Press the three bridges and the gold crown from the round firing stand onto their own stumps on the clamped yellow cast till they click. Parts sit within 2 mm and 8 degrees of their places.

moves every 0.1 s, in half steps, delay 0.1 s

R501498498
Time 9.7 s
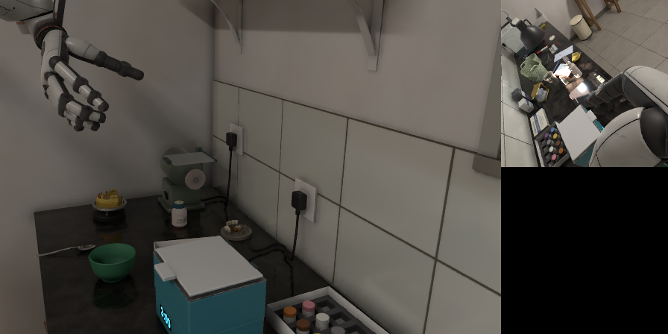C517 R438528468589545495480529407136t521485675i530648677m506649678r482650673l460647646e355477407

Ri499500500m500498500
Ri497500500m500473498r500485502l500497502
Ri494500500m501437479r501441491l502469509
Ri493500499m502423446r502416458l509424494
Rm503445439r503430424l510414454
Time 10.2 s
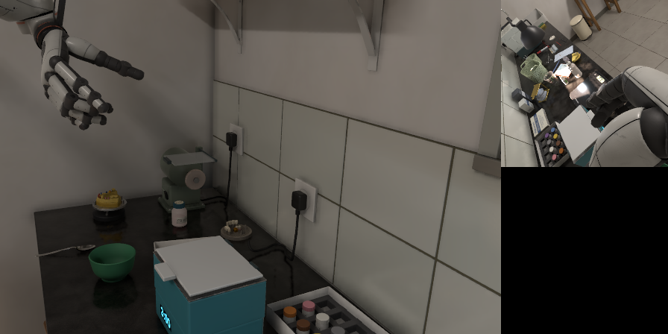C517 R439528468589545495480529407118t521485675i525648677m506600666r483607670l462626654e355477407

Rm502477457r502469435l506446436
Rm501495484r501494470l501486452
Rm500499491r501500497l500501478
Ri500501500m500500493r501500496l501501493
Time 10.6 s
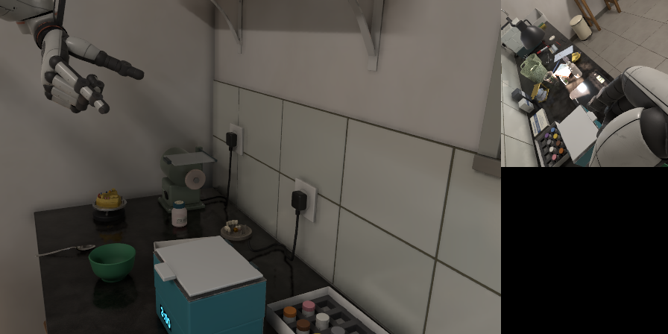C517 R439528468589545495480529407097t521484675i522643678m509562612r485557598l469555591e355477407

R496488489501496503500t500506501i500496500l501501495
R489470480501488507500t500511501i500490500
R495450467501478518500t500513501i500488500
R510434458500470530500t500513500i500489499
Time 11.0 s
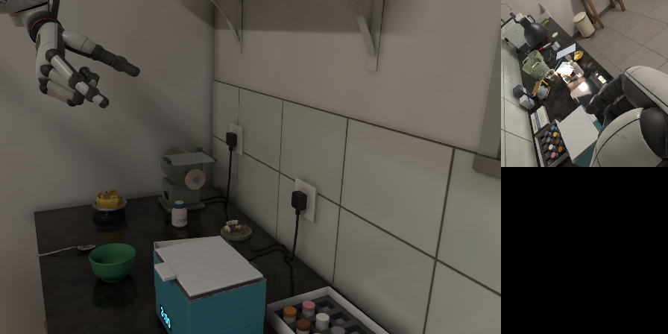C517 R437524466587549501485529405084t522493676i522635678m509562605r486557594l470556585e354476403

R537436460497464540500t500512500i500488500
R563452471496460544500t500512500i500488500
R582468482491458544500t500513500i500487499
R587480490486456542500t500512500i500488494
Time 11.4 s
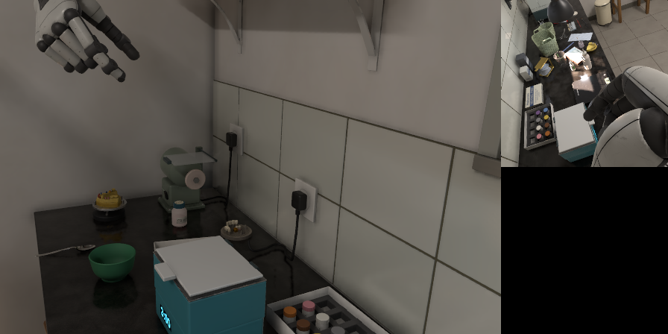C517 R446513460565573522504525403061t522508677i522620678m509562605r486557594l470556585e351474389

R590492498479456537500t500510499i500488486
R595502503474454530500t500509494i501487480
R596522505470448519500t500510486i501489485
R590542509468446508500t501509484i502490493
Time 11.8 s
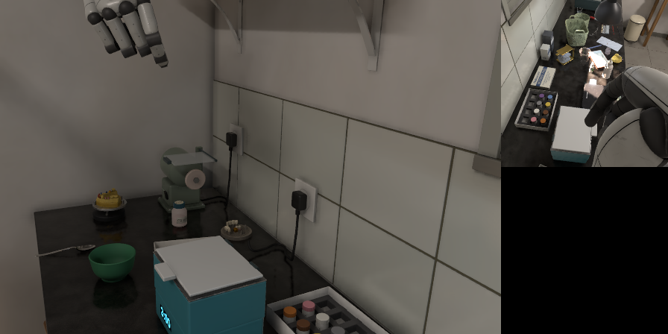C517 R464513460534591524533513406037t522523673i523601660m509562605r486557594l470556585e360476397

R580560511471444496500t500504491i501491499
R567572512477442488500t501506491i501488500
R555580509483440484500t501510494i501490500
R544582509486440483500t502510495i501495500
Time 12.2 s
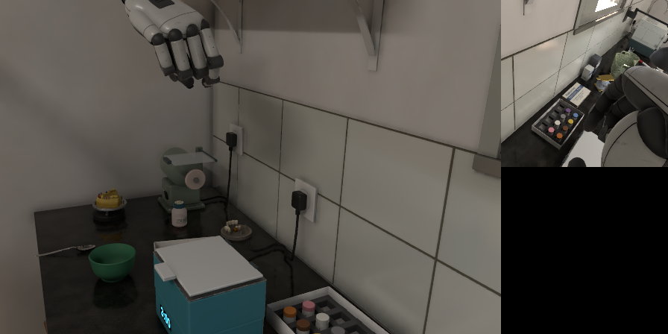C517 R480527462526595517569495428022t523532658i525589657m509561605r486557594l470556585e365477399

R537586510489438484500t501508499i500497500
R533584510492440488500t501507500i500498500
R530582507496440494500t500506500i500499500
R525580507500442500500t500504498i501493497m500500499r500500498l500500499
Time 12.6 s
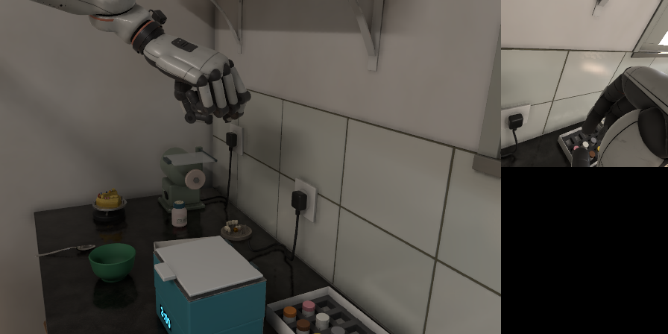C517 R489545465524595520593483467009t524543655i525585657m509561605r486557594l470556585e362475394

R524570504501448503500t500500499i500499499m500500501r499500500l500499500
R520556504500460504500t500503500
R516546503499468506500t500503499i500498499m500501501r500501500l501500500
R512540503499472506500t501510496i502490496m500500496r500501496l501501497
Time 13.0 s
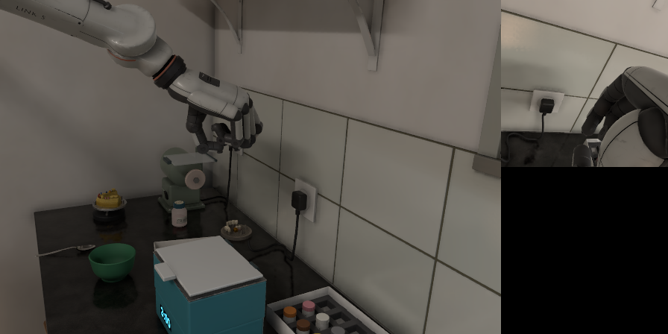C517 R494559467513596526599486503005t524546654i525584656m509561606r486557594l469555585e366476393

R512540503499474506500t500501500i500499500m500501500r500501500l501500500
R511544505499474506500t500500502i499504502m500500501r500500501l500500501
R512548507499472508500
R514552508498470510500
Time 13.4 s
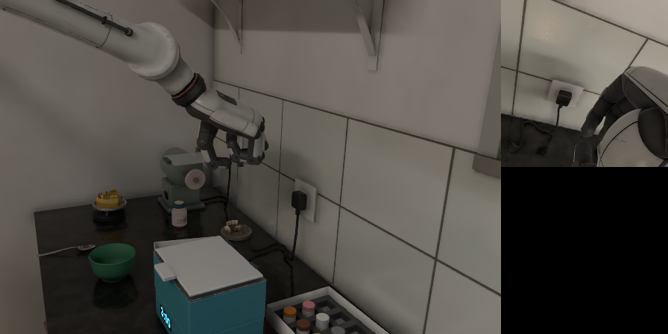C517 R497567467503597525597491523001t524550654i526582656m509562605r486557593l470556584e374478395

R516566509496466509500
R517580512494462508500
R515580511496466505500
R510564511497476501500
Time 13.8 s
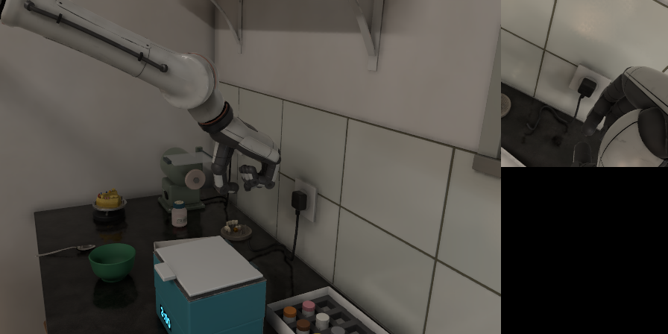C517 R500582469491598519588499548002t524550655i525584656m509562605r486557594l470556585e388485399

R502540505500488500500
hold
Rm499500500
hold
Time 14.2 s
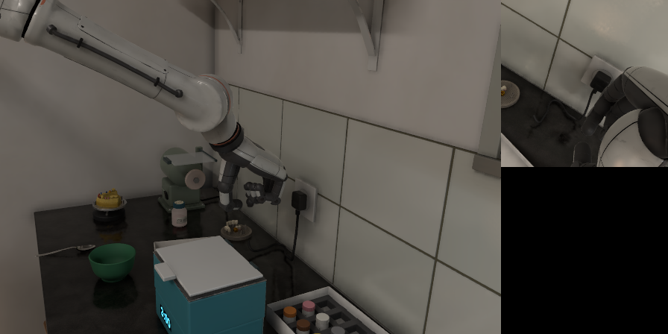C517 R502589470489598518583499555002t524550655i525584656m509562605r486557594l470556585e395489400

R497500501500500500500i501500500
hold
B501501500
B505508500
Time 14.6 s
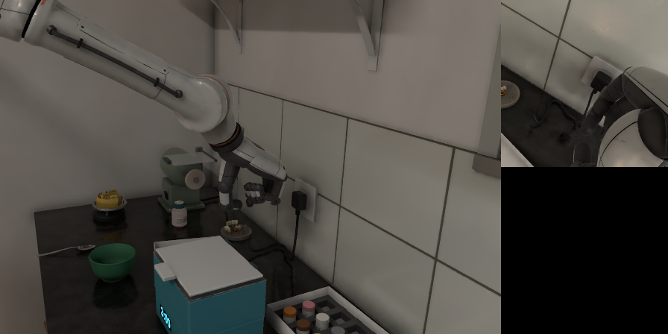C517 R502589470489598518583499555002t524549655i526584657m508562605r486557594l470556585e395489400

B512520500
B520533501
Ri499500500m501500500 B525543501
B528548501
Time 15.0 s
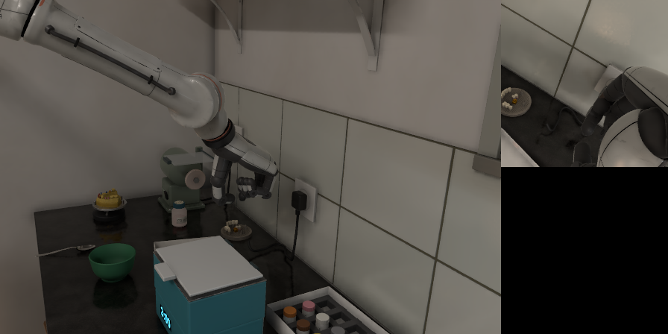C517 R496589481489598518583499555002t524549655i526584657m508562605r486557594l470556585e390489409

B529548500
B527545501
B522538501
B516527500
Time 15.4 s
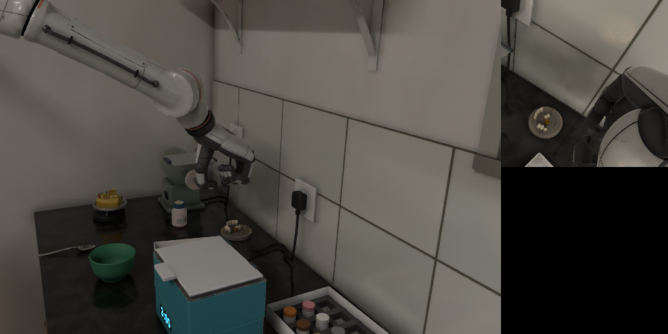C517 R485590503489598518583499555002t524549655i526584657m509562605r486557594l470556585e380489431

B509514500
hold
hold
hold
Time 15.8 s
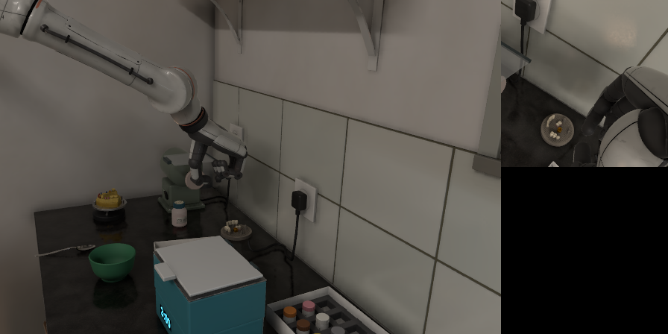C517 R482589509489598518583499555002t524549655i526584657m509562605r486557594l470556585e376489439

hold
hold
hold
hold
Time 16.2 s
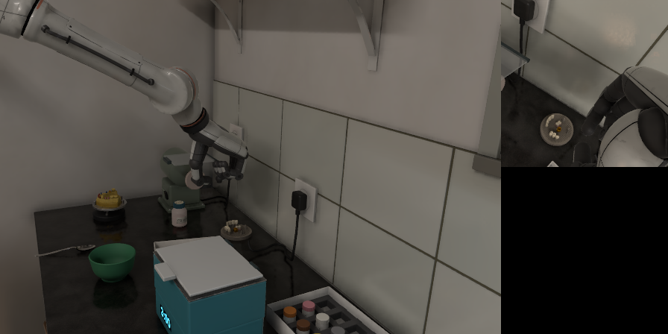C517 R483590509489598518583499555002t524549655i526584657m509562605r486557594l470556585e376489438

R509514504
R522534510
R538562519
R552580525
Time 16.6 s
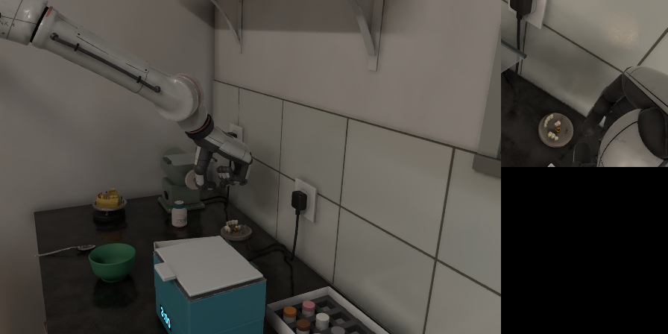C517 R486595510489598518583499556002t524549655i526584657m509562605r486557594l470556585e379492440

R558590528
R558588528
R545566522502502496500
R528544515
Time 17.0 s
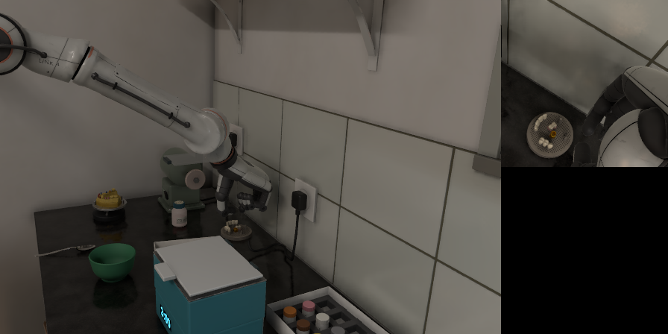C517 R499614516488598517583501556002t524549655i526584657m509562605r486557594l470556585e393507446

R512516507
hold
R500496500
hold
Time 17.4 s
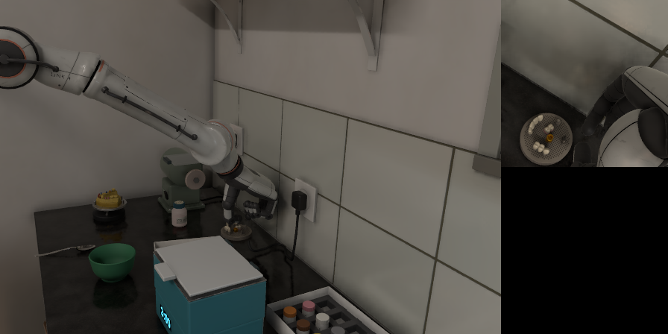C517 R501618518489598518583499555002t524549655i526584657m509562605r486557594l470556585e397513448

hold
hold
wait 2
R496496498
R496494498
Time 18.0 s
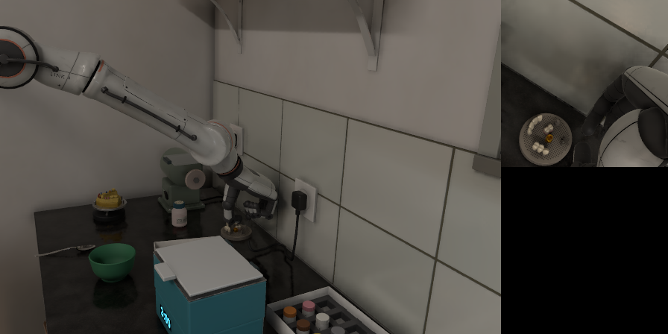C517 R502618518489598518583499555002t524549655i526584657m509562605r486557594l470556585e397512448

hold
hold
hold
R484504511498502499500
R469510521498504499500
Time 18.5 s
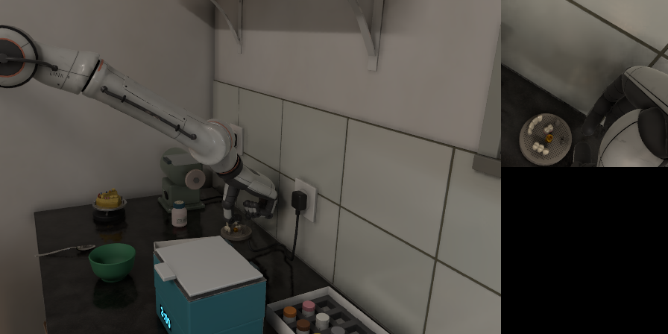C517 R501618518489598518583499555002t524549655i526584657m509562605r486557594l470556585e397512447

R455520533497508497500
R452524535495510496500
R458526530
R478522516498502499500
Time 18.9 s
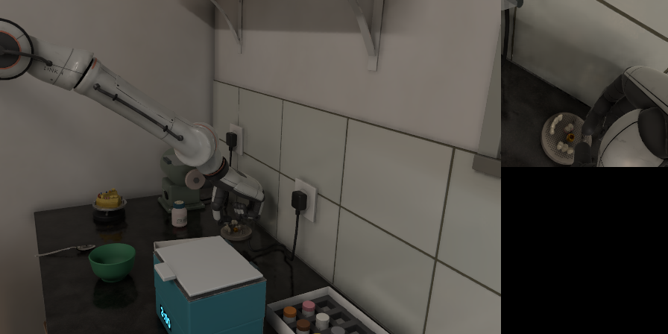C517 R493622524492598516586499550002t524549655i526584657m509562605r486557594l470556585e393509451

R491518505
R496516500
hold
R498502499
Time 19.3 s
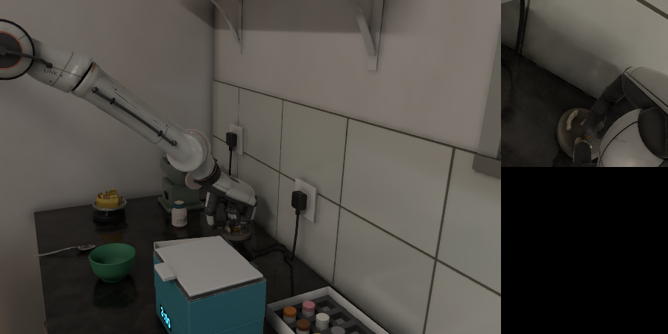C517 R491627526492598516587499550002t524549655i526584657m509562605r486557594l470556585e392510453

hold
hold
Rt500503500i500497500
Rt500505500i500495500
Rt500505500
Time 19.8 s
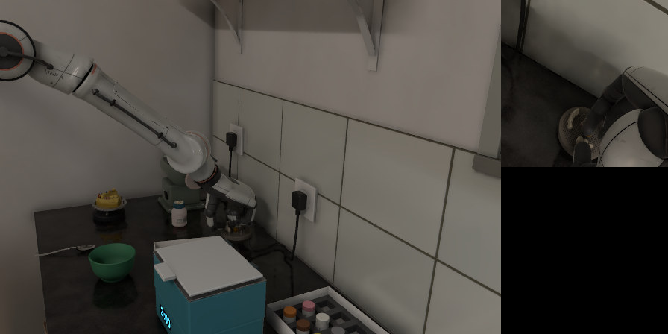C517 R491627526492598516587499550001t524550655i526583657m509562605r486557594l470556585e392510453

Rt500504500i501495500
Rt500504500i501495500
Rt500500499i500499499
Rt500502498i500497498m500500497r500500497l501500497
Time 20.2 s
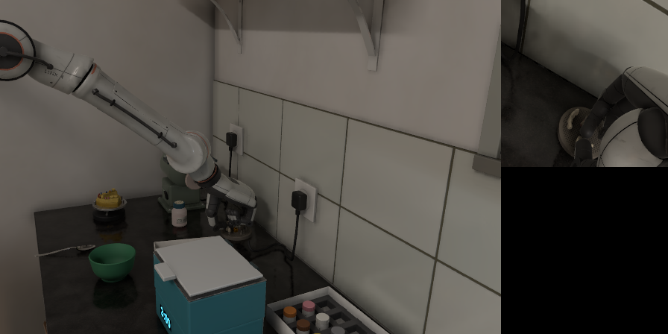C517 R491627526492598516587499550000t525554656i526579658m509562605r486557594l470556585e392510453

Rm500499495r500500496l501500496
Rt500504498r500500496
Rm500500495r500500496l500501496
Rm500500496r500500496
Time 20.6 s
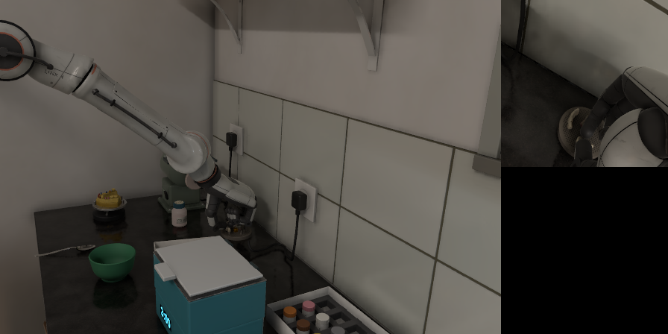C517 R491627526492598516587499550000t524554655i526579657m509561601r486557590l470556581e392510453

Ri501496498m500500496r500501496l500501497
Rm500501497l500501497
Ri501495498r499502498
R498498495t501506497i501494497m500501497r499501497l500501498
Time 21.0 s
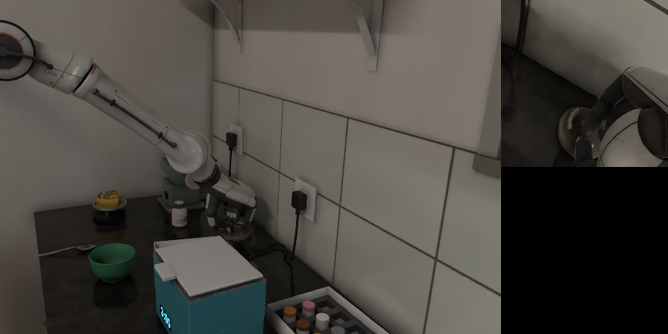C517 R491627526492598516587499550000t524554655i526579657m509561596r486558585l469557577e392510453

R499498488t501507497m500501496r500501497l500501497
R498498479r500501497
R498498475m500501497r500501497
R500498471
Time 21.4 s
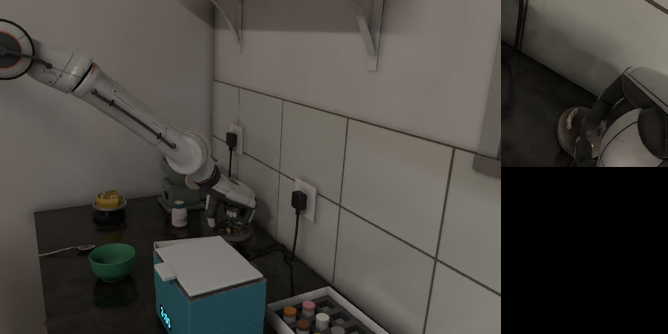C517 R491627524492598516587499550000t525554655i526579657m509563592r486559582l469559574e392509452

R501498474i501493496m500501498r500502498l500501499
R499498478
R498498486
hold
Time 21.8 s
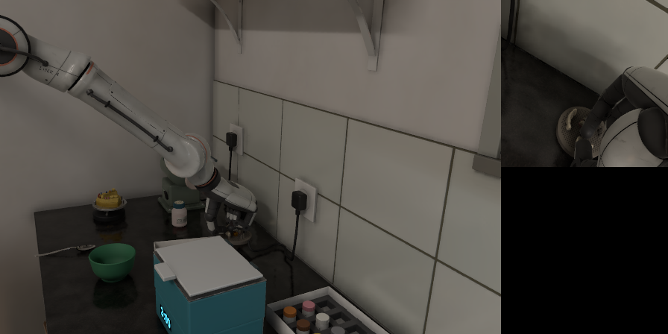C517 R491627519492598516587499550000t525554655i526579657m509564589r486561580l468560572e392508450

R499498497
hold
hold
hold
R498490499
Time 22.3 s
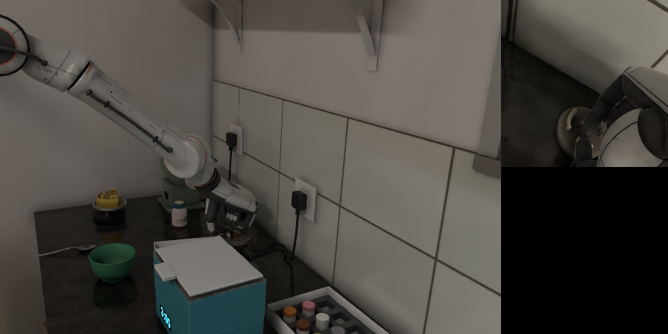C517 R491627518492598516587499550000t525554655i526579657m509564589r486561580l468560572e392508450

R496480498t500505497i501494497
R494466499500502500500t500505498i501495497l501500500
R487456499500504500500t500504498
R477442498500510500500i501496498m500500501r499500501l501499501
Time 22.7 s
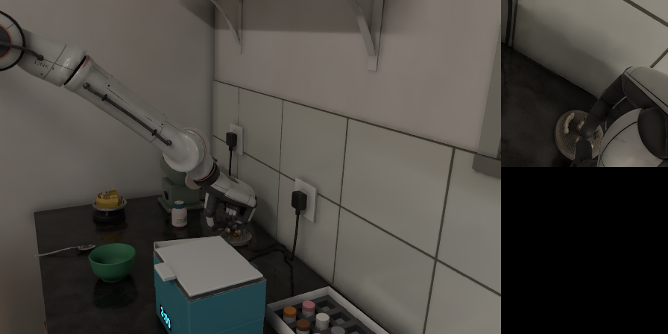C517 R490622518492598516587499549000t525554655i526579657m509564589r486561580l469560572e391506449

R467432496500518500500m500499502
R461432498500520500500r500499502l501499502
R463440499498520499500m500499502
R466448498497520501500
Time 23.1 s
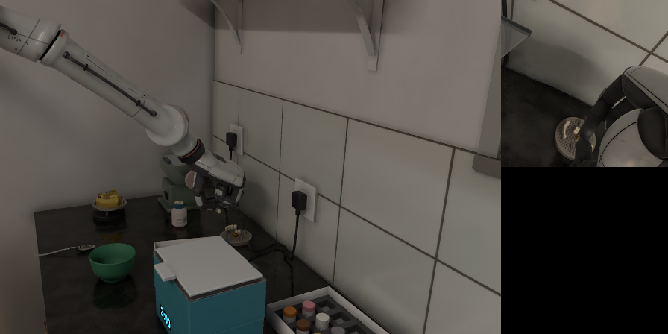C517 R484609517495598518593498537000t525554655i526579657m510563591r486560581l469559574e381496447

R465450500499522502500m500500502r500500501
R461452498499524502500
R457454498497524501500l501499501
R451456498497526501500
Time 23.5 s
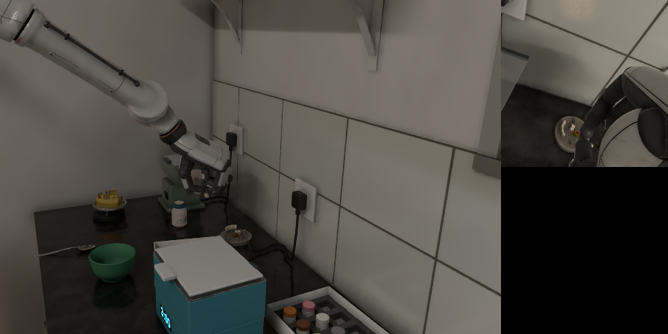C517 R476598517498598518598498520000t525554655i526579657m510563593r486560583l469558575e371488445

R440458498497532501500
R425466496498536499500m500500501
R415478495498542499500
R403502497497548501500
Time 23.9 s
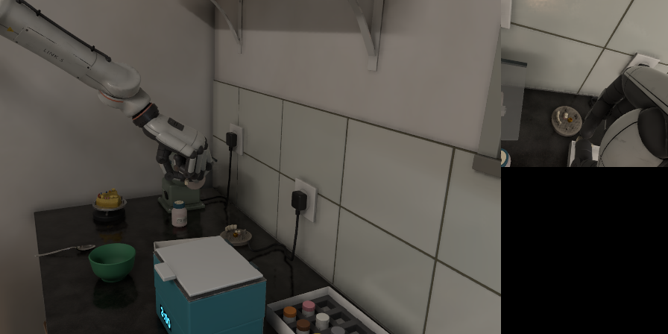C517 R463591516503598518600498495000t525554655i526579657m510563593r486560583l470558575e359482443

R395528495497552501500
R395564495497556501500
R401596496498560504500
R416614498498556504500
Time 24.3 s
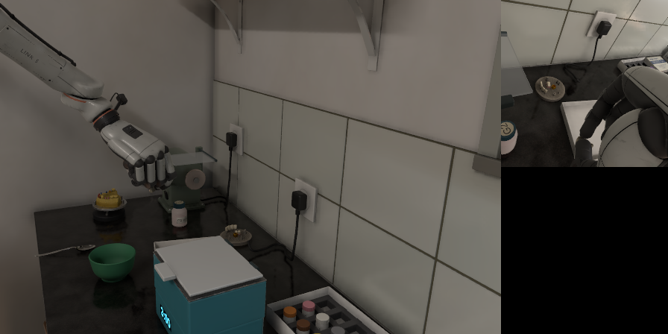C517 R441599515510598516590498456000t525554655i526579657m510563594r486560583l470558575e350480445

R431614498497548501500
R447600496497536501500
R464572497498522504500
R477548497500510504500
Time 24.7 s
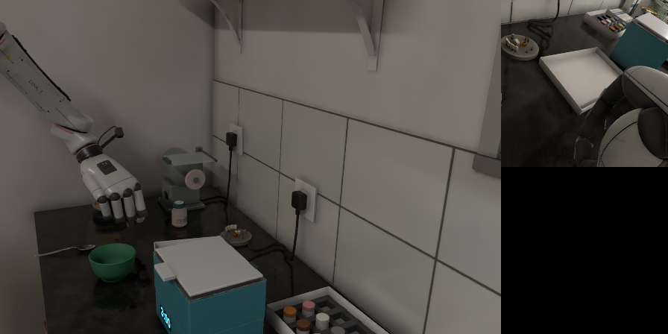C517 R428622515515598511571497429000t525554655i526579657m510563594r486560583l470558575e354488462

R489532495499504502500
R495524498
R498520499
R498512499
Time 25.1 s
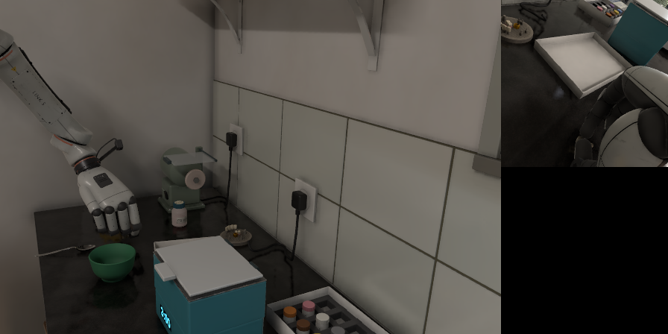C517 R426629514515598510568497427000t525554655i526579657m510563594r486560583l470558575e356492467

R499504497
hold
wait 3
R501498498
hold
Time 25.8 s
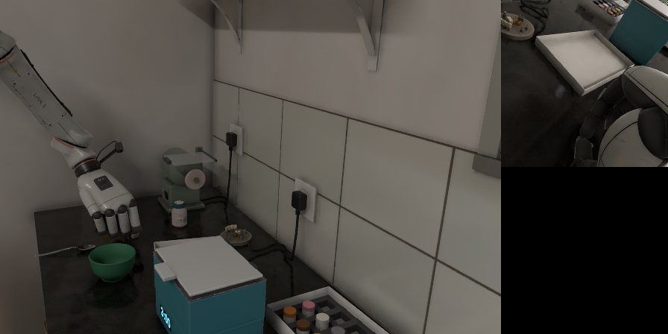C517 R426631514514598510568498427000t525554655i526579657m510563594r486560583l470558575e356493468

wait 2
R499500497
hold
R501502498
hold
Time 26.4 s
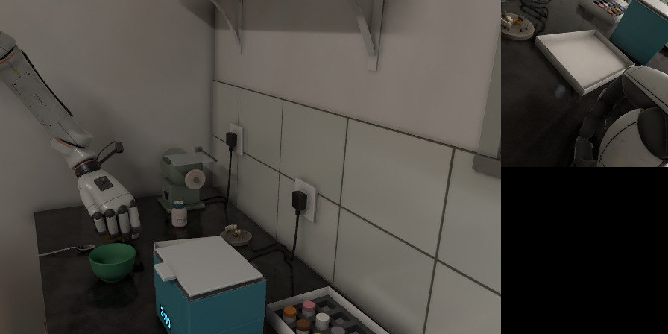C517 R426631514514598510568498427000t525554655i526579657m510563594r486560583l470558575e356493468

R499500497
R499500497
hold
hold
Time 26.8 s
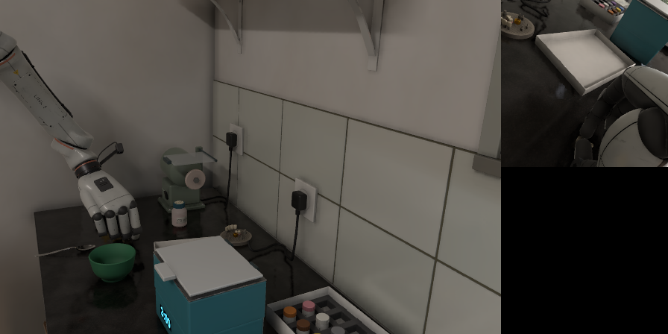C517 R426631514514598510568498427000t525554655i526579657m510563594r486560583l470558575e357493468

hold
hold
hold
R499500497
R499502497
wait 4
Rt500502499i500498499
Rt500501500i500499500
Rt500499500i500501500
Rt500498500i500502500
Rt500497500i500503500
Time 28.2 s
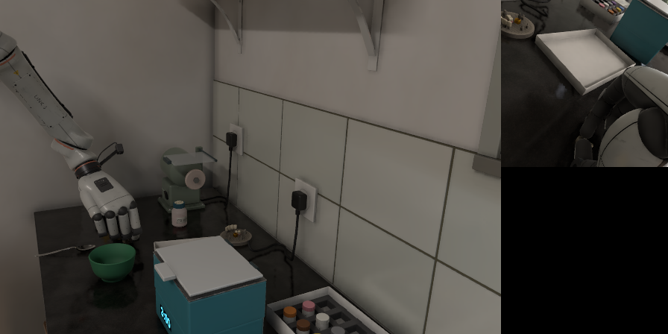C517 R426632514514598510568498427000t525554655i526579657m510563594r486560583l470558575e357493468

R500500500t500496500i499505500m500499502r500499502l500499502
Rm500499507r500500504l500499505
Rm499499508r499501505l500499505
R499498497m499500507r499501505l501499505
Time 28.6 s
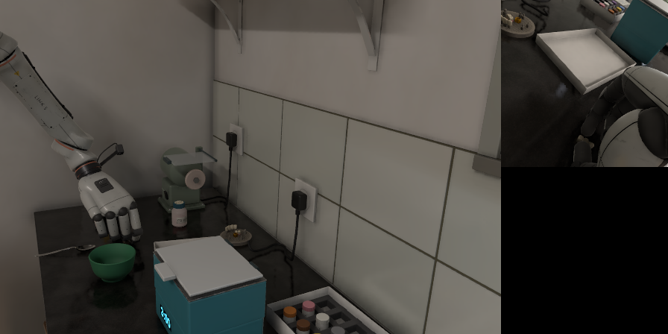C517 R426632514514598510568498427002t524550655i525584657m510562596r486559585l469557577e357493469

Rr500500503l501499504
Rm500500503r500500502
Rm500500503r500499502l500500502
R499494497
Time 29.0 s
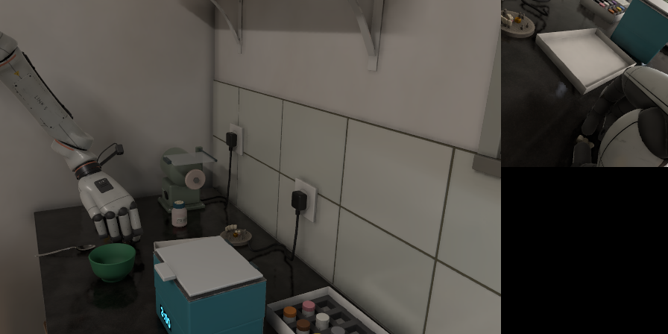C517 R426632514514598510568498427003t524549655i525585657m509561604r486560590l470555583e357493469

R499486497
R499478497r500499501l501500501
R501470498503500499500r500499501
R503460499506498496500r500499501
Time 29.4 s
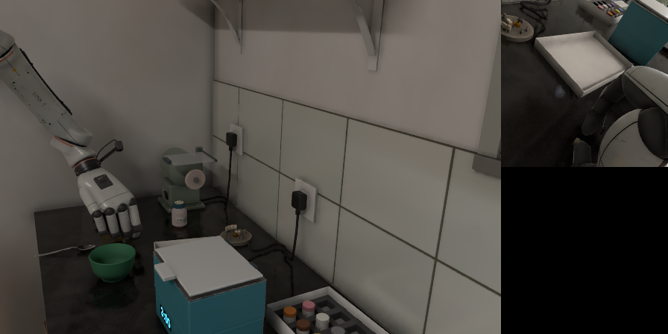C517 R426629514515598511569498427003t524549655i525585657m509561605r486559592l470555584e356492467

R506446496509496495500r500499501
R511442496508484497500r500499501
R514462498503462499500
R516486498500444500500
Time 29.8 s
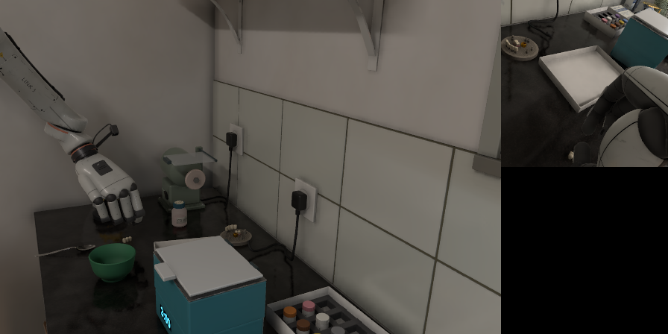C517 R428618514516597517575500434003t524549655i525585657m509561605r486557593l470555585e352486459

R516496498497436501500
R514496498497432501500
R514498498499432502500
R514500498502432505500
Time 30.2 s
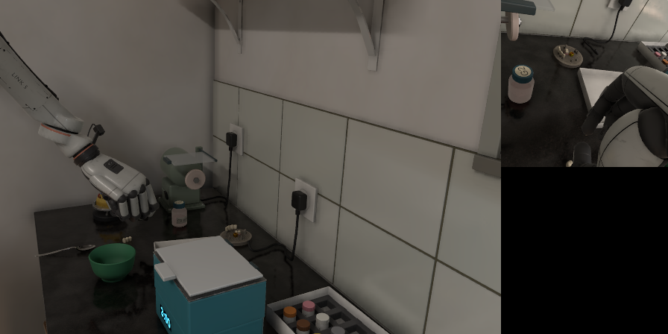C517 R431617515505598520597500477003t525549655i525585657m509561605r486557593l470555585e351481449

R514500498508434508500
R517500497514436508500
R519502497518434508500
R519502497519434506500
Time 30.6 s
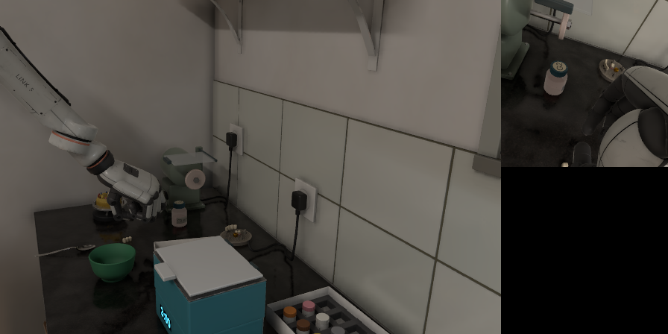C517 R434618515489596524596505527003t525549655i525585657m509561605r486557593l470555585e355480442

R516500498514434502500
R511502500512434497500
R508504501510436493500
R508504501507434490500
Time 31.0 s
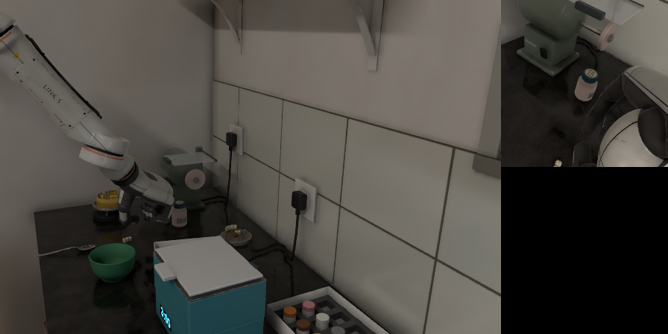C517 R436619515476594523571501571003t525549655i525585657m509561605r486557593l470555585e367484440

R505506502505434489500
R504508502505434489500
R502508501505434489500
R501506503505434489500
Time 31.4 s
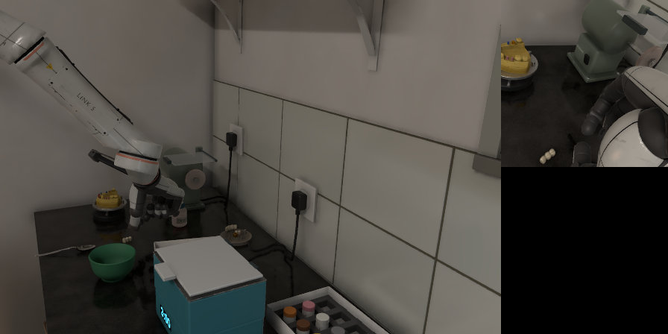C517 R437621515476596513527494596003t525549655i525585657m509561605r486557593l470555585e378491442

R501506503503434488500
R499508502501434487500
R499508502501434487500
R498508504500436489500
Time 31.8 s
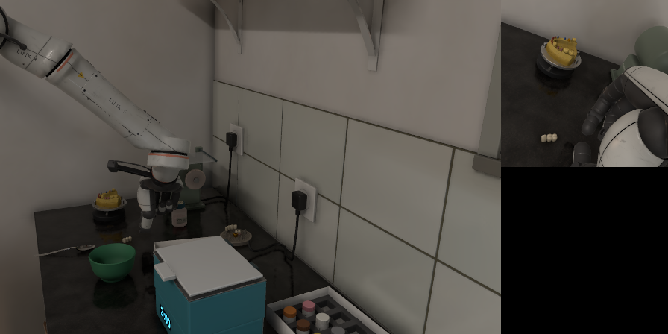C517 R437622515482598503477492597003t525549655i525585657m509561605r486557593l470555585e386500446

R498508504498438490500
R497508501497446492500
R497506501496460494500
R497504501497474497500
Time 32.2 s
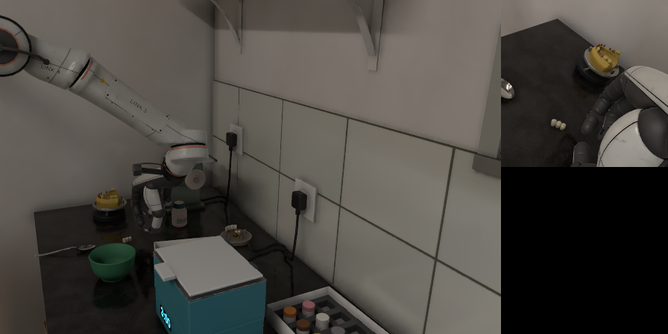C517 R438624515489599496437497578003t525549655i525585657m509561605r486557593l470555585e391508452

hold
R498500499500498500500
hold
hold
hold
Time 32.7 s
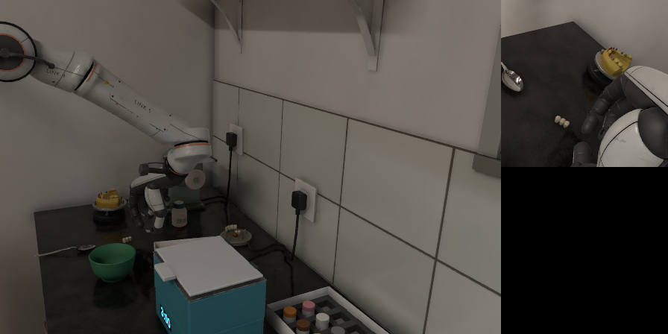C517 R438625515491599494431498572003t525549655i525585657m509561605r486557593l470555585e392511455

hold
R486500498500502500500
R470504498500504500500
R455510498501506498500
R449516497501506498500
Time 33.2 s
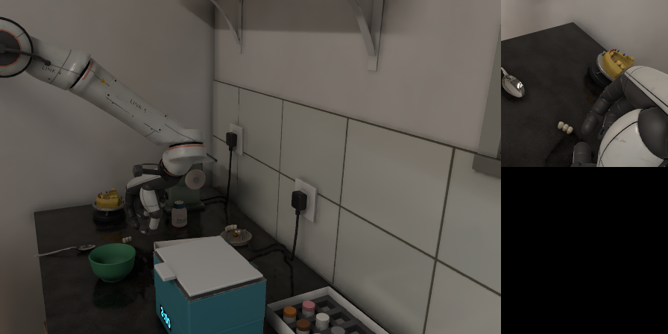C517 R434626515491599494432498574003t525549655i525585657m509561605r486557593l470555585e391509454

R460518497500504500500
R477516498500502500500
R492516499
R496516498
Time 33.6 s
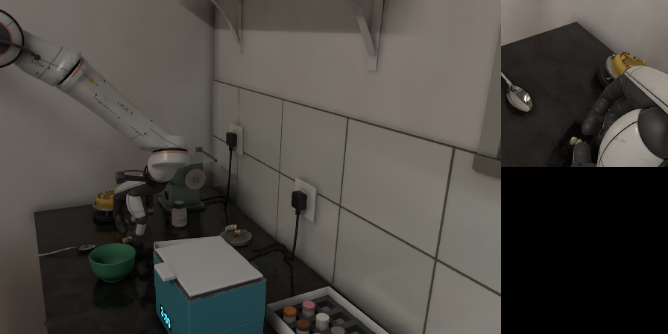C517 R427630515491599494435499576003t525549655i525585657m509561605r486557593l470555585e387505454

hold
hold
hold
R498500499
hold
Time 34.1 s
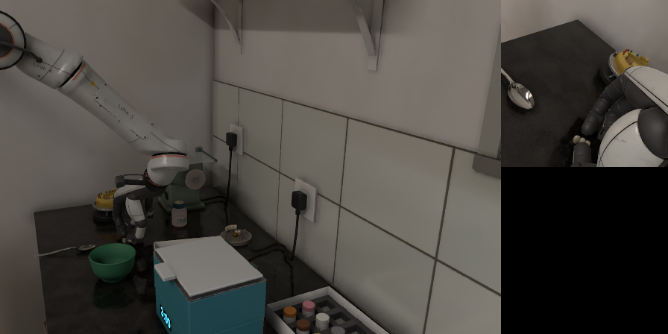C517 R426632515491599494435498576003t525549655i525585657m509561605r486557593l470555585e388506455

hold
R501500498
hold
R498500499
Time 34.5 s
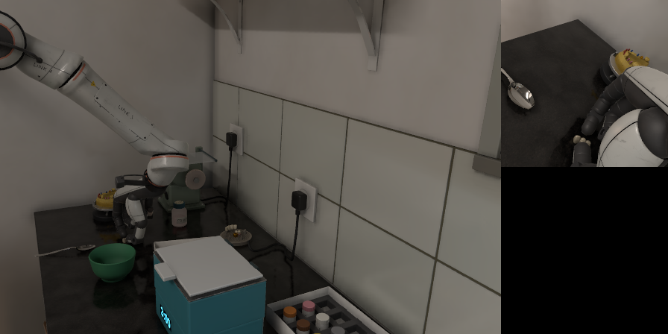C517 R426632515491599494435498576003t525549655i525585657m509561605r486557593l470555585e388506455

hold
hold
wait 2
R499500497
hold
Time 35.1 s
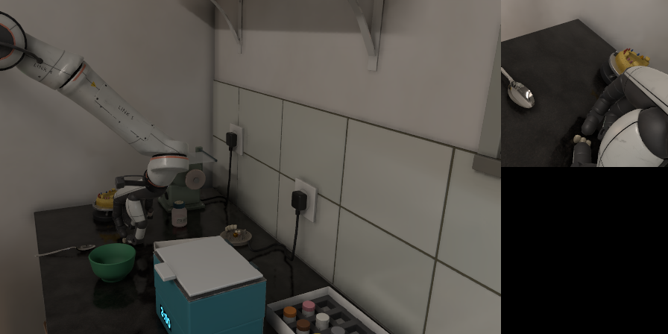C517 R426632515491599494435498576003t525549655i525585657m509561605r486557593l470555585e388506455

hold
R500500500
hold
R498500499
Ri500499500
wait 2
R498496499i500499499
R498492499
hold
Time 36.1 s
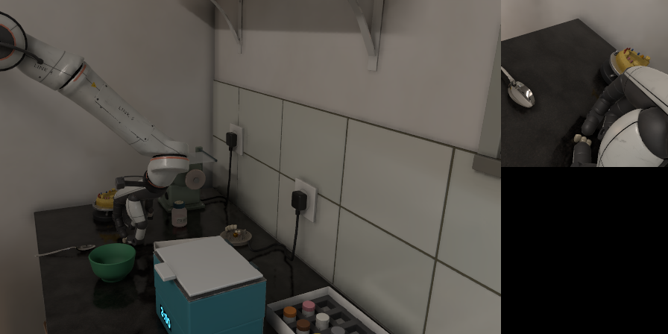C517 R426633515491599494435498576003t525549655i525584657m509561605r486557593l470555585e388506455

hold
hold
Rt500503500i500498501
Rt500505500i501496501
Ri501495500
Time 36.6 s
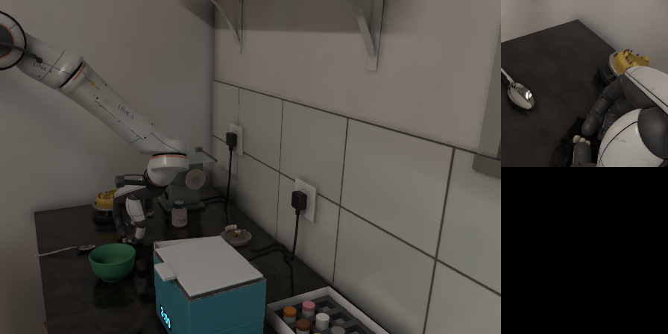C517 R426632515491599494435498576002t525550655i525584657m509561605r486557593l470555585e388506455

Rt500504500i501494500
Rt500503500i500494500
Rt500499500i500499500
Rt500501498i500498498m500500499r500500499l500500499
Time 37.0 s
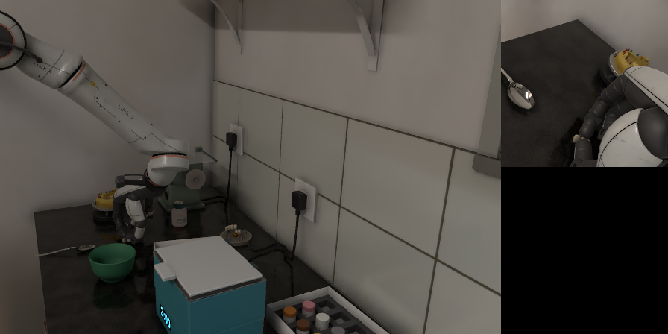C517 R426632515491599494435498576000t525554655i526579658m509561605r486557593l470555585e388506455

Rt500502497m500500496r500500496l501500496
Rt500504498i500497498m500499495
Rm500500495r500500496l501501496
Rm500500495r500500496l501501496
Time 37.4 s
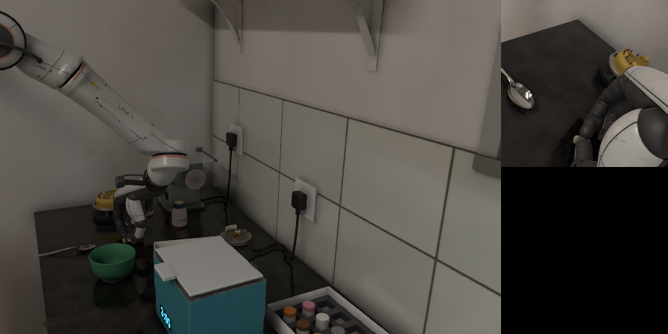C517 R426632515491599494435498576000t524553654i526578657m509561602r486557590l470555582e388506455

Rm500500496r500501496
Rm500500496r500501497l500501497
R498496499
R499490497m500501498r500502498l500501498
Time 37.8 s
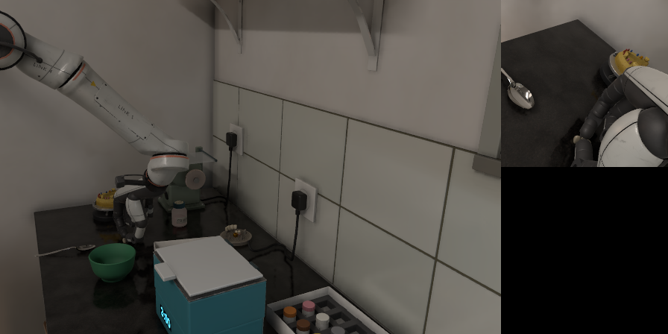C517 R426632515491599494435498576000t524554654i526578657m509561596r486558586l470557578e388506455

R499482497
R500472500
R499464502
R498444504
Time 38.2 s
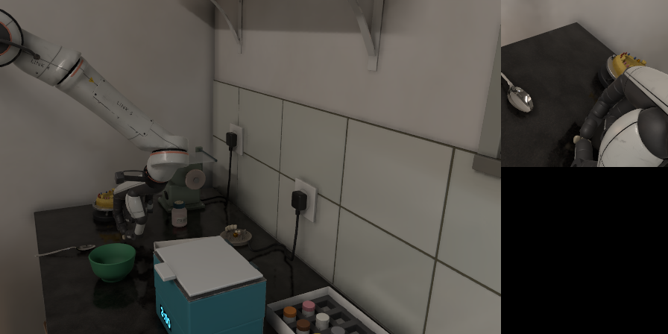C517 R427629515491599494434498576000t524554654i526578657m509562595r486560584l470558576e387504454

R495426507
R489404526502500501500
R479402548501498503500
R468424582501498503500
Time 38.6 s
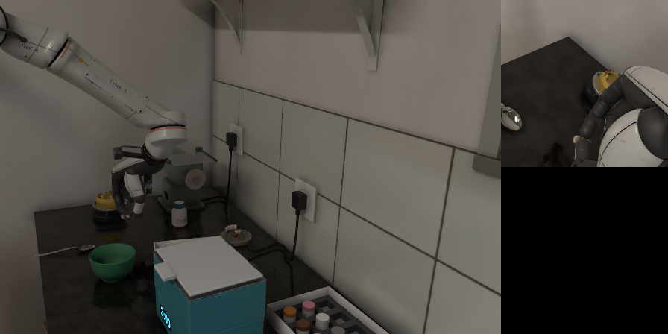C517 R426613518491600495435498576000t524554654i526578657m509562595r486560584l470558576e381498452

R456458610501498503500
R450486622
R450498622502498501500
R455506611504498502500
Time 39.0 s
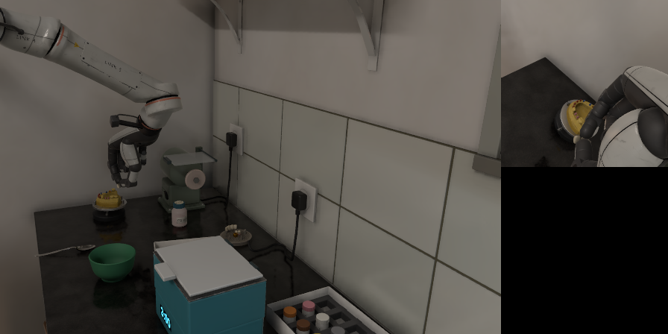C517 R417602539490599495433497575000t524554654i526578657m509562595r486560584l470558576e377499460

R462512595
R473518567
R482518540
R492510518
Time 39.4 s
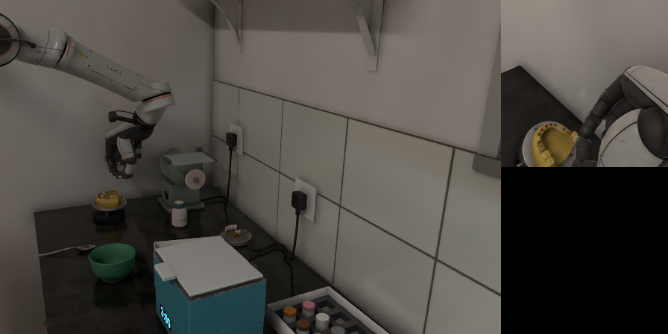C517 R409604560490599495432497574000t524554654i526578657m509562595r486560584l470558576e376506470

hold
hold
R499500497
hold
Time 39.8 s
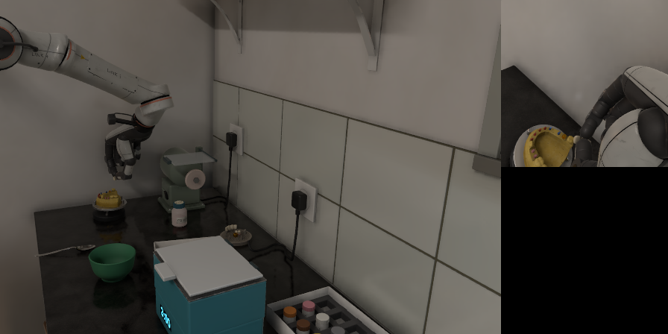C517 R408606562490599496433496574000t524554654i526578657m509562595r486560584l470558576e376508471

hold
R487504494
R473512492
R460520491500498500500
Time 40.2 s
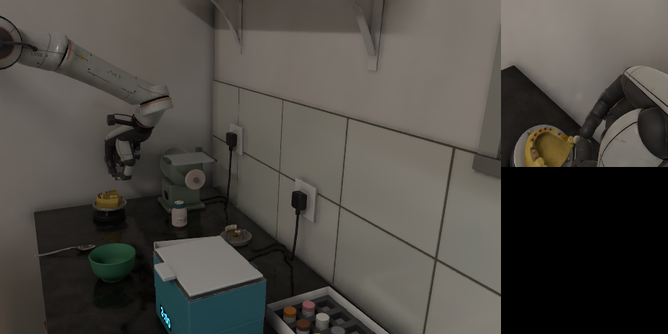C517 R407606562489599497433495574000t524554654i526578657m509562595r486560584l470558576e376507471

R457524490499498502500
R466524492
R483518495
R493516497
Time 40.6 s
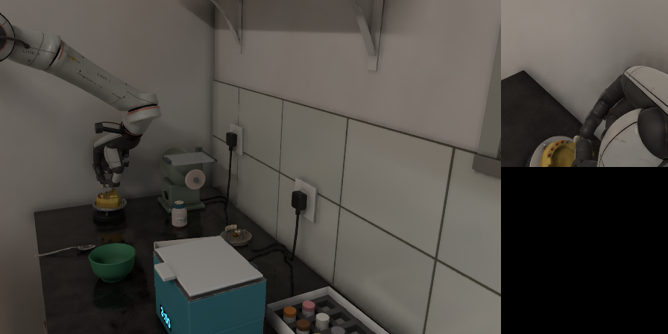C517 R399612560489599496432495573000t524554654i526578657m509562595r486560584l470558576e373504471

R497514497
hold
R499500497
hold
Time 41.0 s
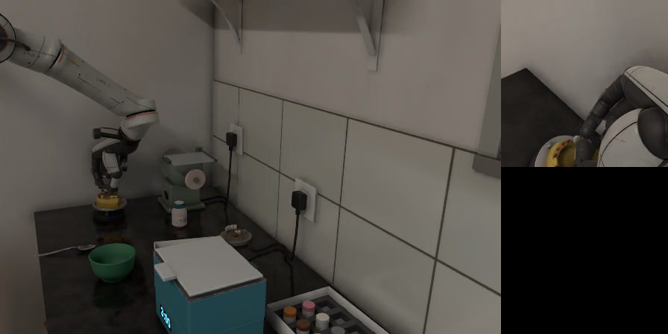C517 R398615560489599496432495573000t524554654i526578657m509562595r486560584l470558576e373505471

hold
R500498500
R500500500
hold
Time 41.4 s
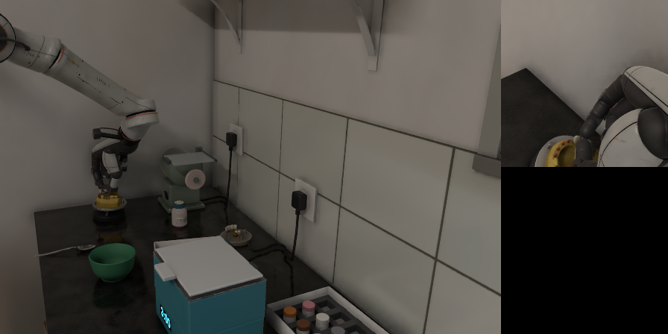C517 R398615560489599496432495573000t524554654i526578657m509562595r486560584l470558576e373505471

R499502497
hold
hold
hold
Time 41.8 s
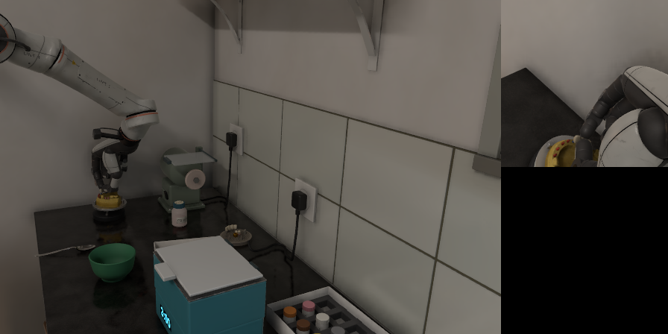C517 R398615560489599496432495573000t524554654i526578657m509562595r486560584l470558576e373505472

hold
hold
R499500497500498500500
R500500496
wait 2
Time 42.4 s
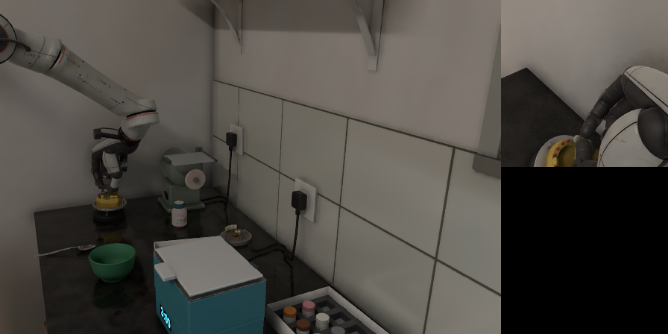C517 R398615560489599496432495573000t524554654i526578657m509562595r486560584l470558576e373505472

hold
hold
hold
R498500499500502500500
hold
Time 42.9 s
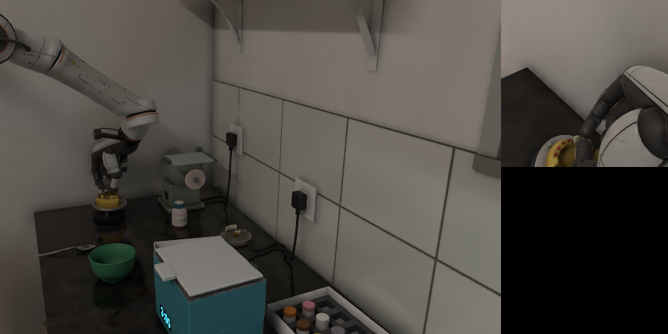C517 R398615560489599496432495573000t524554654i526578657m509562595r486560584l470558576e373505472

hold
hold
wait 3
R498498499
hold
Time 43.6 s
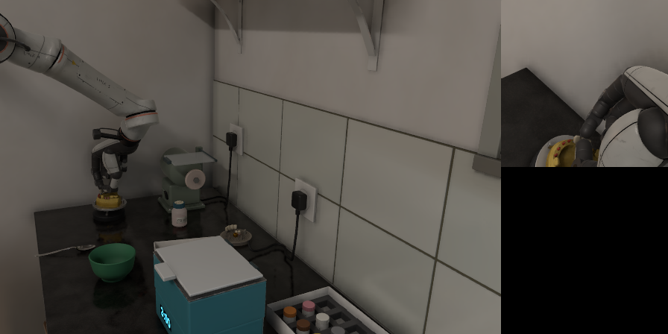C517 R398615560489599496432495573000t524554654i526578657m509562595r486560584l470558576e373505472

hold
hold
R501500498502498501500
hold
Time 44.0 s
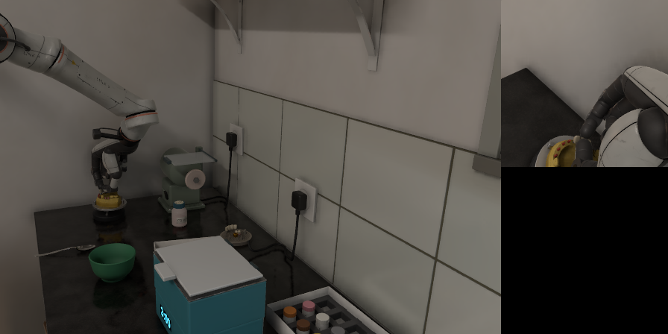C517 R398615560489599496432495573000t524554654i526578657m509562595r486560584l470558576e373505472

R502498496500498500500
hold
R499500497
R499500497
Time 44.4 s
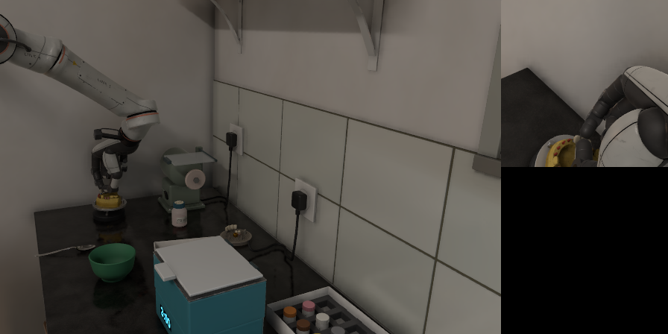C517 R398615560489599496431495572000t524554654i526578657m509562595r486560584l470558576e373505472

hold
hold
hold
R499500497500502500500
hold
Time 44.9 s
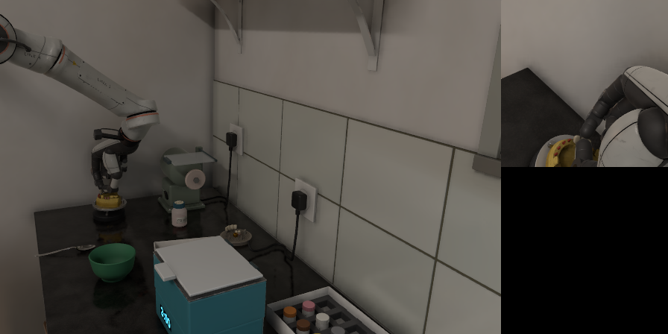C517 R398615560489599496431495572000t524554654i526578657m509562595r486560584l470558576e373505472

hold
hold
hold
R499500497t502506497i501494497
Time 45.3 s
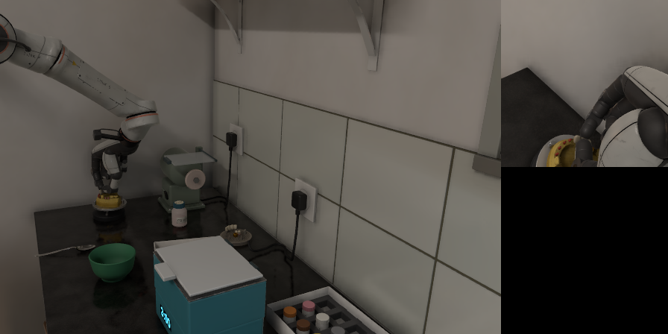C517 R398615560488599496432495573000t524554654i526578657m509562595r486560584l470558576e373505472

R497506497t502510496i502490495m500501499
R497510497t502512495i502488494m500501497r499501498l500501498
R496512494m500501496r499501497
R496512494r499501497l500501498
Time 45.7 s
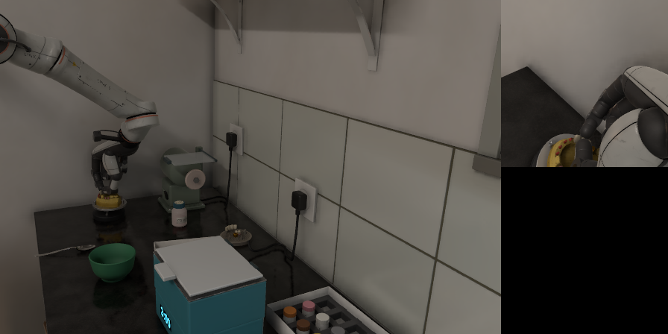C517 R398616560489599496432495573000t524554654i526578657m509563593r486560583l469558575e373505472

R496514494m500501498r500501497l500501498
R494516493
R494516493
hold
hold
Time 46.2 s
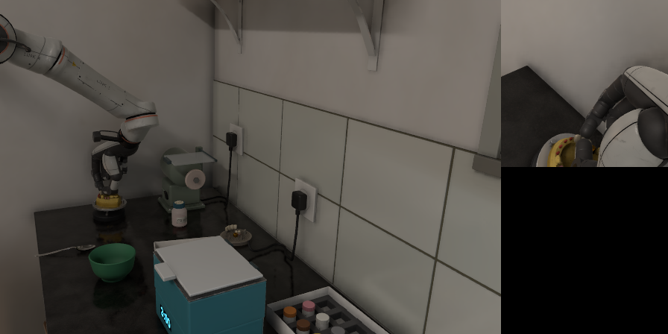C517 R398616560489599496432495573000t524554654i526578657m509564590r486561580l469560572e373505472

R496512494t501506497i501494497
R497508497t500501500i500499500
R499502497t500499500i500501500
R499498497t500498500i500502500
Rt500497500i500503500
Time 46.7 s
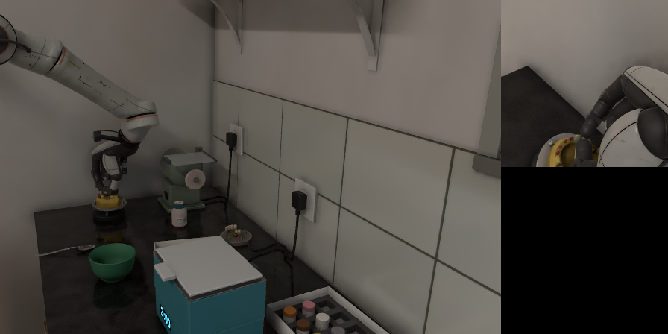C517 R398616560489599496432495573000t524554654i526579657m509564590r486561580l469560572e373506472

Rt500496500i499503500
Rt500495500i499503500
Rt500495501
R501498498t501495501i500501500
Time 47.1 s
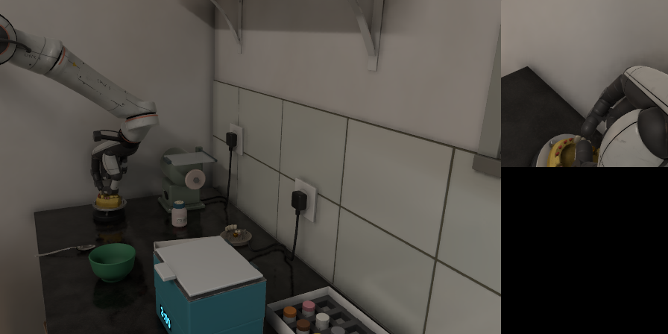C517 R398616560489599496432495573001t524551653i525583657m509564590r486561580l469560572e373506472

R502492496
R500484496t501496501
R494472489t500498501m500500501r500500501l500500501
R486460478503502499500t500502500i500501500m500498507r500499502l500499502
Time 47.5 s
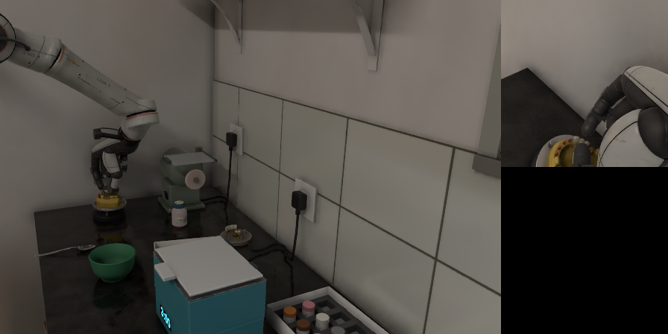C517 R398614559489599496432495573006t525547654i525583657m509564590r486561580l469560572e373505471

R470446458508502492500m500497510r500497509l501497507
R459440438511504490500m500498511r500498506l501498505
R464438423515504485500r500496506l501498507
R478444416518504484500r500498505l501499506
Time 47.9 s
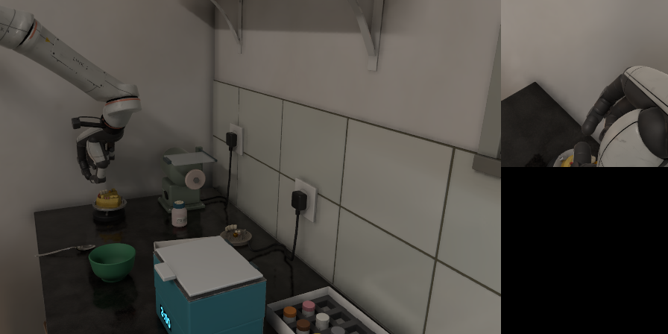C517 R392603549495600503433494574003t525549654i525584657m509561601r486558587l469557578e365492461

R495448412519504482500m499500503l501498504
R540458410520506480500r500500503l501500502
R586468409520508478500r500501502l501500501
R618482421514508482500m500501501r500501502
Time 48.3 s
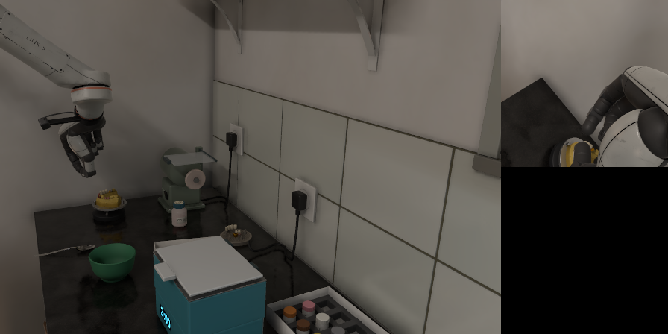C517 R397592531510598519436492576003t525549654i526585657m509561604r486556592l470555583e351478440

R633492432506508487500l500500501
R639498443498508490500
R639502452495508491500
R645506459494510493500
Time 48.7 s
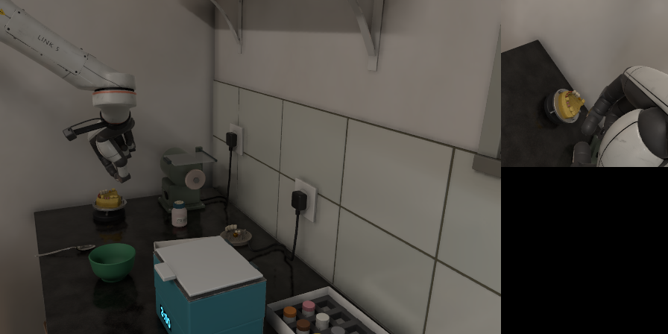C517 R426591518521595524440493580003t525549654i526585657m509562605r486557593l470556585e356479435

R645512470495510496500
R644518485492508499500
R641524499488508501500
R626530512488508501500
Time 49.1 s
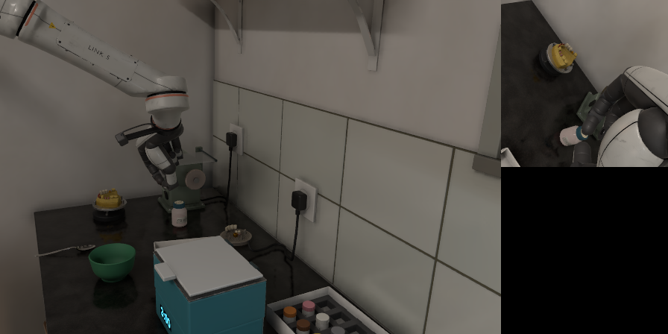C517 R456593512522596518444497583003t525549654i526585657m509562605r486557593l469556585e375488439

R608532522488508501500
R595530527491508500500
R578530530494506499500
R569530533496504498500
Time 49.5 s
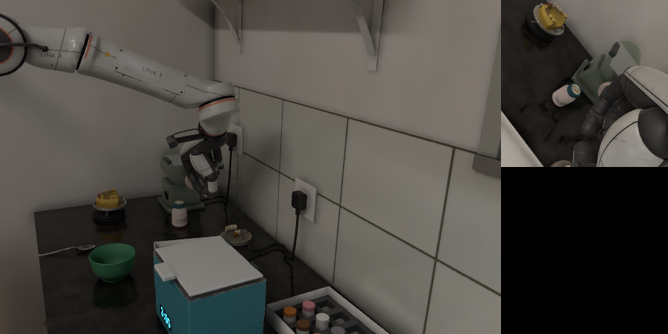C517 R479600517520598510449502586003t525549654i526585657m509562605r486557593l469556585e394507446

R559528535497504497500
R551526533497504497500
R540524529
R521514518
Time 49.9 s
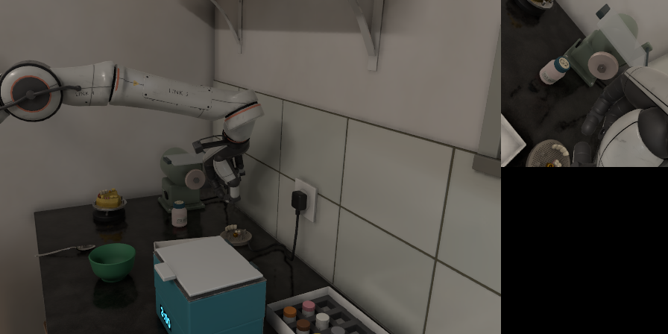C517 R491606524520598507451504587003t525549654i526585657m509562605r486557593l469556585e404527451

hold
R500496500
hold
hold
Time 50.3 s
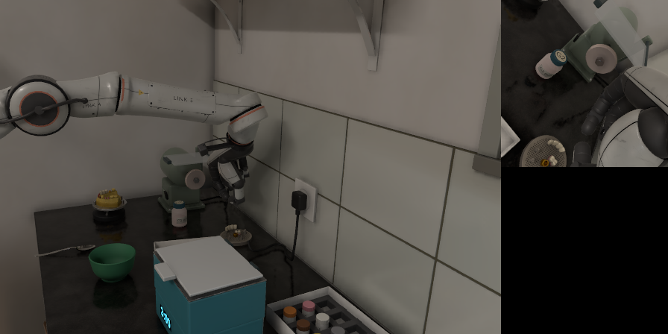C517 R493607525520598507451504587003t525549654i526585657m509562605r486557593l469556585e406534453

hold
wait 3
R496496500
hold
hold
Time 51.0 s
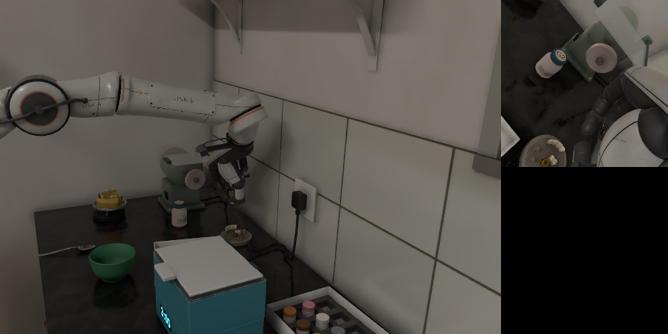C517 R493608525521598507451504587003t525549654i526585657m509562605r486557593l469556585e406534453

hold
R498518504t499502500i500497500
R499542508500502500500t500501500i500498499
R497566512t501505498i501494497m500500497r500501497l501500497
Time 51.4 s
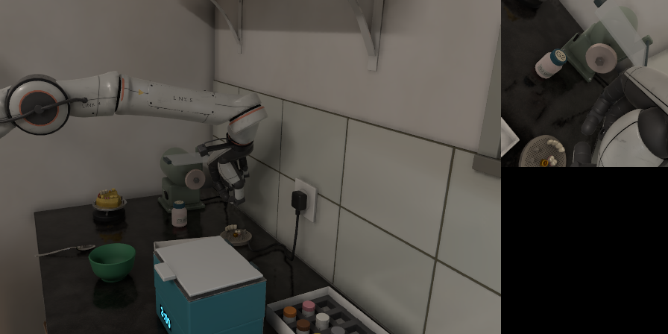C517 R493609526521598507451504587002t525549654i526584657m509562605r486557593l469556585e406534453

R499572513501502498500t500501500i500498499m500500501r500500501l501500500
R498562510t500504498i500495498m500500499r500500499l501500498
R498542505t499499501i499501501m500500502r500500502l500500502
R497524501t500501500i500498500m500501500r499500500l500499500
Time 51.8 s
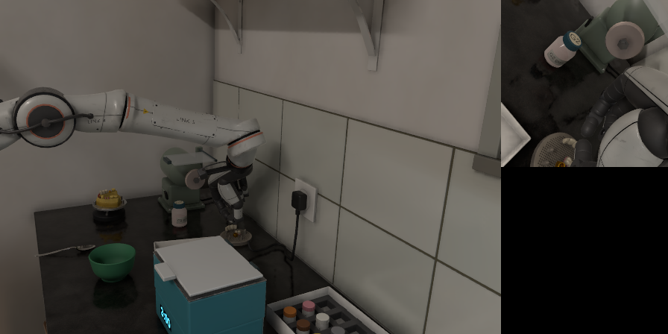C517 R493624528521598506452504588000t525553653i526581655m509561604r486557593l470556584e408540455

R498518499t500498502i500502502m500500502r500500501l500500501
Rt500499501i500501501
R498500499m500500501
hold
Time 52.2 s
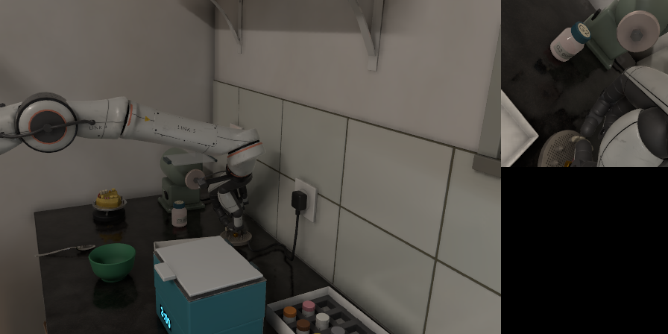C517 R493628528521598507452504588000t524552654i526581657m509561605r486557593l470555584e408542455

hold
Rt500505500i500495500
hold
Rt500505500i500495500
Rt500499500i500499500
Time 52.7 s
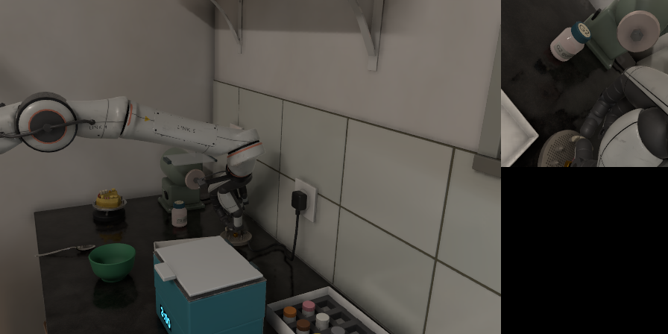C517 R493628528521598507452504588000t524555655i526579657m509561605r486557593l470556584e408542455

Rt500501498i500497498m500500499r500500499l500500499
Rt501502498i501497498m500500496r500500496l501500496
Rt500503499m500500495
Rm500500495r500500496l501501496
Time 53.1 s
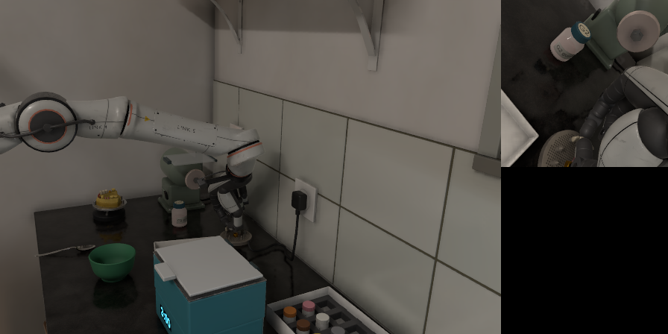C517 R493628529521598507452504588000t524555654i526578657m509561604r486557592l470556583e408542455

Rm500500496r500501496l500501497
Rm500500496l500501497
Rm500501497r499501497l500501498
R498492499m500501497r499501498
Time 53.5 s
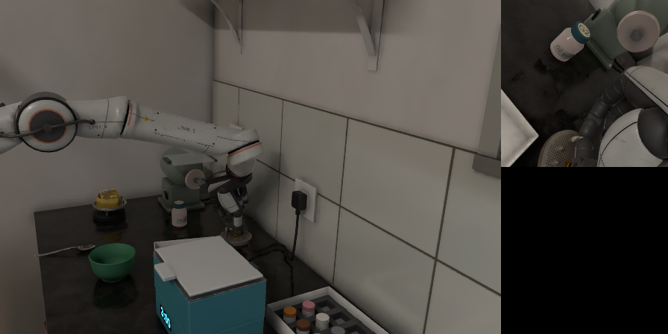C517 R493628528521598507452504588000t524555655i527578657m509562598r486558587l470557578e408542455

R498484499l500501499
R495472498r500501498
R488460493500498500500
R476444481501494498500
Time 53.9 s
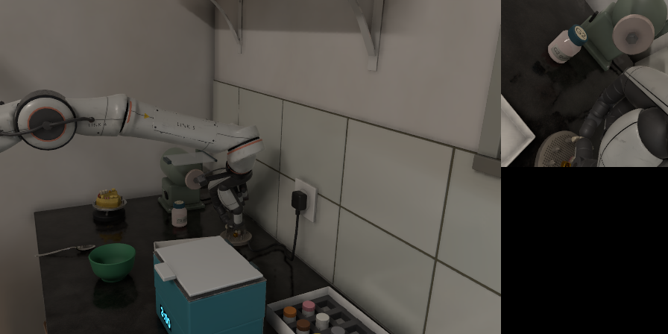C517 R493625528521598507452504588000t524555655i527578657m509563595r486558585l469558577e407540455

R461426465502486496500
R446410454504480495500
R434406447505474493500
R426408445504470491500
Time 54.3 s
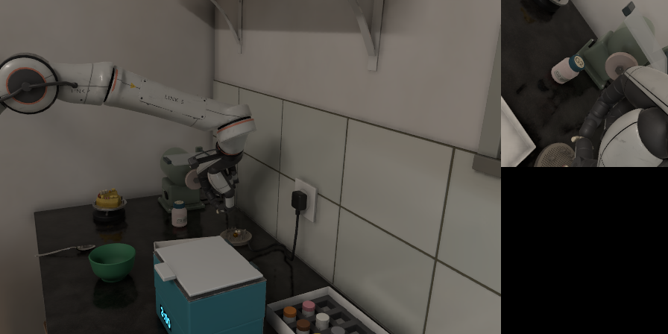C517 R486610522524597511444504583000t524555655i527578657m509563595r486559584l469558577e401520450

R405412454501466492500
R382416465497460492500
R364432486493456495500
R354450503490454498500
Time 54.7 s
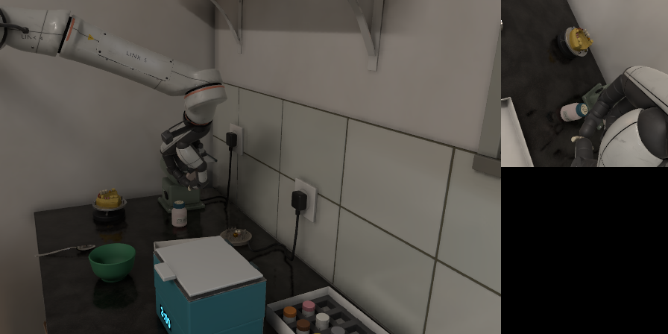C517 R466591513528594519426509567000t524555655i527578657m509563595r486559584l469558577e385497443

R350468517487452501500
R351480526488450501500
R350490537490450502500
R354496543490452502500
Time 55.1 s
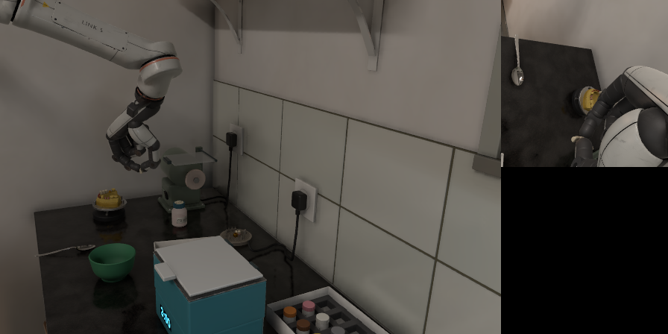C517 R434583516525594522408516536000t524555655i527578657m509563595r486559584l469558577e367485443

R361508552491452505500
R366518566493452506500t501503498m500500499l501500499
R390538587494456508500
R420554602496460509500
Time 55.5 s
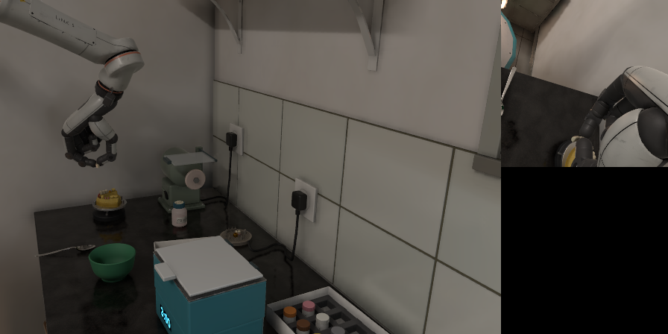C517 R404585527516596524401517500000t524555655i527578657m509563595r486559584l469558576e357483448

R465566605497466507500
R502566595499472506500
R520558574500480504500
R522546554501488503500
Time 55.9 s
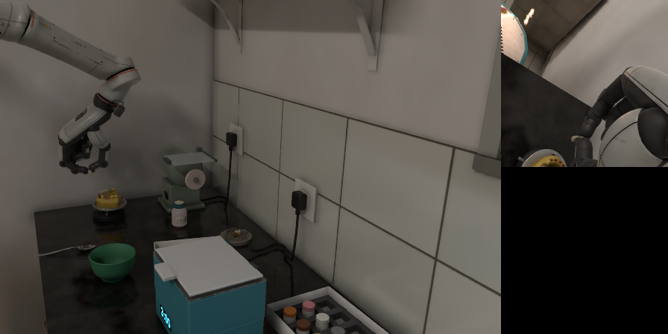C517 R394598548506597523404512474000t525555654i527578657m509563594r486559584l469558576e364496468

R517522527
R507506510503498499500
hold
hold
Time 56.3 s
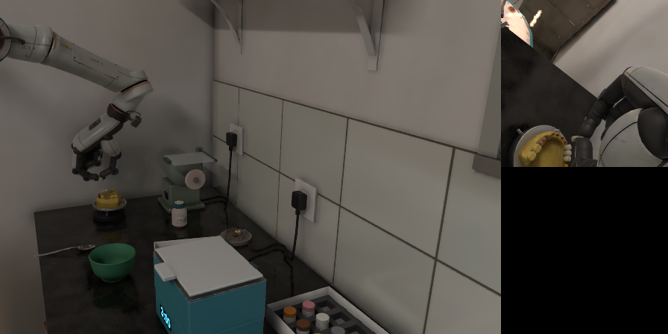C517 R397604556503597523406510468000t525555654i527578657m509563594r486559584l469558576e368505476

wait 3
R501498498
hold
hold
R499508493
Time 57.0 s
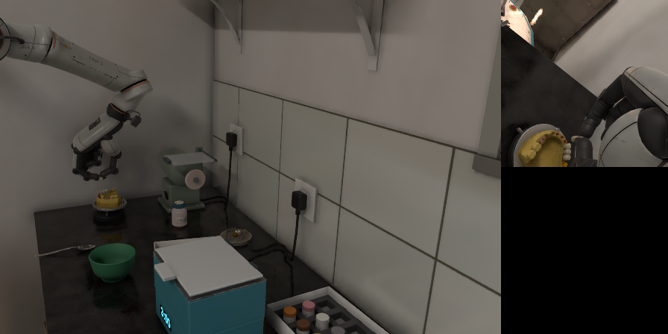C517 R397604556504597524406511468000t525555654i527578657m509563594r486559584l469558576e368505475

R496518489
R495528487499500502500
R494534484
R497530488499500502500
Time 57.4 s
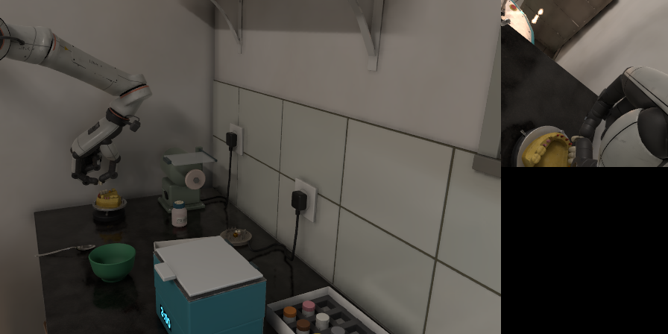C517 R396608555503597523406511468000t525555654i527578657m509563594r486559584l469558576e368505475

R497522492
R500516496
R499512497
R501506498
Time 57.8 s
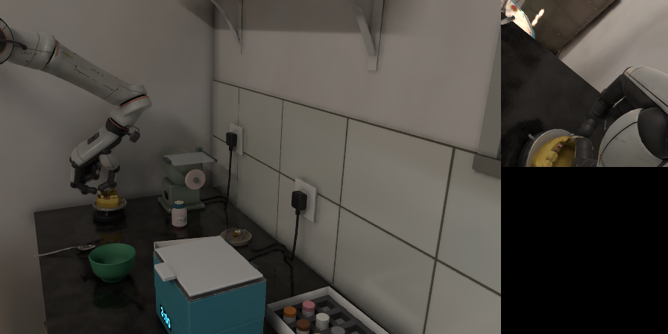C517 R396614553502597523406510468000t525555654i527578657m509563594r486559584l469558576e369507476

hold
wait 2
R499498497
R499500497
R499502497
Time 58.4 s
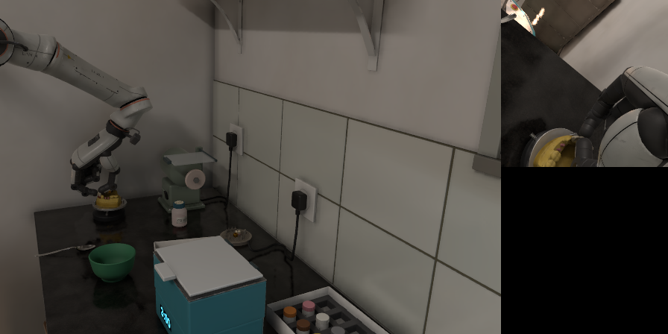C517 R396615553502597523406510468000t525555654i527578657m509563594r486559584l469558576e369507476

hold
R498502499
hold
R501502498
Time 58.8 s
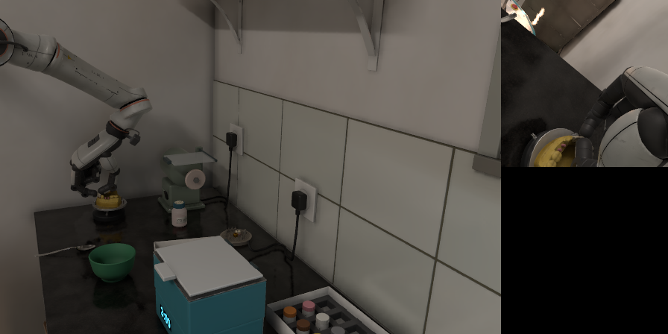C517 R396616553502597523406510468000t525555654i527578657m509563594r486559584l469558576e369507476

R501500498
hold
hold
Rt501502499i500499499
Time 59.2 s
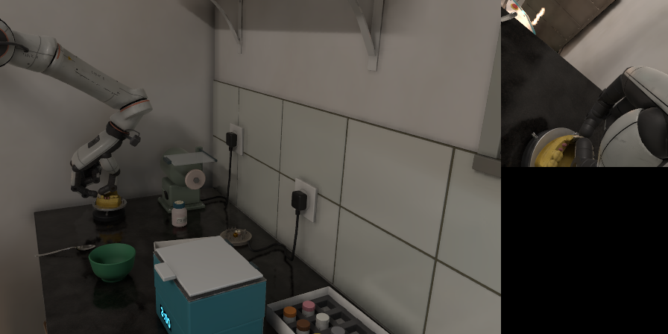C517 R396616553502597523406510468000t525555654i527578657m509563594r486559584l469558576e370507477

Rt500501500i500500501
Rt500499500i500501500
Rt500498500i500502500
Rt500497500i500503499
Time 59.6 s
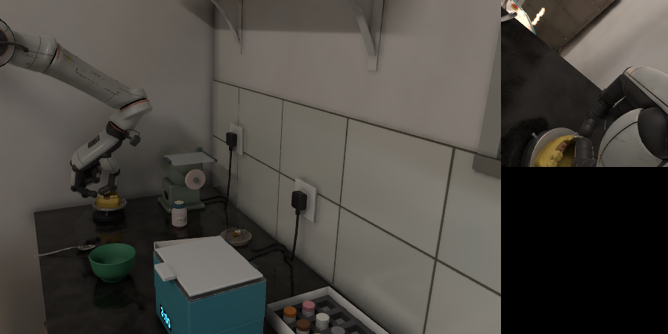C517 R396616553502597523406510468000t525555654i526578657m509563594r486559584l469558576e370507477

Rt500496500i500504500m500500501r500500501
Rt500496500i499504500m500499506r500498504l500498503
Rm500499508r500499506l500498506
Rm499500508r500499506
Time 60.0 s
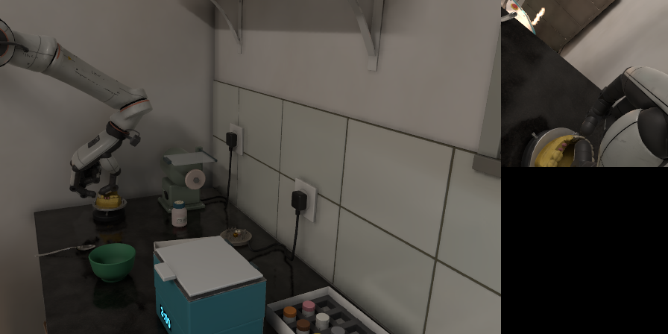C517 R396616553502597523406510468000t525551654i526583657m509562596r486558585l469557576e370507477

Rm500500503r500501505l501499505
Rm500500503r500500503l501500502
Rm500500503r500500503l501500502
R501496498
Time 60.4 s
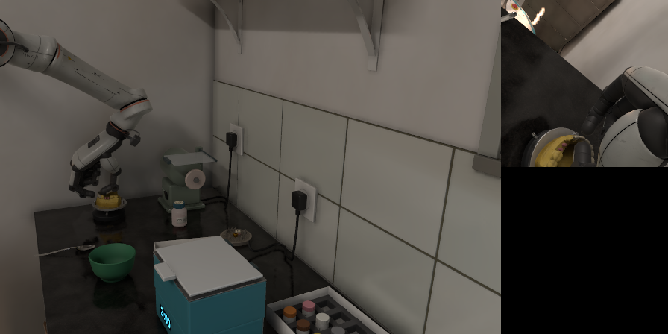C517 R396616553502597523406510468002t525550654i525584657m509561603r486557592l470556583e370507477

R501492498l500500501
R501484498
R501478498497498501500
R505476502492496503500
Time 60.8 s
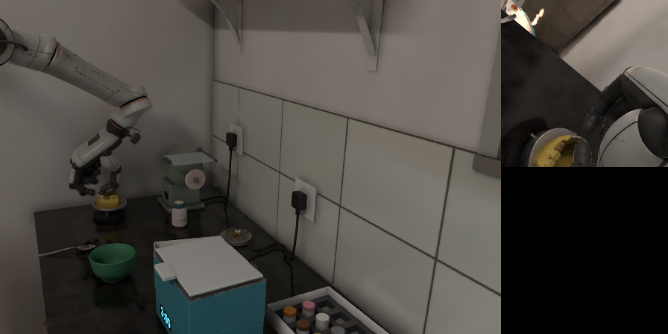C517 R396614553502597523406510468002t525550654i525584657m509561605r486557594l470556584e369507476

R513478510486492507500
R516490509483490508500
R513512506485492504500
R505520502490494502500
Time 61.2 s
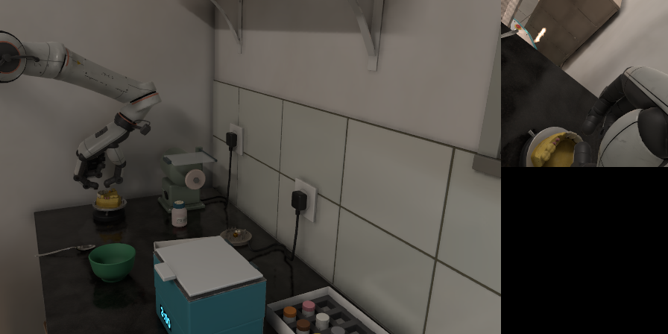C517 R398611554497599513407502462002t525550654i525584657m509561605r486557594l470556584e372515481

hold
hold
hold
hold
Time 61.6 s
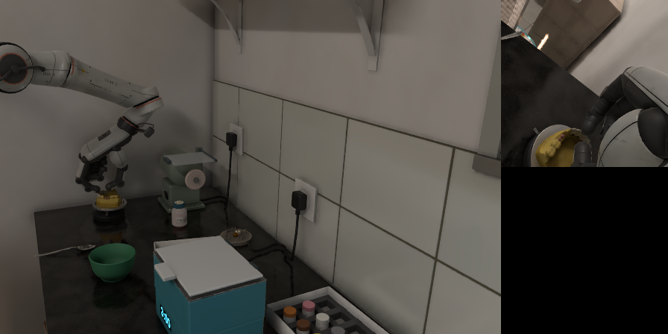C517 R399613555496599510408500460002t525550654i525584657m509561605r486557594l470556584e374520484

R501500498
R499504497
R497510497
R497512497
R499514497
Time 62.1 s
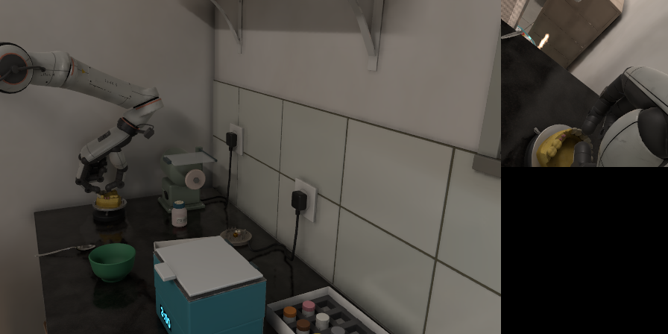C517 R398614555496599510408500460002t525550654i526583656m509561605r486557594l470556584e374520484

R499514497
Ri499502503
R502514496
R502514496i499503504
R502516496i499504505
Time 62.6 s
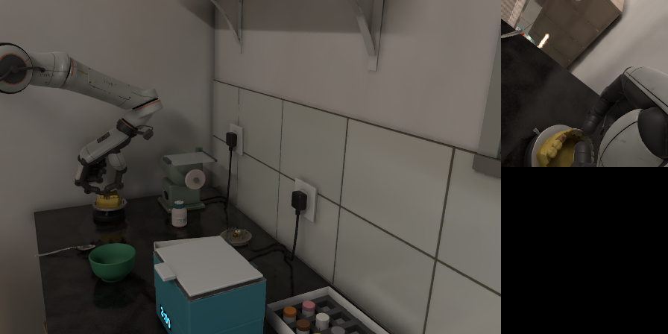C517 R398615554496599510408500460001t525550654i526582654m509561605r486557594l470556584e374521484

hold
Ri498505506
hold
Ri498506507
hold
R500516496
R501510498i498507507
R501502498
R499496497i498508506
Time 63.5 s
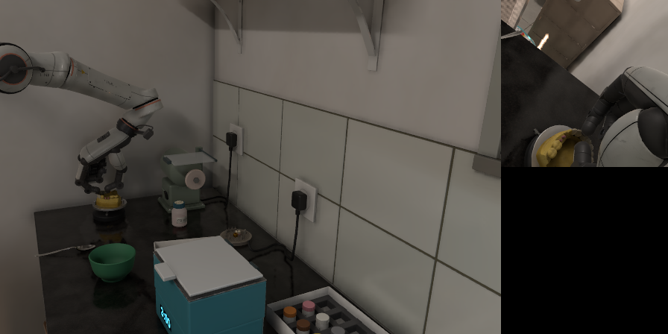C517 R398614554496599509408500460001t525550654i526582656m509561605r486557594l470556584e374521484

R498492499
hold
R498496499
R499498497i501497497
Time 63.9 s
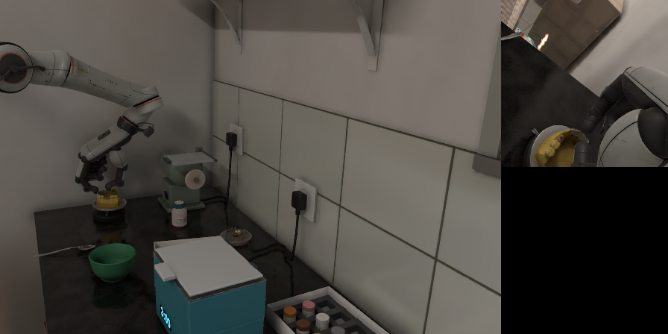C517 R398613555496599510408500460005t525550654i524589662m509562605r486557594l470556584e373520484

Ri501495495
R499498497i501495495
R501490498
R500482496
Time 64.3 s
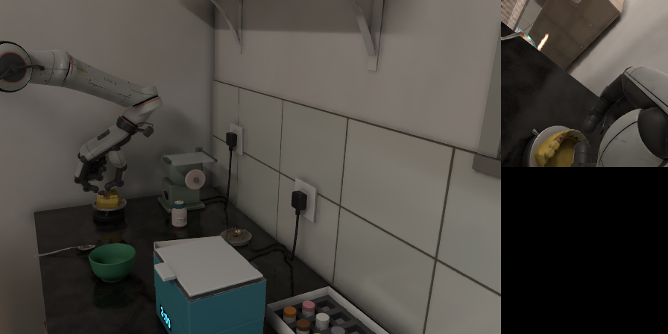C517 R398613554496599510408500460003t525549654i525586657m509562605r486557594l470556584e373520484

R501472487500502500500i500499500
R504464476500506500500
R511452450503512499500
R516446424505520498500
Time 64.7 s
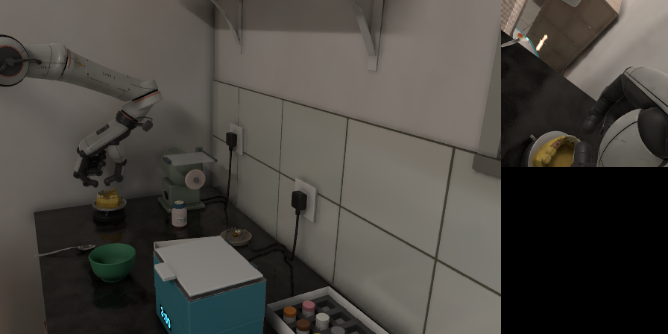C517 R399607552496599510407501462002t525550654i525585657m509562605r486557594l470556584e373515481

R520442410509528495500
R522444405511534494500
R534448403512538492500
R559454401511546490500
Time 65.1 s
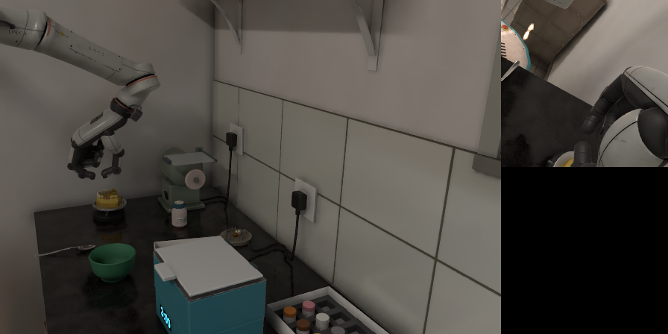C517 R403596535503598517402506482002t525550654i525585657m509562605r486557594l470556584e368495463

R585464406511554490500
R605476420510558491500
R619494443509558495500
R630512463509560500500
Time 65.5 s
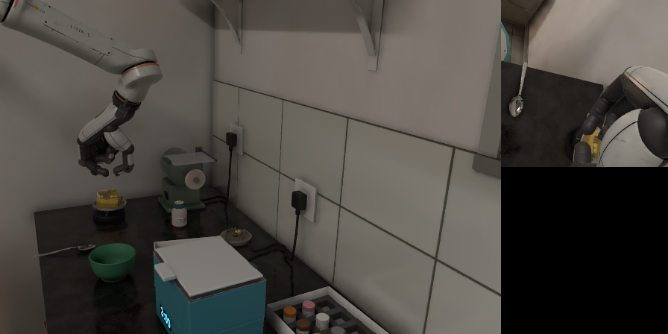C517 R422588516518596522403513522002t525550654i525585657m509562605r486557594l470556584e364484444

R633528482511560505500
R633540495514558508500
R634548504517554512500
R631552510518550514500
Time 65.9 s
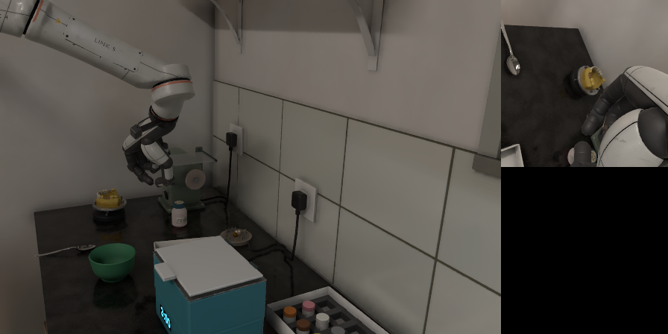C517 R451593511523595520423505563002t525550654i525585657m509562605r486557594l470556584e378491441

R630554513521546518500
R626558516521542516500
R618558519519536513500
R607554521516530509500
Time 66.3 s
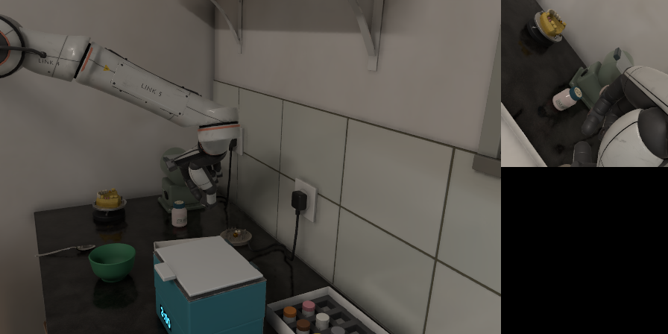C517 R479605513516595526450485585002t525550654i525585657m509562605r486557594l470556584e398511441

R591548521513524506500
R564536517509516500500
R537522514504510495500
R516508509
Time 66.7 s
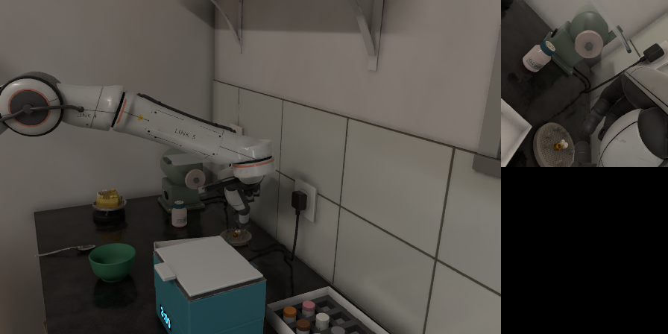C517 R499615517514594531467475591002t525550654i525585657m509562605r486557594l470556584e410533441

hold
hold
hold
hold
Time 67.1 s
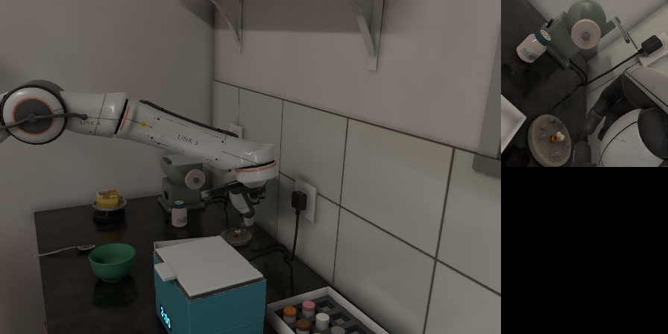C517 R502616518517594531469475592002t525550654i525585657m509562605r486557594l470556584e411535442

hold
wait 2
R495496502
hold
hold
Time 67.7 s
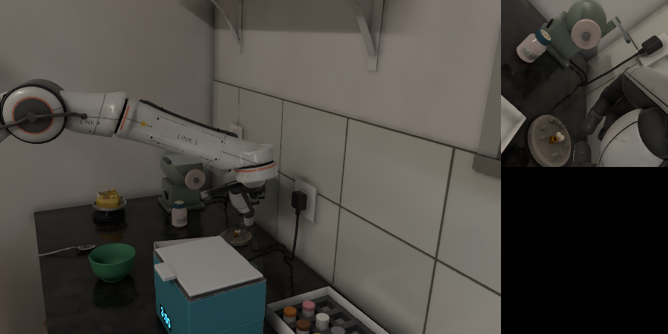C517 R502616518517594531469475592002t525550654i525585657m509562605r486557594l470556584e410534442

hold
R490510502
R482522505t500503499i501496498m500500498r500500498l501500499
R477534507t500501499i500498499m500501500r499500500l501500500
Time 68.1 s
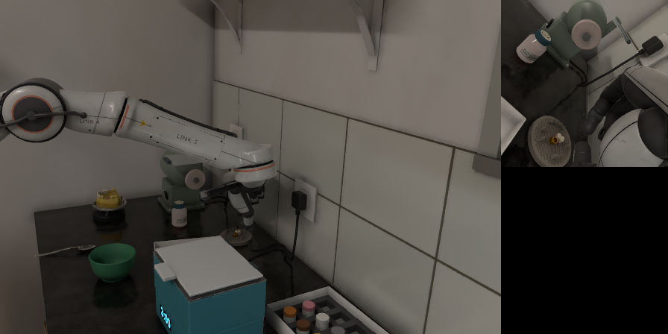C517 R501617518517594531469475592002t525550654i525585657m509562605r486557594l470556584e410534442

R477538507500502500500t500503498i501496498m500500498r500500498l500500498
R482536505t500499501i500501501m500500501r500500501l500500501
R489524504
R496518500
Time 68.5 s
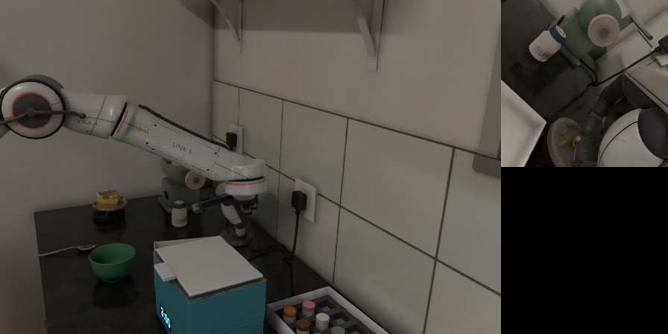C517 R497625520517594531469475592000t525552653i526582655m509562604r486557592l470556583e410533443

R496514498
R496508498
R498500499
hold
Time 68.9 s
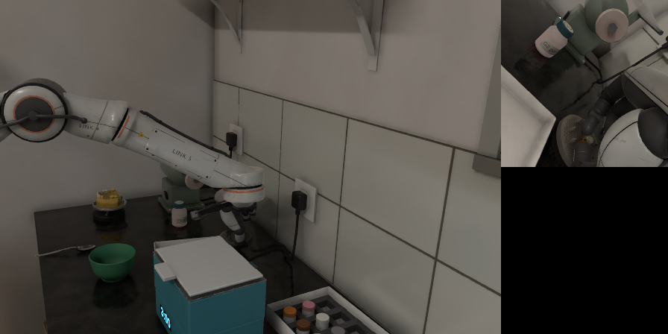C517 R496629520517594531469475592001t525551654i526584657m509562605r486557594l470556585e410534443

Rt500499500
Rt500502500i500497500
Rt500505500i500495500
Rt500504500
Rt500504500i501495500
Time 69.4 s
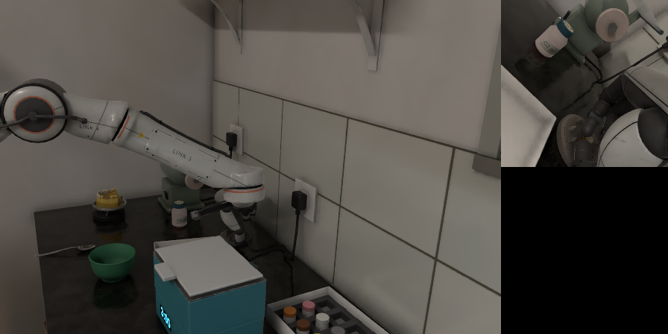C517 R497629520517594531469475592000t525554654i526581657m509561605r486557594l470556585e410535443

Rt500500499i500498499
Rt500501499m500500497r500500497l500500497
Ri500498498m500500496r500500496l501500496
Rt500503499i501497498m500500495r500500496
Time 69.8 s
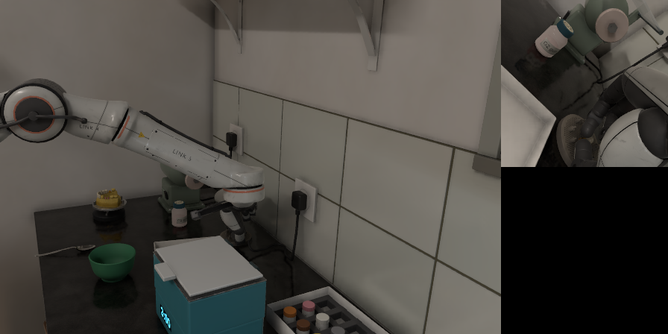C517 R497629520517594531469475592000t525553654i526580657m509562603r486557592l470556583e410535443

Rm500500496r500501496l501501497
Rm500501496
Ri500497499r499501497l500501498
hold
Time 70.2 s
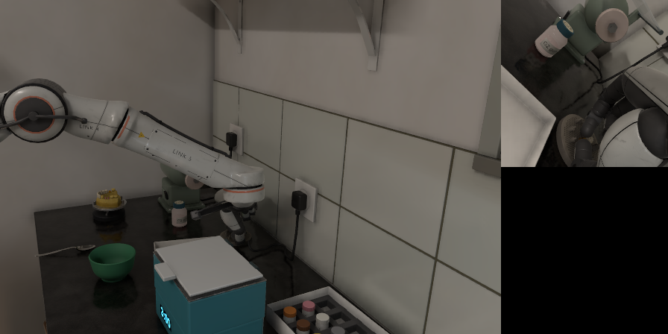C517 R497629520517594531469475592000t525553654i526580657m509562598r486558588l470557579e410535443

R498490499
R496480498
R491468496
R481458494501498498500
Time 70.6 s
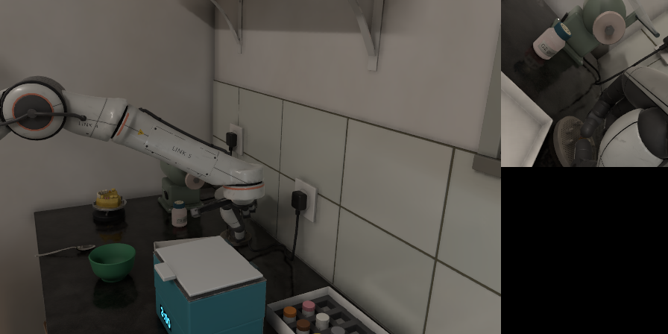C517 R496626520517594531469475592000t525554655i526580657m509563597r486558586l470557578e410533443

R461444485497492497500
R437434474494484493500
R415434469489478486500
R399440466484476482500
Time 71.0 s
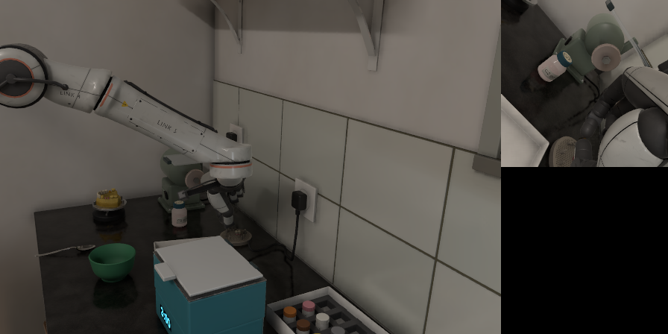C517 R487615516519593530461479590000t525554655i526580657m509563597r486558586l470557578e404520442

R386452471479472482500
R372464478477464483500
R366478482478458490500
R365490484485452500500
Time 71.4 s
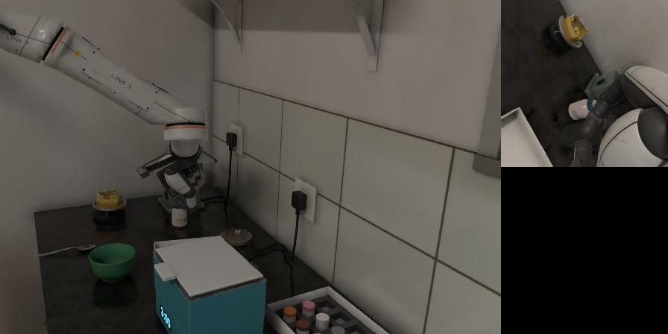C517 R462605509528594522440499580000t525554655i526580657m509563597r486558586l470557578e385496440

R370504487494448513500
R379516492504448526500
R411544504510452533500
R445574520511456535500
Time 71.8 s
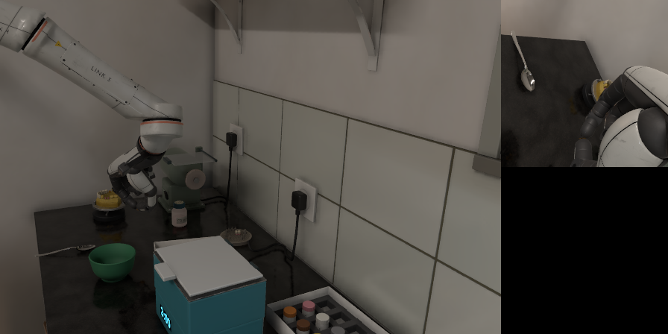C517 R434607507510595528415493552000t525554655i526580657m509563597r486558586l470557578e378491440

R475586526509466530500
R493578525505476519500
R501560518502486510500
R500540509500494504500
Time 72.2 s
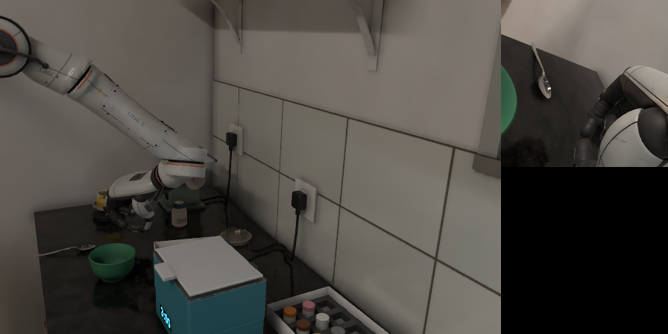C517 R428624513486594532408476531000t525554655i526580657m509563597r486558586l470557578e393508449

R498526504
R499520502
R498514499501500498500
hold
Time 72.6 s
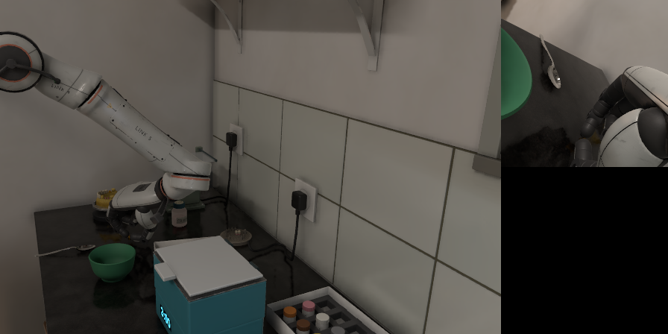C517 R428630514484593532408474530000t525554655i526580657m509563597r486558586l470557578e397515452

R498500499
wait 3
R499498497
hold
hold
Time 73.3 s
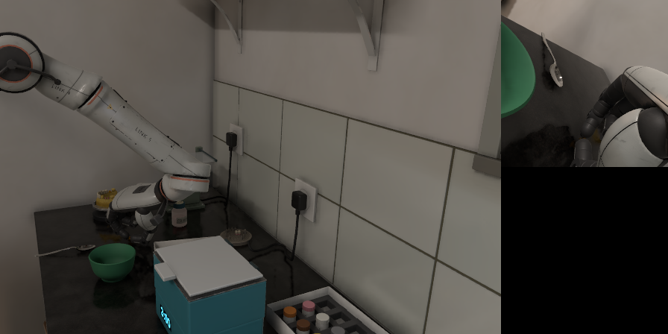C517 R428631514485593532408475529000t525554655i526580657m509563597r486558586l470557578e397515452

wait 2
R499500497
hold
R498500499
hold
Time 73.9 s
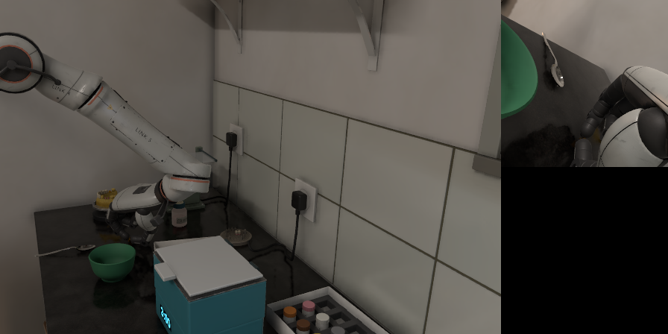C517 R429631513485593532408475529000t525554655i526580657m509563597r486558586l470557578e397515452

R498500499
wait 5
R498500499
hold
hold
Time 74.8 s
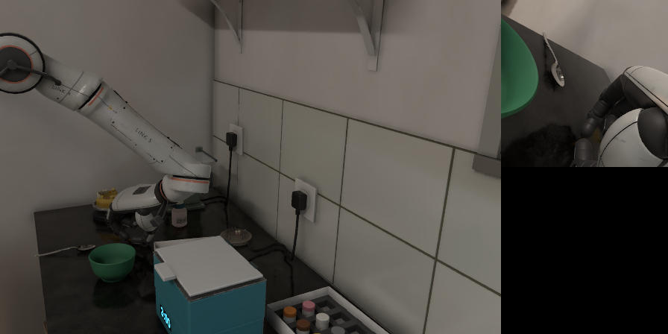C517 R429631513485593532408475529000t525554655i526580657m509563597r486558586l470557578e397515452

hold
hold
hold
Rt500501500i501498499
Rt501500500i500499500
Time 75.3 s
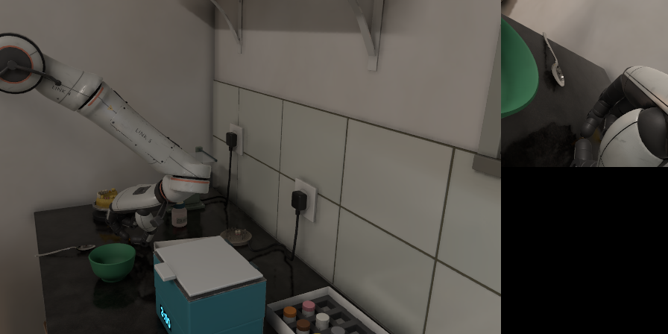C517 R429631513485593532408475529000t525554654i526580657m509563597r486558586l470557578e397515452

Rt500499500i500501500
Rt500498500i499502500
Rt500497500i500503500
hold
Ri500501500
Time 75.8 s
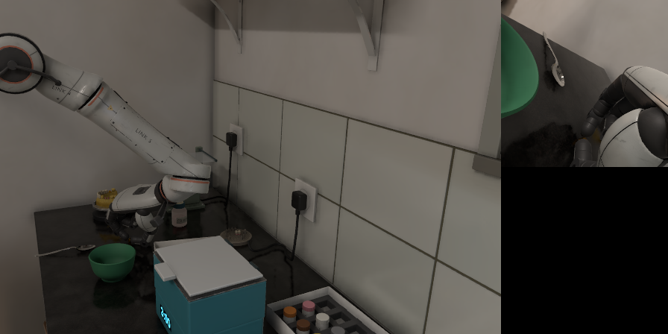C517 R429631513485593532408475529000t525552654i526582657m509563597r486558586l470557578e397515452

hold
Rt500498501
hold
R498494499
R498486499
R497476497t499500500m500500502r500500502l500500501
R491464491498502499500m500499504r500500503l500500502
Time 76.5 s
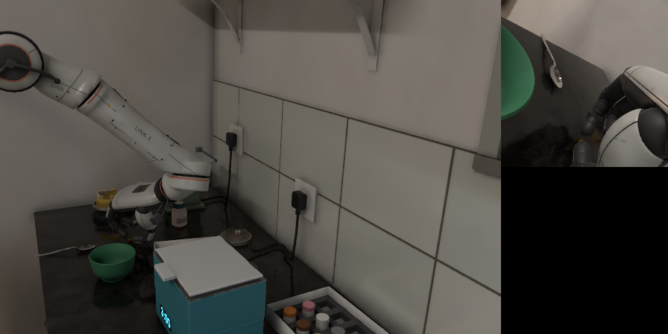C517 R428629513485593532408475530002t525550655i526583657m509563597r486558586l469557578e397514452

R479446482493508501500m500498505
R464424469483518503500m500499505r500500503l500500502
R450406454474528504500i500500499r500500503l500500502
R442400448468536508500m499501503r500500503l500500502
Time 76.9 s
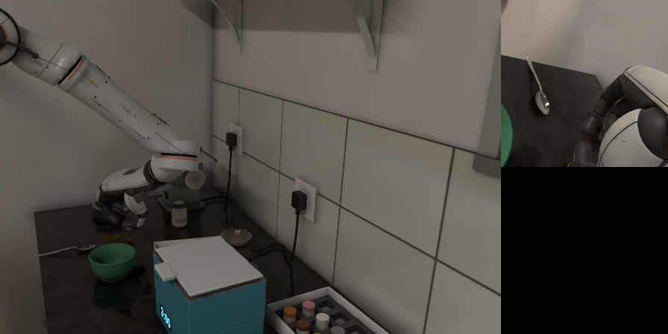C517 R423616508487596525412477541000t524550655i526583657m509561603r486558590l469557581e390504448

R442396444464540512500r500500503l501500502
R454394440459546519500r500499502l501499501
R485416450459548523500l501499501
R540474485461548529500l501499501
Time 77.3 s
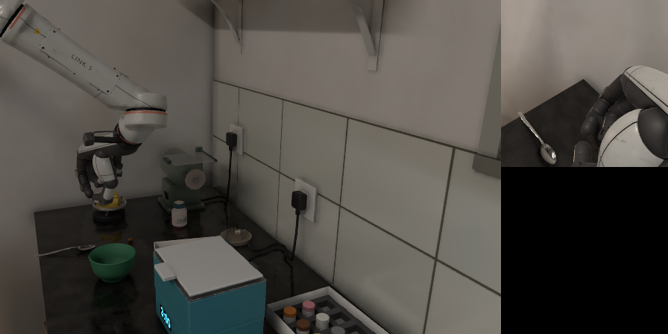C517 R413594494482598503432486572001t524550655i526583657m509561605r486557593l469556583e370486438

R584534522465546530500
R597568543468544532500
R587576550476540531500
R579578550480536526500
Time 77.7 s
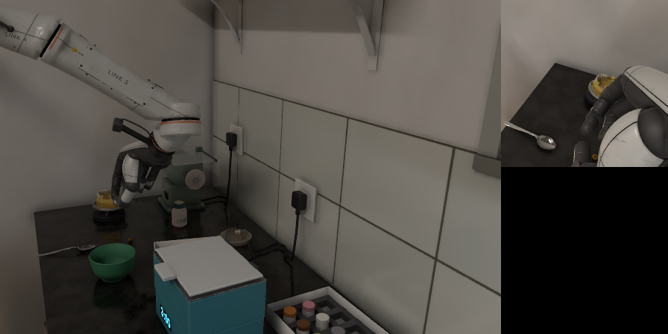C517 R428601498459590488463495593001t524550655i526583657m509561605r486557594l470556584e383495441

R576578551484534521500
R569574548489530519500
R551560538494520513500
R533540525498512505500
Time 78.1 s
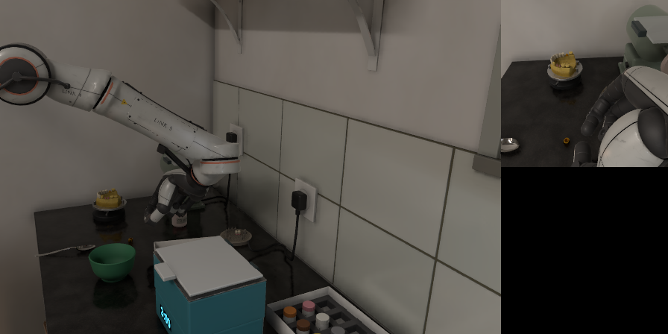C517 R442616509440580490485502599001t524550655i526583657m509561605r486557594l470556584e402519448

R516518514
hold
R499500502
hold
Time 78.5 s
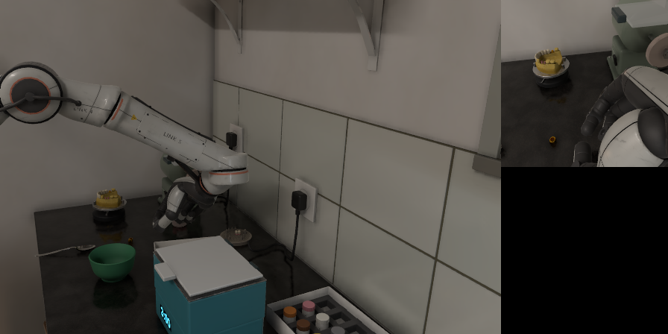C517 R445619511439579491488502599001t524550655i526583657m509561605r486557594l470556584e405528449

hold
hold
R487504501500502500500
R473510501500506500500
R455518504500512500500i500499500
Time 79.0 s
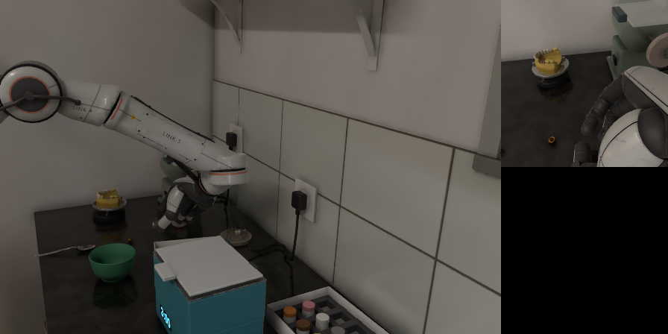C517 R444620512439579492489502599001t524550655i526583657m509561605r486557594l470556584e405527450

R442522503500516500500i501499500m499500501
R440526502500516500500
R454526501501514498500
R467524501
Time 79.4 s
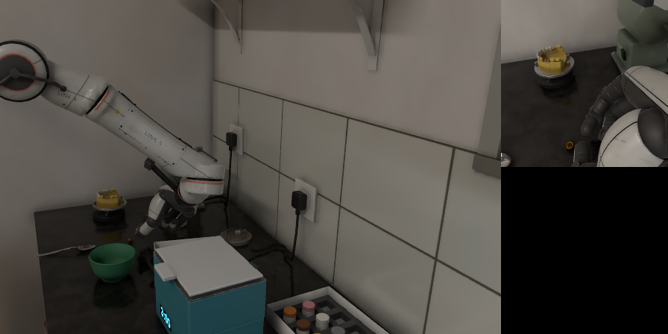C517 R433625513438578498499502600001t524550655i527583657m508561605r486557594l470556584e400517449

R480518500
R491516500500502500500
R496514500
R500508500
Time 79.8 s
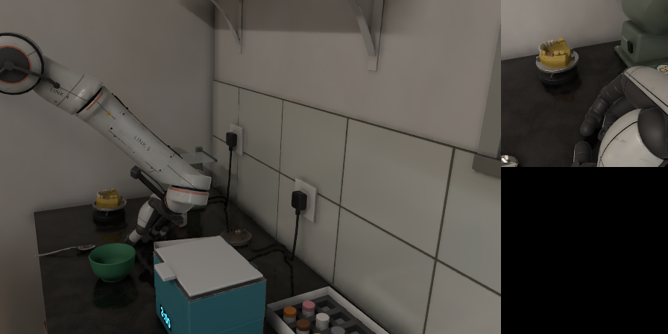C517 R429630513438579500503502600001t524550655i527583657m508561605r486557594l470556584e399515449

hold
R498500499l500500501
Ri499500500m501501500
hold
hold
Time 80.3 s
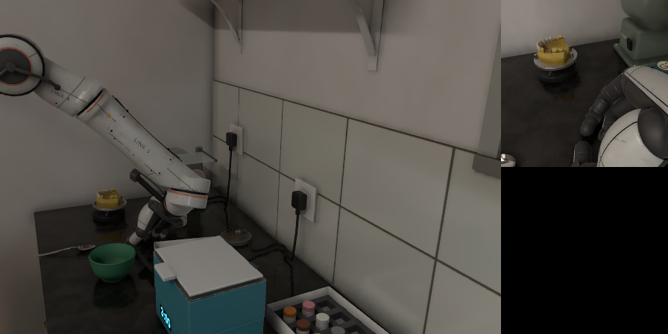C517 R429631513439579501504502600001t524550655i526583657m508562605r486557594l470556584e399516449

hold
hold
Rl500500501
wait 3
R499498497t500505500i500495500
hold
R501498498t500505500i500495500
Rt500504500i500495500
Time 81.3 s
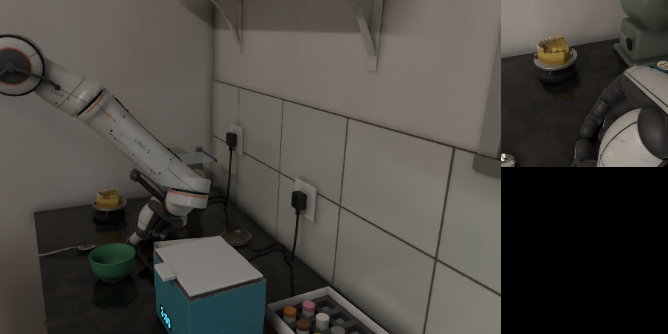C517 R429631513439579501504502600000t524554655i526579657m509562605r486557594l470555585e399516449

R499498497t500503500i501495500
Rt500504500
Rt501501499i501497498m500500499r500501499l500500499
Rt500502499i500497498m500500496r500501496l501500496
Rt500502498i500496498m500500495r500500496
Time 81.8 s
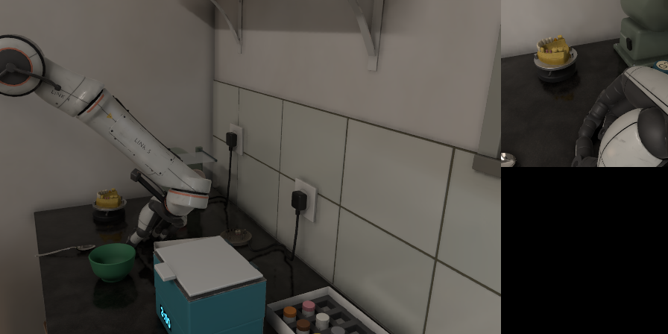C517 R429631513439579501503502600000t524558655i527576658m509562605r486557594l470556585e399516448

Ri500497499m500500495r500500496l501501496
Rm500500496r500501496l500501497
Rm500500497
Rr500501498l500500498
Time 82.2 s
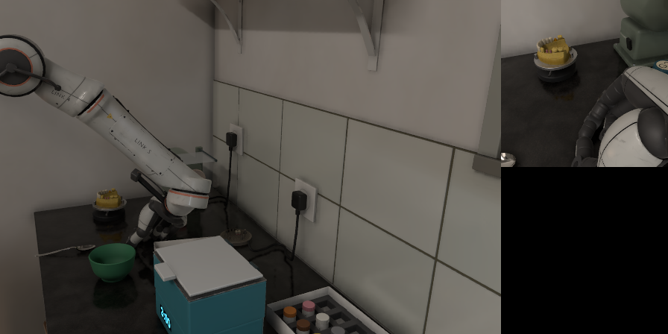C517 R429631513438579501504502600000t524557654i526575657m509562599r486557588l470557580e399516448

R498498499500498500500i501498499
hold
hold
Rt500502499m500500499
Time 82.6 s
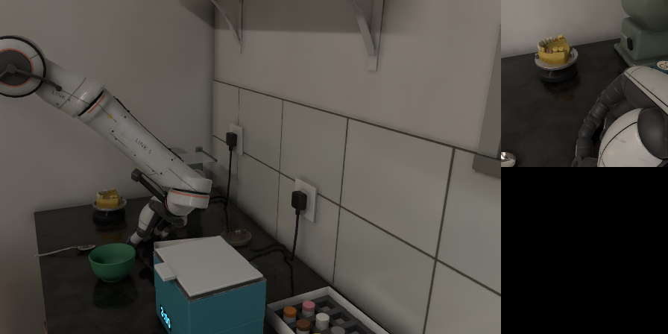C517 R429631513438579500503502600000t524557654i527575657m509562597r486558586l469557578e399516449

hold
hold
Rt500501499i500499499
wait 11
Ri500498499
hold
hold
R498490499i500499499m500500501l501500500
R498480499t500497500i500504500m500500503r500500503l501500502
R503474499t500493500i499508500l500500502
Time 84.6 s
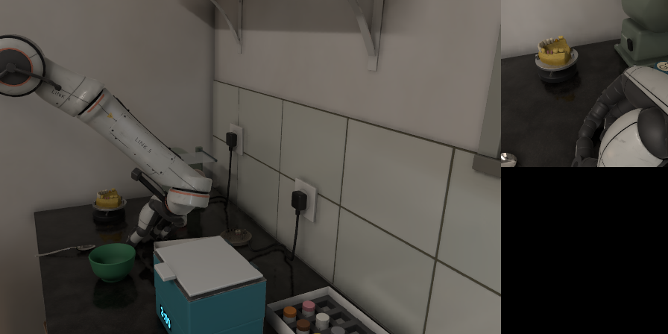C517 R429630513438579500503502600000t524557654i527575657m509562597r486558587l470557578e399516449

R510474498t500492500i499509500m500500503l500499502
R525468493499498493500m500500503r500500503l500500502
R541462492500498485500i499503500m500500503l500500502
R555462489502496477500m500500503r500500503l500500502
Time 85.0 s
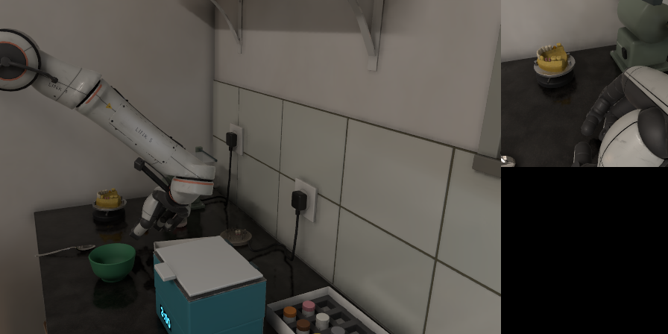C517 R433624512441581499502502600003t524549654i526584657m509562601r486558590l469556581e398513448

R560468487501494474500t500500501m500500503r500499502l500500502
R551476488501496478500m500500503r500499502l501500502
R536484494501498487500
R517494497l501499501
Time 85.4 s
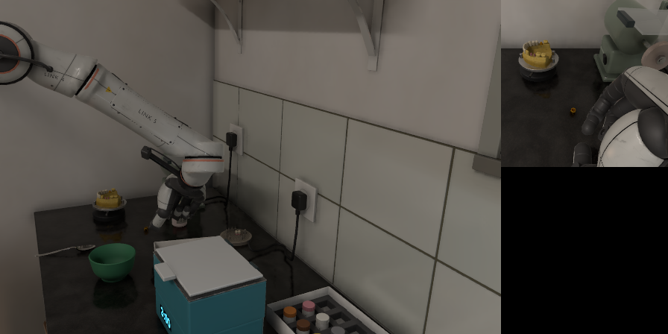C517 R446618510455589499500501600004t524549655i525585657m509562605r486557593l470556584e397511445

hold
hold
R496498498501500498500
hold
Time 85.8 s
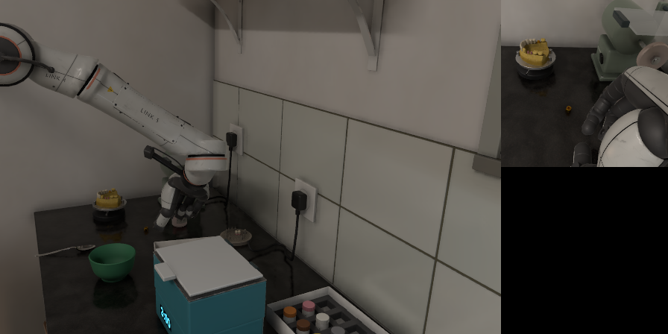C517 R448618510456590499499501600004t524549655i525585657m509562605r486557594l470555584e397511445

hold
R482490496500500491500t500502500i500498500
R464484493502500481500t500502499i500499499m500500499r500500499l500500499
R449476491503498469500t500502500i500499500m499500500r499500500l500500501
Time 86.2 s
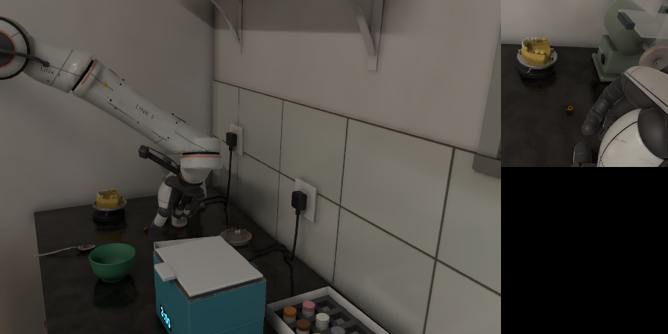C517 R446617509460592499499501600002t524550655i525585657m509562605r486557594l470555584e395508445

R441476489503496460500t500501499i500499499l500500499
R437474494503496453500m500500497r500501497l500501497
R437478499505496450500t501500500i500499500m500500501r500500501l501500500
R438484506504494447500t500501500m500500499r500500499l501500500
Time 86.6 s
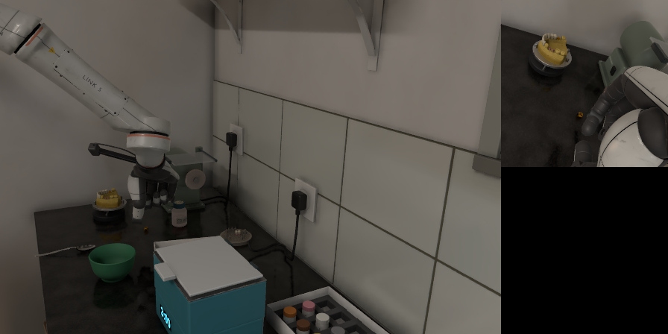C517 R435613508491600502497498600000t524551654i525584656m509562603r486557592l469556582e376490440

R449492517505496450500m500500498r500501498l501500499
R463500525504496456500t500499500m500500501r500500501l500500501
R480506526504496462500
R491510525504496467500
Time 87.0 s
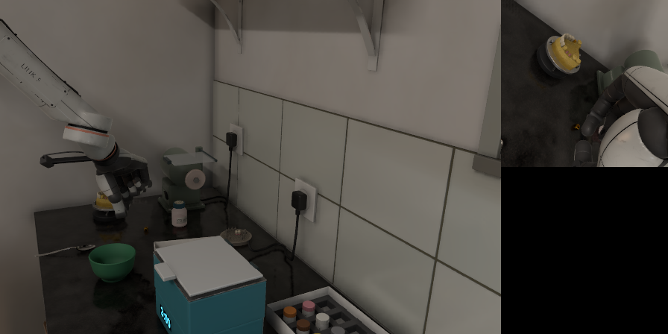C517 R427612512526596505494496600000t524551654i525583656m509562604r486557593l470556583e356479436

R497510523504496471500
R497510521504498476500
R500508520505498478500
R500510520505496478500
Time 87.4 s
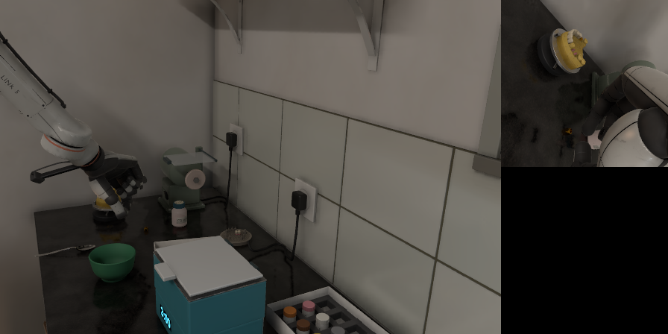C517 R427614517545589508492495600001t524550654i525584656m509561605r486557594l470555585e352478437

R502510521504496476500
R503512523505498474500
R505514528506498472500
R507516529504498471500
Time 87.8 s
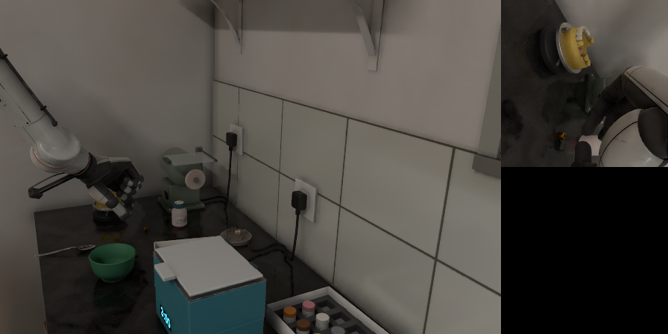C517 R428616523559580512489494599001t524550654i525584656m509561605r486557594l470555585e353480441

R509516530505498474500
R509516528505498478500
R508510517502498486500
hold
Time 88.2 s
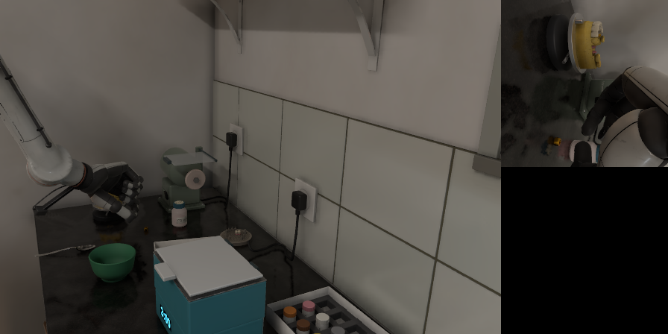C517 R431619529572568514487493599001t524550654i525584656m509561605r486557594l470555585e358484449

hold
hold
hold
R505506502t500499500i500501500
R511516505
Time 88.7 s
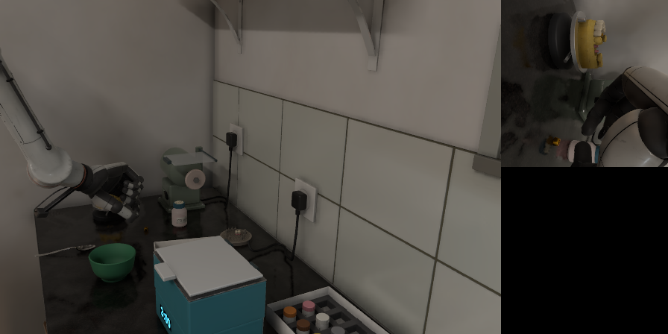C517 R431619529573567515486494599001t524550654i525584656m509561605r486557594l470555585e358484450

R517528505i500501500
R519534506503500499500
R515530505
R506522501
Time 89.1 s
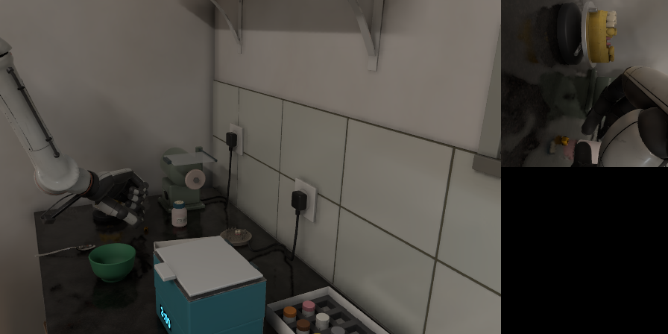C517 R435625531573567515486493599002t524549654i526585657m509562605r486557594l470555585e364488455

R503516499
R499516497
hold
R498500499
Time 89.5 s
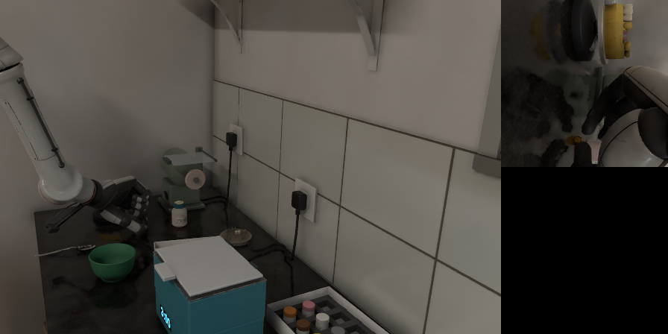C517 R436630531573567515486493599002t524549654i526585657m509562605r486557594l470555585e367492458

hold
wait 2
R499500497
hold
hold
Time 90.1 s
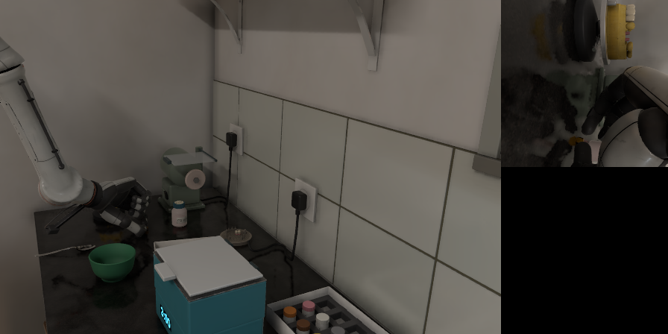C517 R436630531573567515486493599002t524549654i526585657m509562605r486557594l470555585e367492458

R501500498
hold
R498500499
R498500499
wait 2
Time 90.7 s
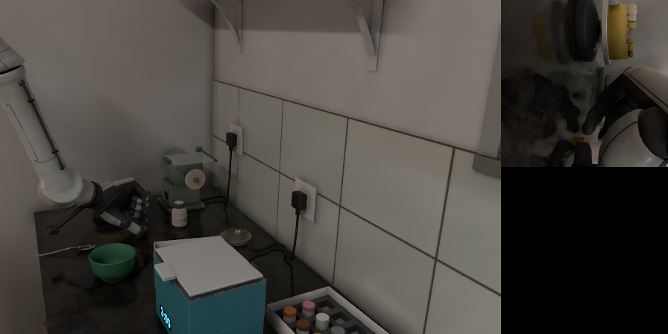C517 R436631531573567515486493599003t524549654i526585657m509562605r486557594l470555585e368492458

R499498497t500505500i500496500
hold
Ri500496500
Rt500503500i500496500
Ri500496500
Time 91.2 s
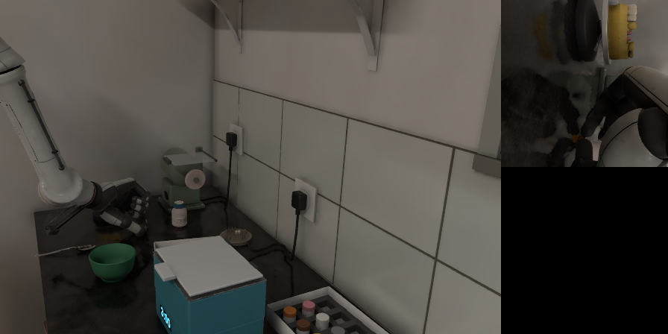C517 R436631531573567515486493599000t524554654i526581657m509561605r486557594l470555585e368492458

Rt500498500i500500499
Rt501500499i501498498m500500499r500500498l500500499
Rm500500496r500500496l501501497
Rt500502499i500497499m500500495r500500496l501501496
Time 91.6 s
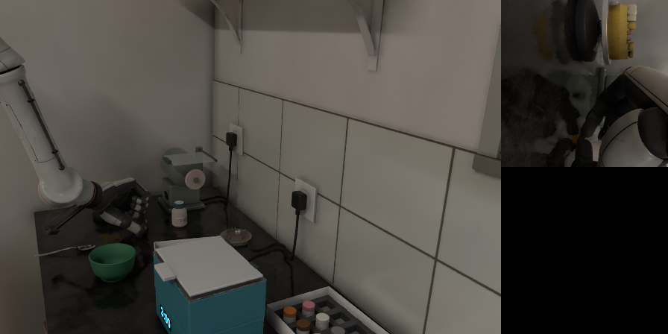C517 R436630531573567515486493599000t524553654i526580656m509561604r486557593l469555584e367492458

R499498497m500500495r500500496l501501496
Rm500500496r500501497l500501497
Rm500501497r500501497
Rr500501498
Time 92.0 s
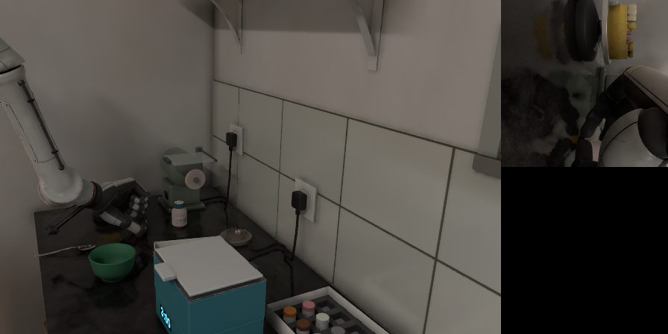C517 R436630531573567515486493599000t524553654i526580656m509562598r486557588l470557579e367492458

R501496498
R499488497
R499480497
R497472497
R495466496499500502500
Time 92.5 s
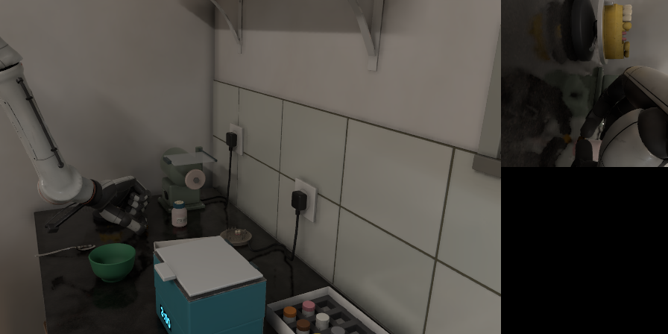C517 R436628531573567515486493599000t524553654i526580656m509563597r486558587l470557579e366491457

R488458488496500514500
R481456479496500524500
R480466471495500531500
R482482472495500531500
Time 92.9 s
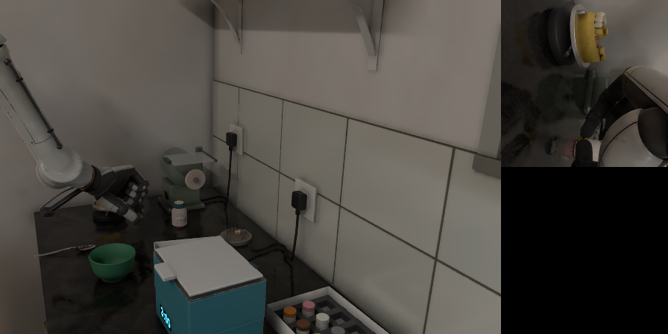C517 R433621529567573514486493599000t524553654i526580656m509563597r486558587l470557579e360484449

R486490476494500528500
R489492480494500528500
R491494481495500526500
R493496482495502526500
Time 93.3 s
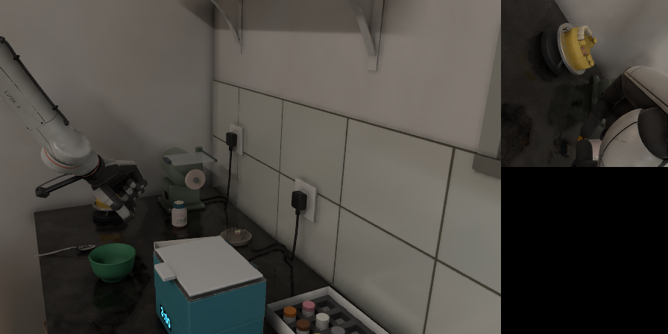C517 R429618523550586511487494599000t524553654i526580656m509563597r486558587l470557579e357481443

R493496482497502527500
R493496482496500529500
R492496479495500531500
R493496475494500534500
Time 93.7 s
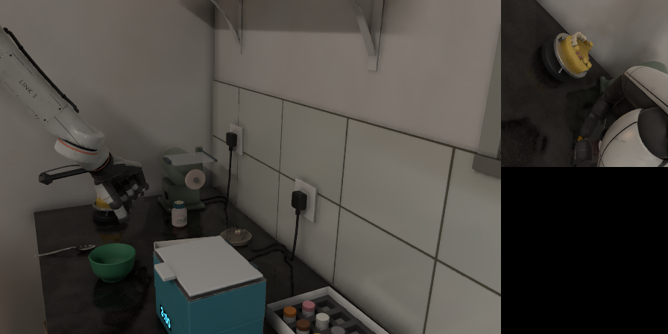C517 R426618519532594508488495599000t524553654i526580656m509563597r486558587l470557579e358481441

R495496472492500538500
R494500469492500542500
R495500467493500545500
R499500467491500544500
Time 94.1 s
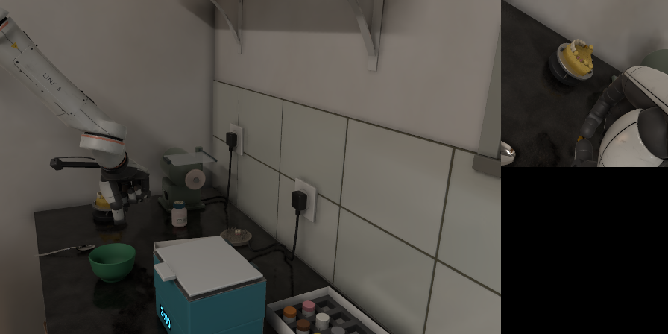C517 R424618513505600503489497599000t524553654i526580656m509563597r486558587l470557579e364483440

R508504473491500544500
R518512484493500545500
R530516502493500545500
R537518521494502543500
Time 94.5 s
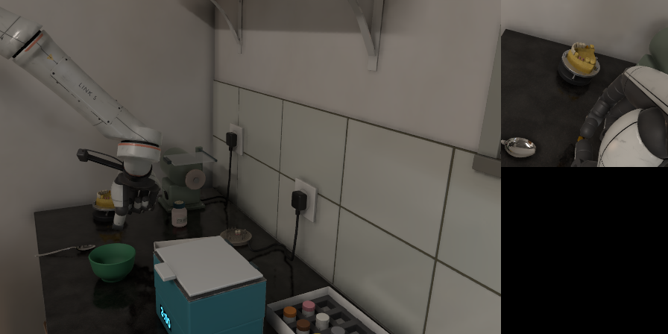C517 R424619507473596498490500599000t524553654i526580656m509563597r486558587l470557579e378492443

R535528529494502539500
R531536524495500531500
R519536517498500519500
R506530507
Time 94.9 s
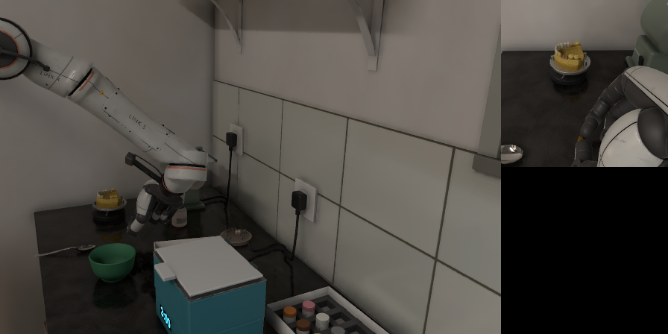C517 R430624512447584493490502599000t524553654i526580656m509563597r486558587l470557579e396511449

R499524502
R497520501
R499512502
hold
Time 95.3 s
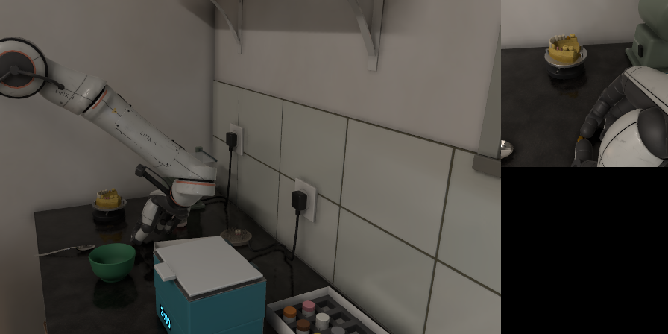C517 R431630513444583493490502599000t524553654i526580656m509563597r486558587l470557579e399517451

hold
R498498499
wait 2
R498500499
hold
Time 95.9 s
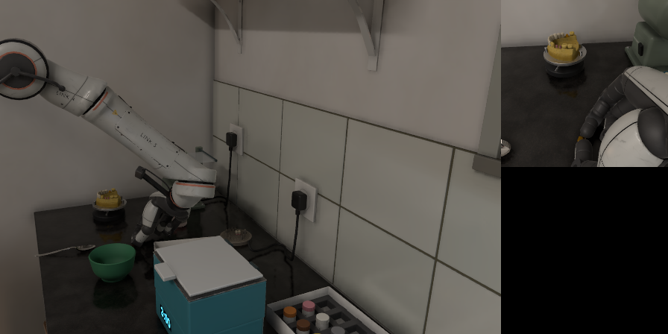C517 R431631513445583493490502599000t524553654i526580656m509563597r486558587l470557579e399518451

R498500499
hold
R498500499
hold
hold
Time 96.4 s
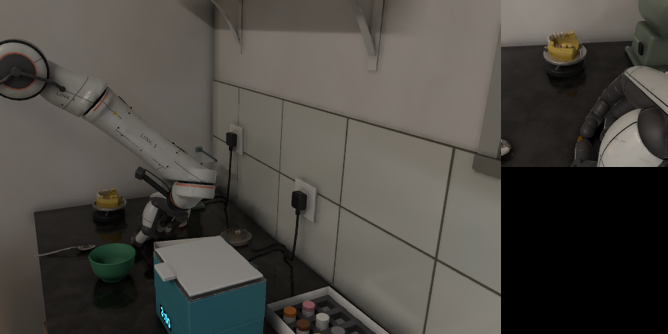C517 R431631513445583493490502599000t524553654i526580656m509563597r486558587l470557579e399518451

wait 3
R498500499
hold
R498500499
R498500499
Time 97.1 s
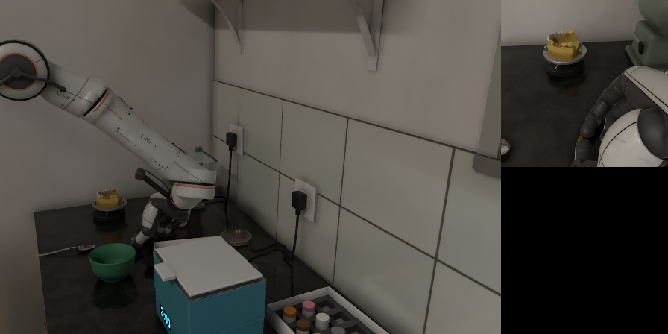C517 R431632513445583493490502599000t524553654i526580656m509563597r486558587l470557579e399518451

hold
R498500499
hold
hold
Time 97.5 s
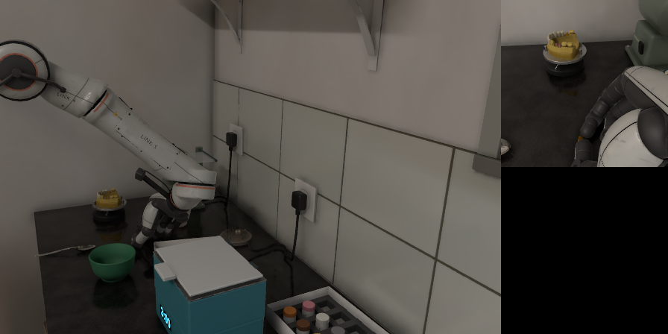C517 R431632513445583493490502599000t524553654i526579656m509563597r486558587l470557579e400518451

Rt500501500i500499500
Rt501500500i500501500
Rt500499500
Rt500498500i500502500
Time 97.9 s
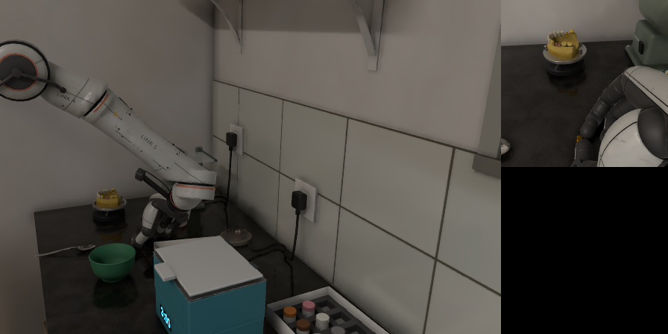C517 R431632513445583493490502599000t524553654i526579656m509563597r486558587l470557579e400518451

Rt500497500i500504500m500500503r500500503l500499502
Ri499503500
Rt500498500i499502500m500500503l500500502
Rm500500503r500500503l500500502
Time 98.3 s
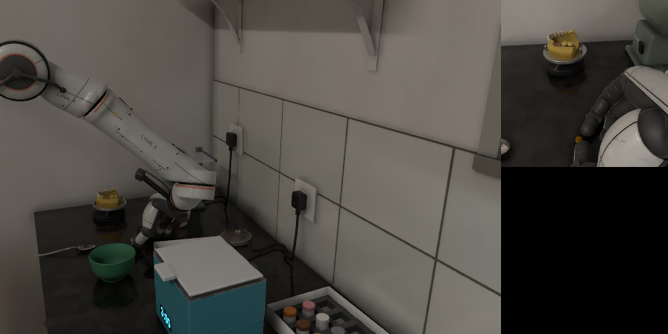C517 R431632513445583493490502599001t524550654i526583656m509562600r486558589l469556581e400518451

Rm499500503l500500502
Rm499500503r500500503l500500502
R498496499m500500503r500499502l501500502
R498488499
R498478499m500500502l501499501
R499468497
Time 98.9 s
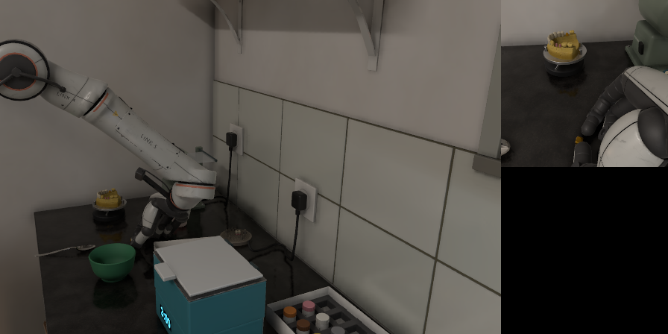C517 R431631513445583493490502599002t524549654i525584656m509562604r486557593l470556584e399518451

R499470497
R498482499
hold
hold
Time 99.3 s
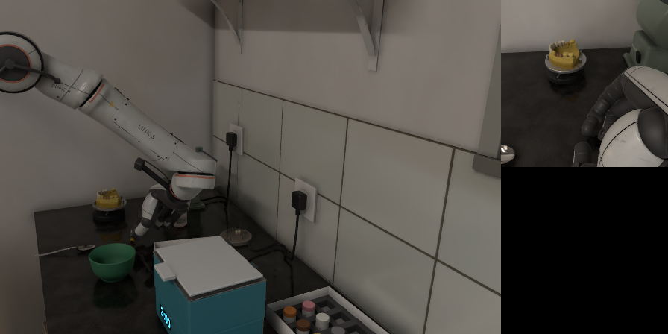C517 R431626513445583493490502599002t524549654i525584656m509562605r486557593l470556584e398515450

hold
R498496499
R498490499
R501478498502500496500
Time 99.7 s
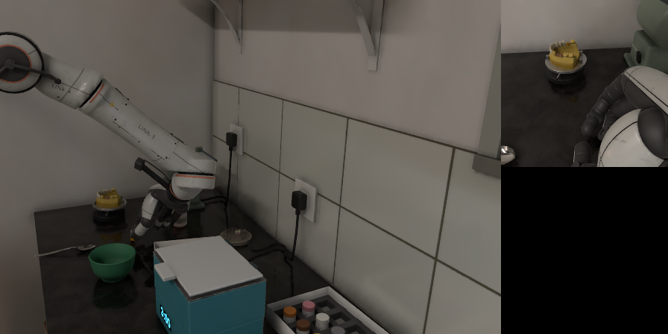C517 R431626513445583493490502599002t524549654i525584656m509562605r486557593l470556584e398515450

R503462497502500490500
R509438495504500476500
R517428492506500461500
R531458490507500450500i501500500m499500501
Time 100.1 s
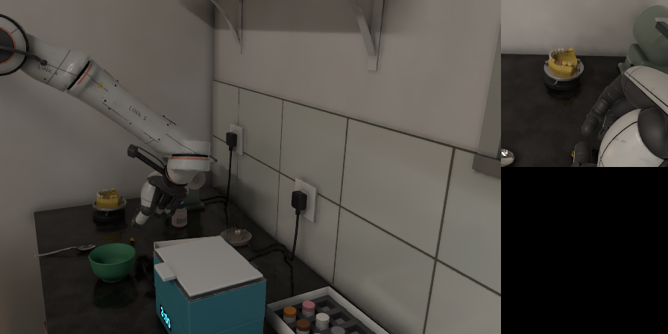C517 R433616513456590495490500600002t524549654i525584656m509562605r486557593l470556584e393507448

R541506487507500449500
R533534489506500461500
R519538491503500477500
R509526495501500487500
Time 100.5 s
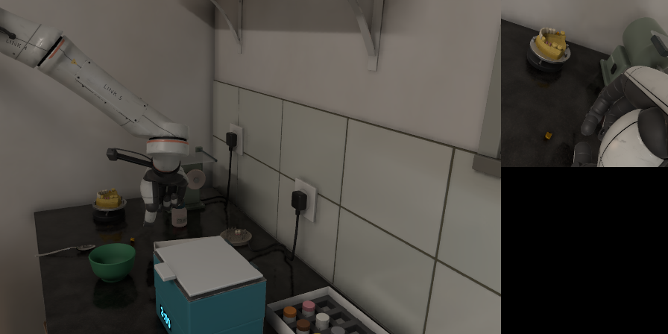C517 R442618511486599500490498600002t524549654i526584657m508562606r486557593l470556584e383496444

Ri499500500m501500500
hold
hold
hold
R482490492501500492500t500501500i500499500m500500499
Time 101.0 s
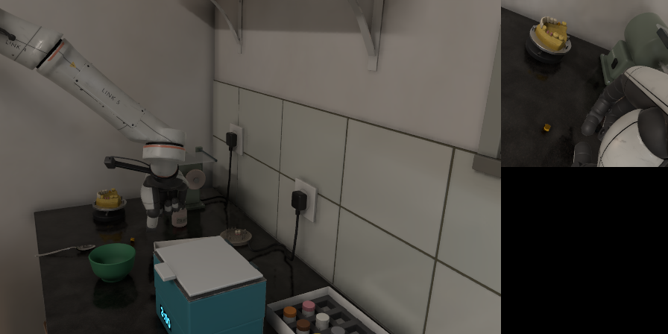C517 R444621510489599501490498600002t524549654i526584657m509562606r486557593l470556584e383496444

R466482483504500482500t500502499i500498499m500500496r499501497l500500498
R449474477506502467500t500501500i500499500m500501500r499500500l501500500
R441474474507502459500t500502499i500498499m500500498r500501498l500500498
R441478476506502457500m500500497r500501497l500501497
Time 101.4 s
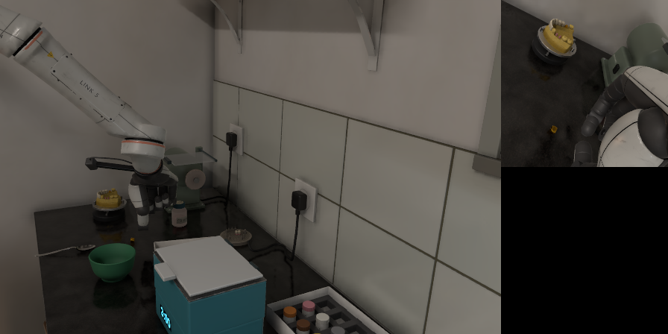C517 R438618508502600503491497600000t524551654i526583656m509562603r486557592l470556583e373488440

R449484482505502459500t500500501i500500501m500500502r500500502l500500501
R460490491503500464500i500501501r500500503
R467496501503500469500
R482504512503500473500r500500501
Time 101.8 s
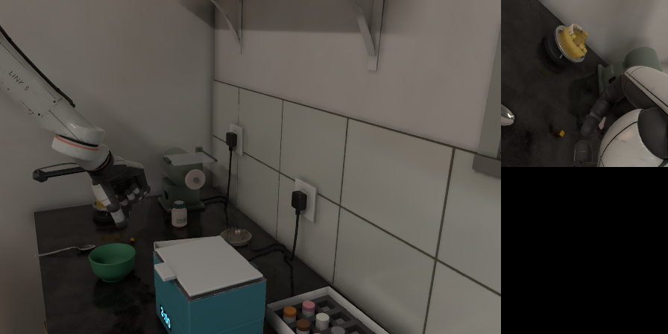C517 R429613504533594507492495600000t524551654i526583657m509562605r486557593l470556584e353478433

R496510518502500475500
R506512522504500476500
R509512524504500476500
R511512525502500475500
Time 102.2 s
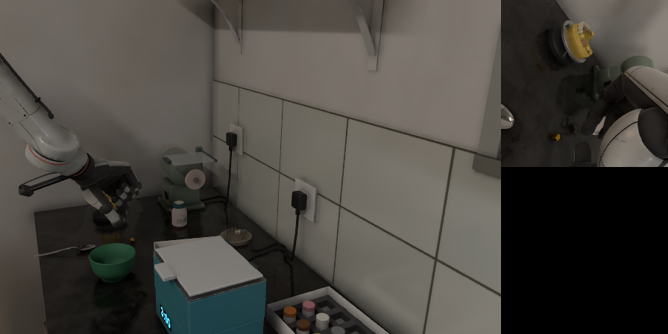C517 R428615508551586509492494599000t524551655i526583657m509562606r486557594l470556584e351477434

R515512526503500473500
R517514527505500474500
R518514528504500476500
R516510522503500484500
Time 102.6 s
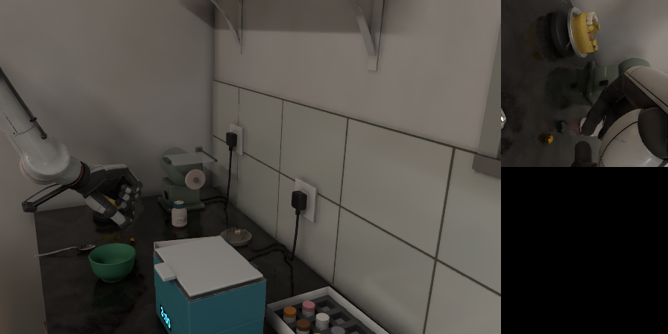C517 R432617514565575511491494599000t524551655i526583657m509562606r486557594l470556584e355480440

R509504510501500492500
R502498501
hold
hold
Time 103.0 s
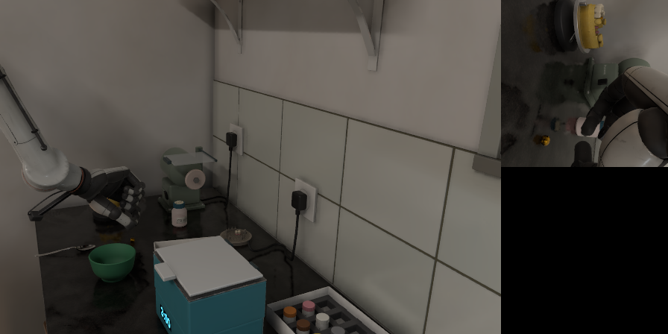C517 R434619516571570511491494599000t524551655i526583657m509562606r486557594l470556584e358482444

hold
R496508494t500498500i499501500
R491518490
R487530485t500499500i500501500
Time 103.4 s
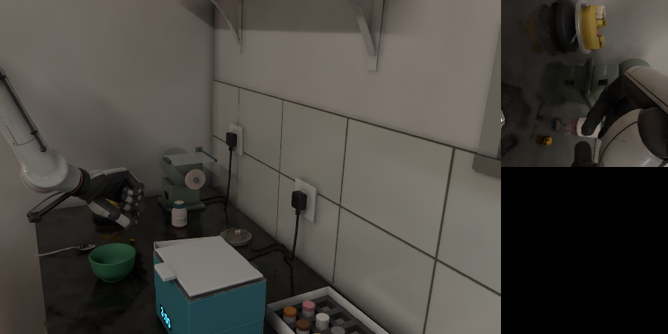C517 R433620516571570511491493599002t524550655i525584657m509562606r486557594l470556584e358482444

R487536485
R490532489
R496524494
R497518497
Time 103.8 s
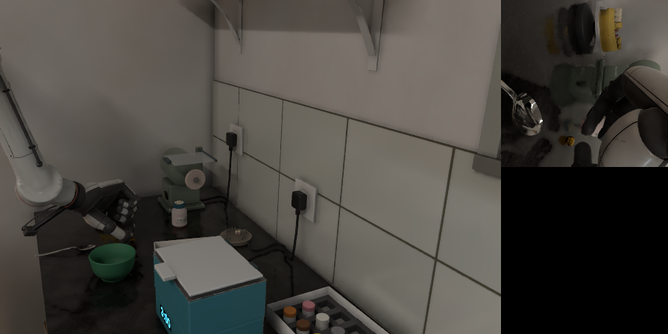C517 R431627513571570511491493599002t524549655i526584657m509562606r486557594l470556584e363485448

R498516499
R498510499
hold
hold
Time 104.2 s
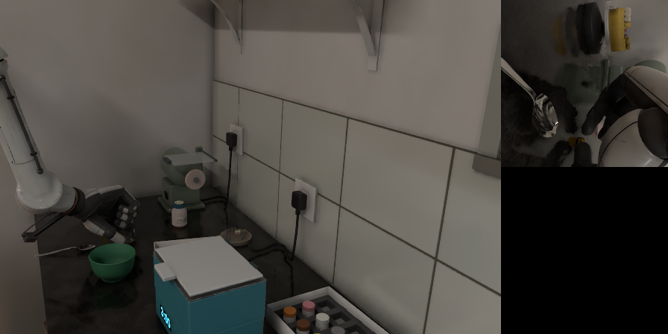C517 R431630513571570511491493599002t524550655i526584657m509562606r486557594l470556584e365487450

hold
hold
R500500500
hold
hold
R499500497
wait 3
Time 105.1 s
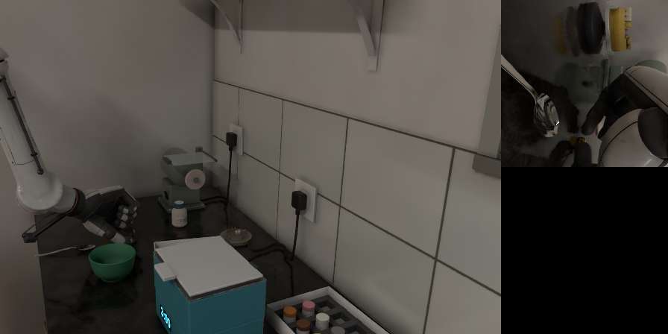C517 R431631513571570511491493599002t524550655i526584657m509562606r486557594l470556584e366487450

hold
R500500500
Rt501499500
hold
R499500497
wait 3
Rt500504501i500495500
R499498497
Rt501504500i501494499
R500498500t501504500i501494500
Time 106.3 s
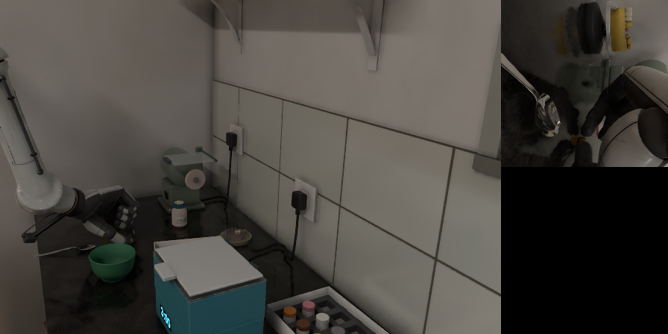C517 R431631513571570511491493599000t524552655i526581657m509562606r486557594l470556584e366487450

Rt500499499i500499499
Rt501501498i500498498m500500498r500500498l501500499
Rt501502498m500500496r500500496l501501497
Rt501503499m500499495r500500496l501500496
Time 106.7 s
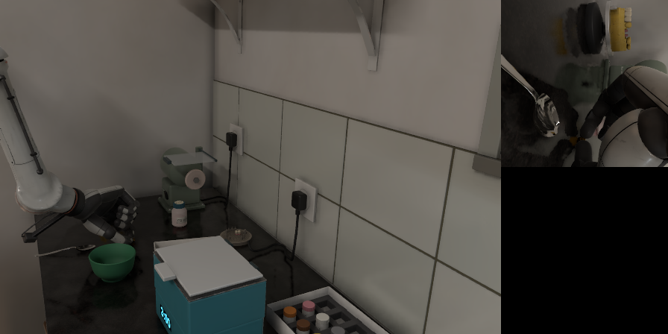C517 R431631513571570511491493599000t524552655i526579657m509562605r486557594l470556584e365487450

Rm500500495r500500496l500500496
Ri500498500m500500496r500501496l500501497
Rt500503499m500501497
hold
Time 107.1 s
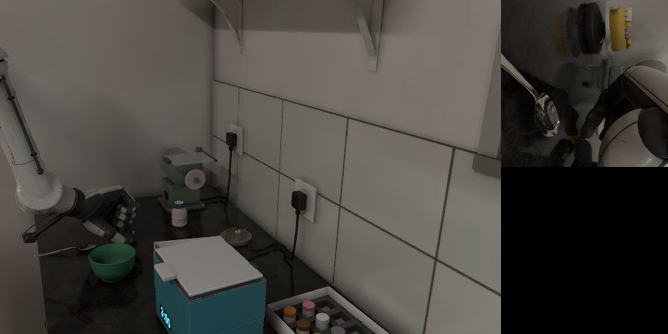C517 R431630513571570511491493599000t524552655i526579657m509562599r486557588l470556579e366487450

hold
R501490498
R499480497
R497470497500502500500
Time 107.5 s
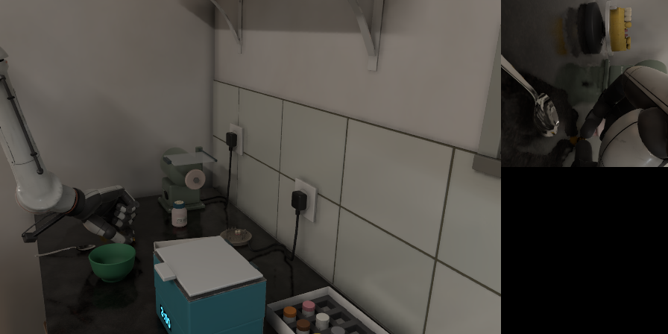C517 R431630513571570511491493599000t524552655i526579657m509562598r486558587l470557579e365487450

R495464496
R489462491499500513500
R483464484497498527500
R485474480497500531500
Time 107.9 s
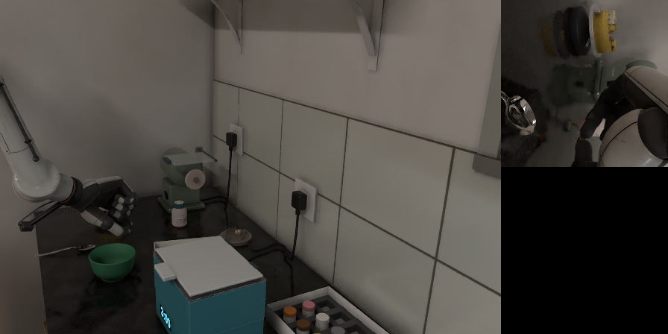C517 R429623512568572511491493599000t524552655i526579657m509562598r486558587l470557579e358482444

R488484482497500531500
R489494484495500531500
R493496486496500529500
R493498486496500529500
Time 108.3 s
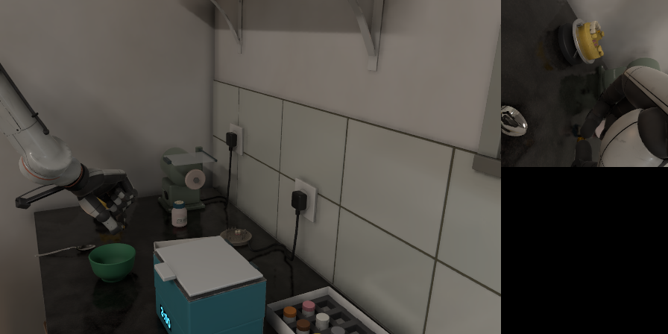C517 R426620509550586509492494600000t524552655i526579657m510562598r486558587l470557579e353478437

R492496488496498529500
R492498488495498531500
R490500487496500533500
R491502485495500537500
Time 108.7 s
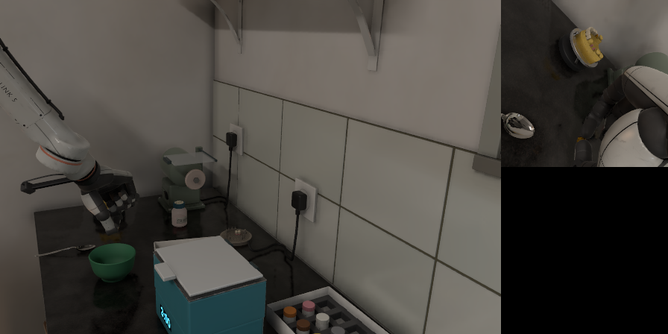C517 R423620506531595506492496600000t524552655i526579657m510562598r486558587l470557579e355479435

R492502488494498543500
R505504498493500545500
R519504513492500547500
R526504520492498547500i500497498m500500499r500501499l500500499
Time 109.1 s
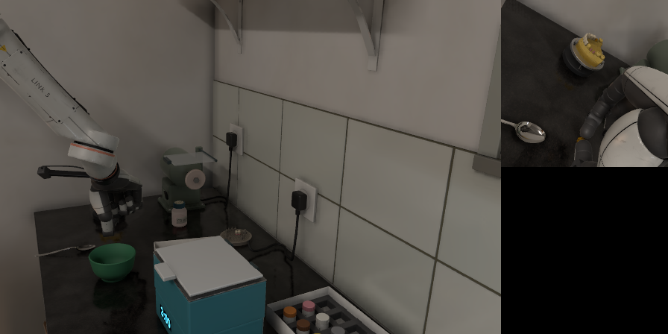C517 R421621504502600502493498600000t524553655i526579657m510562598r486558587l470557579e364483437

R532504523494498548500
R532506523495500546500
R533508525493500545500
R529516524494500539500
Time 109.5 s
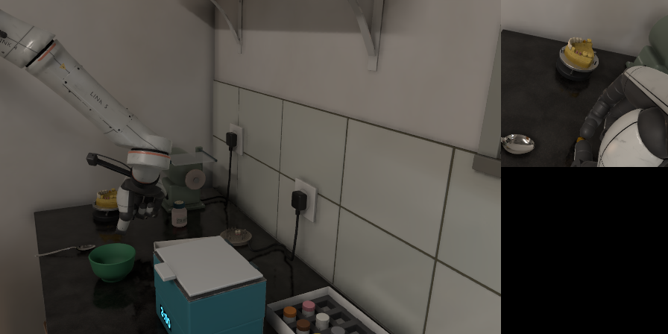C517 R426622508467594496491501600000t524552655i526579657m510562597r486559586l469557578e383496444

R527524523496502533500
R517528516499502522500
R508530508500500509500
R501526503
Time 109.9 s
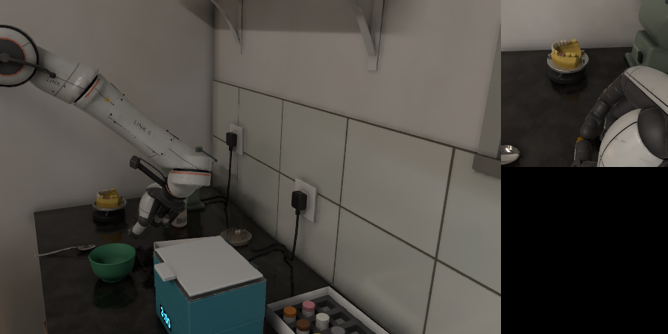C517 R430626512445583492490503599000t524552655i526579657m510562597r486559586l469557578e397513450

R499520502
R499512502
hold
hold
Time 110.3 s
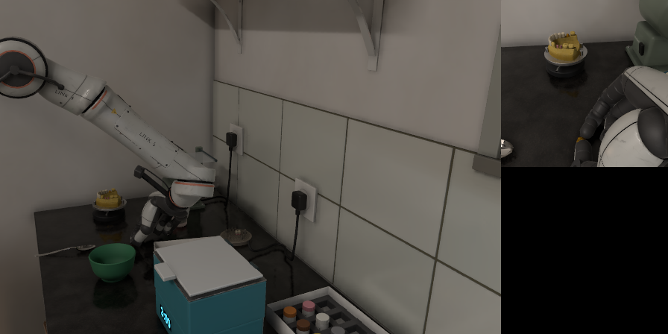C517 R431631513445583493490502599000t524552655i526579657m510562597r486559586l469557578e399517451

hold
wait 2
R498500499
hold
R498500499
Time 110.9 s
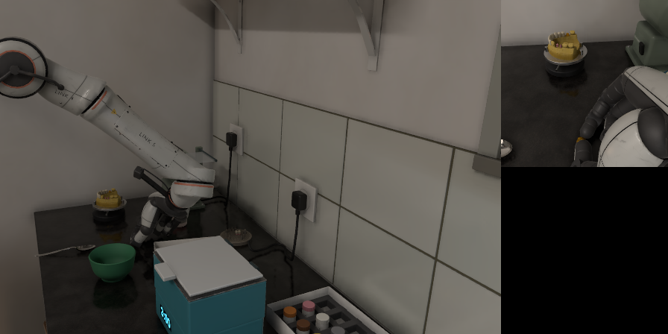C517 R431631513445583493490502600000t524552655i526579657m510562597r486559586l469557578e399517451

R498500499
hold
hold
hold
R498500499
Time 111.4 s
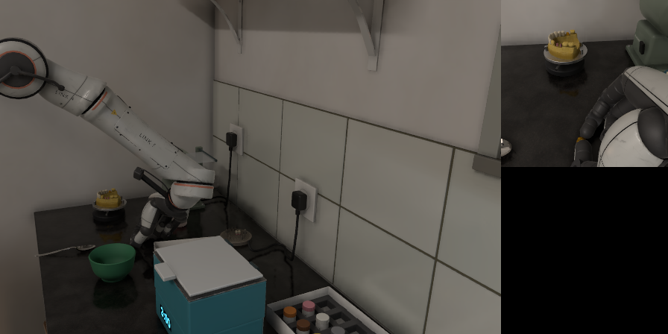C517 R430632513445583493490502600000t524552655i526579657m510562597r486559586l469557578e399517451

hold
hold
R498500499
hold
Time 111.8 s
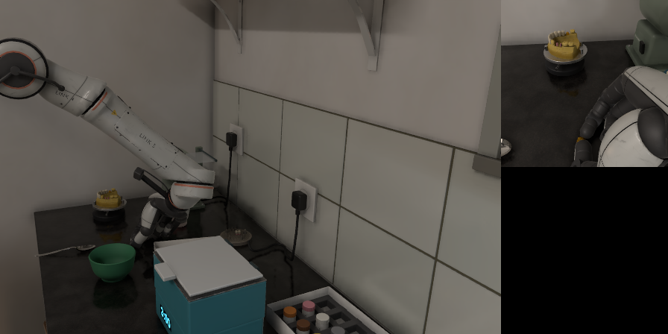C517 R430632513445583493490502600000t524552655i526579657m510562597r486559586l469557578e399517451

hold
hold
Rt500501500i500498499
Ri500499500
Rt500499500i500501500
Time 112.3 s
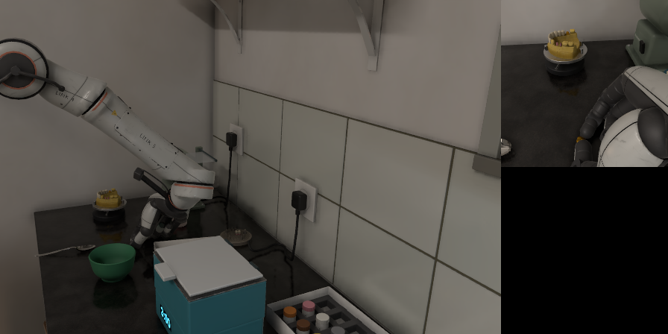C517 R430632513445583493490502600000t524552655i526579657m510562597r486559586l469557578e399517451

Rt500498500i500502500
Rt500497500i500503500
Ri499504500m500500502r500499502l500499502
Rm500500503r500498504l501498503
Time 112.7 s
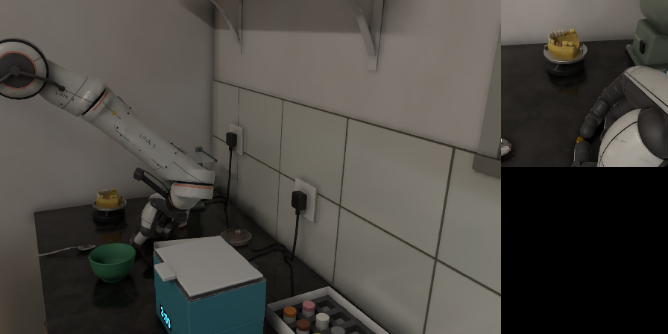C517 R430632513445583493490502600000t524551655i526581657m510562597r486559586l469557578e399517451

Rr500498504l501498504
Rm499500503r500500503l501499503
Rm499500503r500500503l500500503
R498496499m499500503r500500503
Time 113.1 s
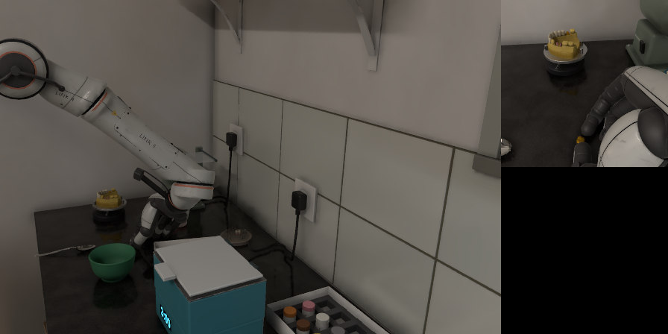C517 R430632513445583493490502600003t524549655i525584657m509562600r486557591l470555582e399517451

R498488499m500500503l500500502
R498478499m500500503
R498470499m500500503
R498470499
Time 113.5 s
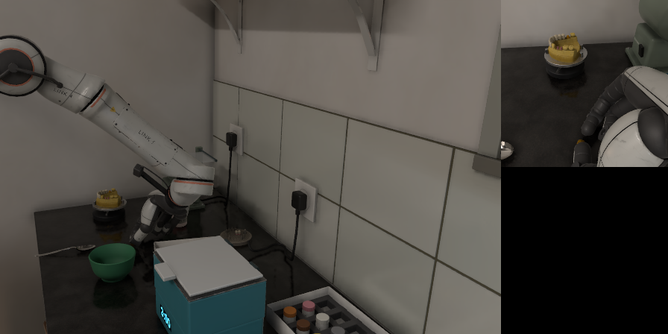C517 R430629513445583493490502600002t524549655i525584657m509562604r486557593l470555584e398516451

R499482497
hold
R498498499
hold
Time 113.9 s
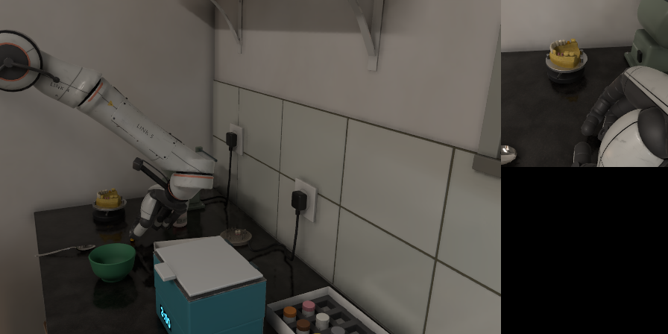C517 R430626513445583493490502600002t524549655i525584657m509562605r486557593l470555584e397514450

R498498499
hold
R498496499
R498494499i501500500
R498484499501500498500m499500501
R501474498501502494500
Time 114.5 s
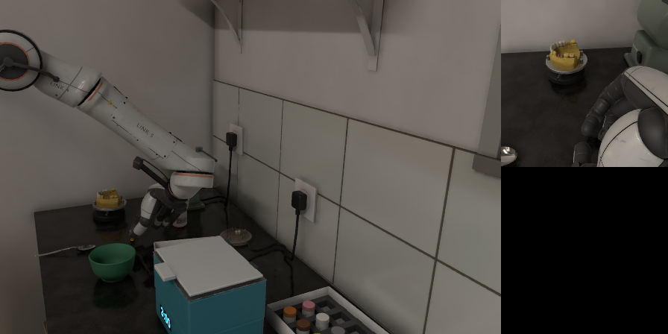C517 R430625513445583493490502600003t524549655i526584657m509562605r486557593l470555584e397514450

R504456495502502486500i499499500m500500501
R505442493504502476500m501500500
R516442489506502461500
R528456486507504449500
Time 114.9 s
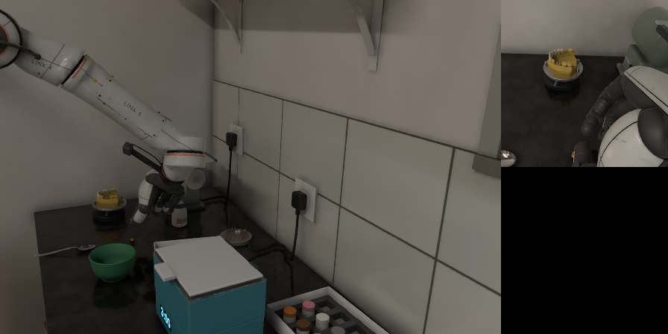C517 R433616512457590496492501600002t524549655i525584657m509561606r486557593l470555584e391505447

R528496486507504449500i500500499
R520540489506504452500
R513556490503502464500
R506546492502500477500
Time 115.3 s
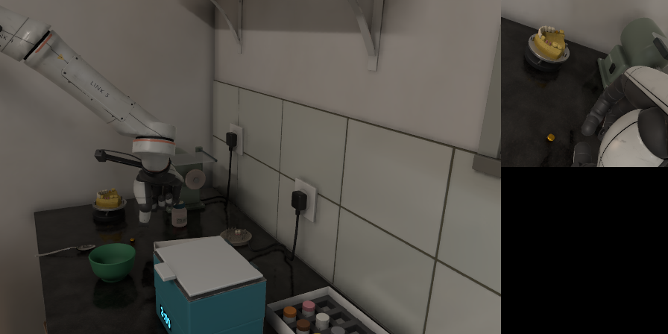C517 R440619510492600502496498600002t524549655i525584657m509561605r486557593l470555584e379492442

R502526495501500487500
R499510497
hold
hold
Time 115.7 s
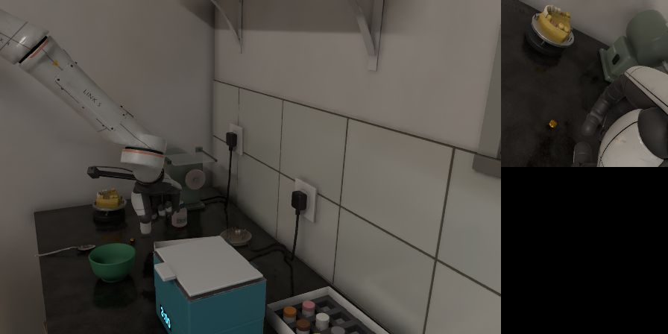C517 R442624509500600502496498600002t524549655i525584656m509561605r486557593l470555584e378492442

R485504504500508500500
R470508509500518500500
R458514512500524500500
R455516513501528498500
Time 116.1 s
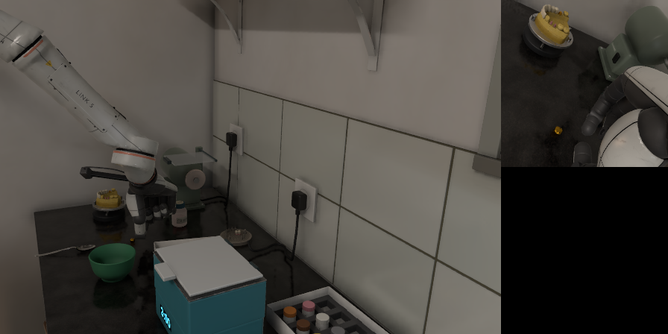C517 R438625511500600502504498600002t524549655i525584656m509561605r486557593l470555584e376491442

R461520509501520498500
R474520504500510500500
R488520501500504500500
R496518498
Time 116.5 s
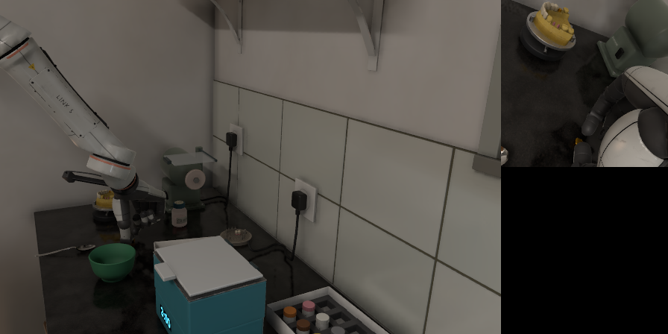C517 R431630513500600502517498599002t524549655i525584656m509561605r486557593l470555584e372488444

R499510497
hold
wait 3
R500500500
hold
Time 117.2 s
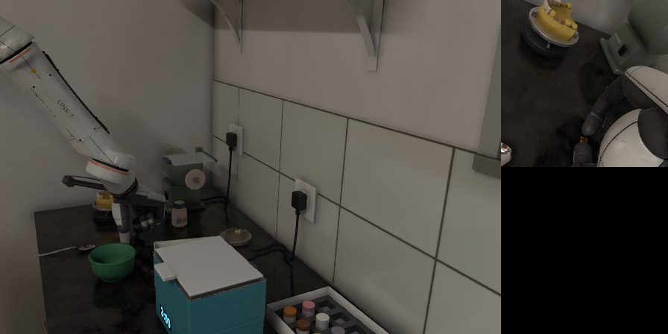C517 R431632513500600502517498599002t524549655i525584656m509561605r486557593l470555584e373489444

R498500499
hold
R498500499
hold
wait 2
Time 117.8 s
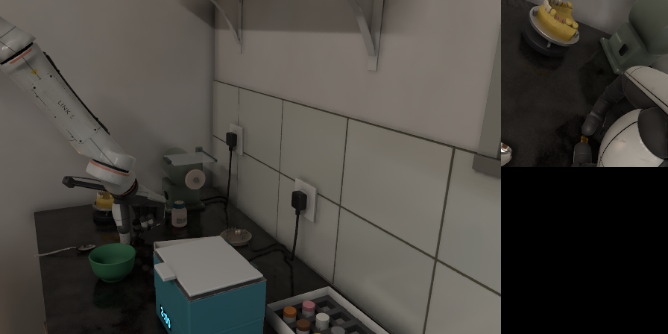C517 R431633513500600502517498599002t524549655i525584656m509561605r486557593l470555584e373489445

hold
hold
R499500497
hold
R498500499
R498500499
hold
hold
R500498500
R500496500t501501500i500499501
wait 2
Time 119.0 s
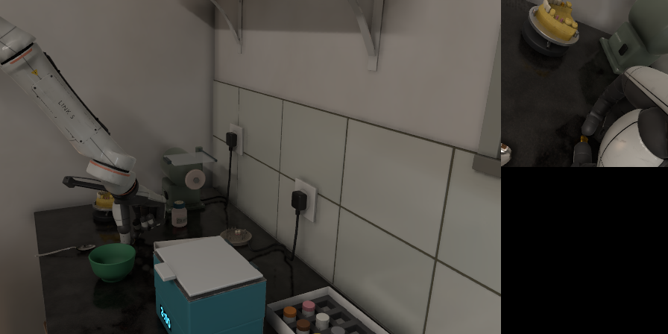C517 R431632513500600502517498598002t524550655i525584657m509561605r486557593l470555584e373489445

hold
Rt499502500i500496499
Rt500505500i501494500
hold
Rt500500499i500499499
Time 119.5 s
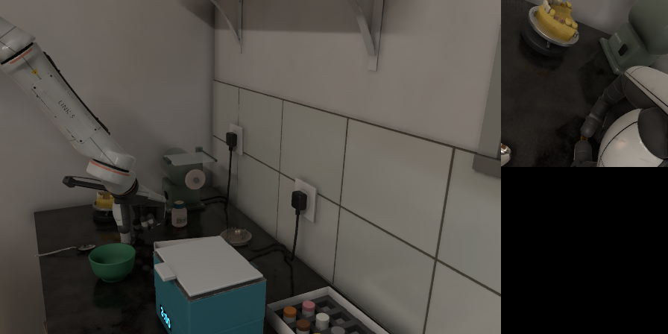C517 R431632513500600502517498598000t524552655i526580657m509561605r486557593l470555584e373489445

Rt500501498i500498497m500501498r499500499l501501499
Rt500502498i500497497m500500495r499500496l501501496
Rr500500496
Ri500498500m500500495r500500496l501501496
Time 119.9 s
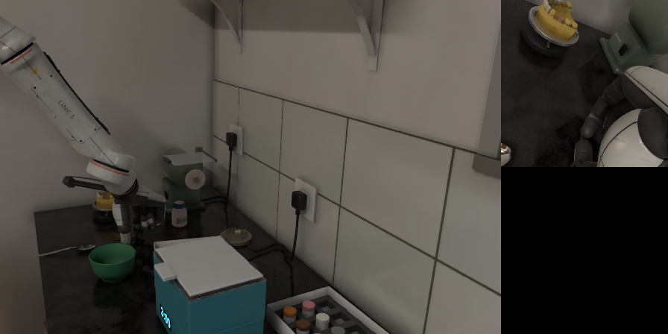C517 R431632513500600502517498599000t524552654i526579656m509562602r486557591l470556582e373489445

Rm500500495r500500496l501501497
Rr500501496l500501497
Rt500503499m500500496l500501497
hold
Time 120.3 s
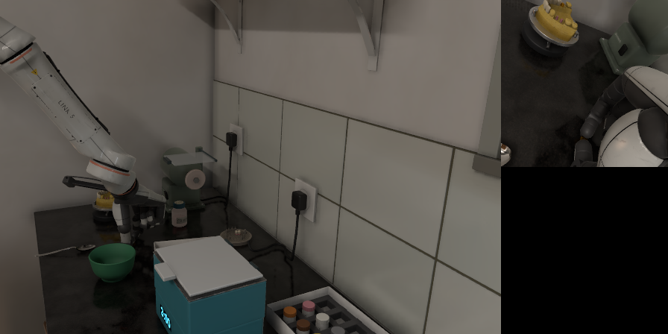C517 R431632513500600502517498599000t524552654i526579656m509562597r486557586l470557578e373489445

Ri500498499m500501498r499502498
hold
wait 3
R498490499
R498480499
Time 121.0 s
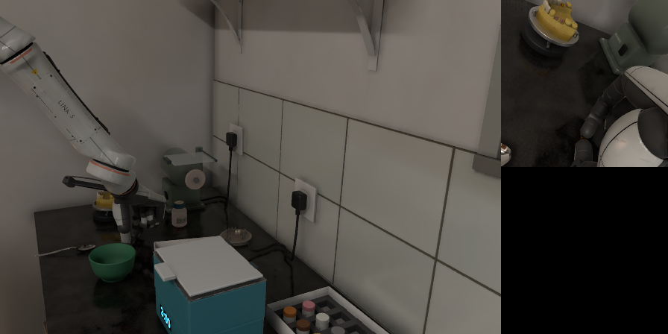C517 R431632513500600502517498599000t524553654i526579656m510563594r486559584l469558576e373489445

R496470498
R491462500500498500500
R477444503500492500500
R459426508500484500500
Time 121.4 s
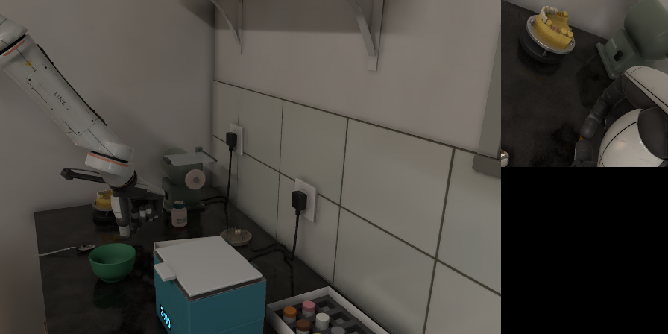C517 R430626513501600503517497599000t524553654i526579657m510563594r486559584l469558576e370487443

R440406517500472500500
R425402532499462502500
R423426566499456502500
R431458601499452502500
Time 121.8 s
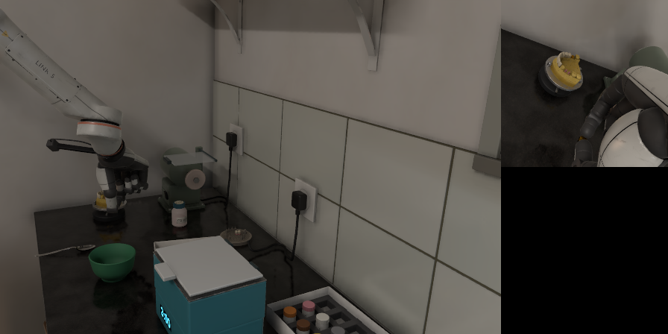C517 R418608517501600503498497600000t524553654i526579657m510563594r486559584l469558576e357480438

R455488627498452504500
R478502634499456502500
R493510626501462503500
R499512611503470503500
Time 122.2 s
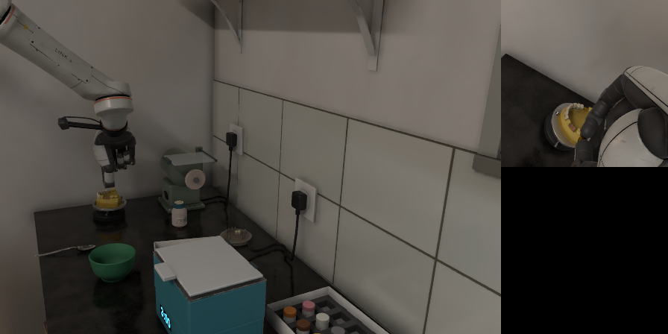C517 R408603542500600501464499593000t524553654i526579657m510563594r486559584l469558576e361486451

R504510580504482502500
R503504554504492500500
R501500527504496500500
hold
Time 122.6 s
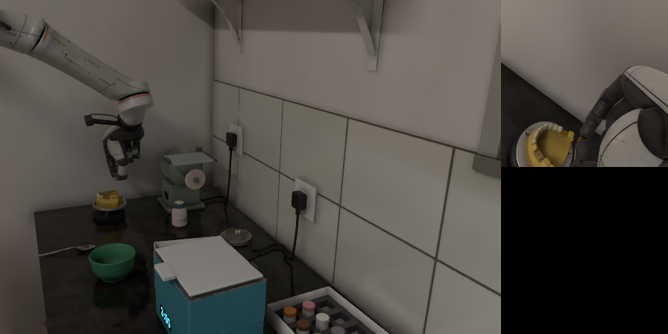C517 R408605561499600501449499586000t524553654i526579657m509563594r486559584l469558576e369496464

hold
hold
hold
R491506500
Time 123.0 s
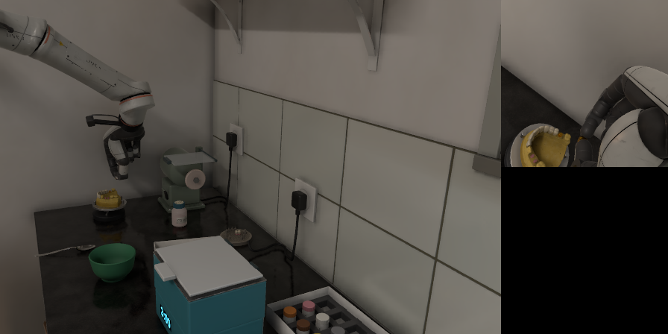C517 R408605562499600502449498586000t524553654i526579657m509563594r486559584l469558576e369497465

R482514501
R473524501
R471528502502502501500
R478526501
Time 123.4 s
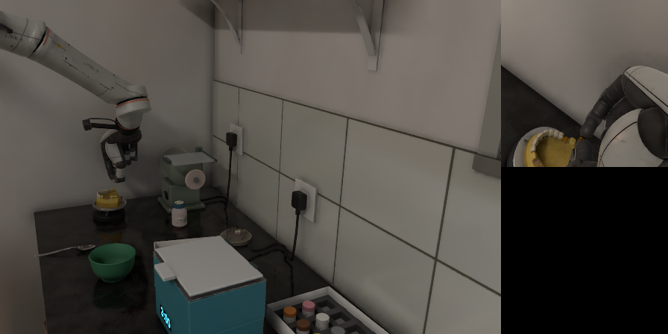C517 R405609562499600502449498586000t524553654i526579657m509563594r486559584l469558576e368497465

R489518500
R496516500500500500500
R498514499
hold
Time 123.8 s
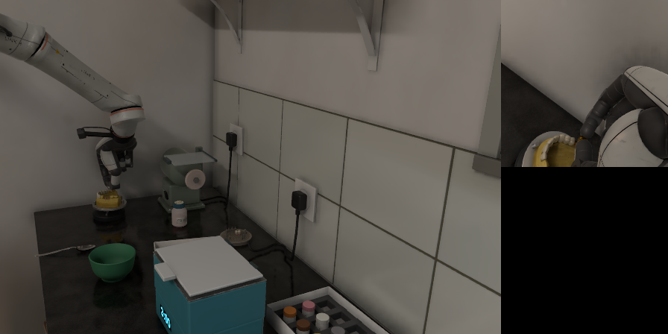C517 R402614563499600502450497586000t524553654i526579657m509563594r486559584l469558576e368497467

R499500497
hold
Rt502503499
hold
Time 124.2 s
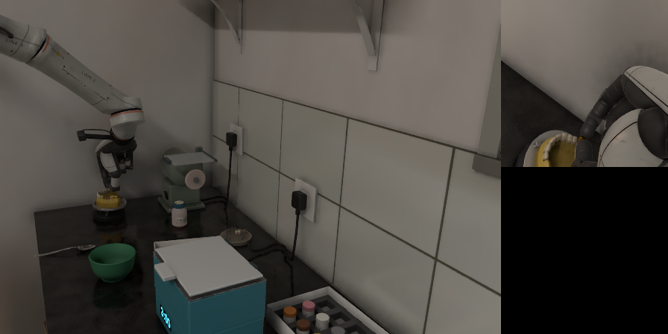C517 R402615563499600502450497586000t524553654i526579657m510563594r486559584l469558576e368498467

R501500498
hold
R499502497
hold
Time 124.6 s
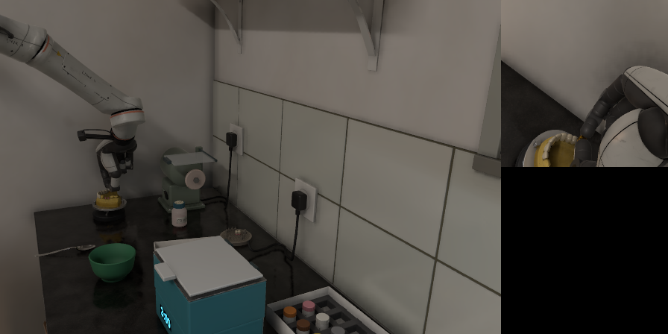C517 R402615563499600502449497586000t525553654i526579657m509563594r486559584l469558576e368498467

hold
hold
hold
hold
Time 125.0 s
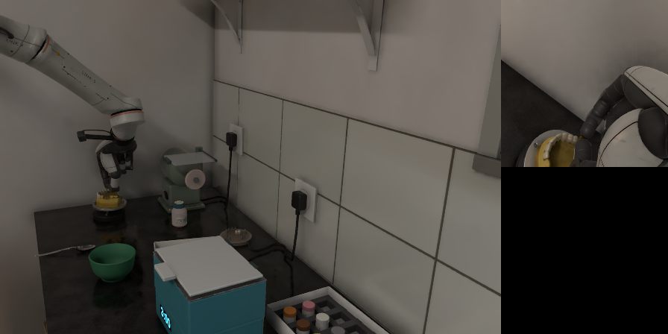C517 R402615563499600502449497586000t525553654i526579656m510563594r486559584l469558576e368498467

hold
R500498496
hold
hold
hold
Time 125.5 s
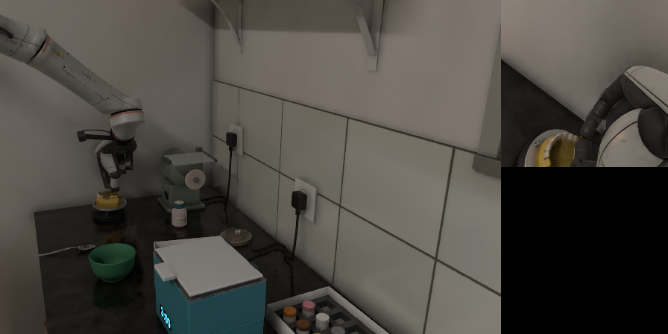C517 R402615563499600502449497586000t525553654i526580657m510563594r486559584l469558576e368498467

R498500499
hold
R499500497
R499500497
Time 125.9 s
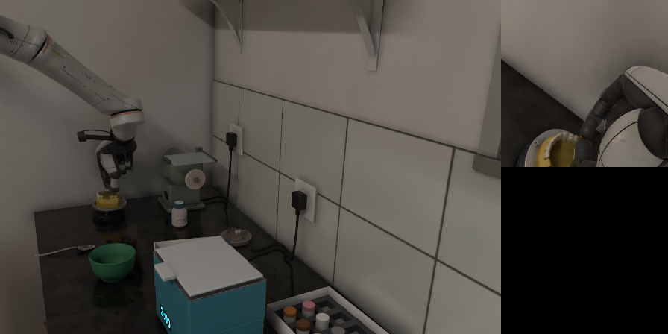C517 R402615563499600502449497586000t525553654i526580657m509563594r486559584l469558576e368498467

hold
Rt500502499i501497498
hold
hold
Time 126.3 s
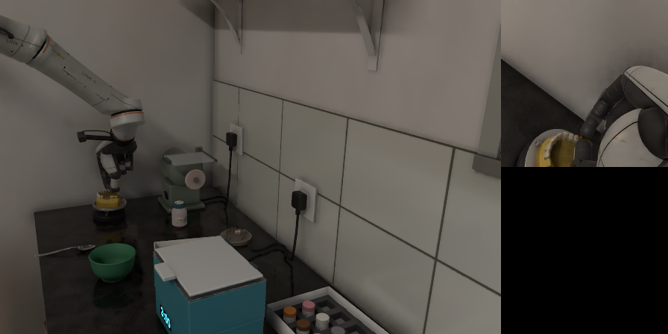C517 R402615563499600502449497586000t525553654i526580656m509563594r486559584l469558576e368498467

R499502497t500504498i500495498l500500499
R499508497t501506498i501494497m500501498r500501498l500501498
R497510497t501506498m500501497r500501497l500501497
R498510495i501493497m500501496r500501497
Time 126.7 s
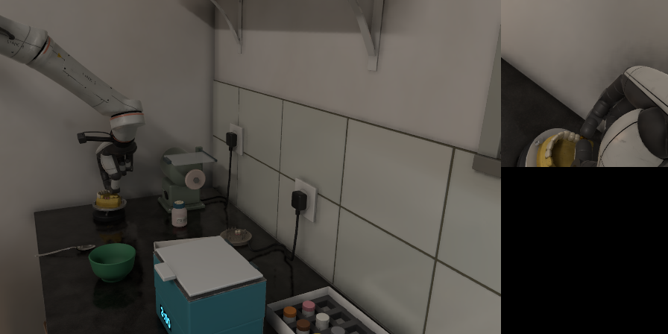C517 R402616563499600502449497586000t524553654i526579656m510563593r486560583l469558575e368498467

R496512494r500501497
R496514494
R496514494
R496516494
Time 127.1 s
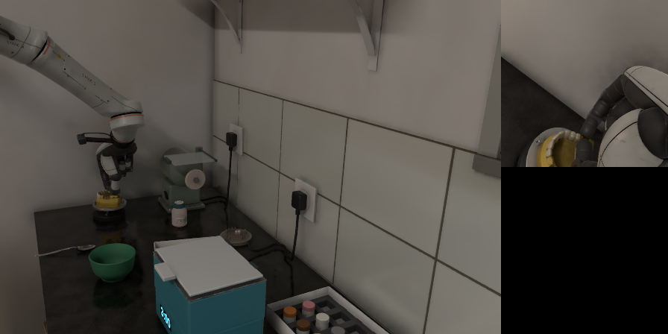C517 R402617563499600503450497586000t524553653i526580656m510564590r486560580l469559573e369498467

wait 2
R495510496t501504499i501495498l500500499
R497506497t500501500i500498500l500501500
R499502497t500499500i500501500l500500501
R501498498t500499500l500500501
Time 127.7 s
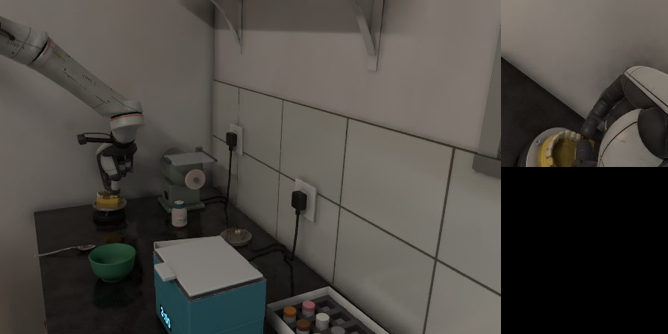C517 R402617563499600502450497586000t524553654i526579656m510564590r486560580l468559572e369499467

Rt500498500i500502500
Ri500502500
Rt500498500l501500500
Rt500499500
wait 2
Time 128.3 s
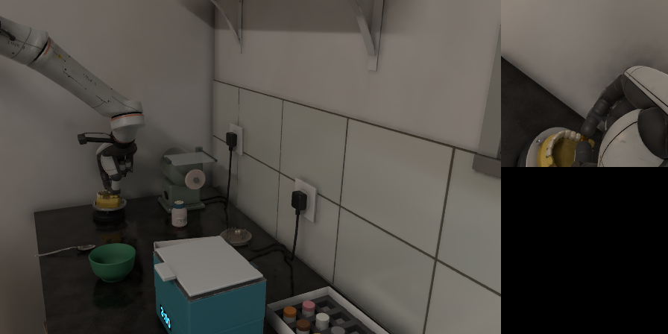C517 R402617563499600502449498586001t524551653i526582656m510564590r486561580l468559573e369499467

hold
hold
R501498498
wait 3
R499490497t501500501
R500482496
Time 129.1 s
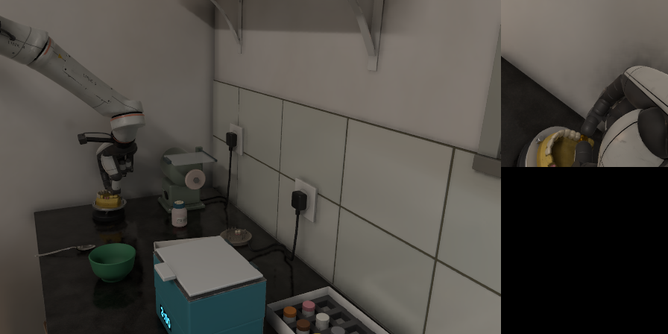C517 R402617563499600502449498586001t524550653i526582656m510564590r486561580l468559573e369499467

R502472486i499501500m500499502r500499502l501499502
R504466471501502498500m500499508l500499502
R507456444505506498500t500499500m499499508r500498508l501497505
R511446420511510496500m499500509r500498506l502496505
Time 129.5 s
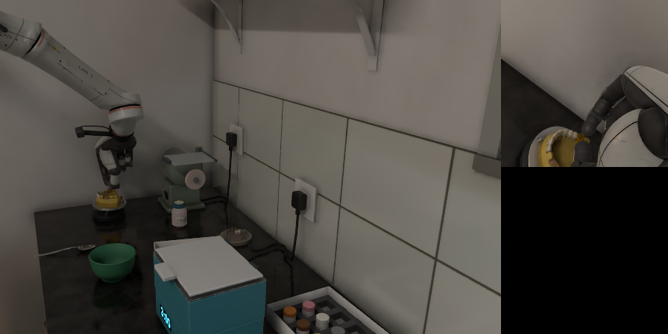C517 R403611558500600503451497587001t525550654i525583656m510563595r486559582l468558575e367495464

R518442394516514489500i500501500m499502505r500499504l501498507
R521444383517518486500m500500503r500500503l501500505
R536450378517520486500m500500503r500500503l500501504
R558458379517522486500i500499500
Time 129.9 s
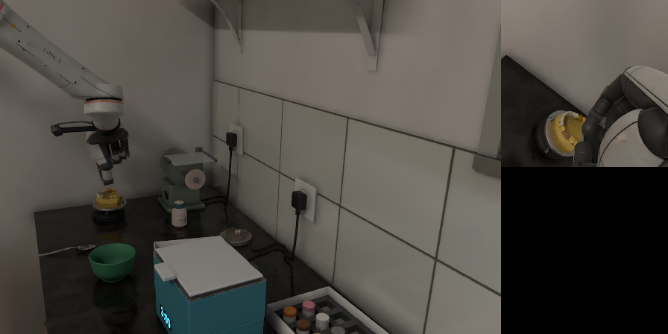C517 R408598536509598516461489591003t525550654i525585656m509563601r486558589l469555582e357482445

R581470391512524488500m500500503r500500503l501500502
R600482407506526492500r500500503
R617500429502526495500m500500502
R632516444500528496500r500499502
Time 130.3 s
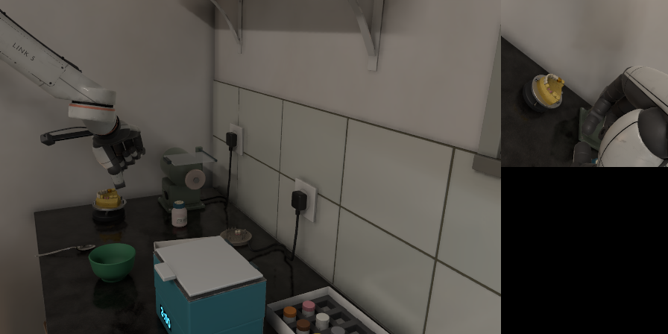C517 R428592514521595523477482596003t525549654i525584656m509562604r486558592l470555585e350477431

R635530466498528499500
R639540478500528500500m500500501
R636550490500526504500
R638556495499526508500
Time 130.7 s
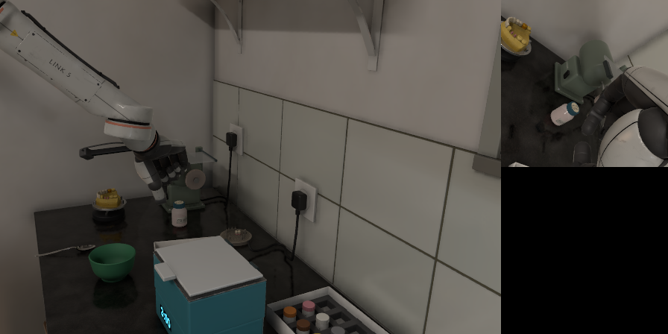C517 R457599507524595519497481598003t525549654i526584656m509562605r486557594l470555585e366483433

R638560504496524509500
R636560508496522509500
R626558512496518509500
R611554512498516505500
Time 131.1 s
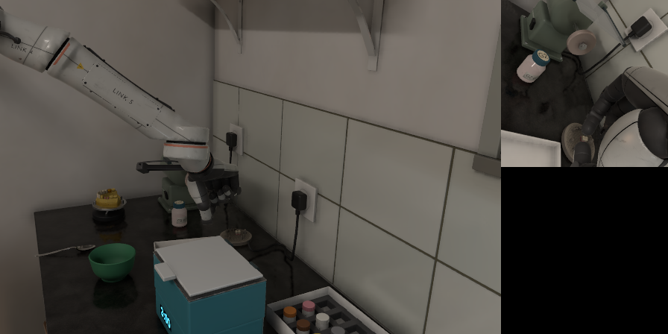C517 R486613508516598513515485598003t525549654i526584656m509562605r486557594l470555585e388499438

R583542510498512499500
R558528508
R530512507502504496500
R509504504
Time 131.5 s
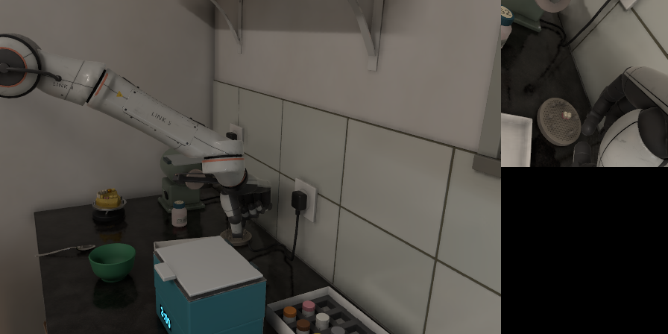C517 R502621510514598510521487597003t525549654i526584656m509562605r486557594l470555585e401515442

hold
hold
hold
hold
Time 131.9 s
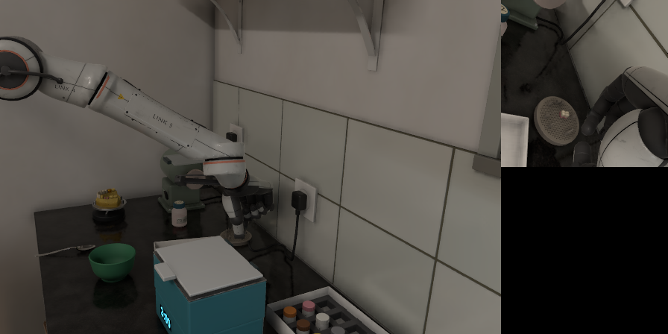C517 R503621510515598511522486597003t525549654i526584656m509562605r486557594l470555585e402517442

hold
hold
hold
R497498501
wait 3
R493502516498500495500
R489506535498500490500t500502499i500498499m500500499r500500499l500500499
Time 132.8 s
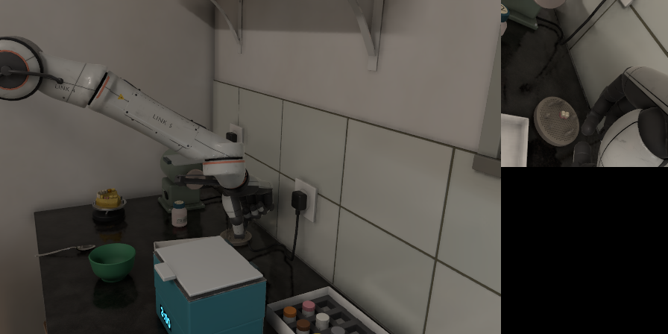C517 R503621510516598510522486597003t525549654i526584656m509562605r486557594l470555585e402517442

R483512554498500484500t500502500i500498500m500500501r499500500l500501500
R482516560498502479500t500501500m499500500l500500499
R483520547497502483500t500503499i500497499m500500497r500501497l500500498
R489518526t500499501i500499500m500500501r501500500l501500500
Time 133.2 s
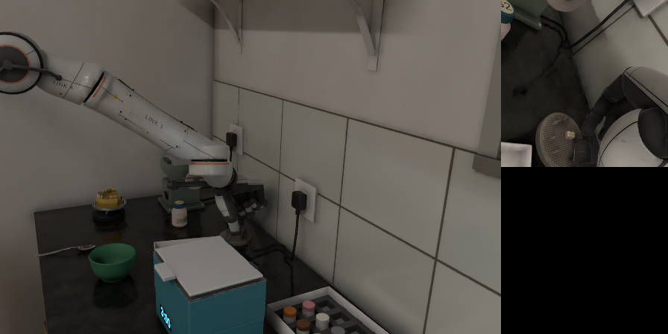C517 R500625522527596509521485597000t525551654i526583657m509562605r485557593l470556584e399515447

R495516511t500502500i500497499m500500499r500500499l501500500
R498514504t500500501i500500501m500500502r500500502l500500502
R498508499t500502499i500498499m500501500l500500501
R498500499501500498500t500499500i500500501m500500502
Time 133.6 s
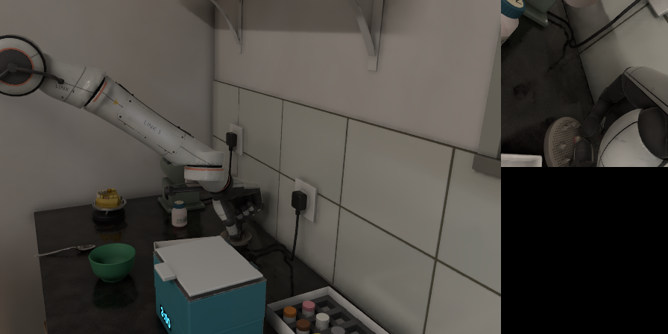C517 R500629524529596508521486597000t525552654i526581656m509561604r486557593l470556584e399516450

hold
hold
Rt499502501i500497500
Rt500504501i501494500
Rt500505500
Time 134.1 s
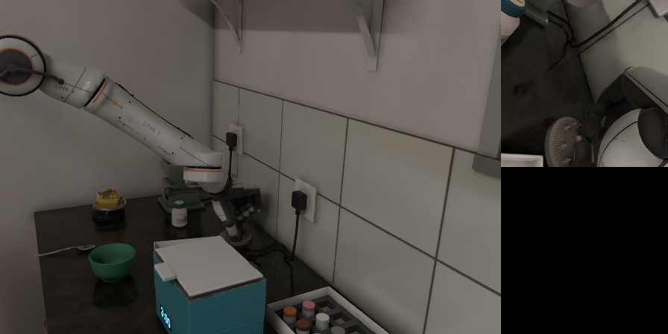C517 R500629524529595508521485597000t525552654i526581657m509561606r486557594l470556585e399516450

Rt500500499i500499499
Rt500501498i500498497m500500498r500500498l500500498
Rm500500496r500500496l501500496
Rt500503499i500497499m500499495r500500496
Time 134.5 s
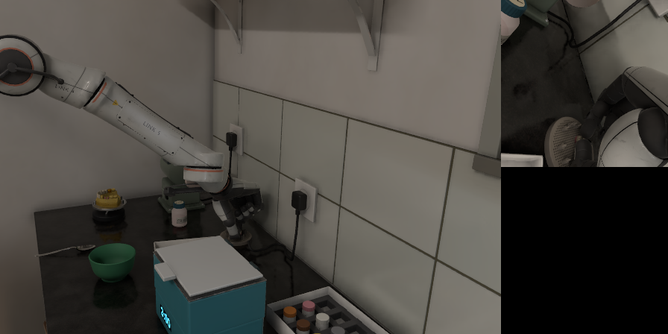C517 R500629524529595508521485597000t524553654i526579657m509561605r486557593l470556584e399516450

Rm500500495r500500496l501501496
Rm500500496r500501497
Rm500501497r500501497l500501498
hold
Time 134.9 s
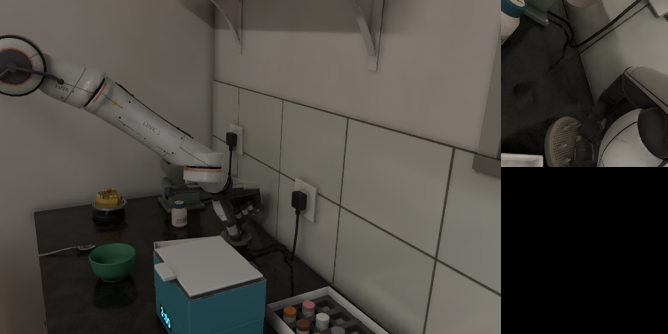C517 R500629524529595508521485597000t524553655i526578657m509561599r486557588l470557579e399516450

R498496499
R498488499
R496480498
R491470496500498500500
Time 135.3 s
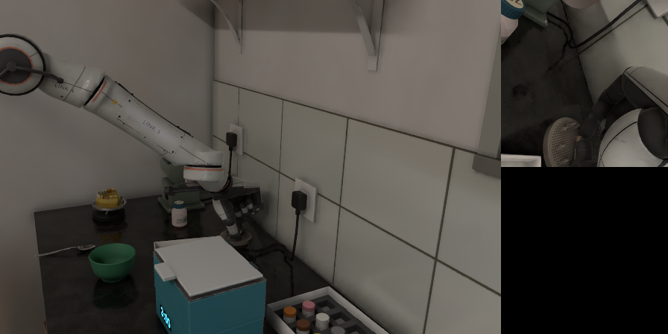C517 R500627524529595508521485597000t524553655i526578657m509562598r486558587l470557578e398516450

R479464493500496500500
R456454485503490499500
R430446476505480498500
R405444467503468497500
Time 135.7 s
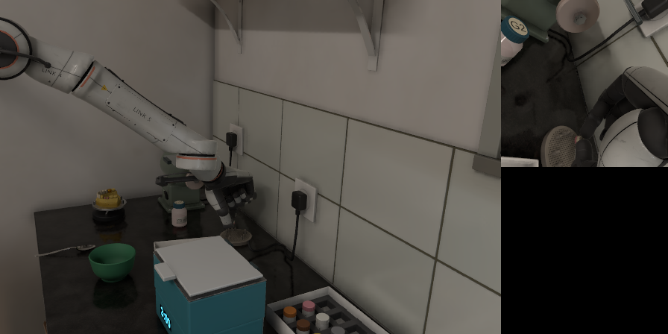C517 R493619522530595511515484598000t524553655i526578657m509562598r486558587l470557578e394509448

R392446463502458496500
R380450465497454497500
R376458469493452497500
R371472476487448499500
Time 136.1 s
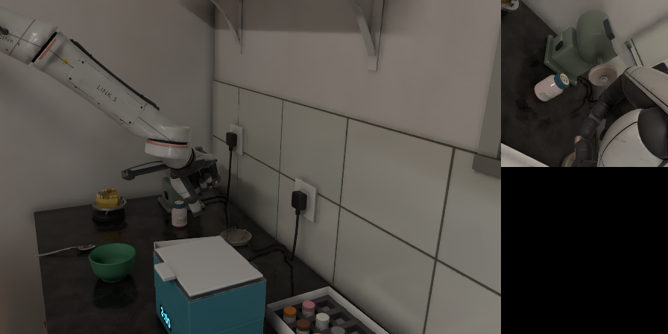C517 R470608515530593520485484597000t524553655i526578657m509562598r486558587l470557578e383494440

R370486482487448501500
R372508492489448506500
R378530503493448510500
R401562515499450513500
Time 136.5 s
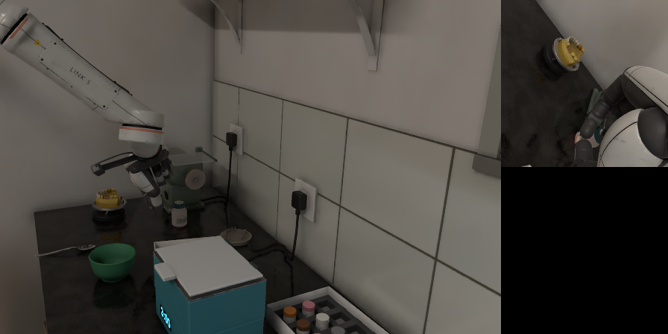C517 R442607512523594523449491586000t524553655i526578657m509562598r486558586l470557578e372487438

R428582525503458512500
R452582525504470511500
R470566519503480508500
R484544511500490504500
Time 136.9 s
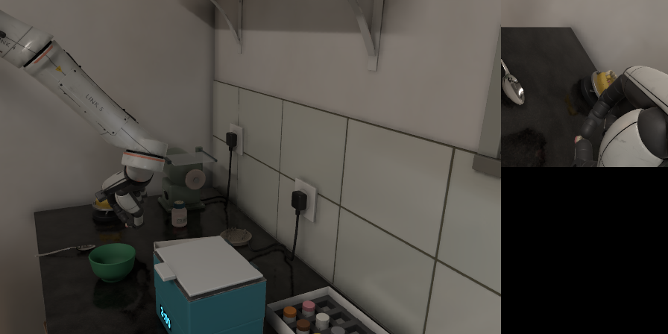C517 R427623517510595529429486569000t524553655i526578657m509562598r486558586l470557578e379493444

R489530504
R496520500
R496518498502500501500
R498510499
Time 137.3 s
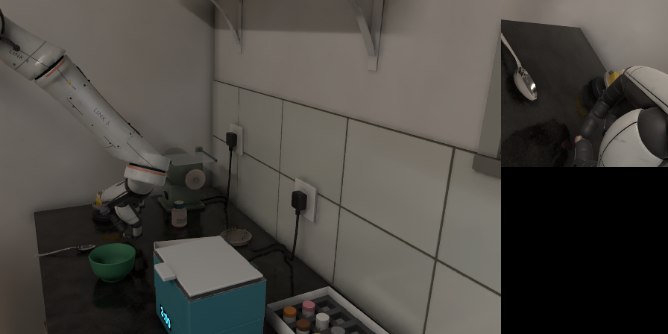C517 R426630518507595529427485567000t524553655i526578657m509562598r486558586l470557578e384498447

hold
R499498497
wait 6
R498500499
hold
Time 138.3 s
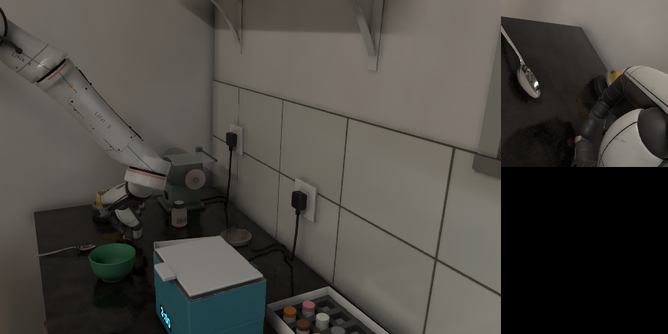C517 R426631518507595530427485567000t524553655i526578657m509562598r486558586l470557578e385499448

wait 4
R498500499
hold
hold
hold
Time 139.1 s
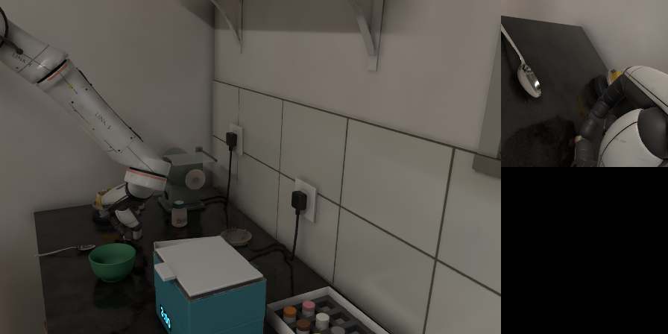C517 R425631518507595530427485567000t524553655i526578657m509562598r486558586l470557578e385499448

R499500497
hold
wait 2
Rt500501499i500499499
Rt500501500i500499500
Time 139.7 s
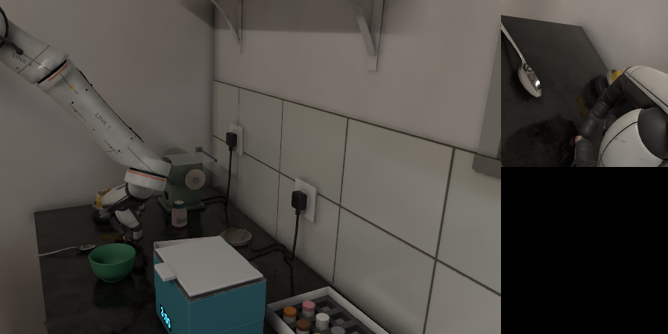C517 R426631518507595530427485567000t524553655i526578657m509562598r486558586l470557578e385499448

Rt500499500i500501500
Rt500498500i500502500
Rt500497500i500503500
Rt500496500i499505500m500500502r500500502l500499502
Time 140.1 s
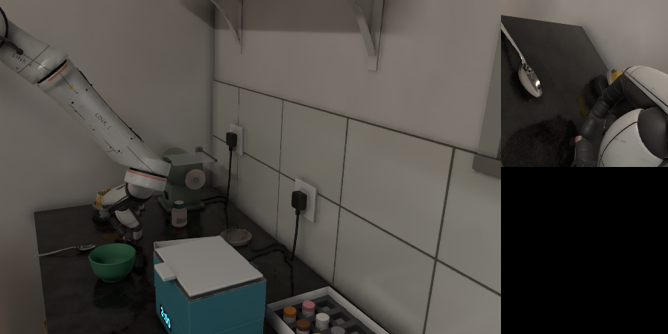C517 R426631518507595530427485567000t524553655i526579657m509562598r486558586l470557578e385499448

Rt500498500m500500503r500500503
Rr500498504l500500502
Rm500500503r500500503l500500502
Ri500500499m499500503r500500503l500500502
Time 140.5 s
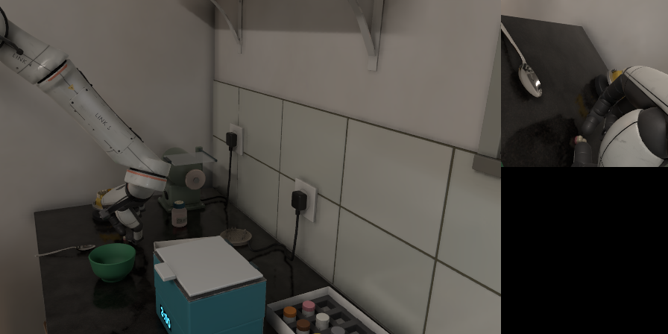C517 R426631518507595530427485567002t524550655i525584657m509562600r486557589l469556580e385499448

Rm499500503r500500503l501499503
Rm500500503l501500502
R498494499l501500502
R498486499m500500502l500500501
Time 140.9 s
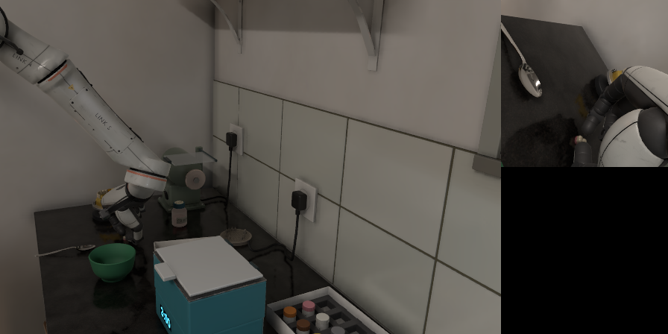C517 R426631518507595530427485567002t524550655i525585657m509562604r486557593l470556584e385499448

R500476500501500498500
R500466500502502496500
R501460503502510496500
R504456506498522499500
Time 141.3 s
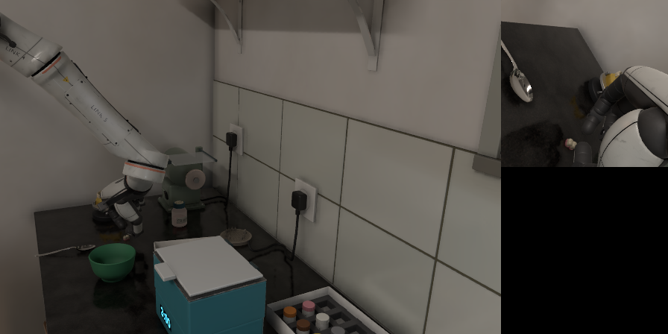C517 R426626518509595530428486568002t524550655i525584657m509561605r486557593l470556584e383497447

R507450510497536501500
R508444512499548502500
R510444511500554504500
R512446512499558506500
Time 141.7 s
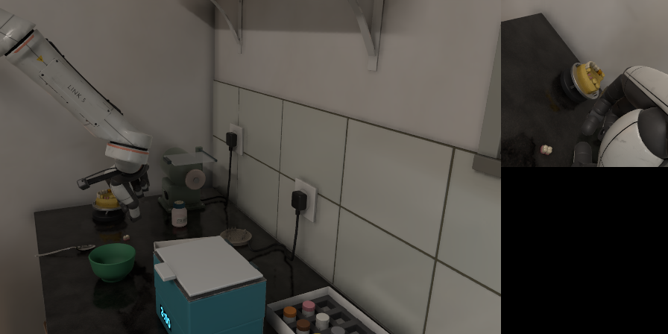C517 R428615521516595525451486586002t524550655i525584657m509561605r486557593l470556584e373488443

R511446514501560507500
R510448513503558508500
R512450512505558509500
R512454512507558510500
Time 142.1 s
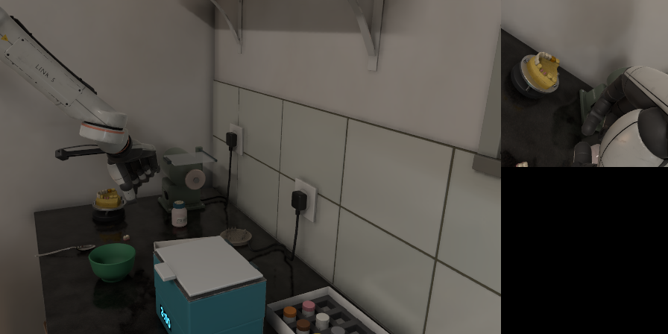C517 R431604523519597518495483598002t524550655i525584657m509561605r486557593l470556584e360481438

R511452509509560510500
R512450507509560510500
R507454503508556508500
R500468496504548506500
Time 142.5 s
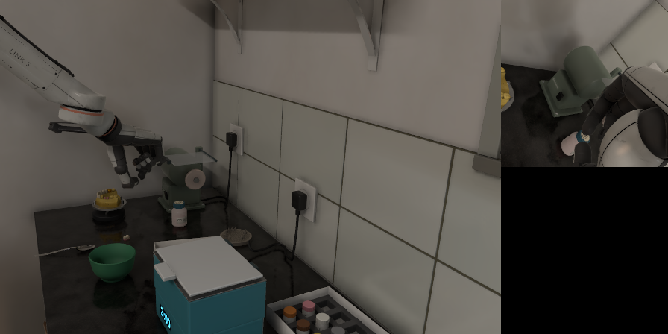C517 R434594525517597515540479589002t524550655i525584657m509561605r486557593l470556584e349477434

R496478489502540505500
R496488489503532503500
R497498492501520503500
R495504496499510502500
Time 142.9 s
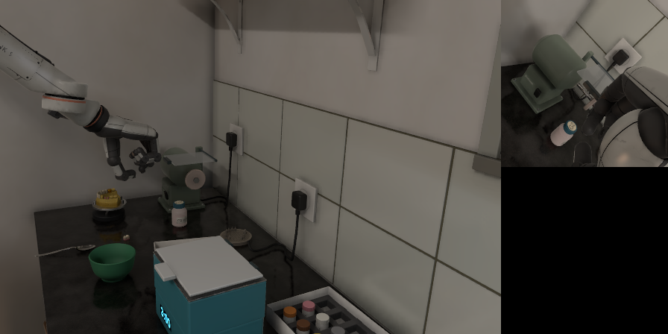C517 R433590523517598513564479574002t524550655i525584657m509561605r486557593l470556584e342475431

R497506497499508502500
R497504497499508502500
R498506495499510502500
R495508496499510502500
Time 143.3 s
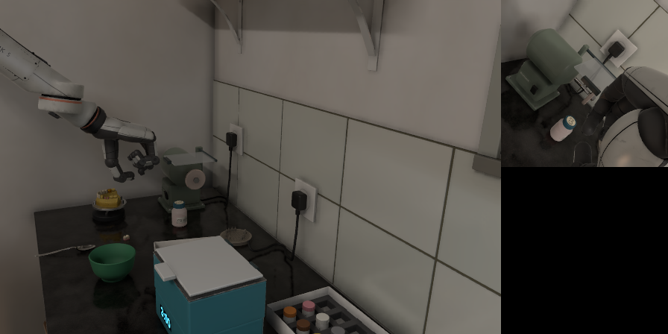C517 R433591522517598512569480569002t524550655i525584657m509561605r486557593l470556584e341475431

R493508495498508504500
R494506493498508504500
R496504494498508504500
R498506495498510504500
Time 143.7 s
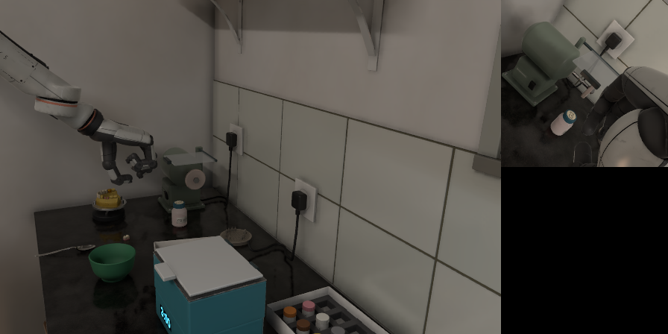C517 R432593521515598511574481564002t524550655i525584657m509561605r486557593l470556584e341475431

R496506494498510504500
R496508494498510504500i501500500
R490520489499526506500
R483538479499546508500
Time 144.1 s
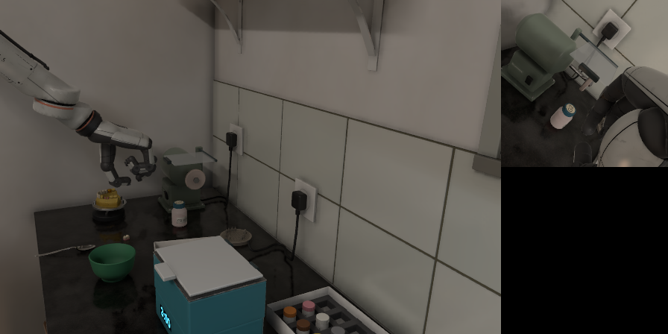C517 R431595520513599509581484557002t524550655i526585657m509561605r486557593l470556584e341475432

R482544477500558511500i499499500
R484542478501560512500
R481544479502560510500
R481544479502560510500
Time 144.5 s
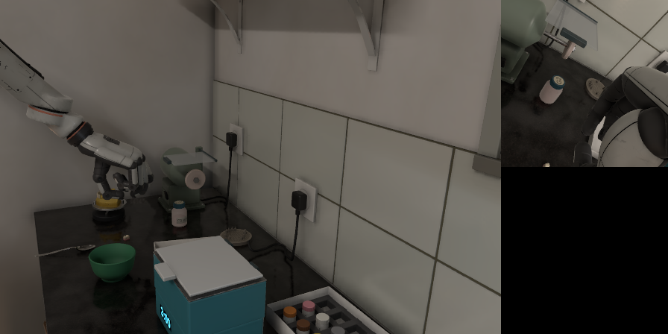C517 R427605515507600505598492518002t524550655i525584657m509561605r486557593l470556584e343476437

R482546477500560509500
R480548476497562507500
R479548478496556505500
R479548478494550504500
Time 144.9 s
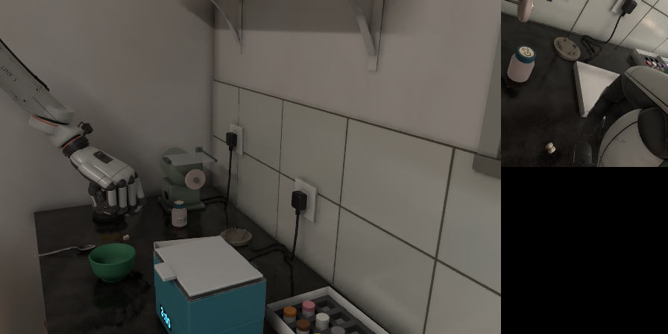C517 R422615510503600504596498473002t524550655i525584657m509561605r486557593l470556584e347480447

R485542480492538503500
R489530486495526502500
R493516490497514501500
hold
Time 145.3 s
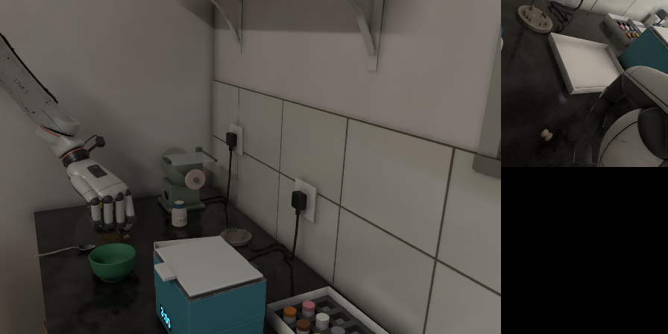C517 R419623507502600499586498449002t524550655i525584657m509561605r486557593l470556584e351485457

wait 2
Ri501500500m499500500
hold
R502498496
hold
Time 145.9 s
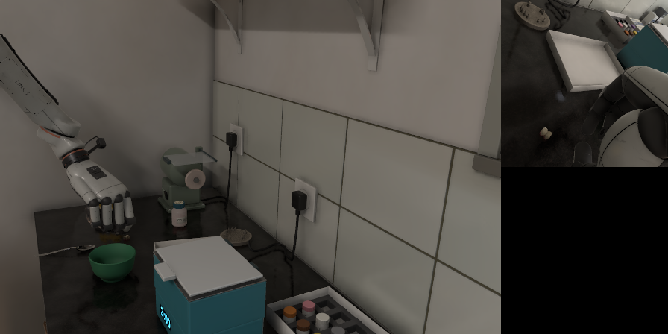C517 R419624506502600499586498448002t524550655i526584657m508561605r486557593l470556584e351485458

R501500498
Ri499500500m501500500
hold
R501500503500504500500
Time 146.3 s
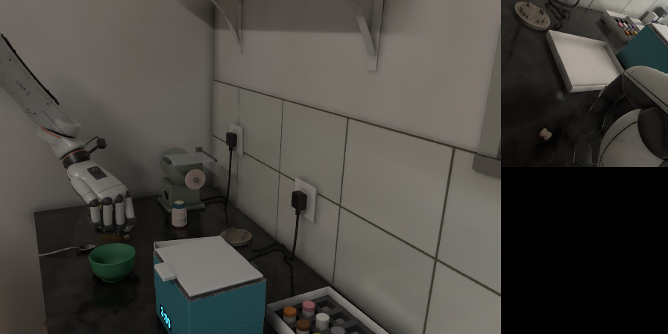C517 R419624506502600499586498448002t524550655i526584657m508561605r486557593l470556584e351485458

R509504515500512500500
R516510529500520500500
R519516537500528500500
R517518536500530500500
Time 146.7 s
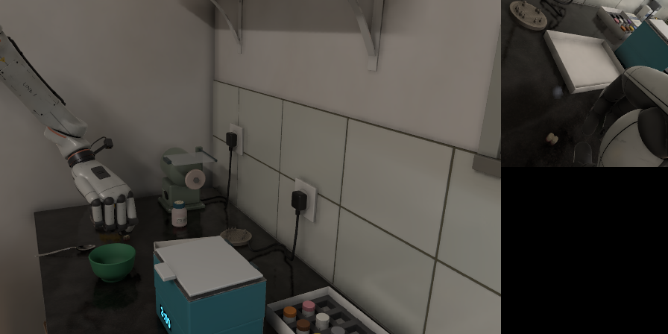C517 R421625510502600499581498441002t524550655i525584657m509561605r486557593l470556584e354488463

R514522528500520500500
R511522516500508500500
R505520504
R500514500
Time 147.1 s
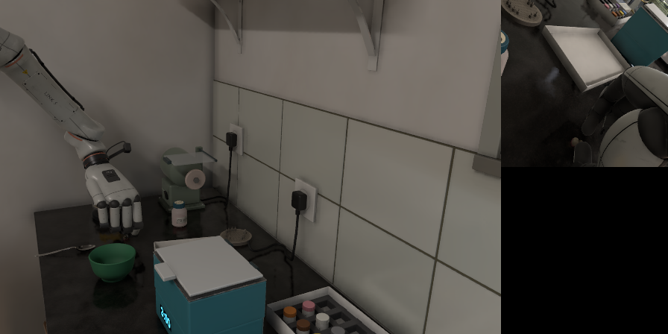C517 R424630516502600497571497429002t524550655i525584657m509561605r486557593l470556584e359496471

R498506499501500498500
hold
hold
hold
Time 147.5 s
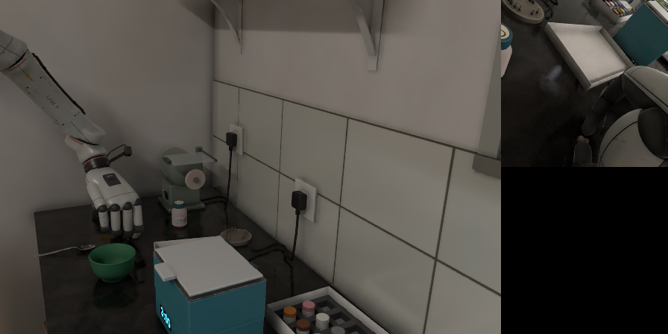C517 R424632516502600498571497429002t524550655i525584657m509561605r486557593l470556584e359497473

hold
R499500497
hold
R501502498
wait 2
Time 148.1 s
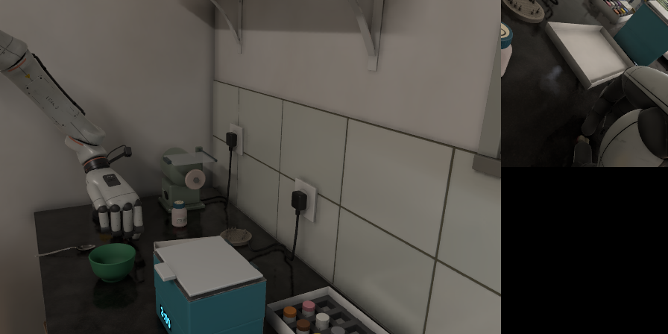C517 R424633516502600498571497429002t524550655i525584657m509561605r486557593l470556584e359497473

R499500497
hold
hold
R498498499
R498496499502500501500
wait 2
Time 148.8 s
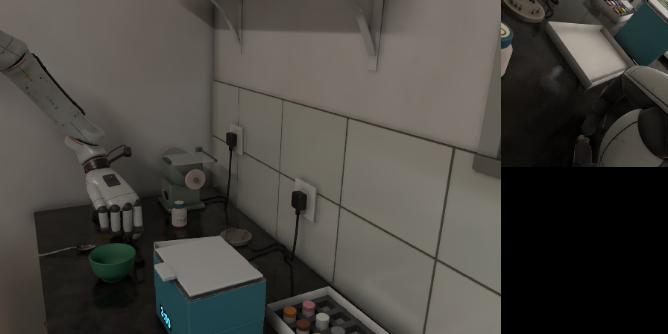C517 R424632516502600498571497429002t524550655i525584657m509561605r486557593l470556584e359497472

R501498498
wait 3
Rt500505500i500495500
hold
Ri500494500
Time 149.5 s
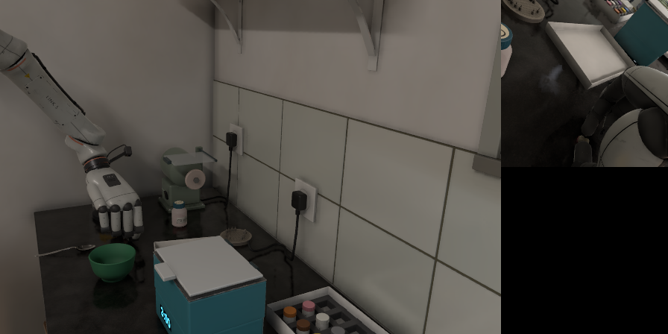C517 R424632516502600498571498429000t524552655i525582657m509561605r486557593l470556584e359497472

Rt501503500i501494500
Rt501500499i501498498r499501500
Rt501502498i501497497m500500497r499501497l501500497
Rm500499495r500500496
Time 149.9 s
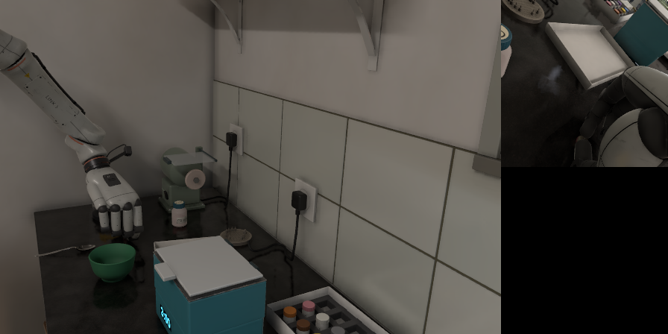C517 R424632516502600498571498429000t525553655i526580657m509561605r486557593l470556584e359497472

Rt500504499i500496499m500500495r500500496l501501496
Rm500500495r500500496l501501496
hold
Rm500500496r500501496l500501497
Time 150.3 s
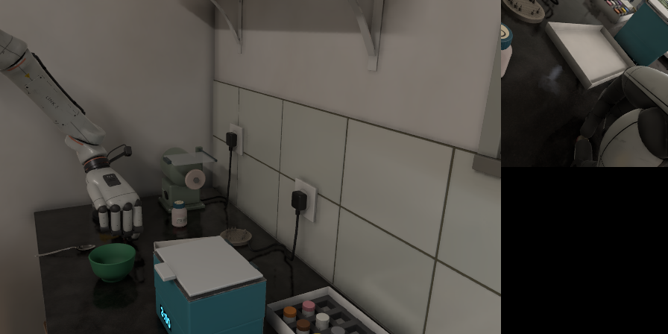C517 R424632516502600498571498429000t524553655i526580658m509561598r486557588l470557579e359497472

R499494497
R499486497m500501497l500501498
R498474499r499502498
R500464500502498501500
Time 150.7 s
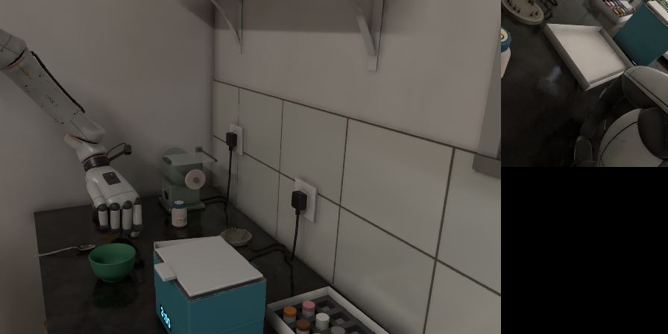C517 R424630516502600498571498429000t524553655i526580658m509562595r486558585l469558577e359497472

R503454499507492510500
R505442498510484522500
R508432497513476530500
R507430499515466535500
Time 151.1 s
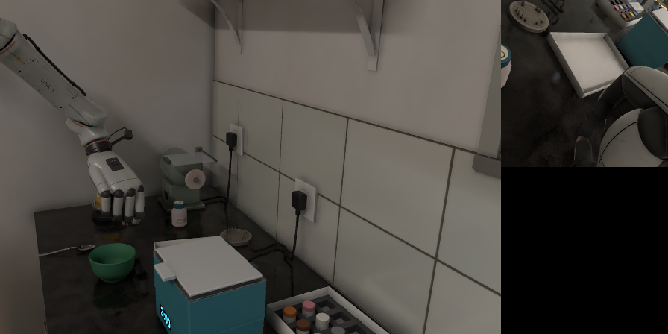C517 R424619517491600503576509436000t524553655i526580658m509562594r486559584l469558576e357491464

R507434499516458533500
R506436501519454530500
R503442503522450525500
R501446507522446519500
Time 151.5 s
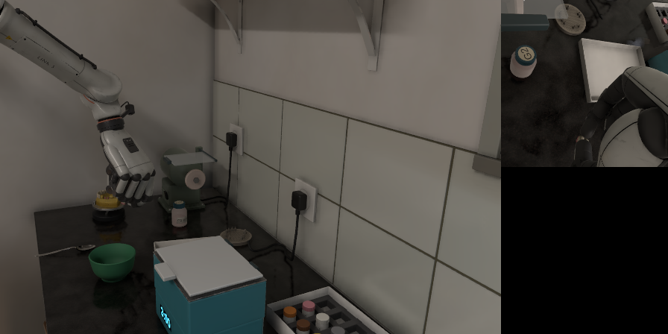C517 R424605517466594508587535465000t524553655i526580658m509562594r486559584l469558576e356484452

R499450513523444512500
R496452520524442506500
R491460526523442502500
R486468531523440497500
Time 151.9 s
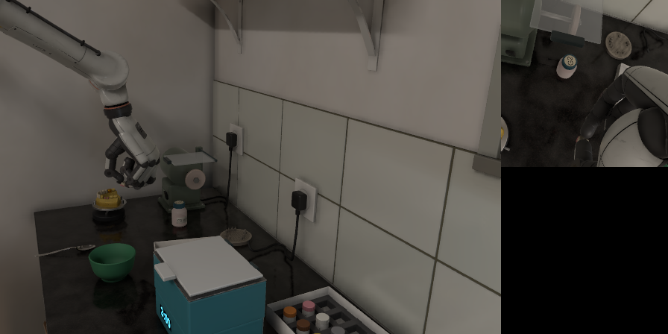C517 R423595521455589505589544511000t524553655i526580658m509562594r486559584l469558576e354481444

R484476537522440494500
R480480539522440490500
R479488543524440486500
R476494544522442484500
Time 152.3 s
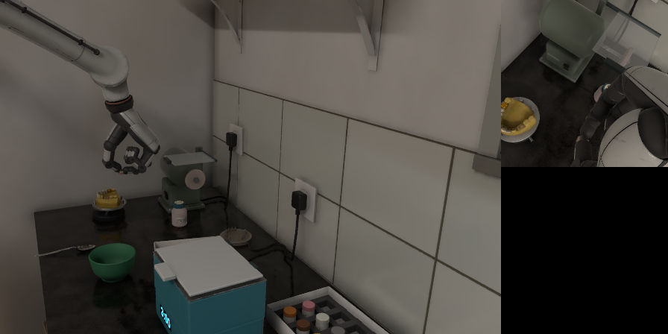C517 R420590529460592499576534556000t524553655i526580658m509562594r486559584l469558576e354480442

R475502548521442481500
R475510548520442478500
R474520545519444476500
R473532541518448475500
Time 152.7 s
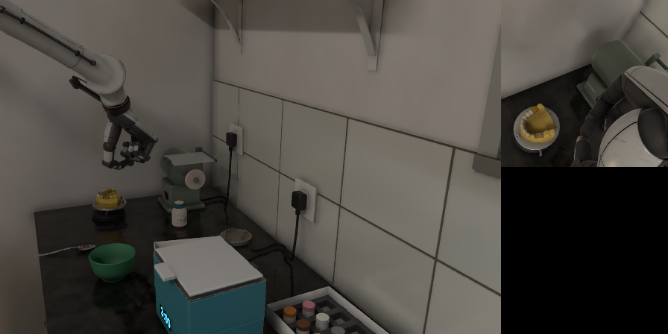C517 R416591539476597497546514588000t524553655i526580658m509562594r486559584l469558576e354480444

R475546537513450475500
R479560528510454476500
R483562519509462480500
R487554510506474485500
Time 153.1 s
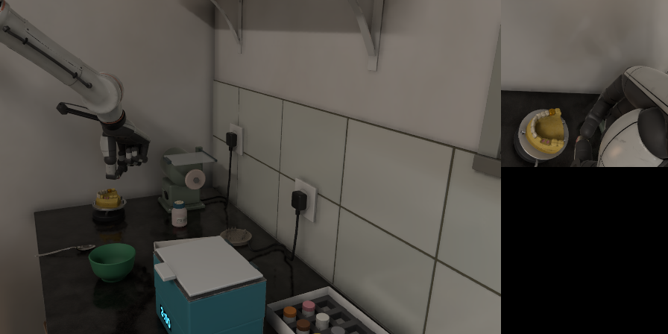C517 R412602547495600500512500599000t524553655i526580658m509562594r486559584l469558576e356483448

R491534505504486491500
R496516500
hold
hold
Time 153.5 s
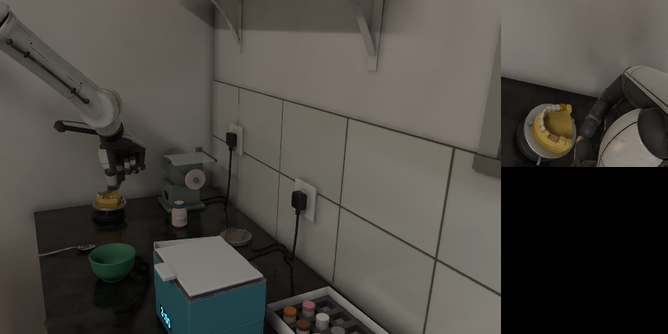C517 R412608548501600502503498600000t524553655i526580658m509562594r486559584l469558576e358485451

hold
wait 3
R496498498
hold
hold
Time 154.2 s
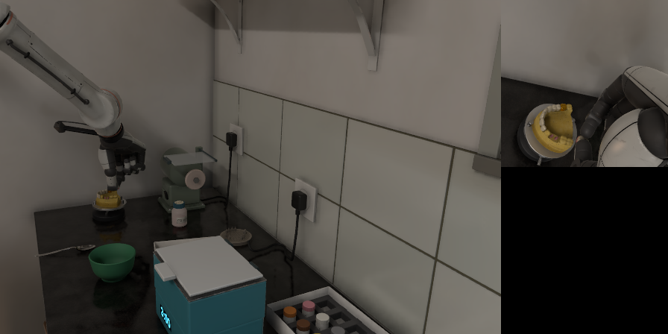C517 R411608548501600502503498600000t524553655i526580658m509562594r486559584l469558576e358485451

R501498498
R496500498
R480506500
R463512499500502500500
R462518501498502499500
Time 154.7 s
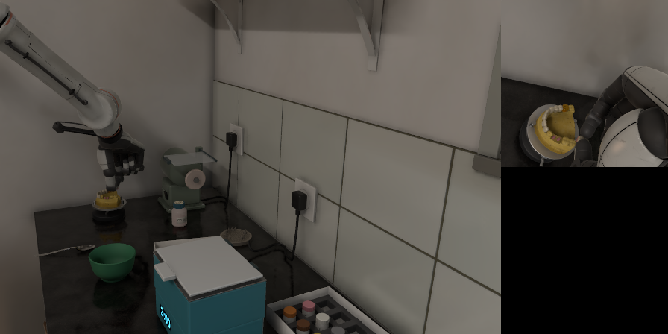C517 R409609548500600502504498600000t524553655i526580658m509562594r486559584l469558576e358484451

R471520500
R486518498
R495516498
hold
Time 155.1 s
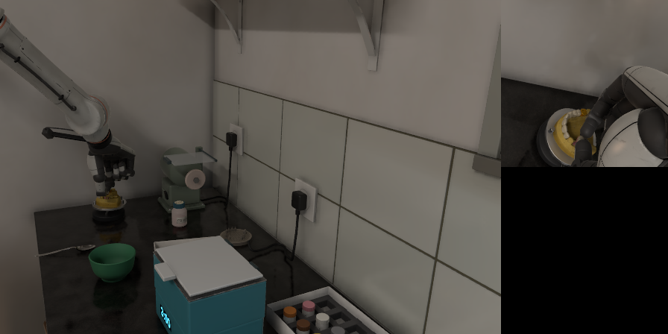C517 R403613549501600501504499600000t524553655i526580658m509562594r486559584l469558576e356484452

hold
hold
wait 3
R499500497
hold
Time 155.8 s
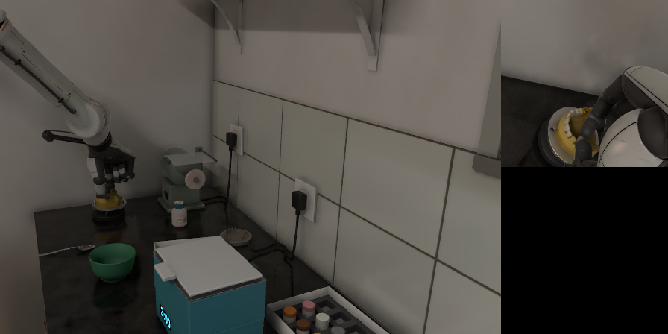C517 R403615549501600501504499600000t524553655i526580658m509562594r486559584l469558576e357485453

R499502497
R501502498
R501502498
hold
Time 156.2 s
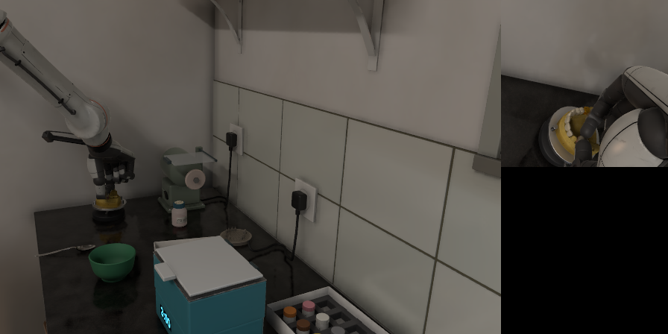C517 R403615549501600501504499600000t524553655i526580657m509562594r486559584l469558576e357485453

R499502497
hold
hold
hold
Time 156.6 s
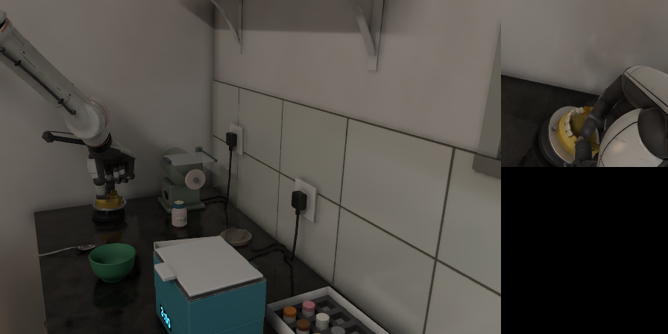C517 R403615549501600502504498600000t524553655i526580657m509562594r486559584l469558576e357485453

R501500498500502500500
hold
hold
hold
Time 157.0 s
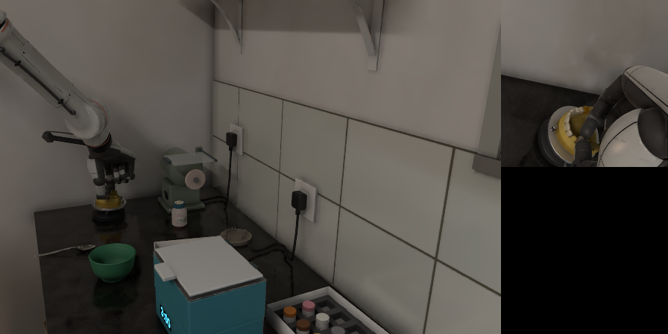C517 R404615549501600501505499600000t524553655i526580658m509562594r486559584l469558576e357485453

hold
R499500497t500507496i501494496
R497506497t501511494i502490494
R497510497t501513493i502488493m500501498r500501498l500500498
R498512495i503487493m500501497r500501497l500501497
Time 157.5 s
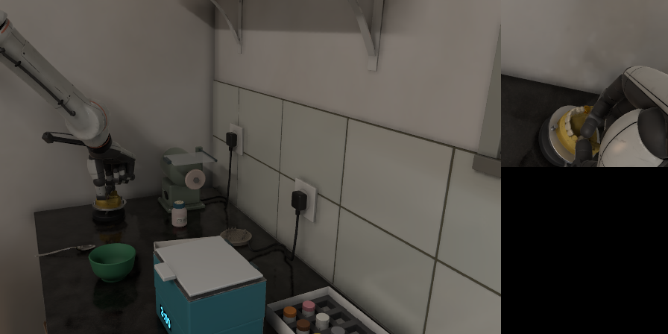C517 R403616549501600501505499600000t524554655i526580657m509562594r486559584l469558576e357485453

R496512494m500501497r500501497
R496514494m500501497r500501497
R494516493499500502500t501512494l500500499
hold
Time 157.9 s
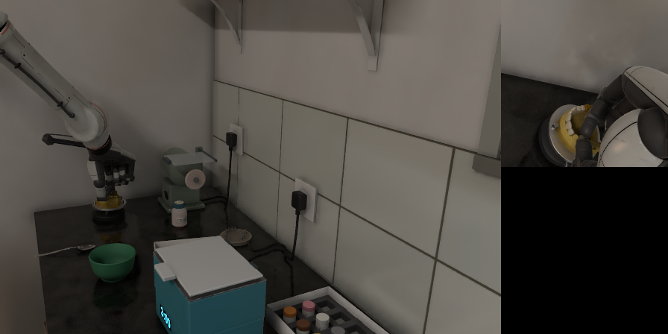C517 R404617549501600502505498600000t525554654i527580657m509564591r486560581l469559573e357485454

hold
hold
R496512494t501506498i501493497
R495508496t500500501i500499500
R497504497t500499500i500501500
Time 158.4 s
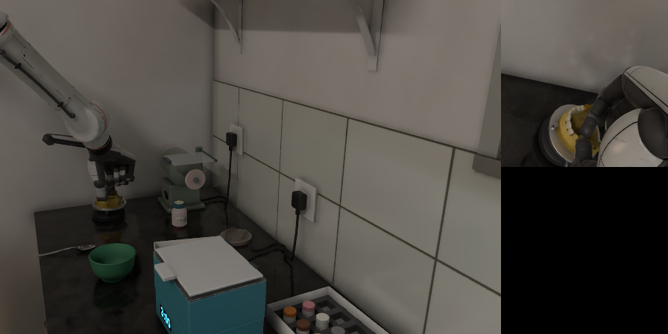C517 R404617549501600502506498600000t525554654i527580657m509564589r486561579l468559573e357485454

R499500497t500498500i500502500
Rt500497500i500503500
hold
Rm500499502r500499502l500499502
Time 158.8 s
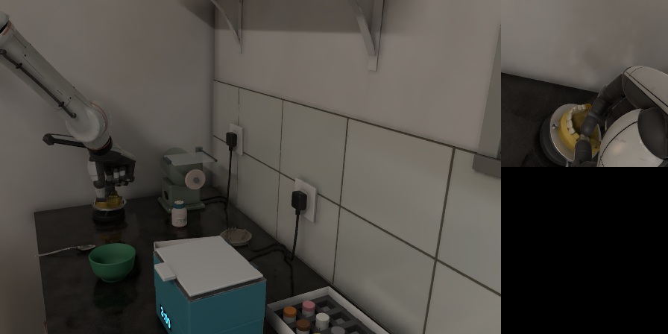C517 R404617549500600501505499600001t525551654i527583657m509564589r486561579l468559573e357485454

Rt500499500i499501500m500499508r500496504l500500504
Rt500499500m500497511r500498509l501497507
Rm500498510r500499506l501499504
R498494499m499500507r500500504l502497505
R498486499m499501505r500500503l502498504
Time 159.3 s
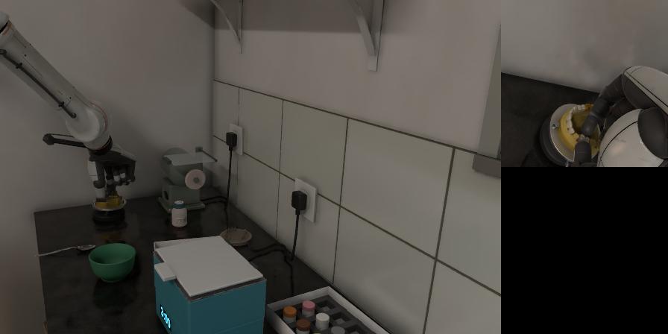C517 R404617549500600501505499600001t525550654i526584657m509561600r486558587l469557579e357485454

R501480498t500499500l501498504
R503478497m500500502r500500503
R512476497r500500503l500501502
R526472496r500500503
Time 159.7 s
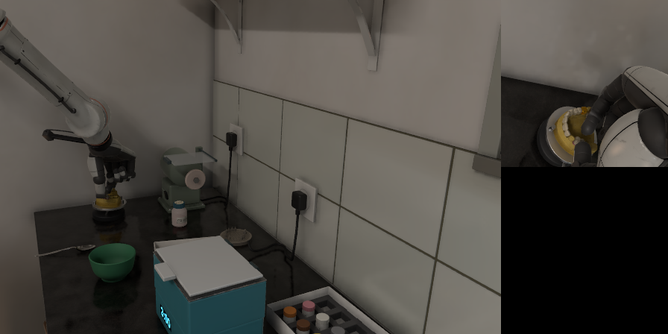C517 R404613549501600502505498600002t524550654i526585657m509562605r486557591l470555583e356484452

R533474495
R528482495
R519490495
R508496497
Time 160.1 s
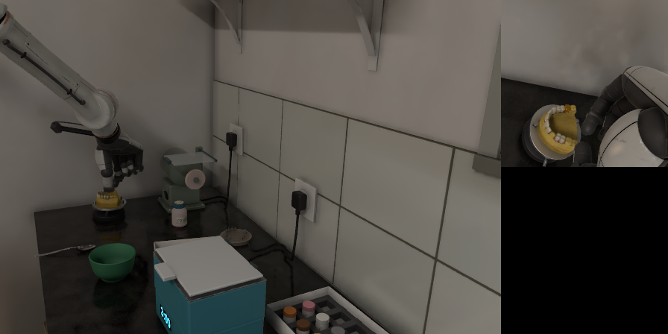C517 R410609548500600502505498600003t524549654i526585657m509562605r486557593l470556584e358484451

hold
hold
hold
R493486490t500494500i499505499
R488470482t499488501i498511499
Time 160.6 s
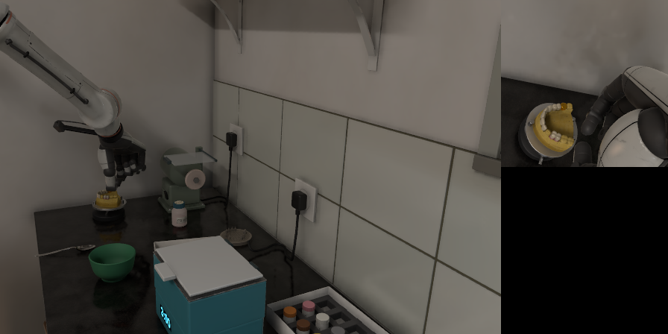C517 R411608548500600501505499600003t524549654i526585657m509562605r486557593l470556584e358484451

R480448467t499484503i498515500
R471434457t497484509i497514507
R467424451t497489507
R469426451t497495504i498506506
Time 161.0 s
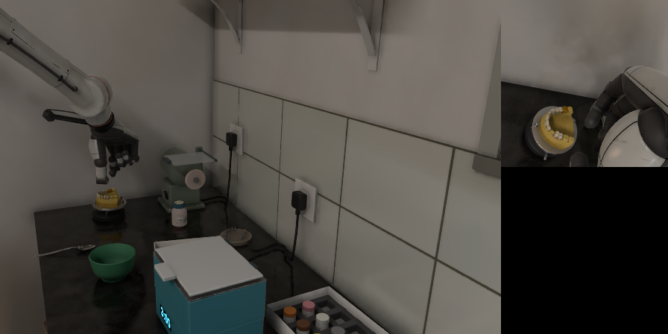C517 R407598542501600502506498600026t523533658i524600658m509562605r486557593l470556584e351479443

R476442461t499498502
R485464476
R492484488
Rt501500500
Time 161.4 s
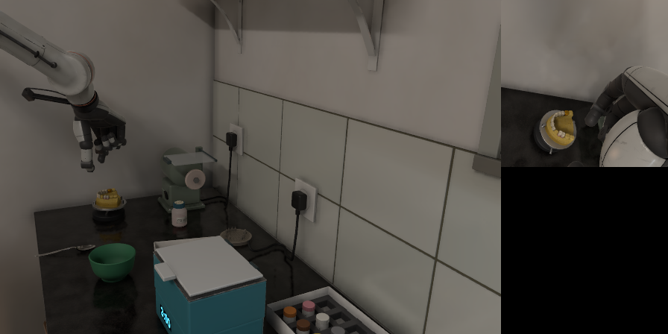C517 R402586534501600502506497600035t521527664i522606664m509562605r486557593l470556584e341475432

hold
R500500500
hold
hold
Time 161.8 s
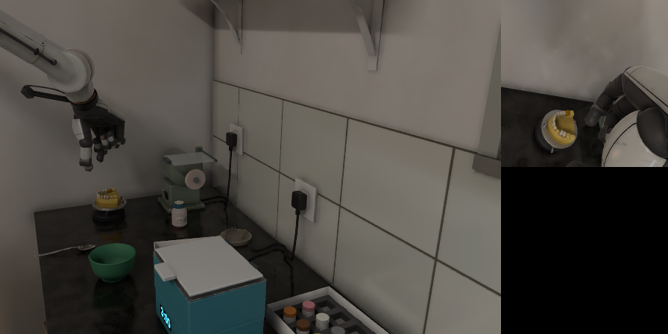C517 R402586533500600502505498600035t522527664i522606664m509562605r486557593l470556584e341475432

hold
hold
hold
hold
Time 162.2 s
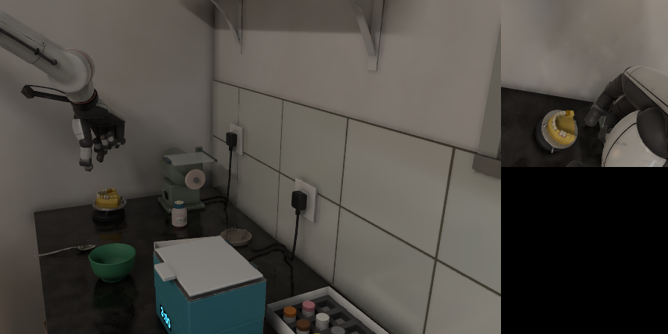C517 R402586533500600501505499600035t522527664i522606664m509562605r486557593l470556584e341475432

hold
hold
hold
hold
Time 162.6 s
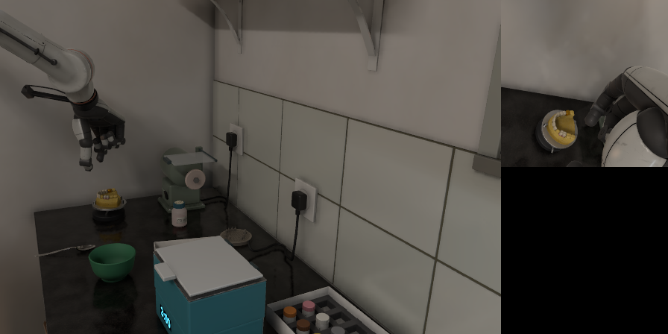C517 R402586533500600501505499600035t522527664i522606664m509562605r486557593l470556584e341475432

done
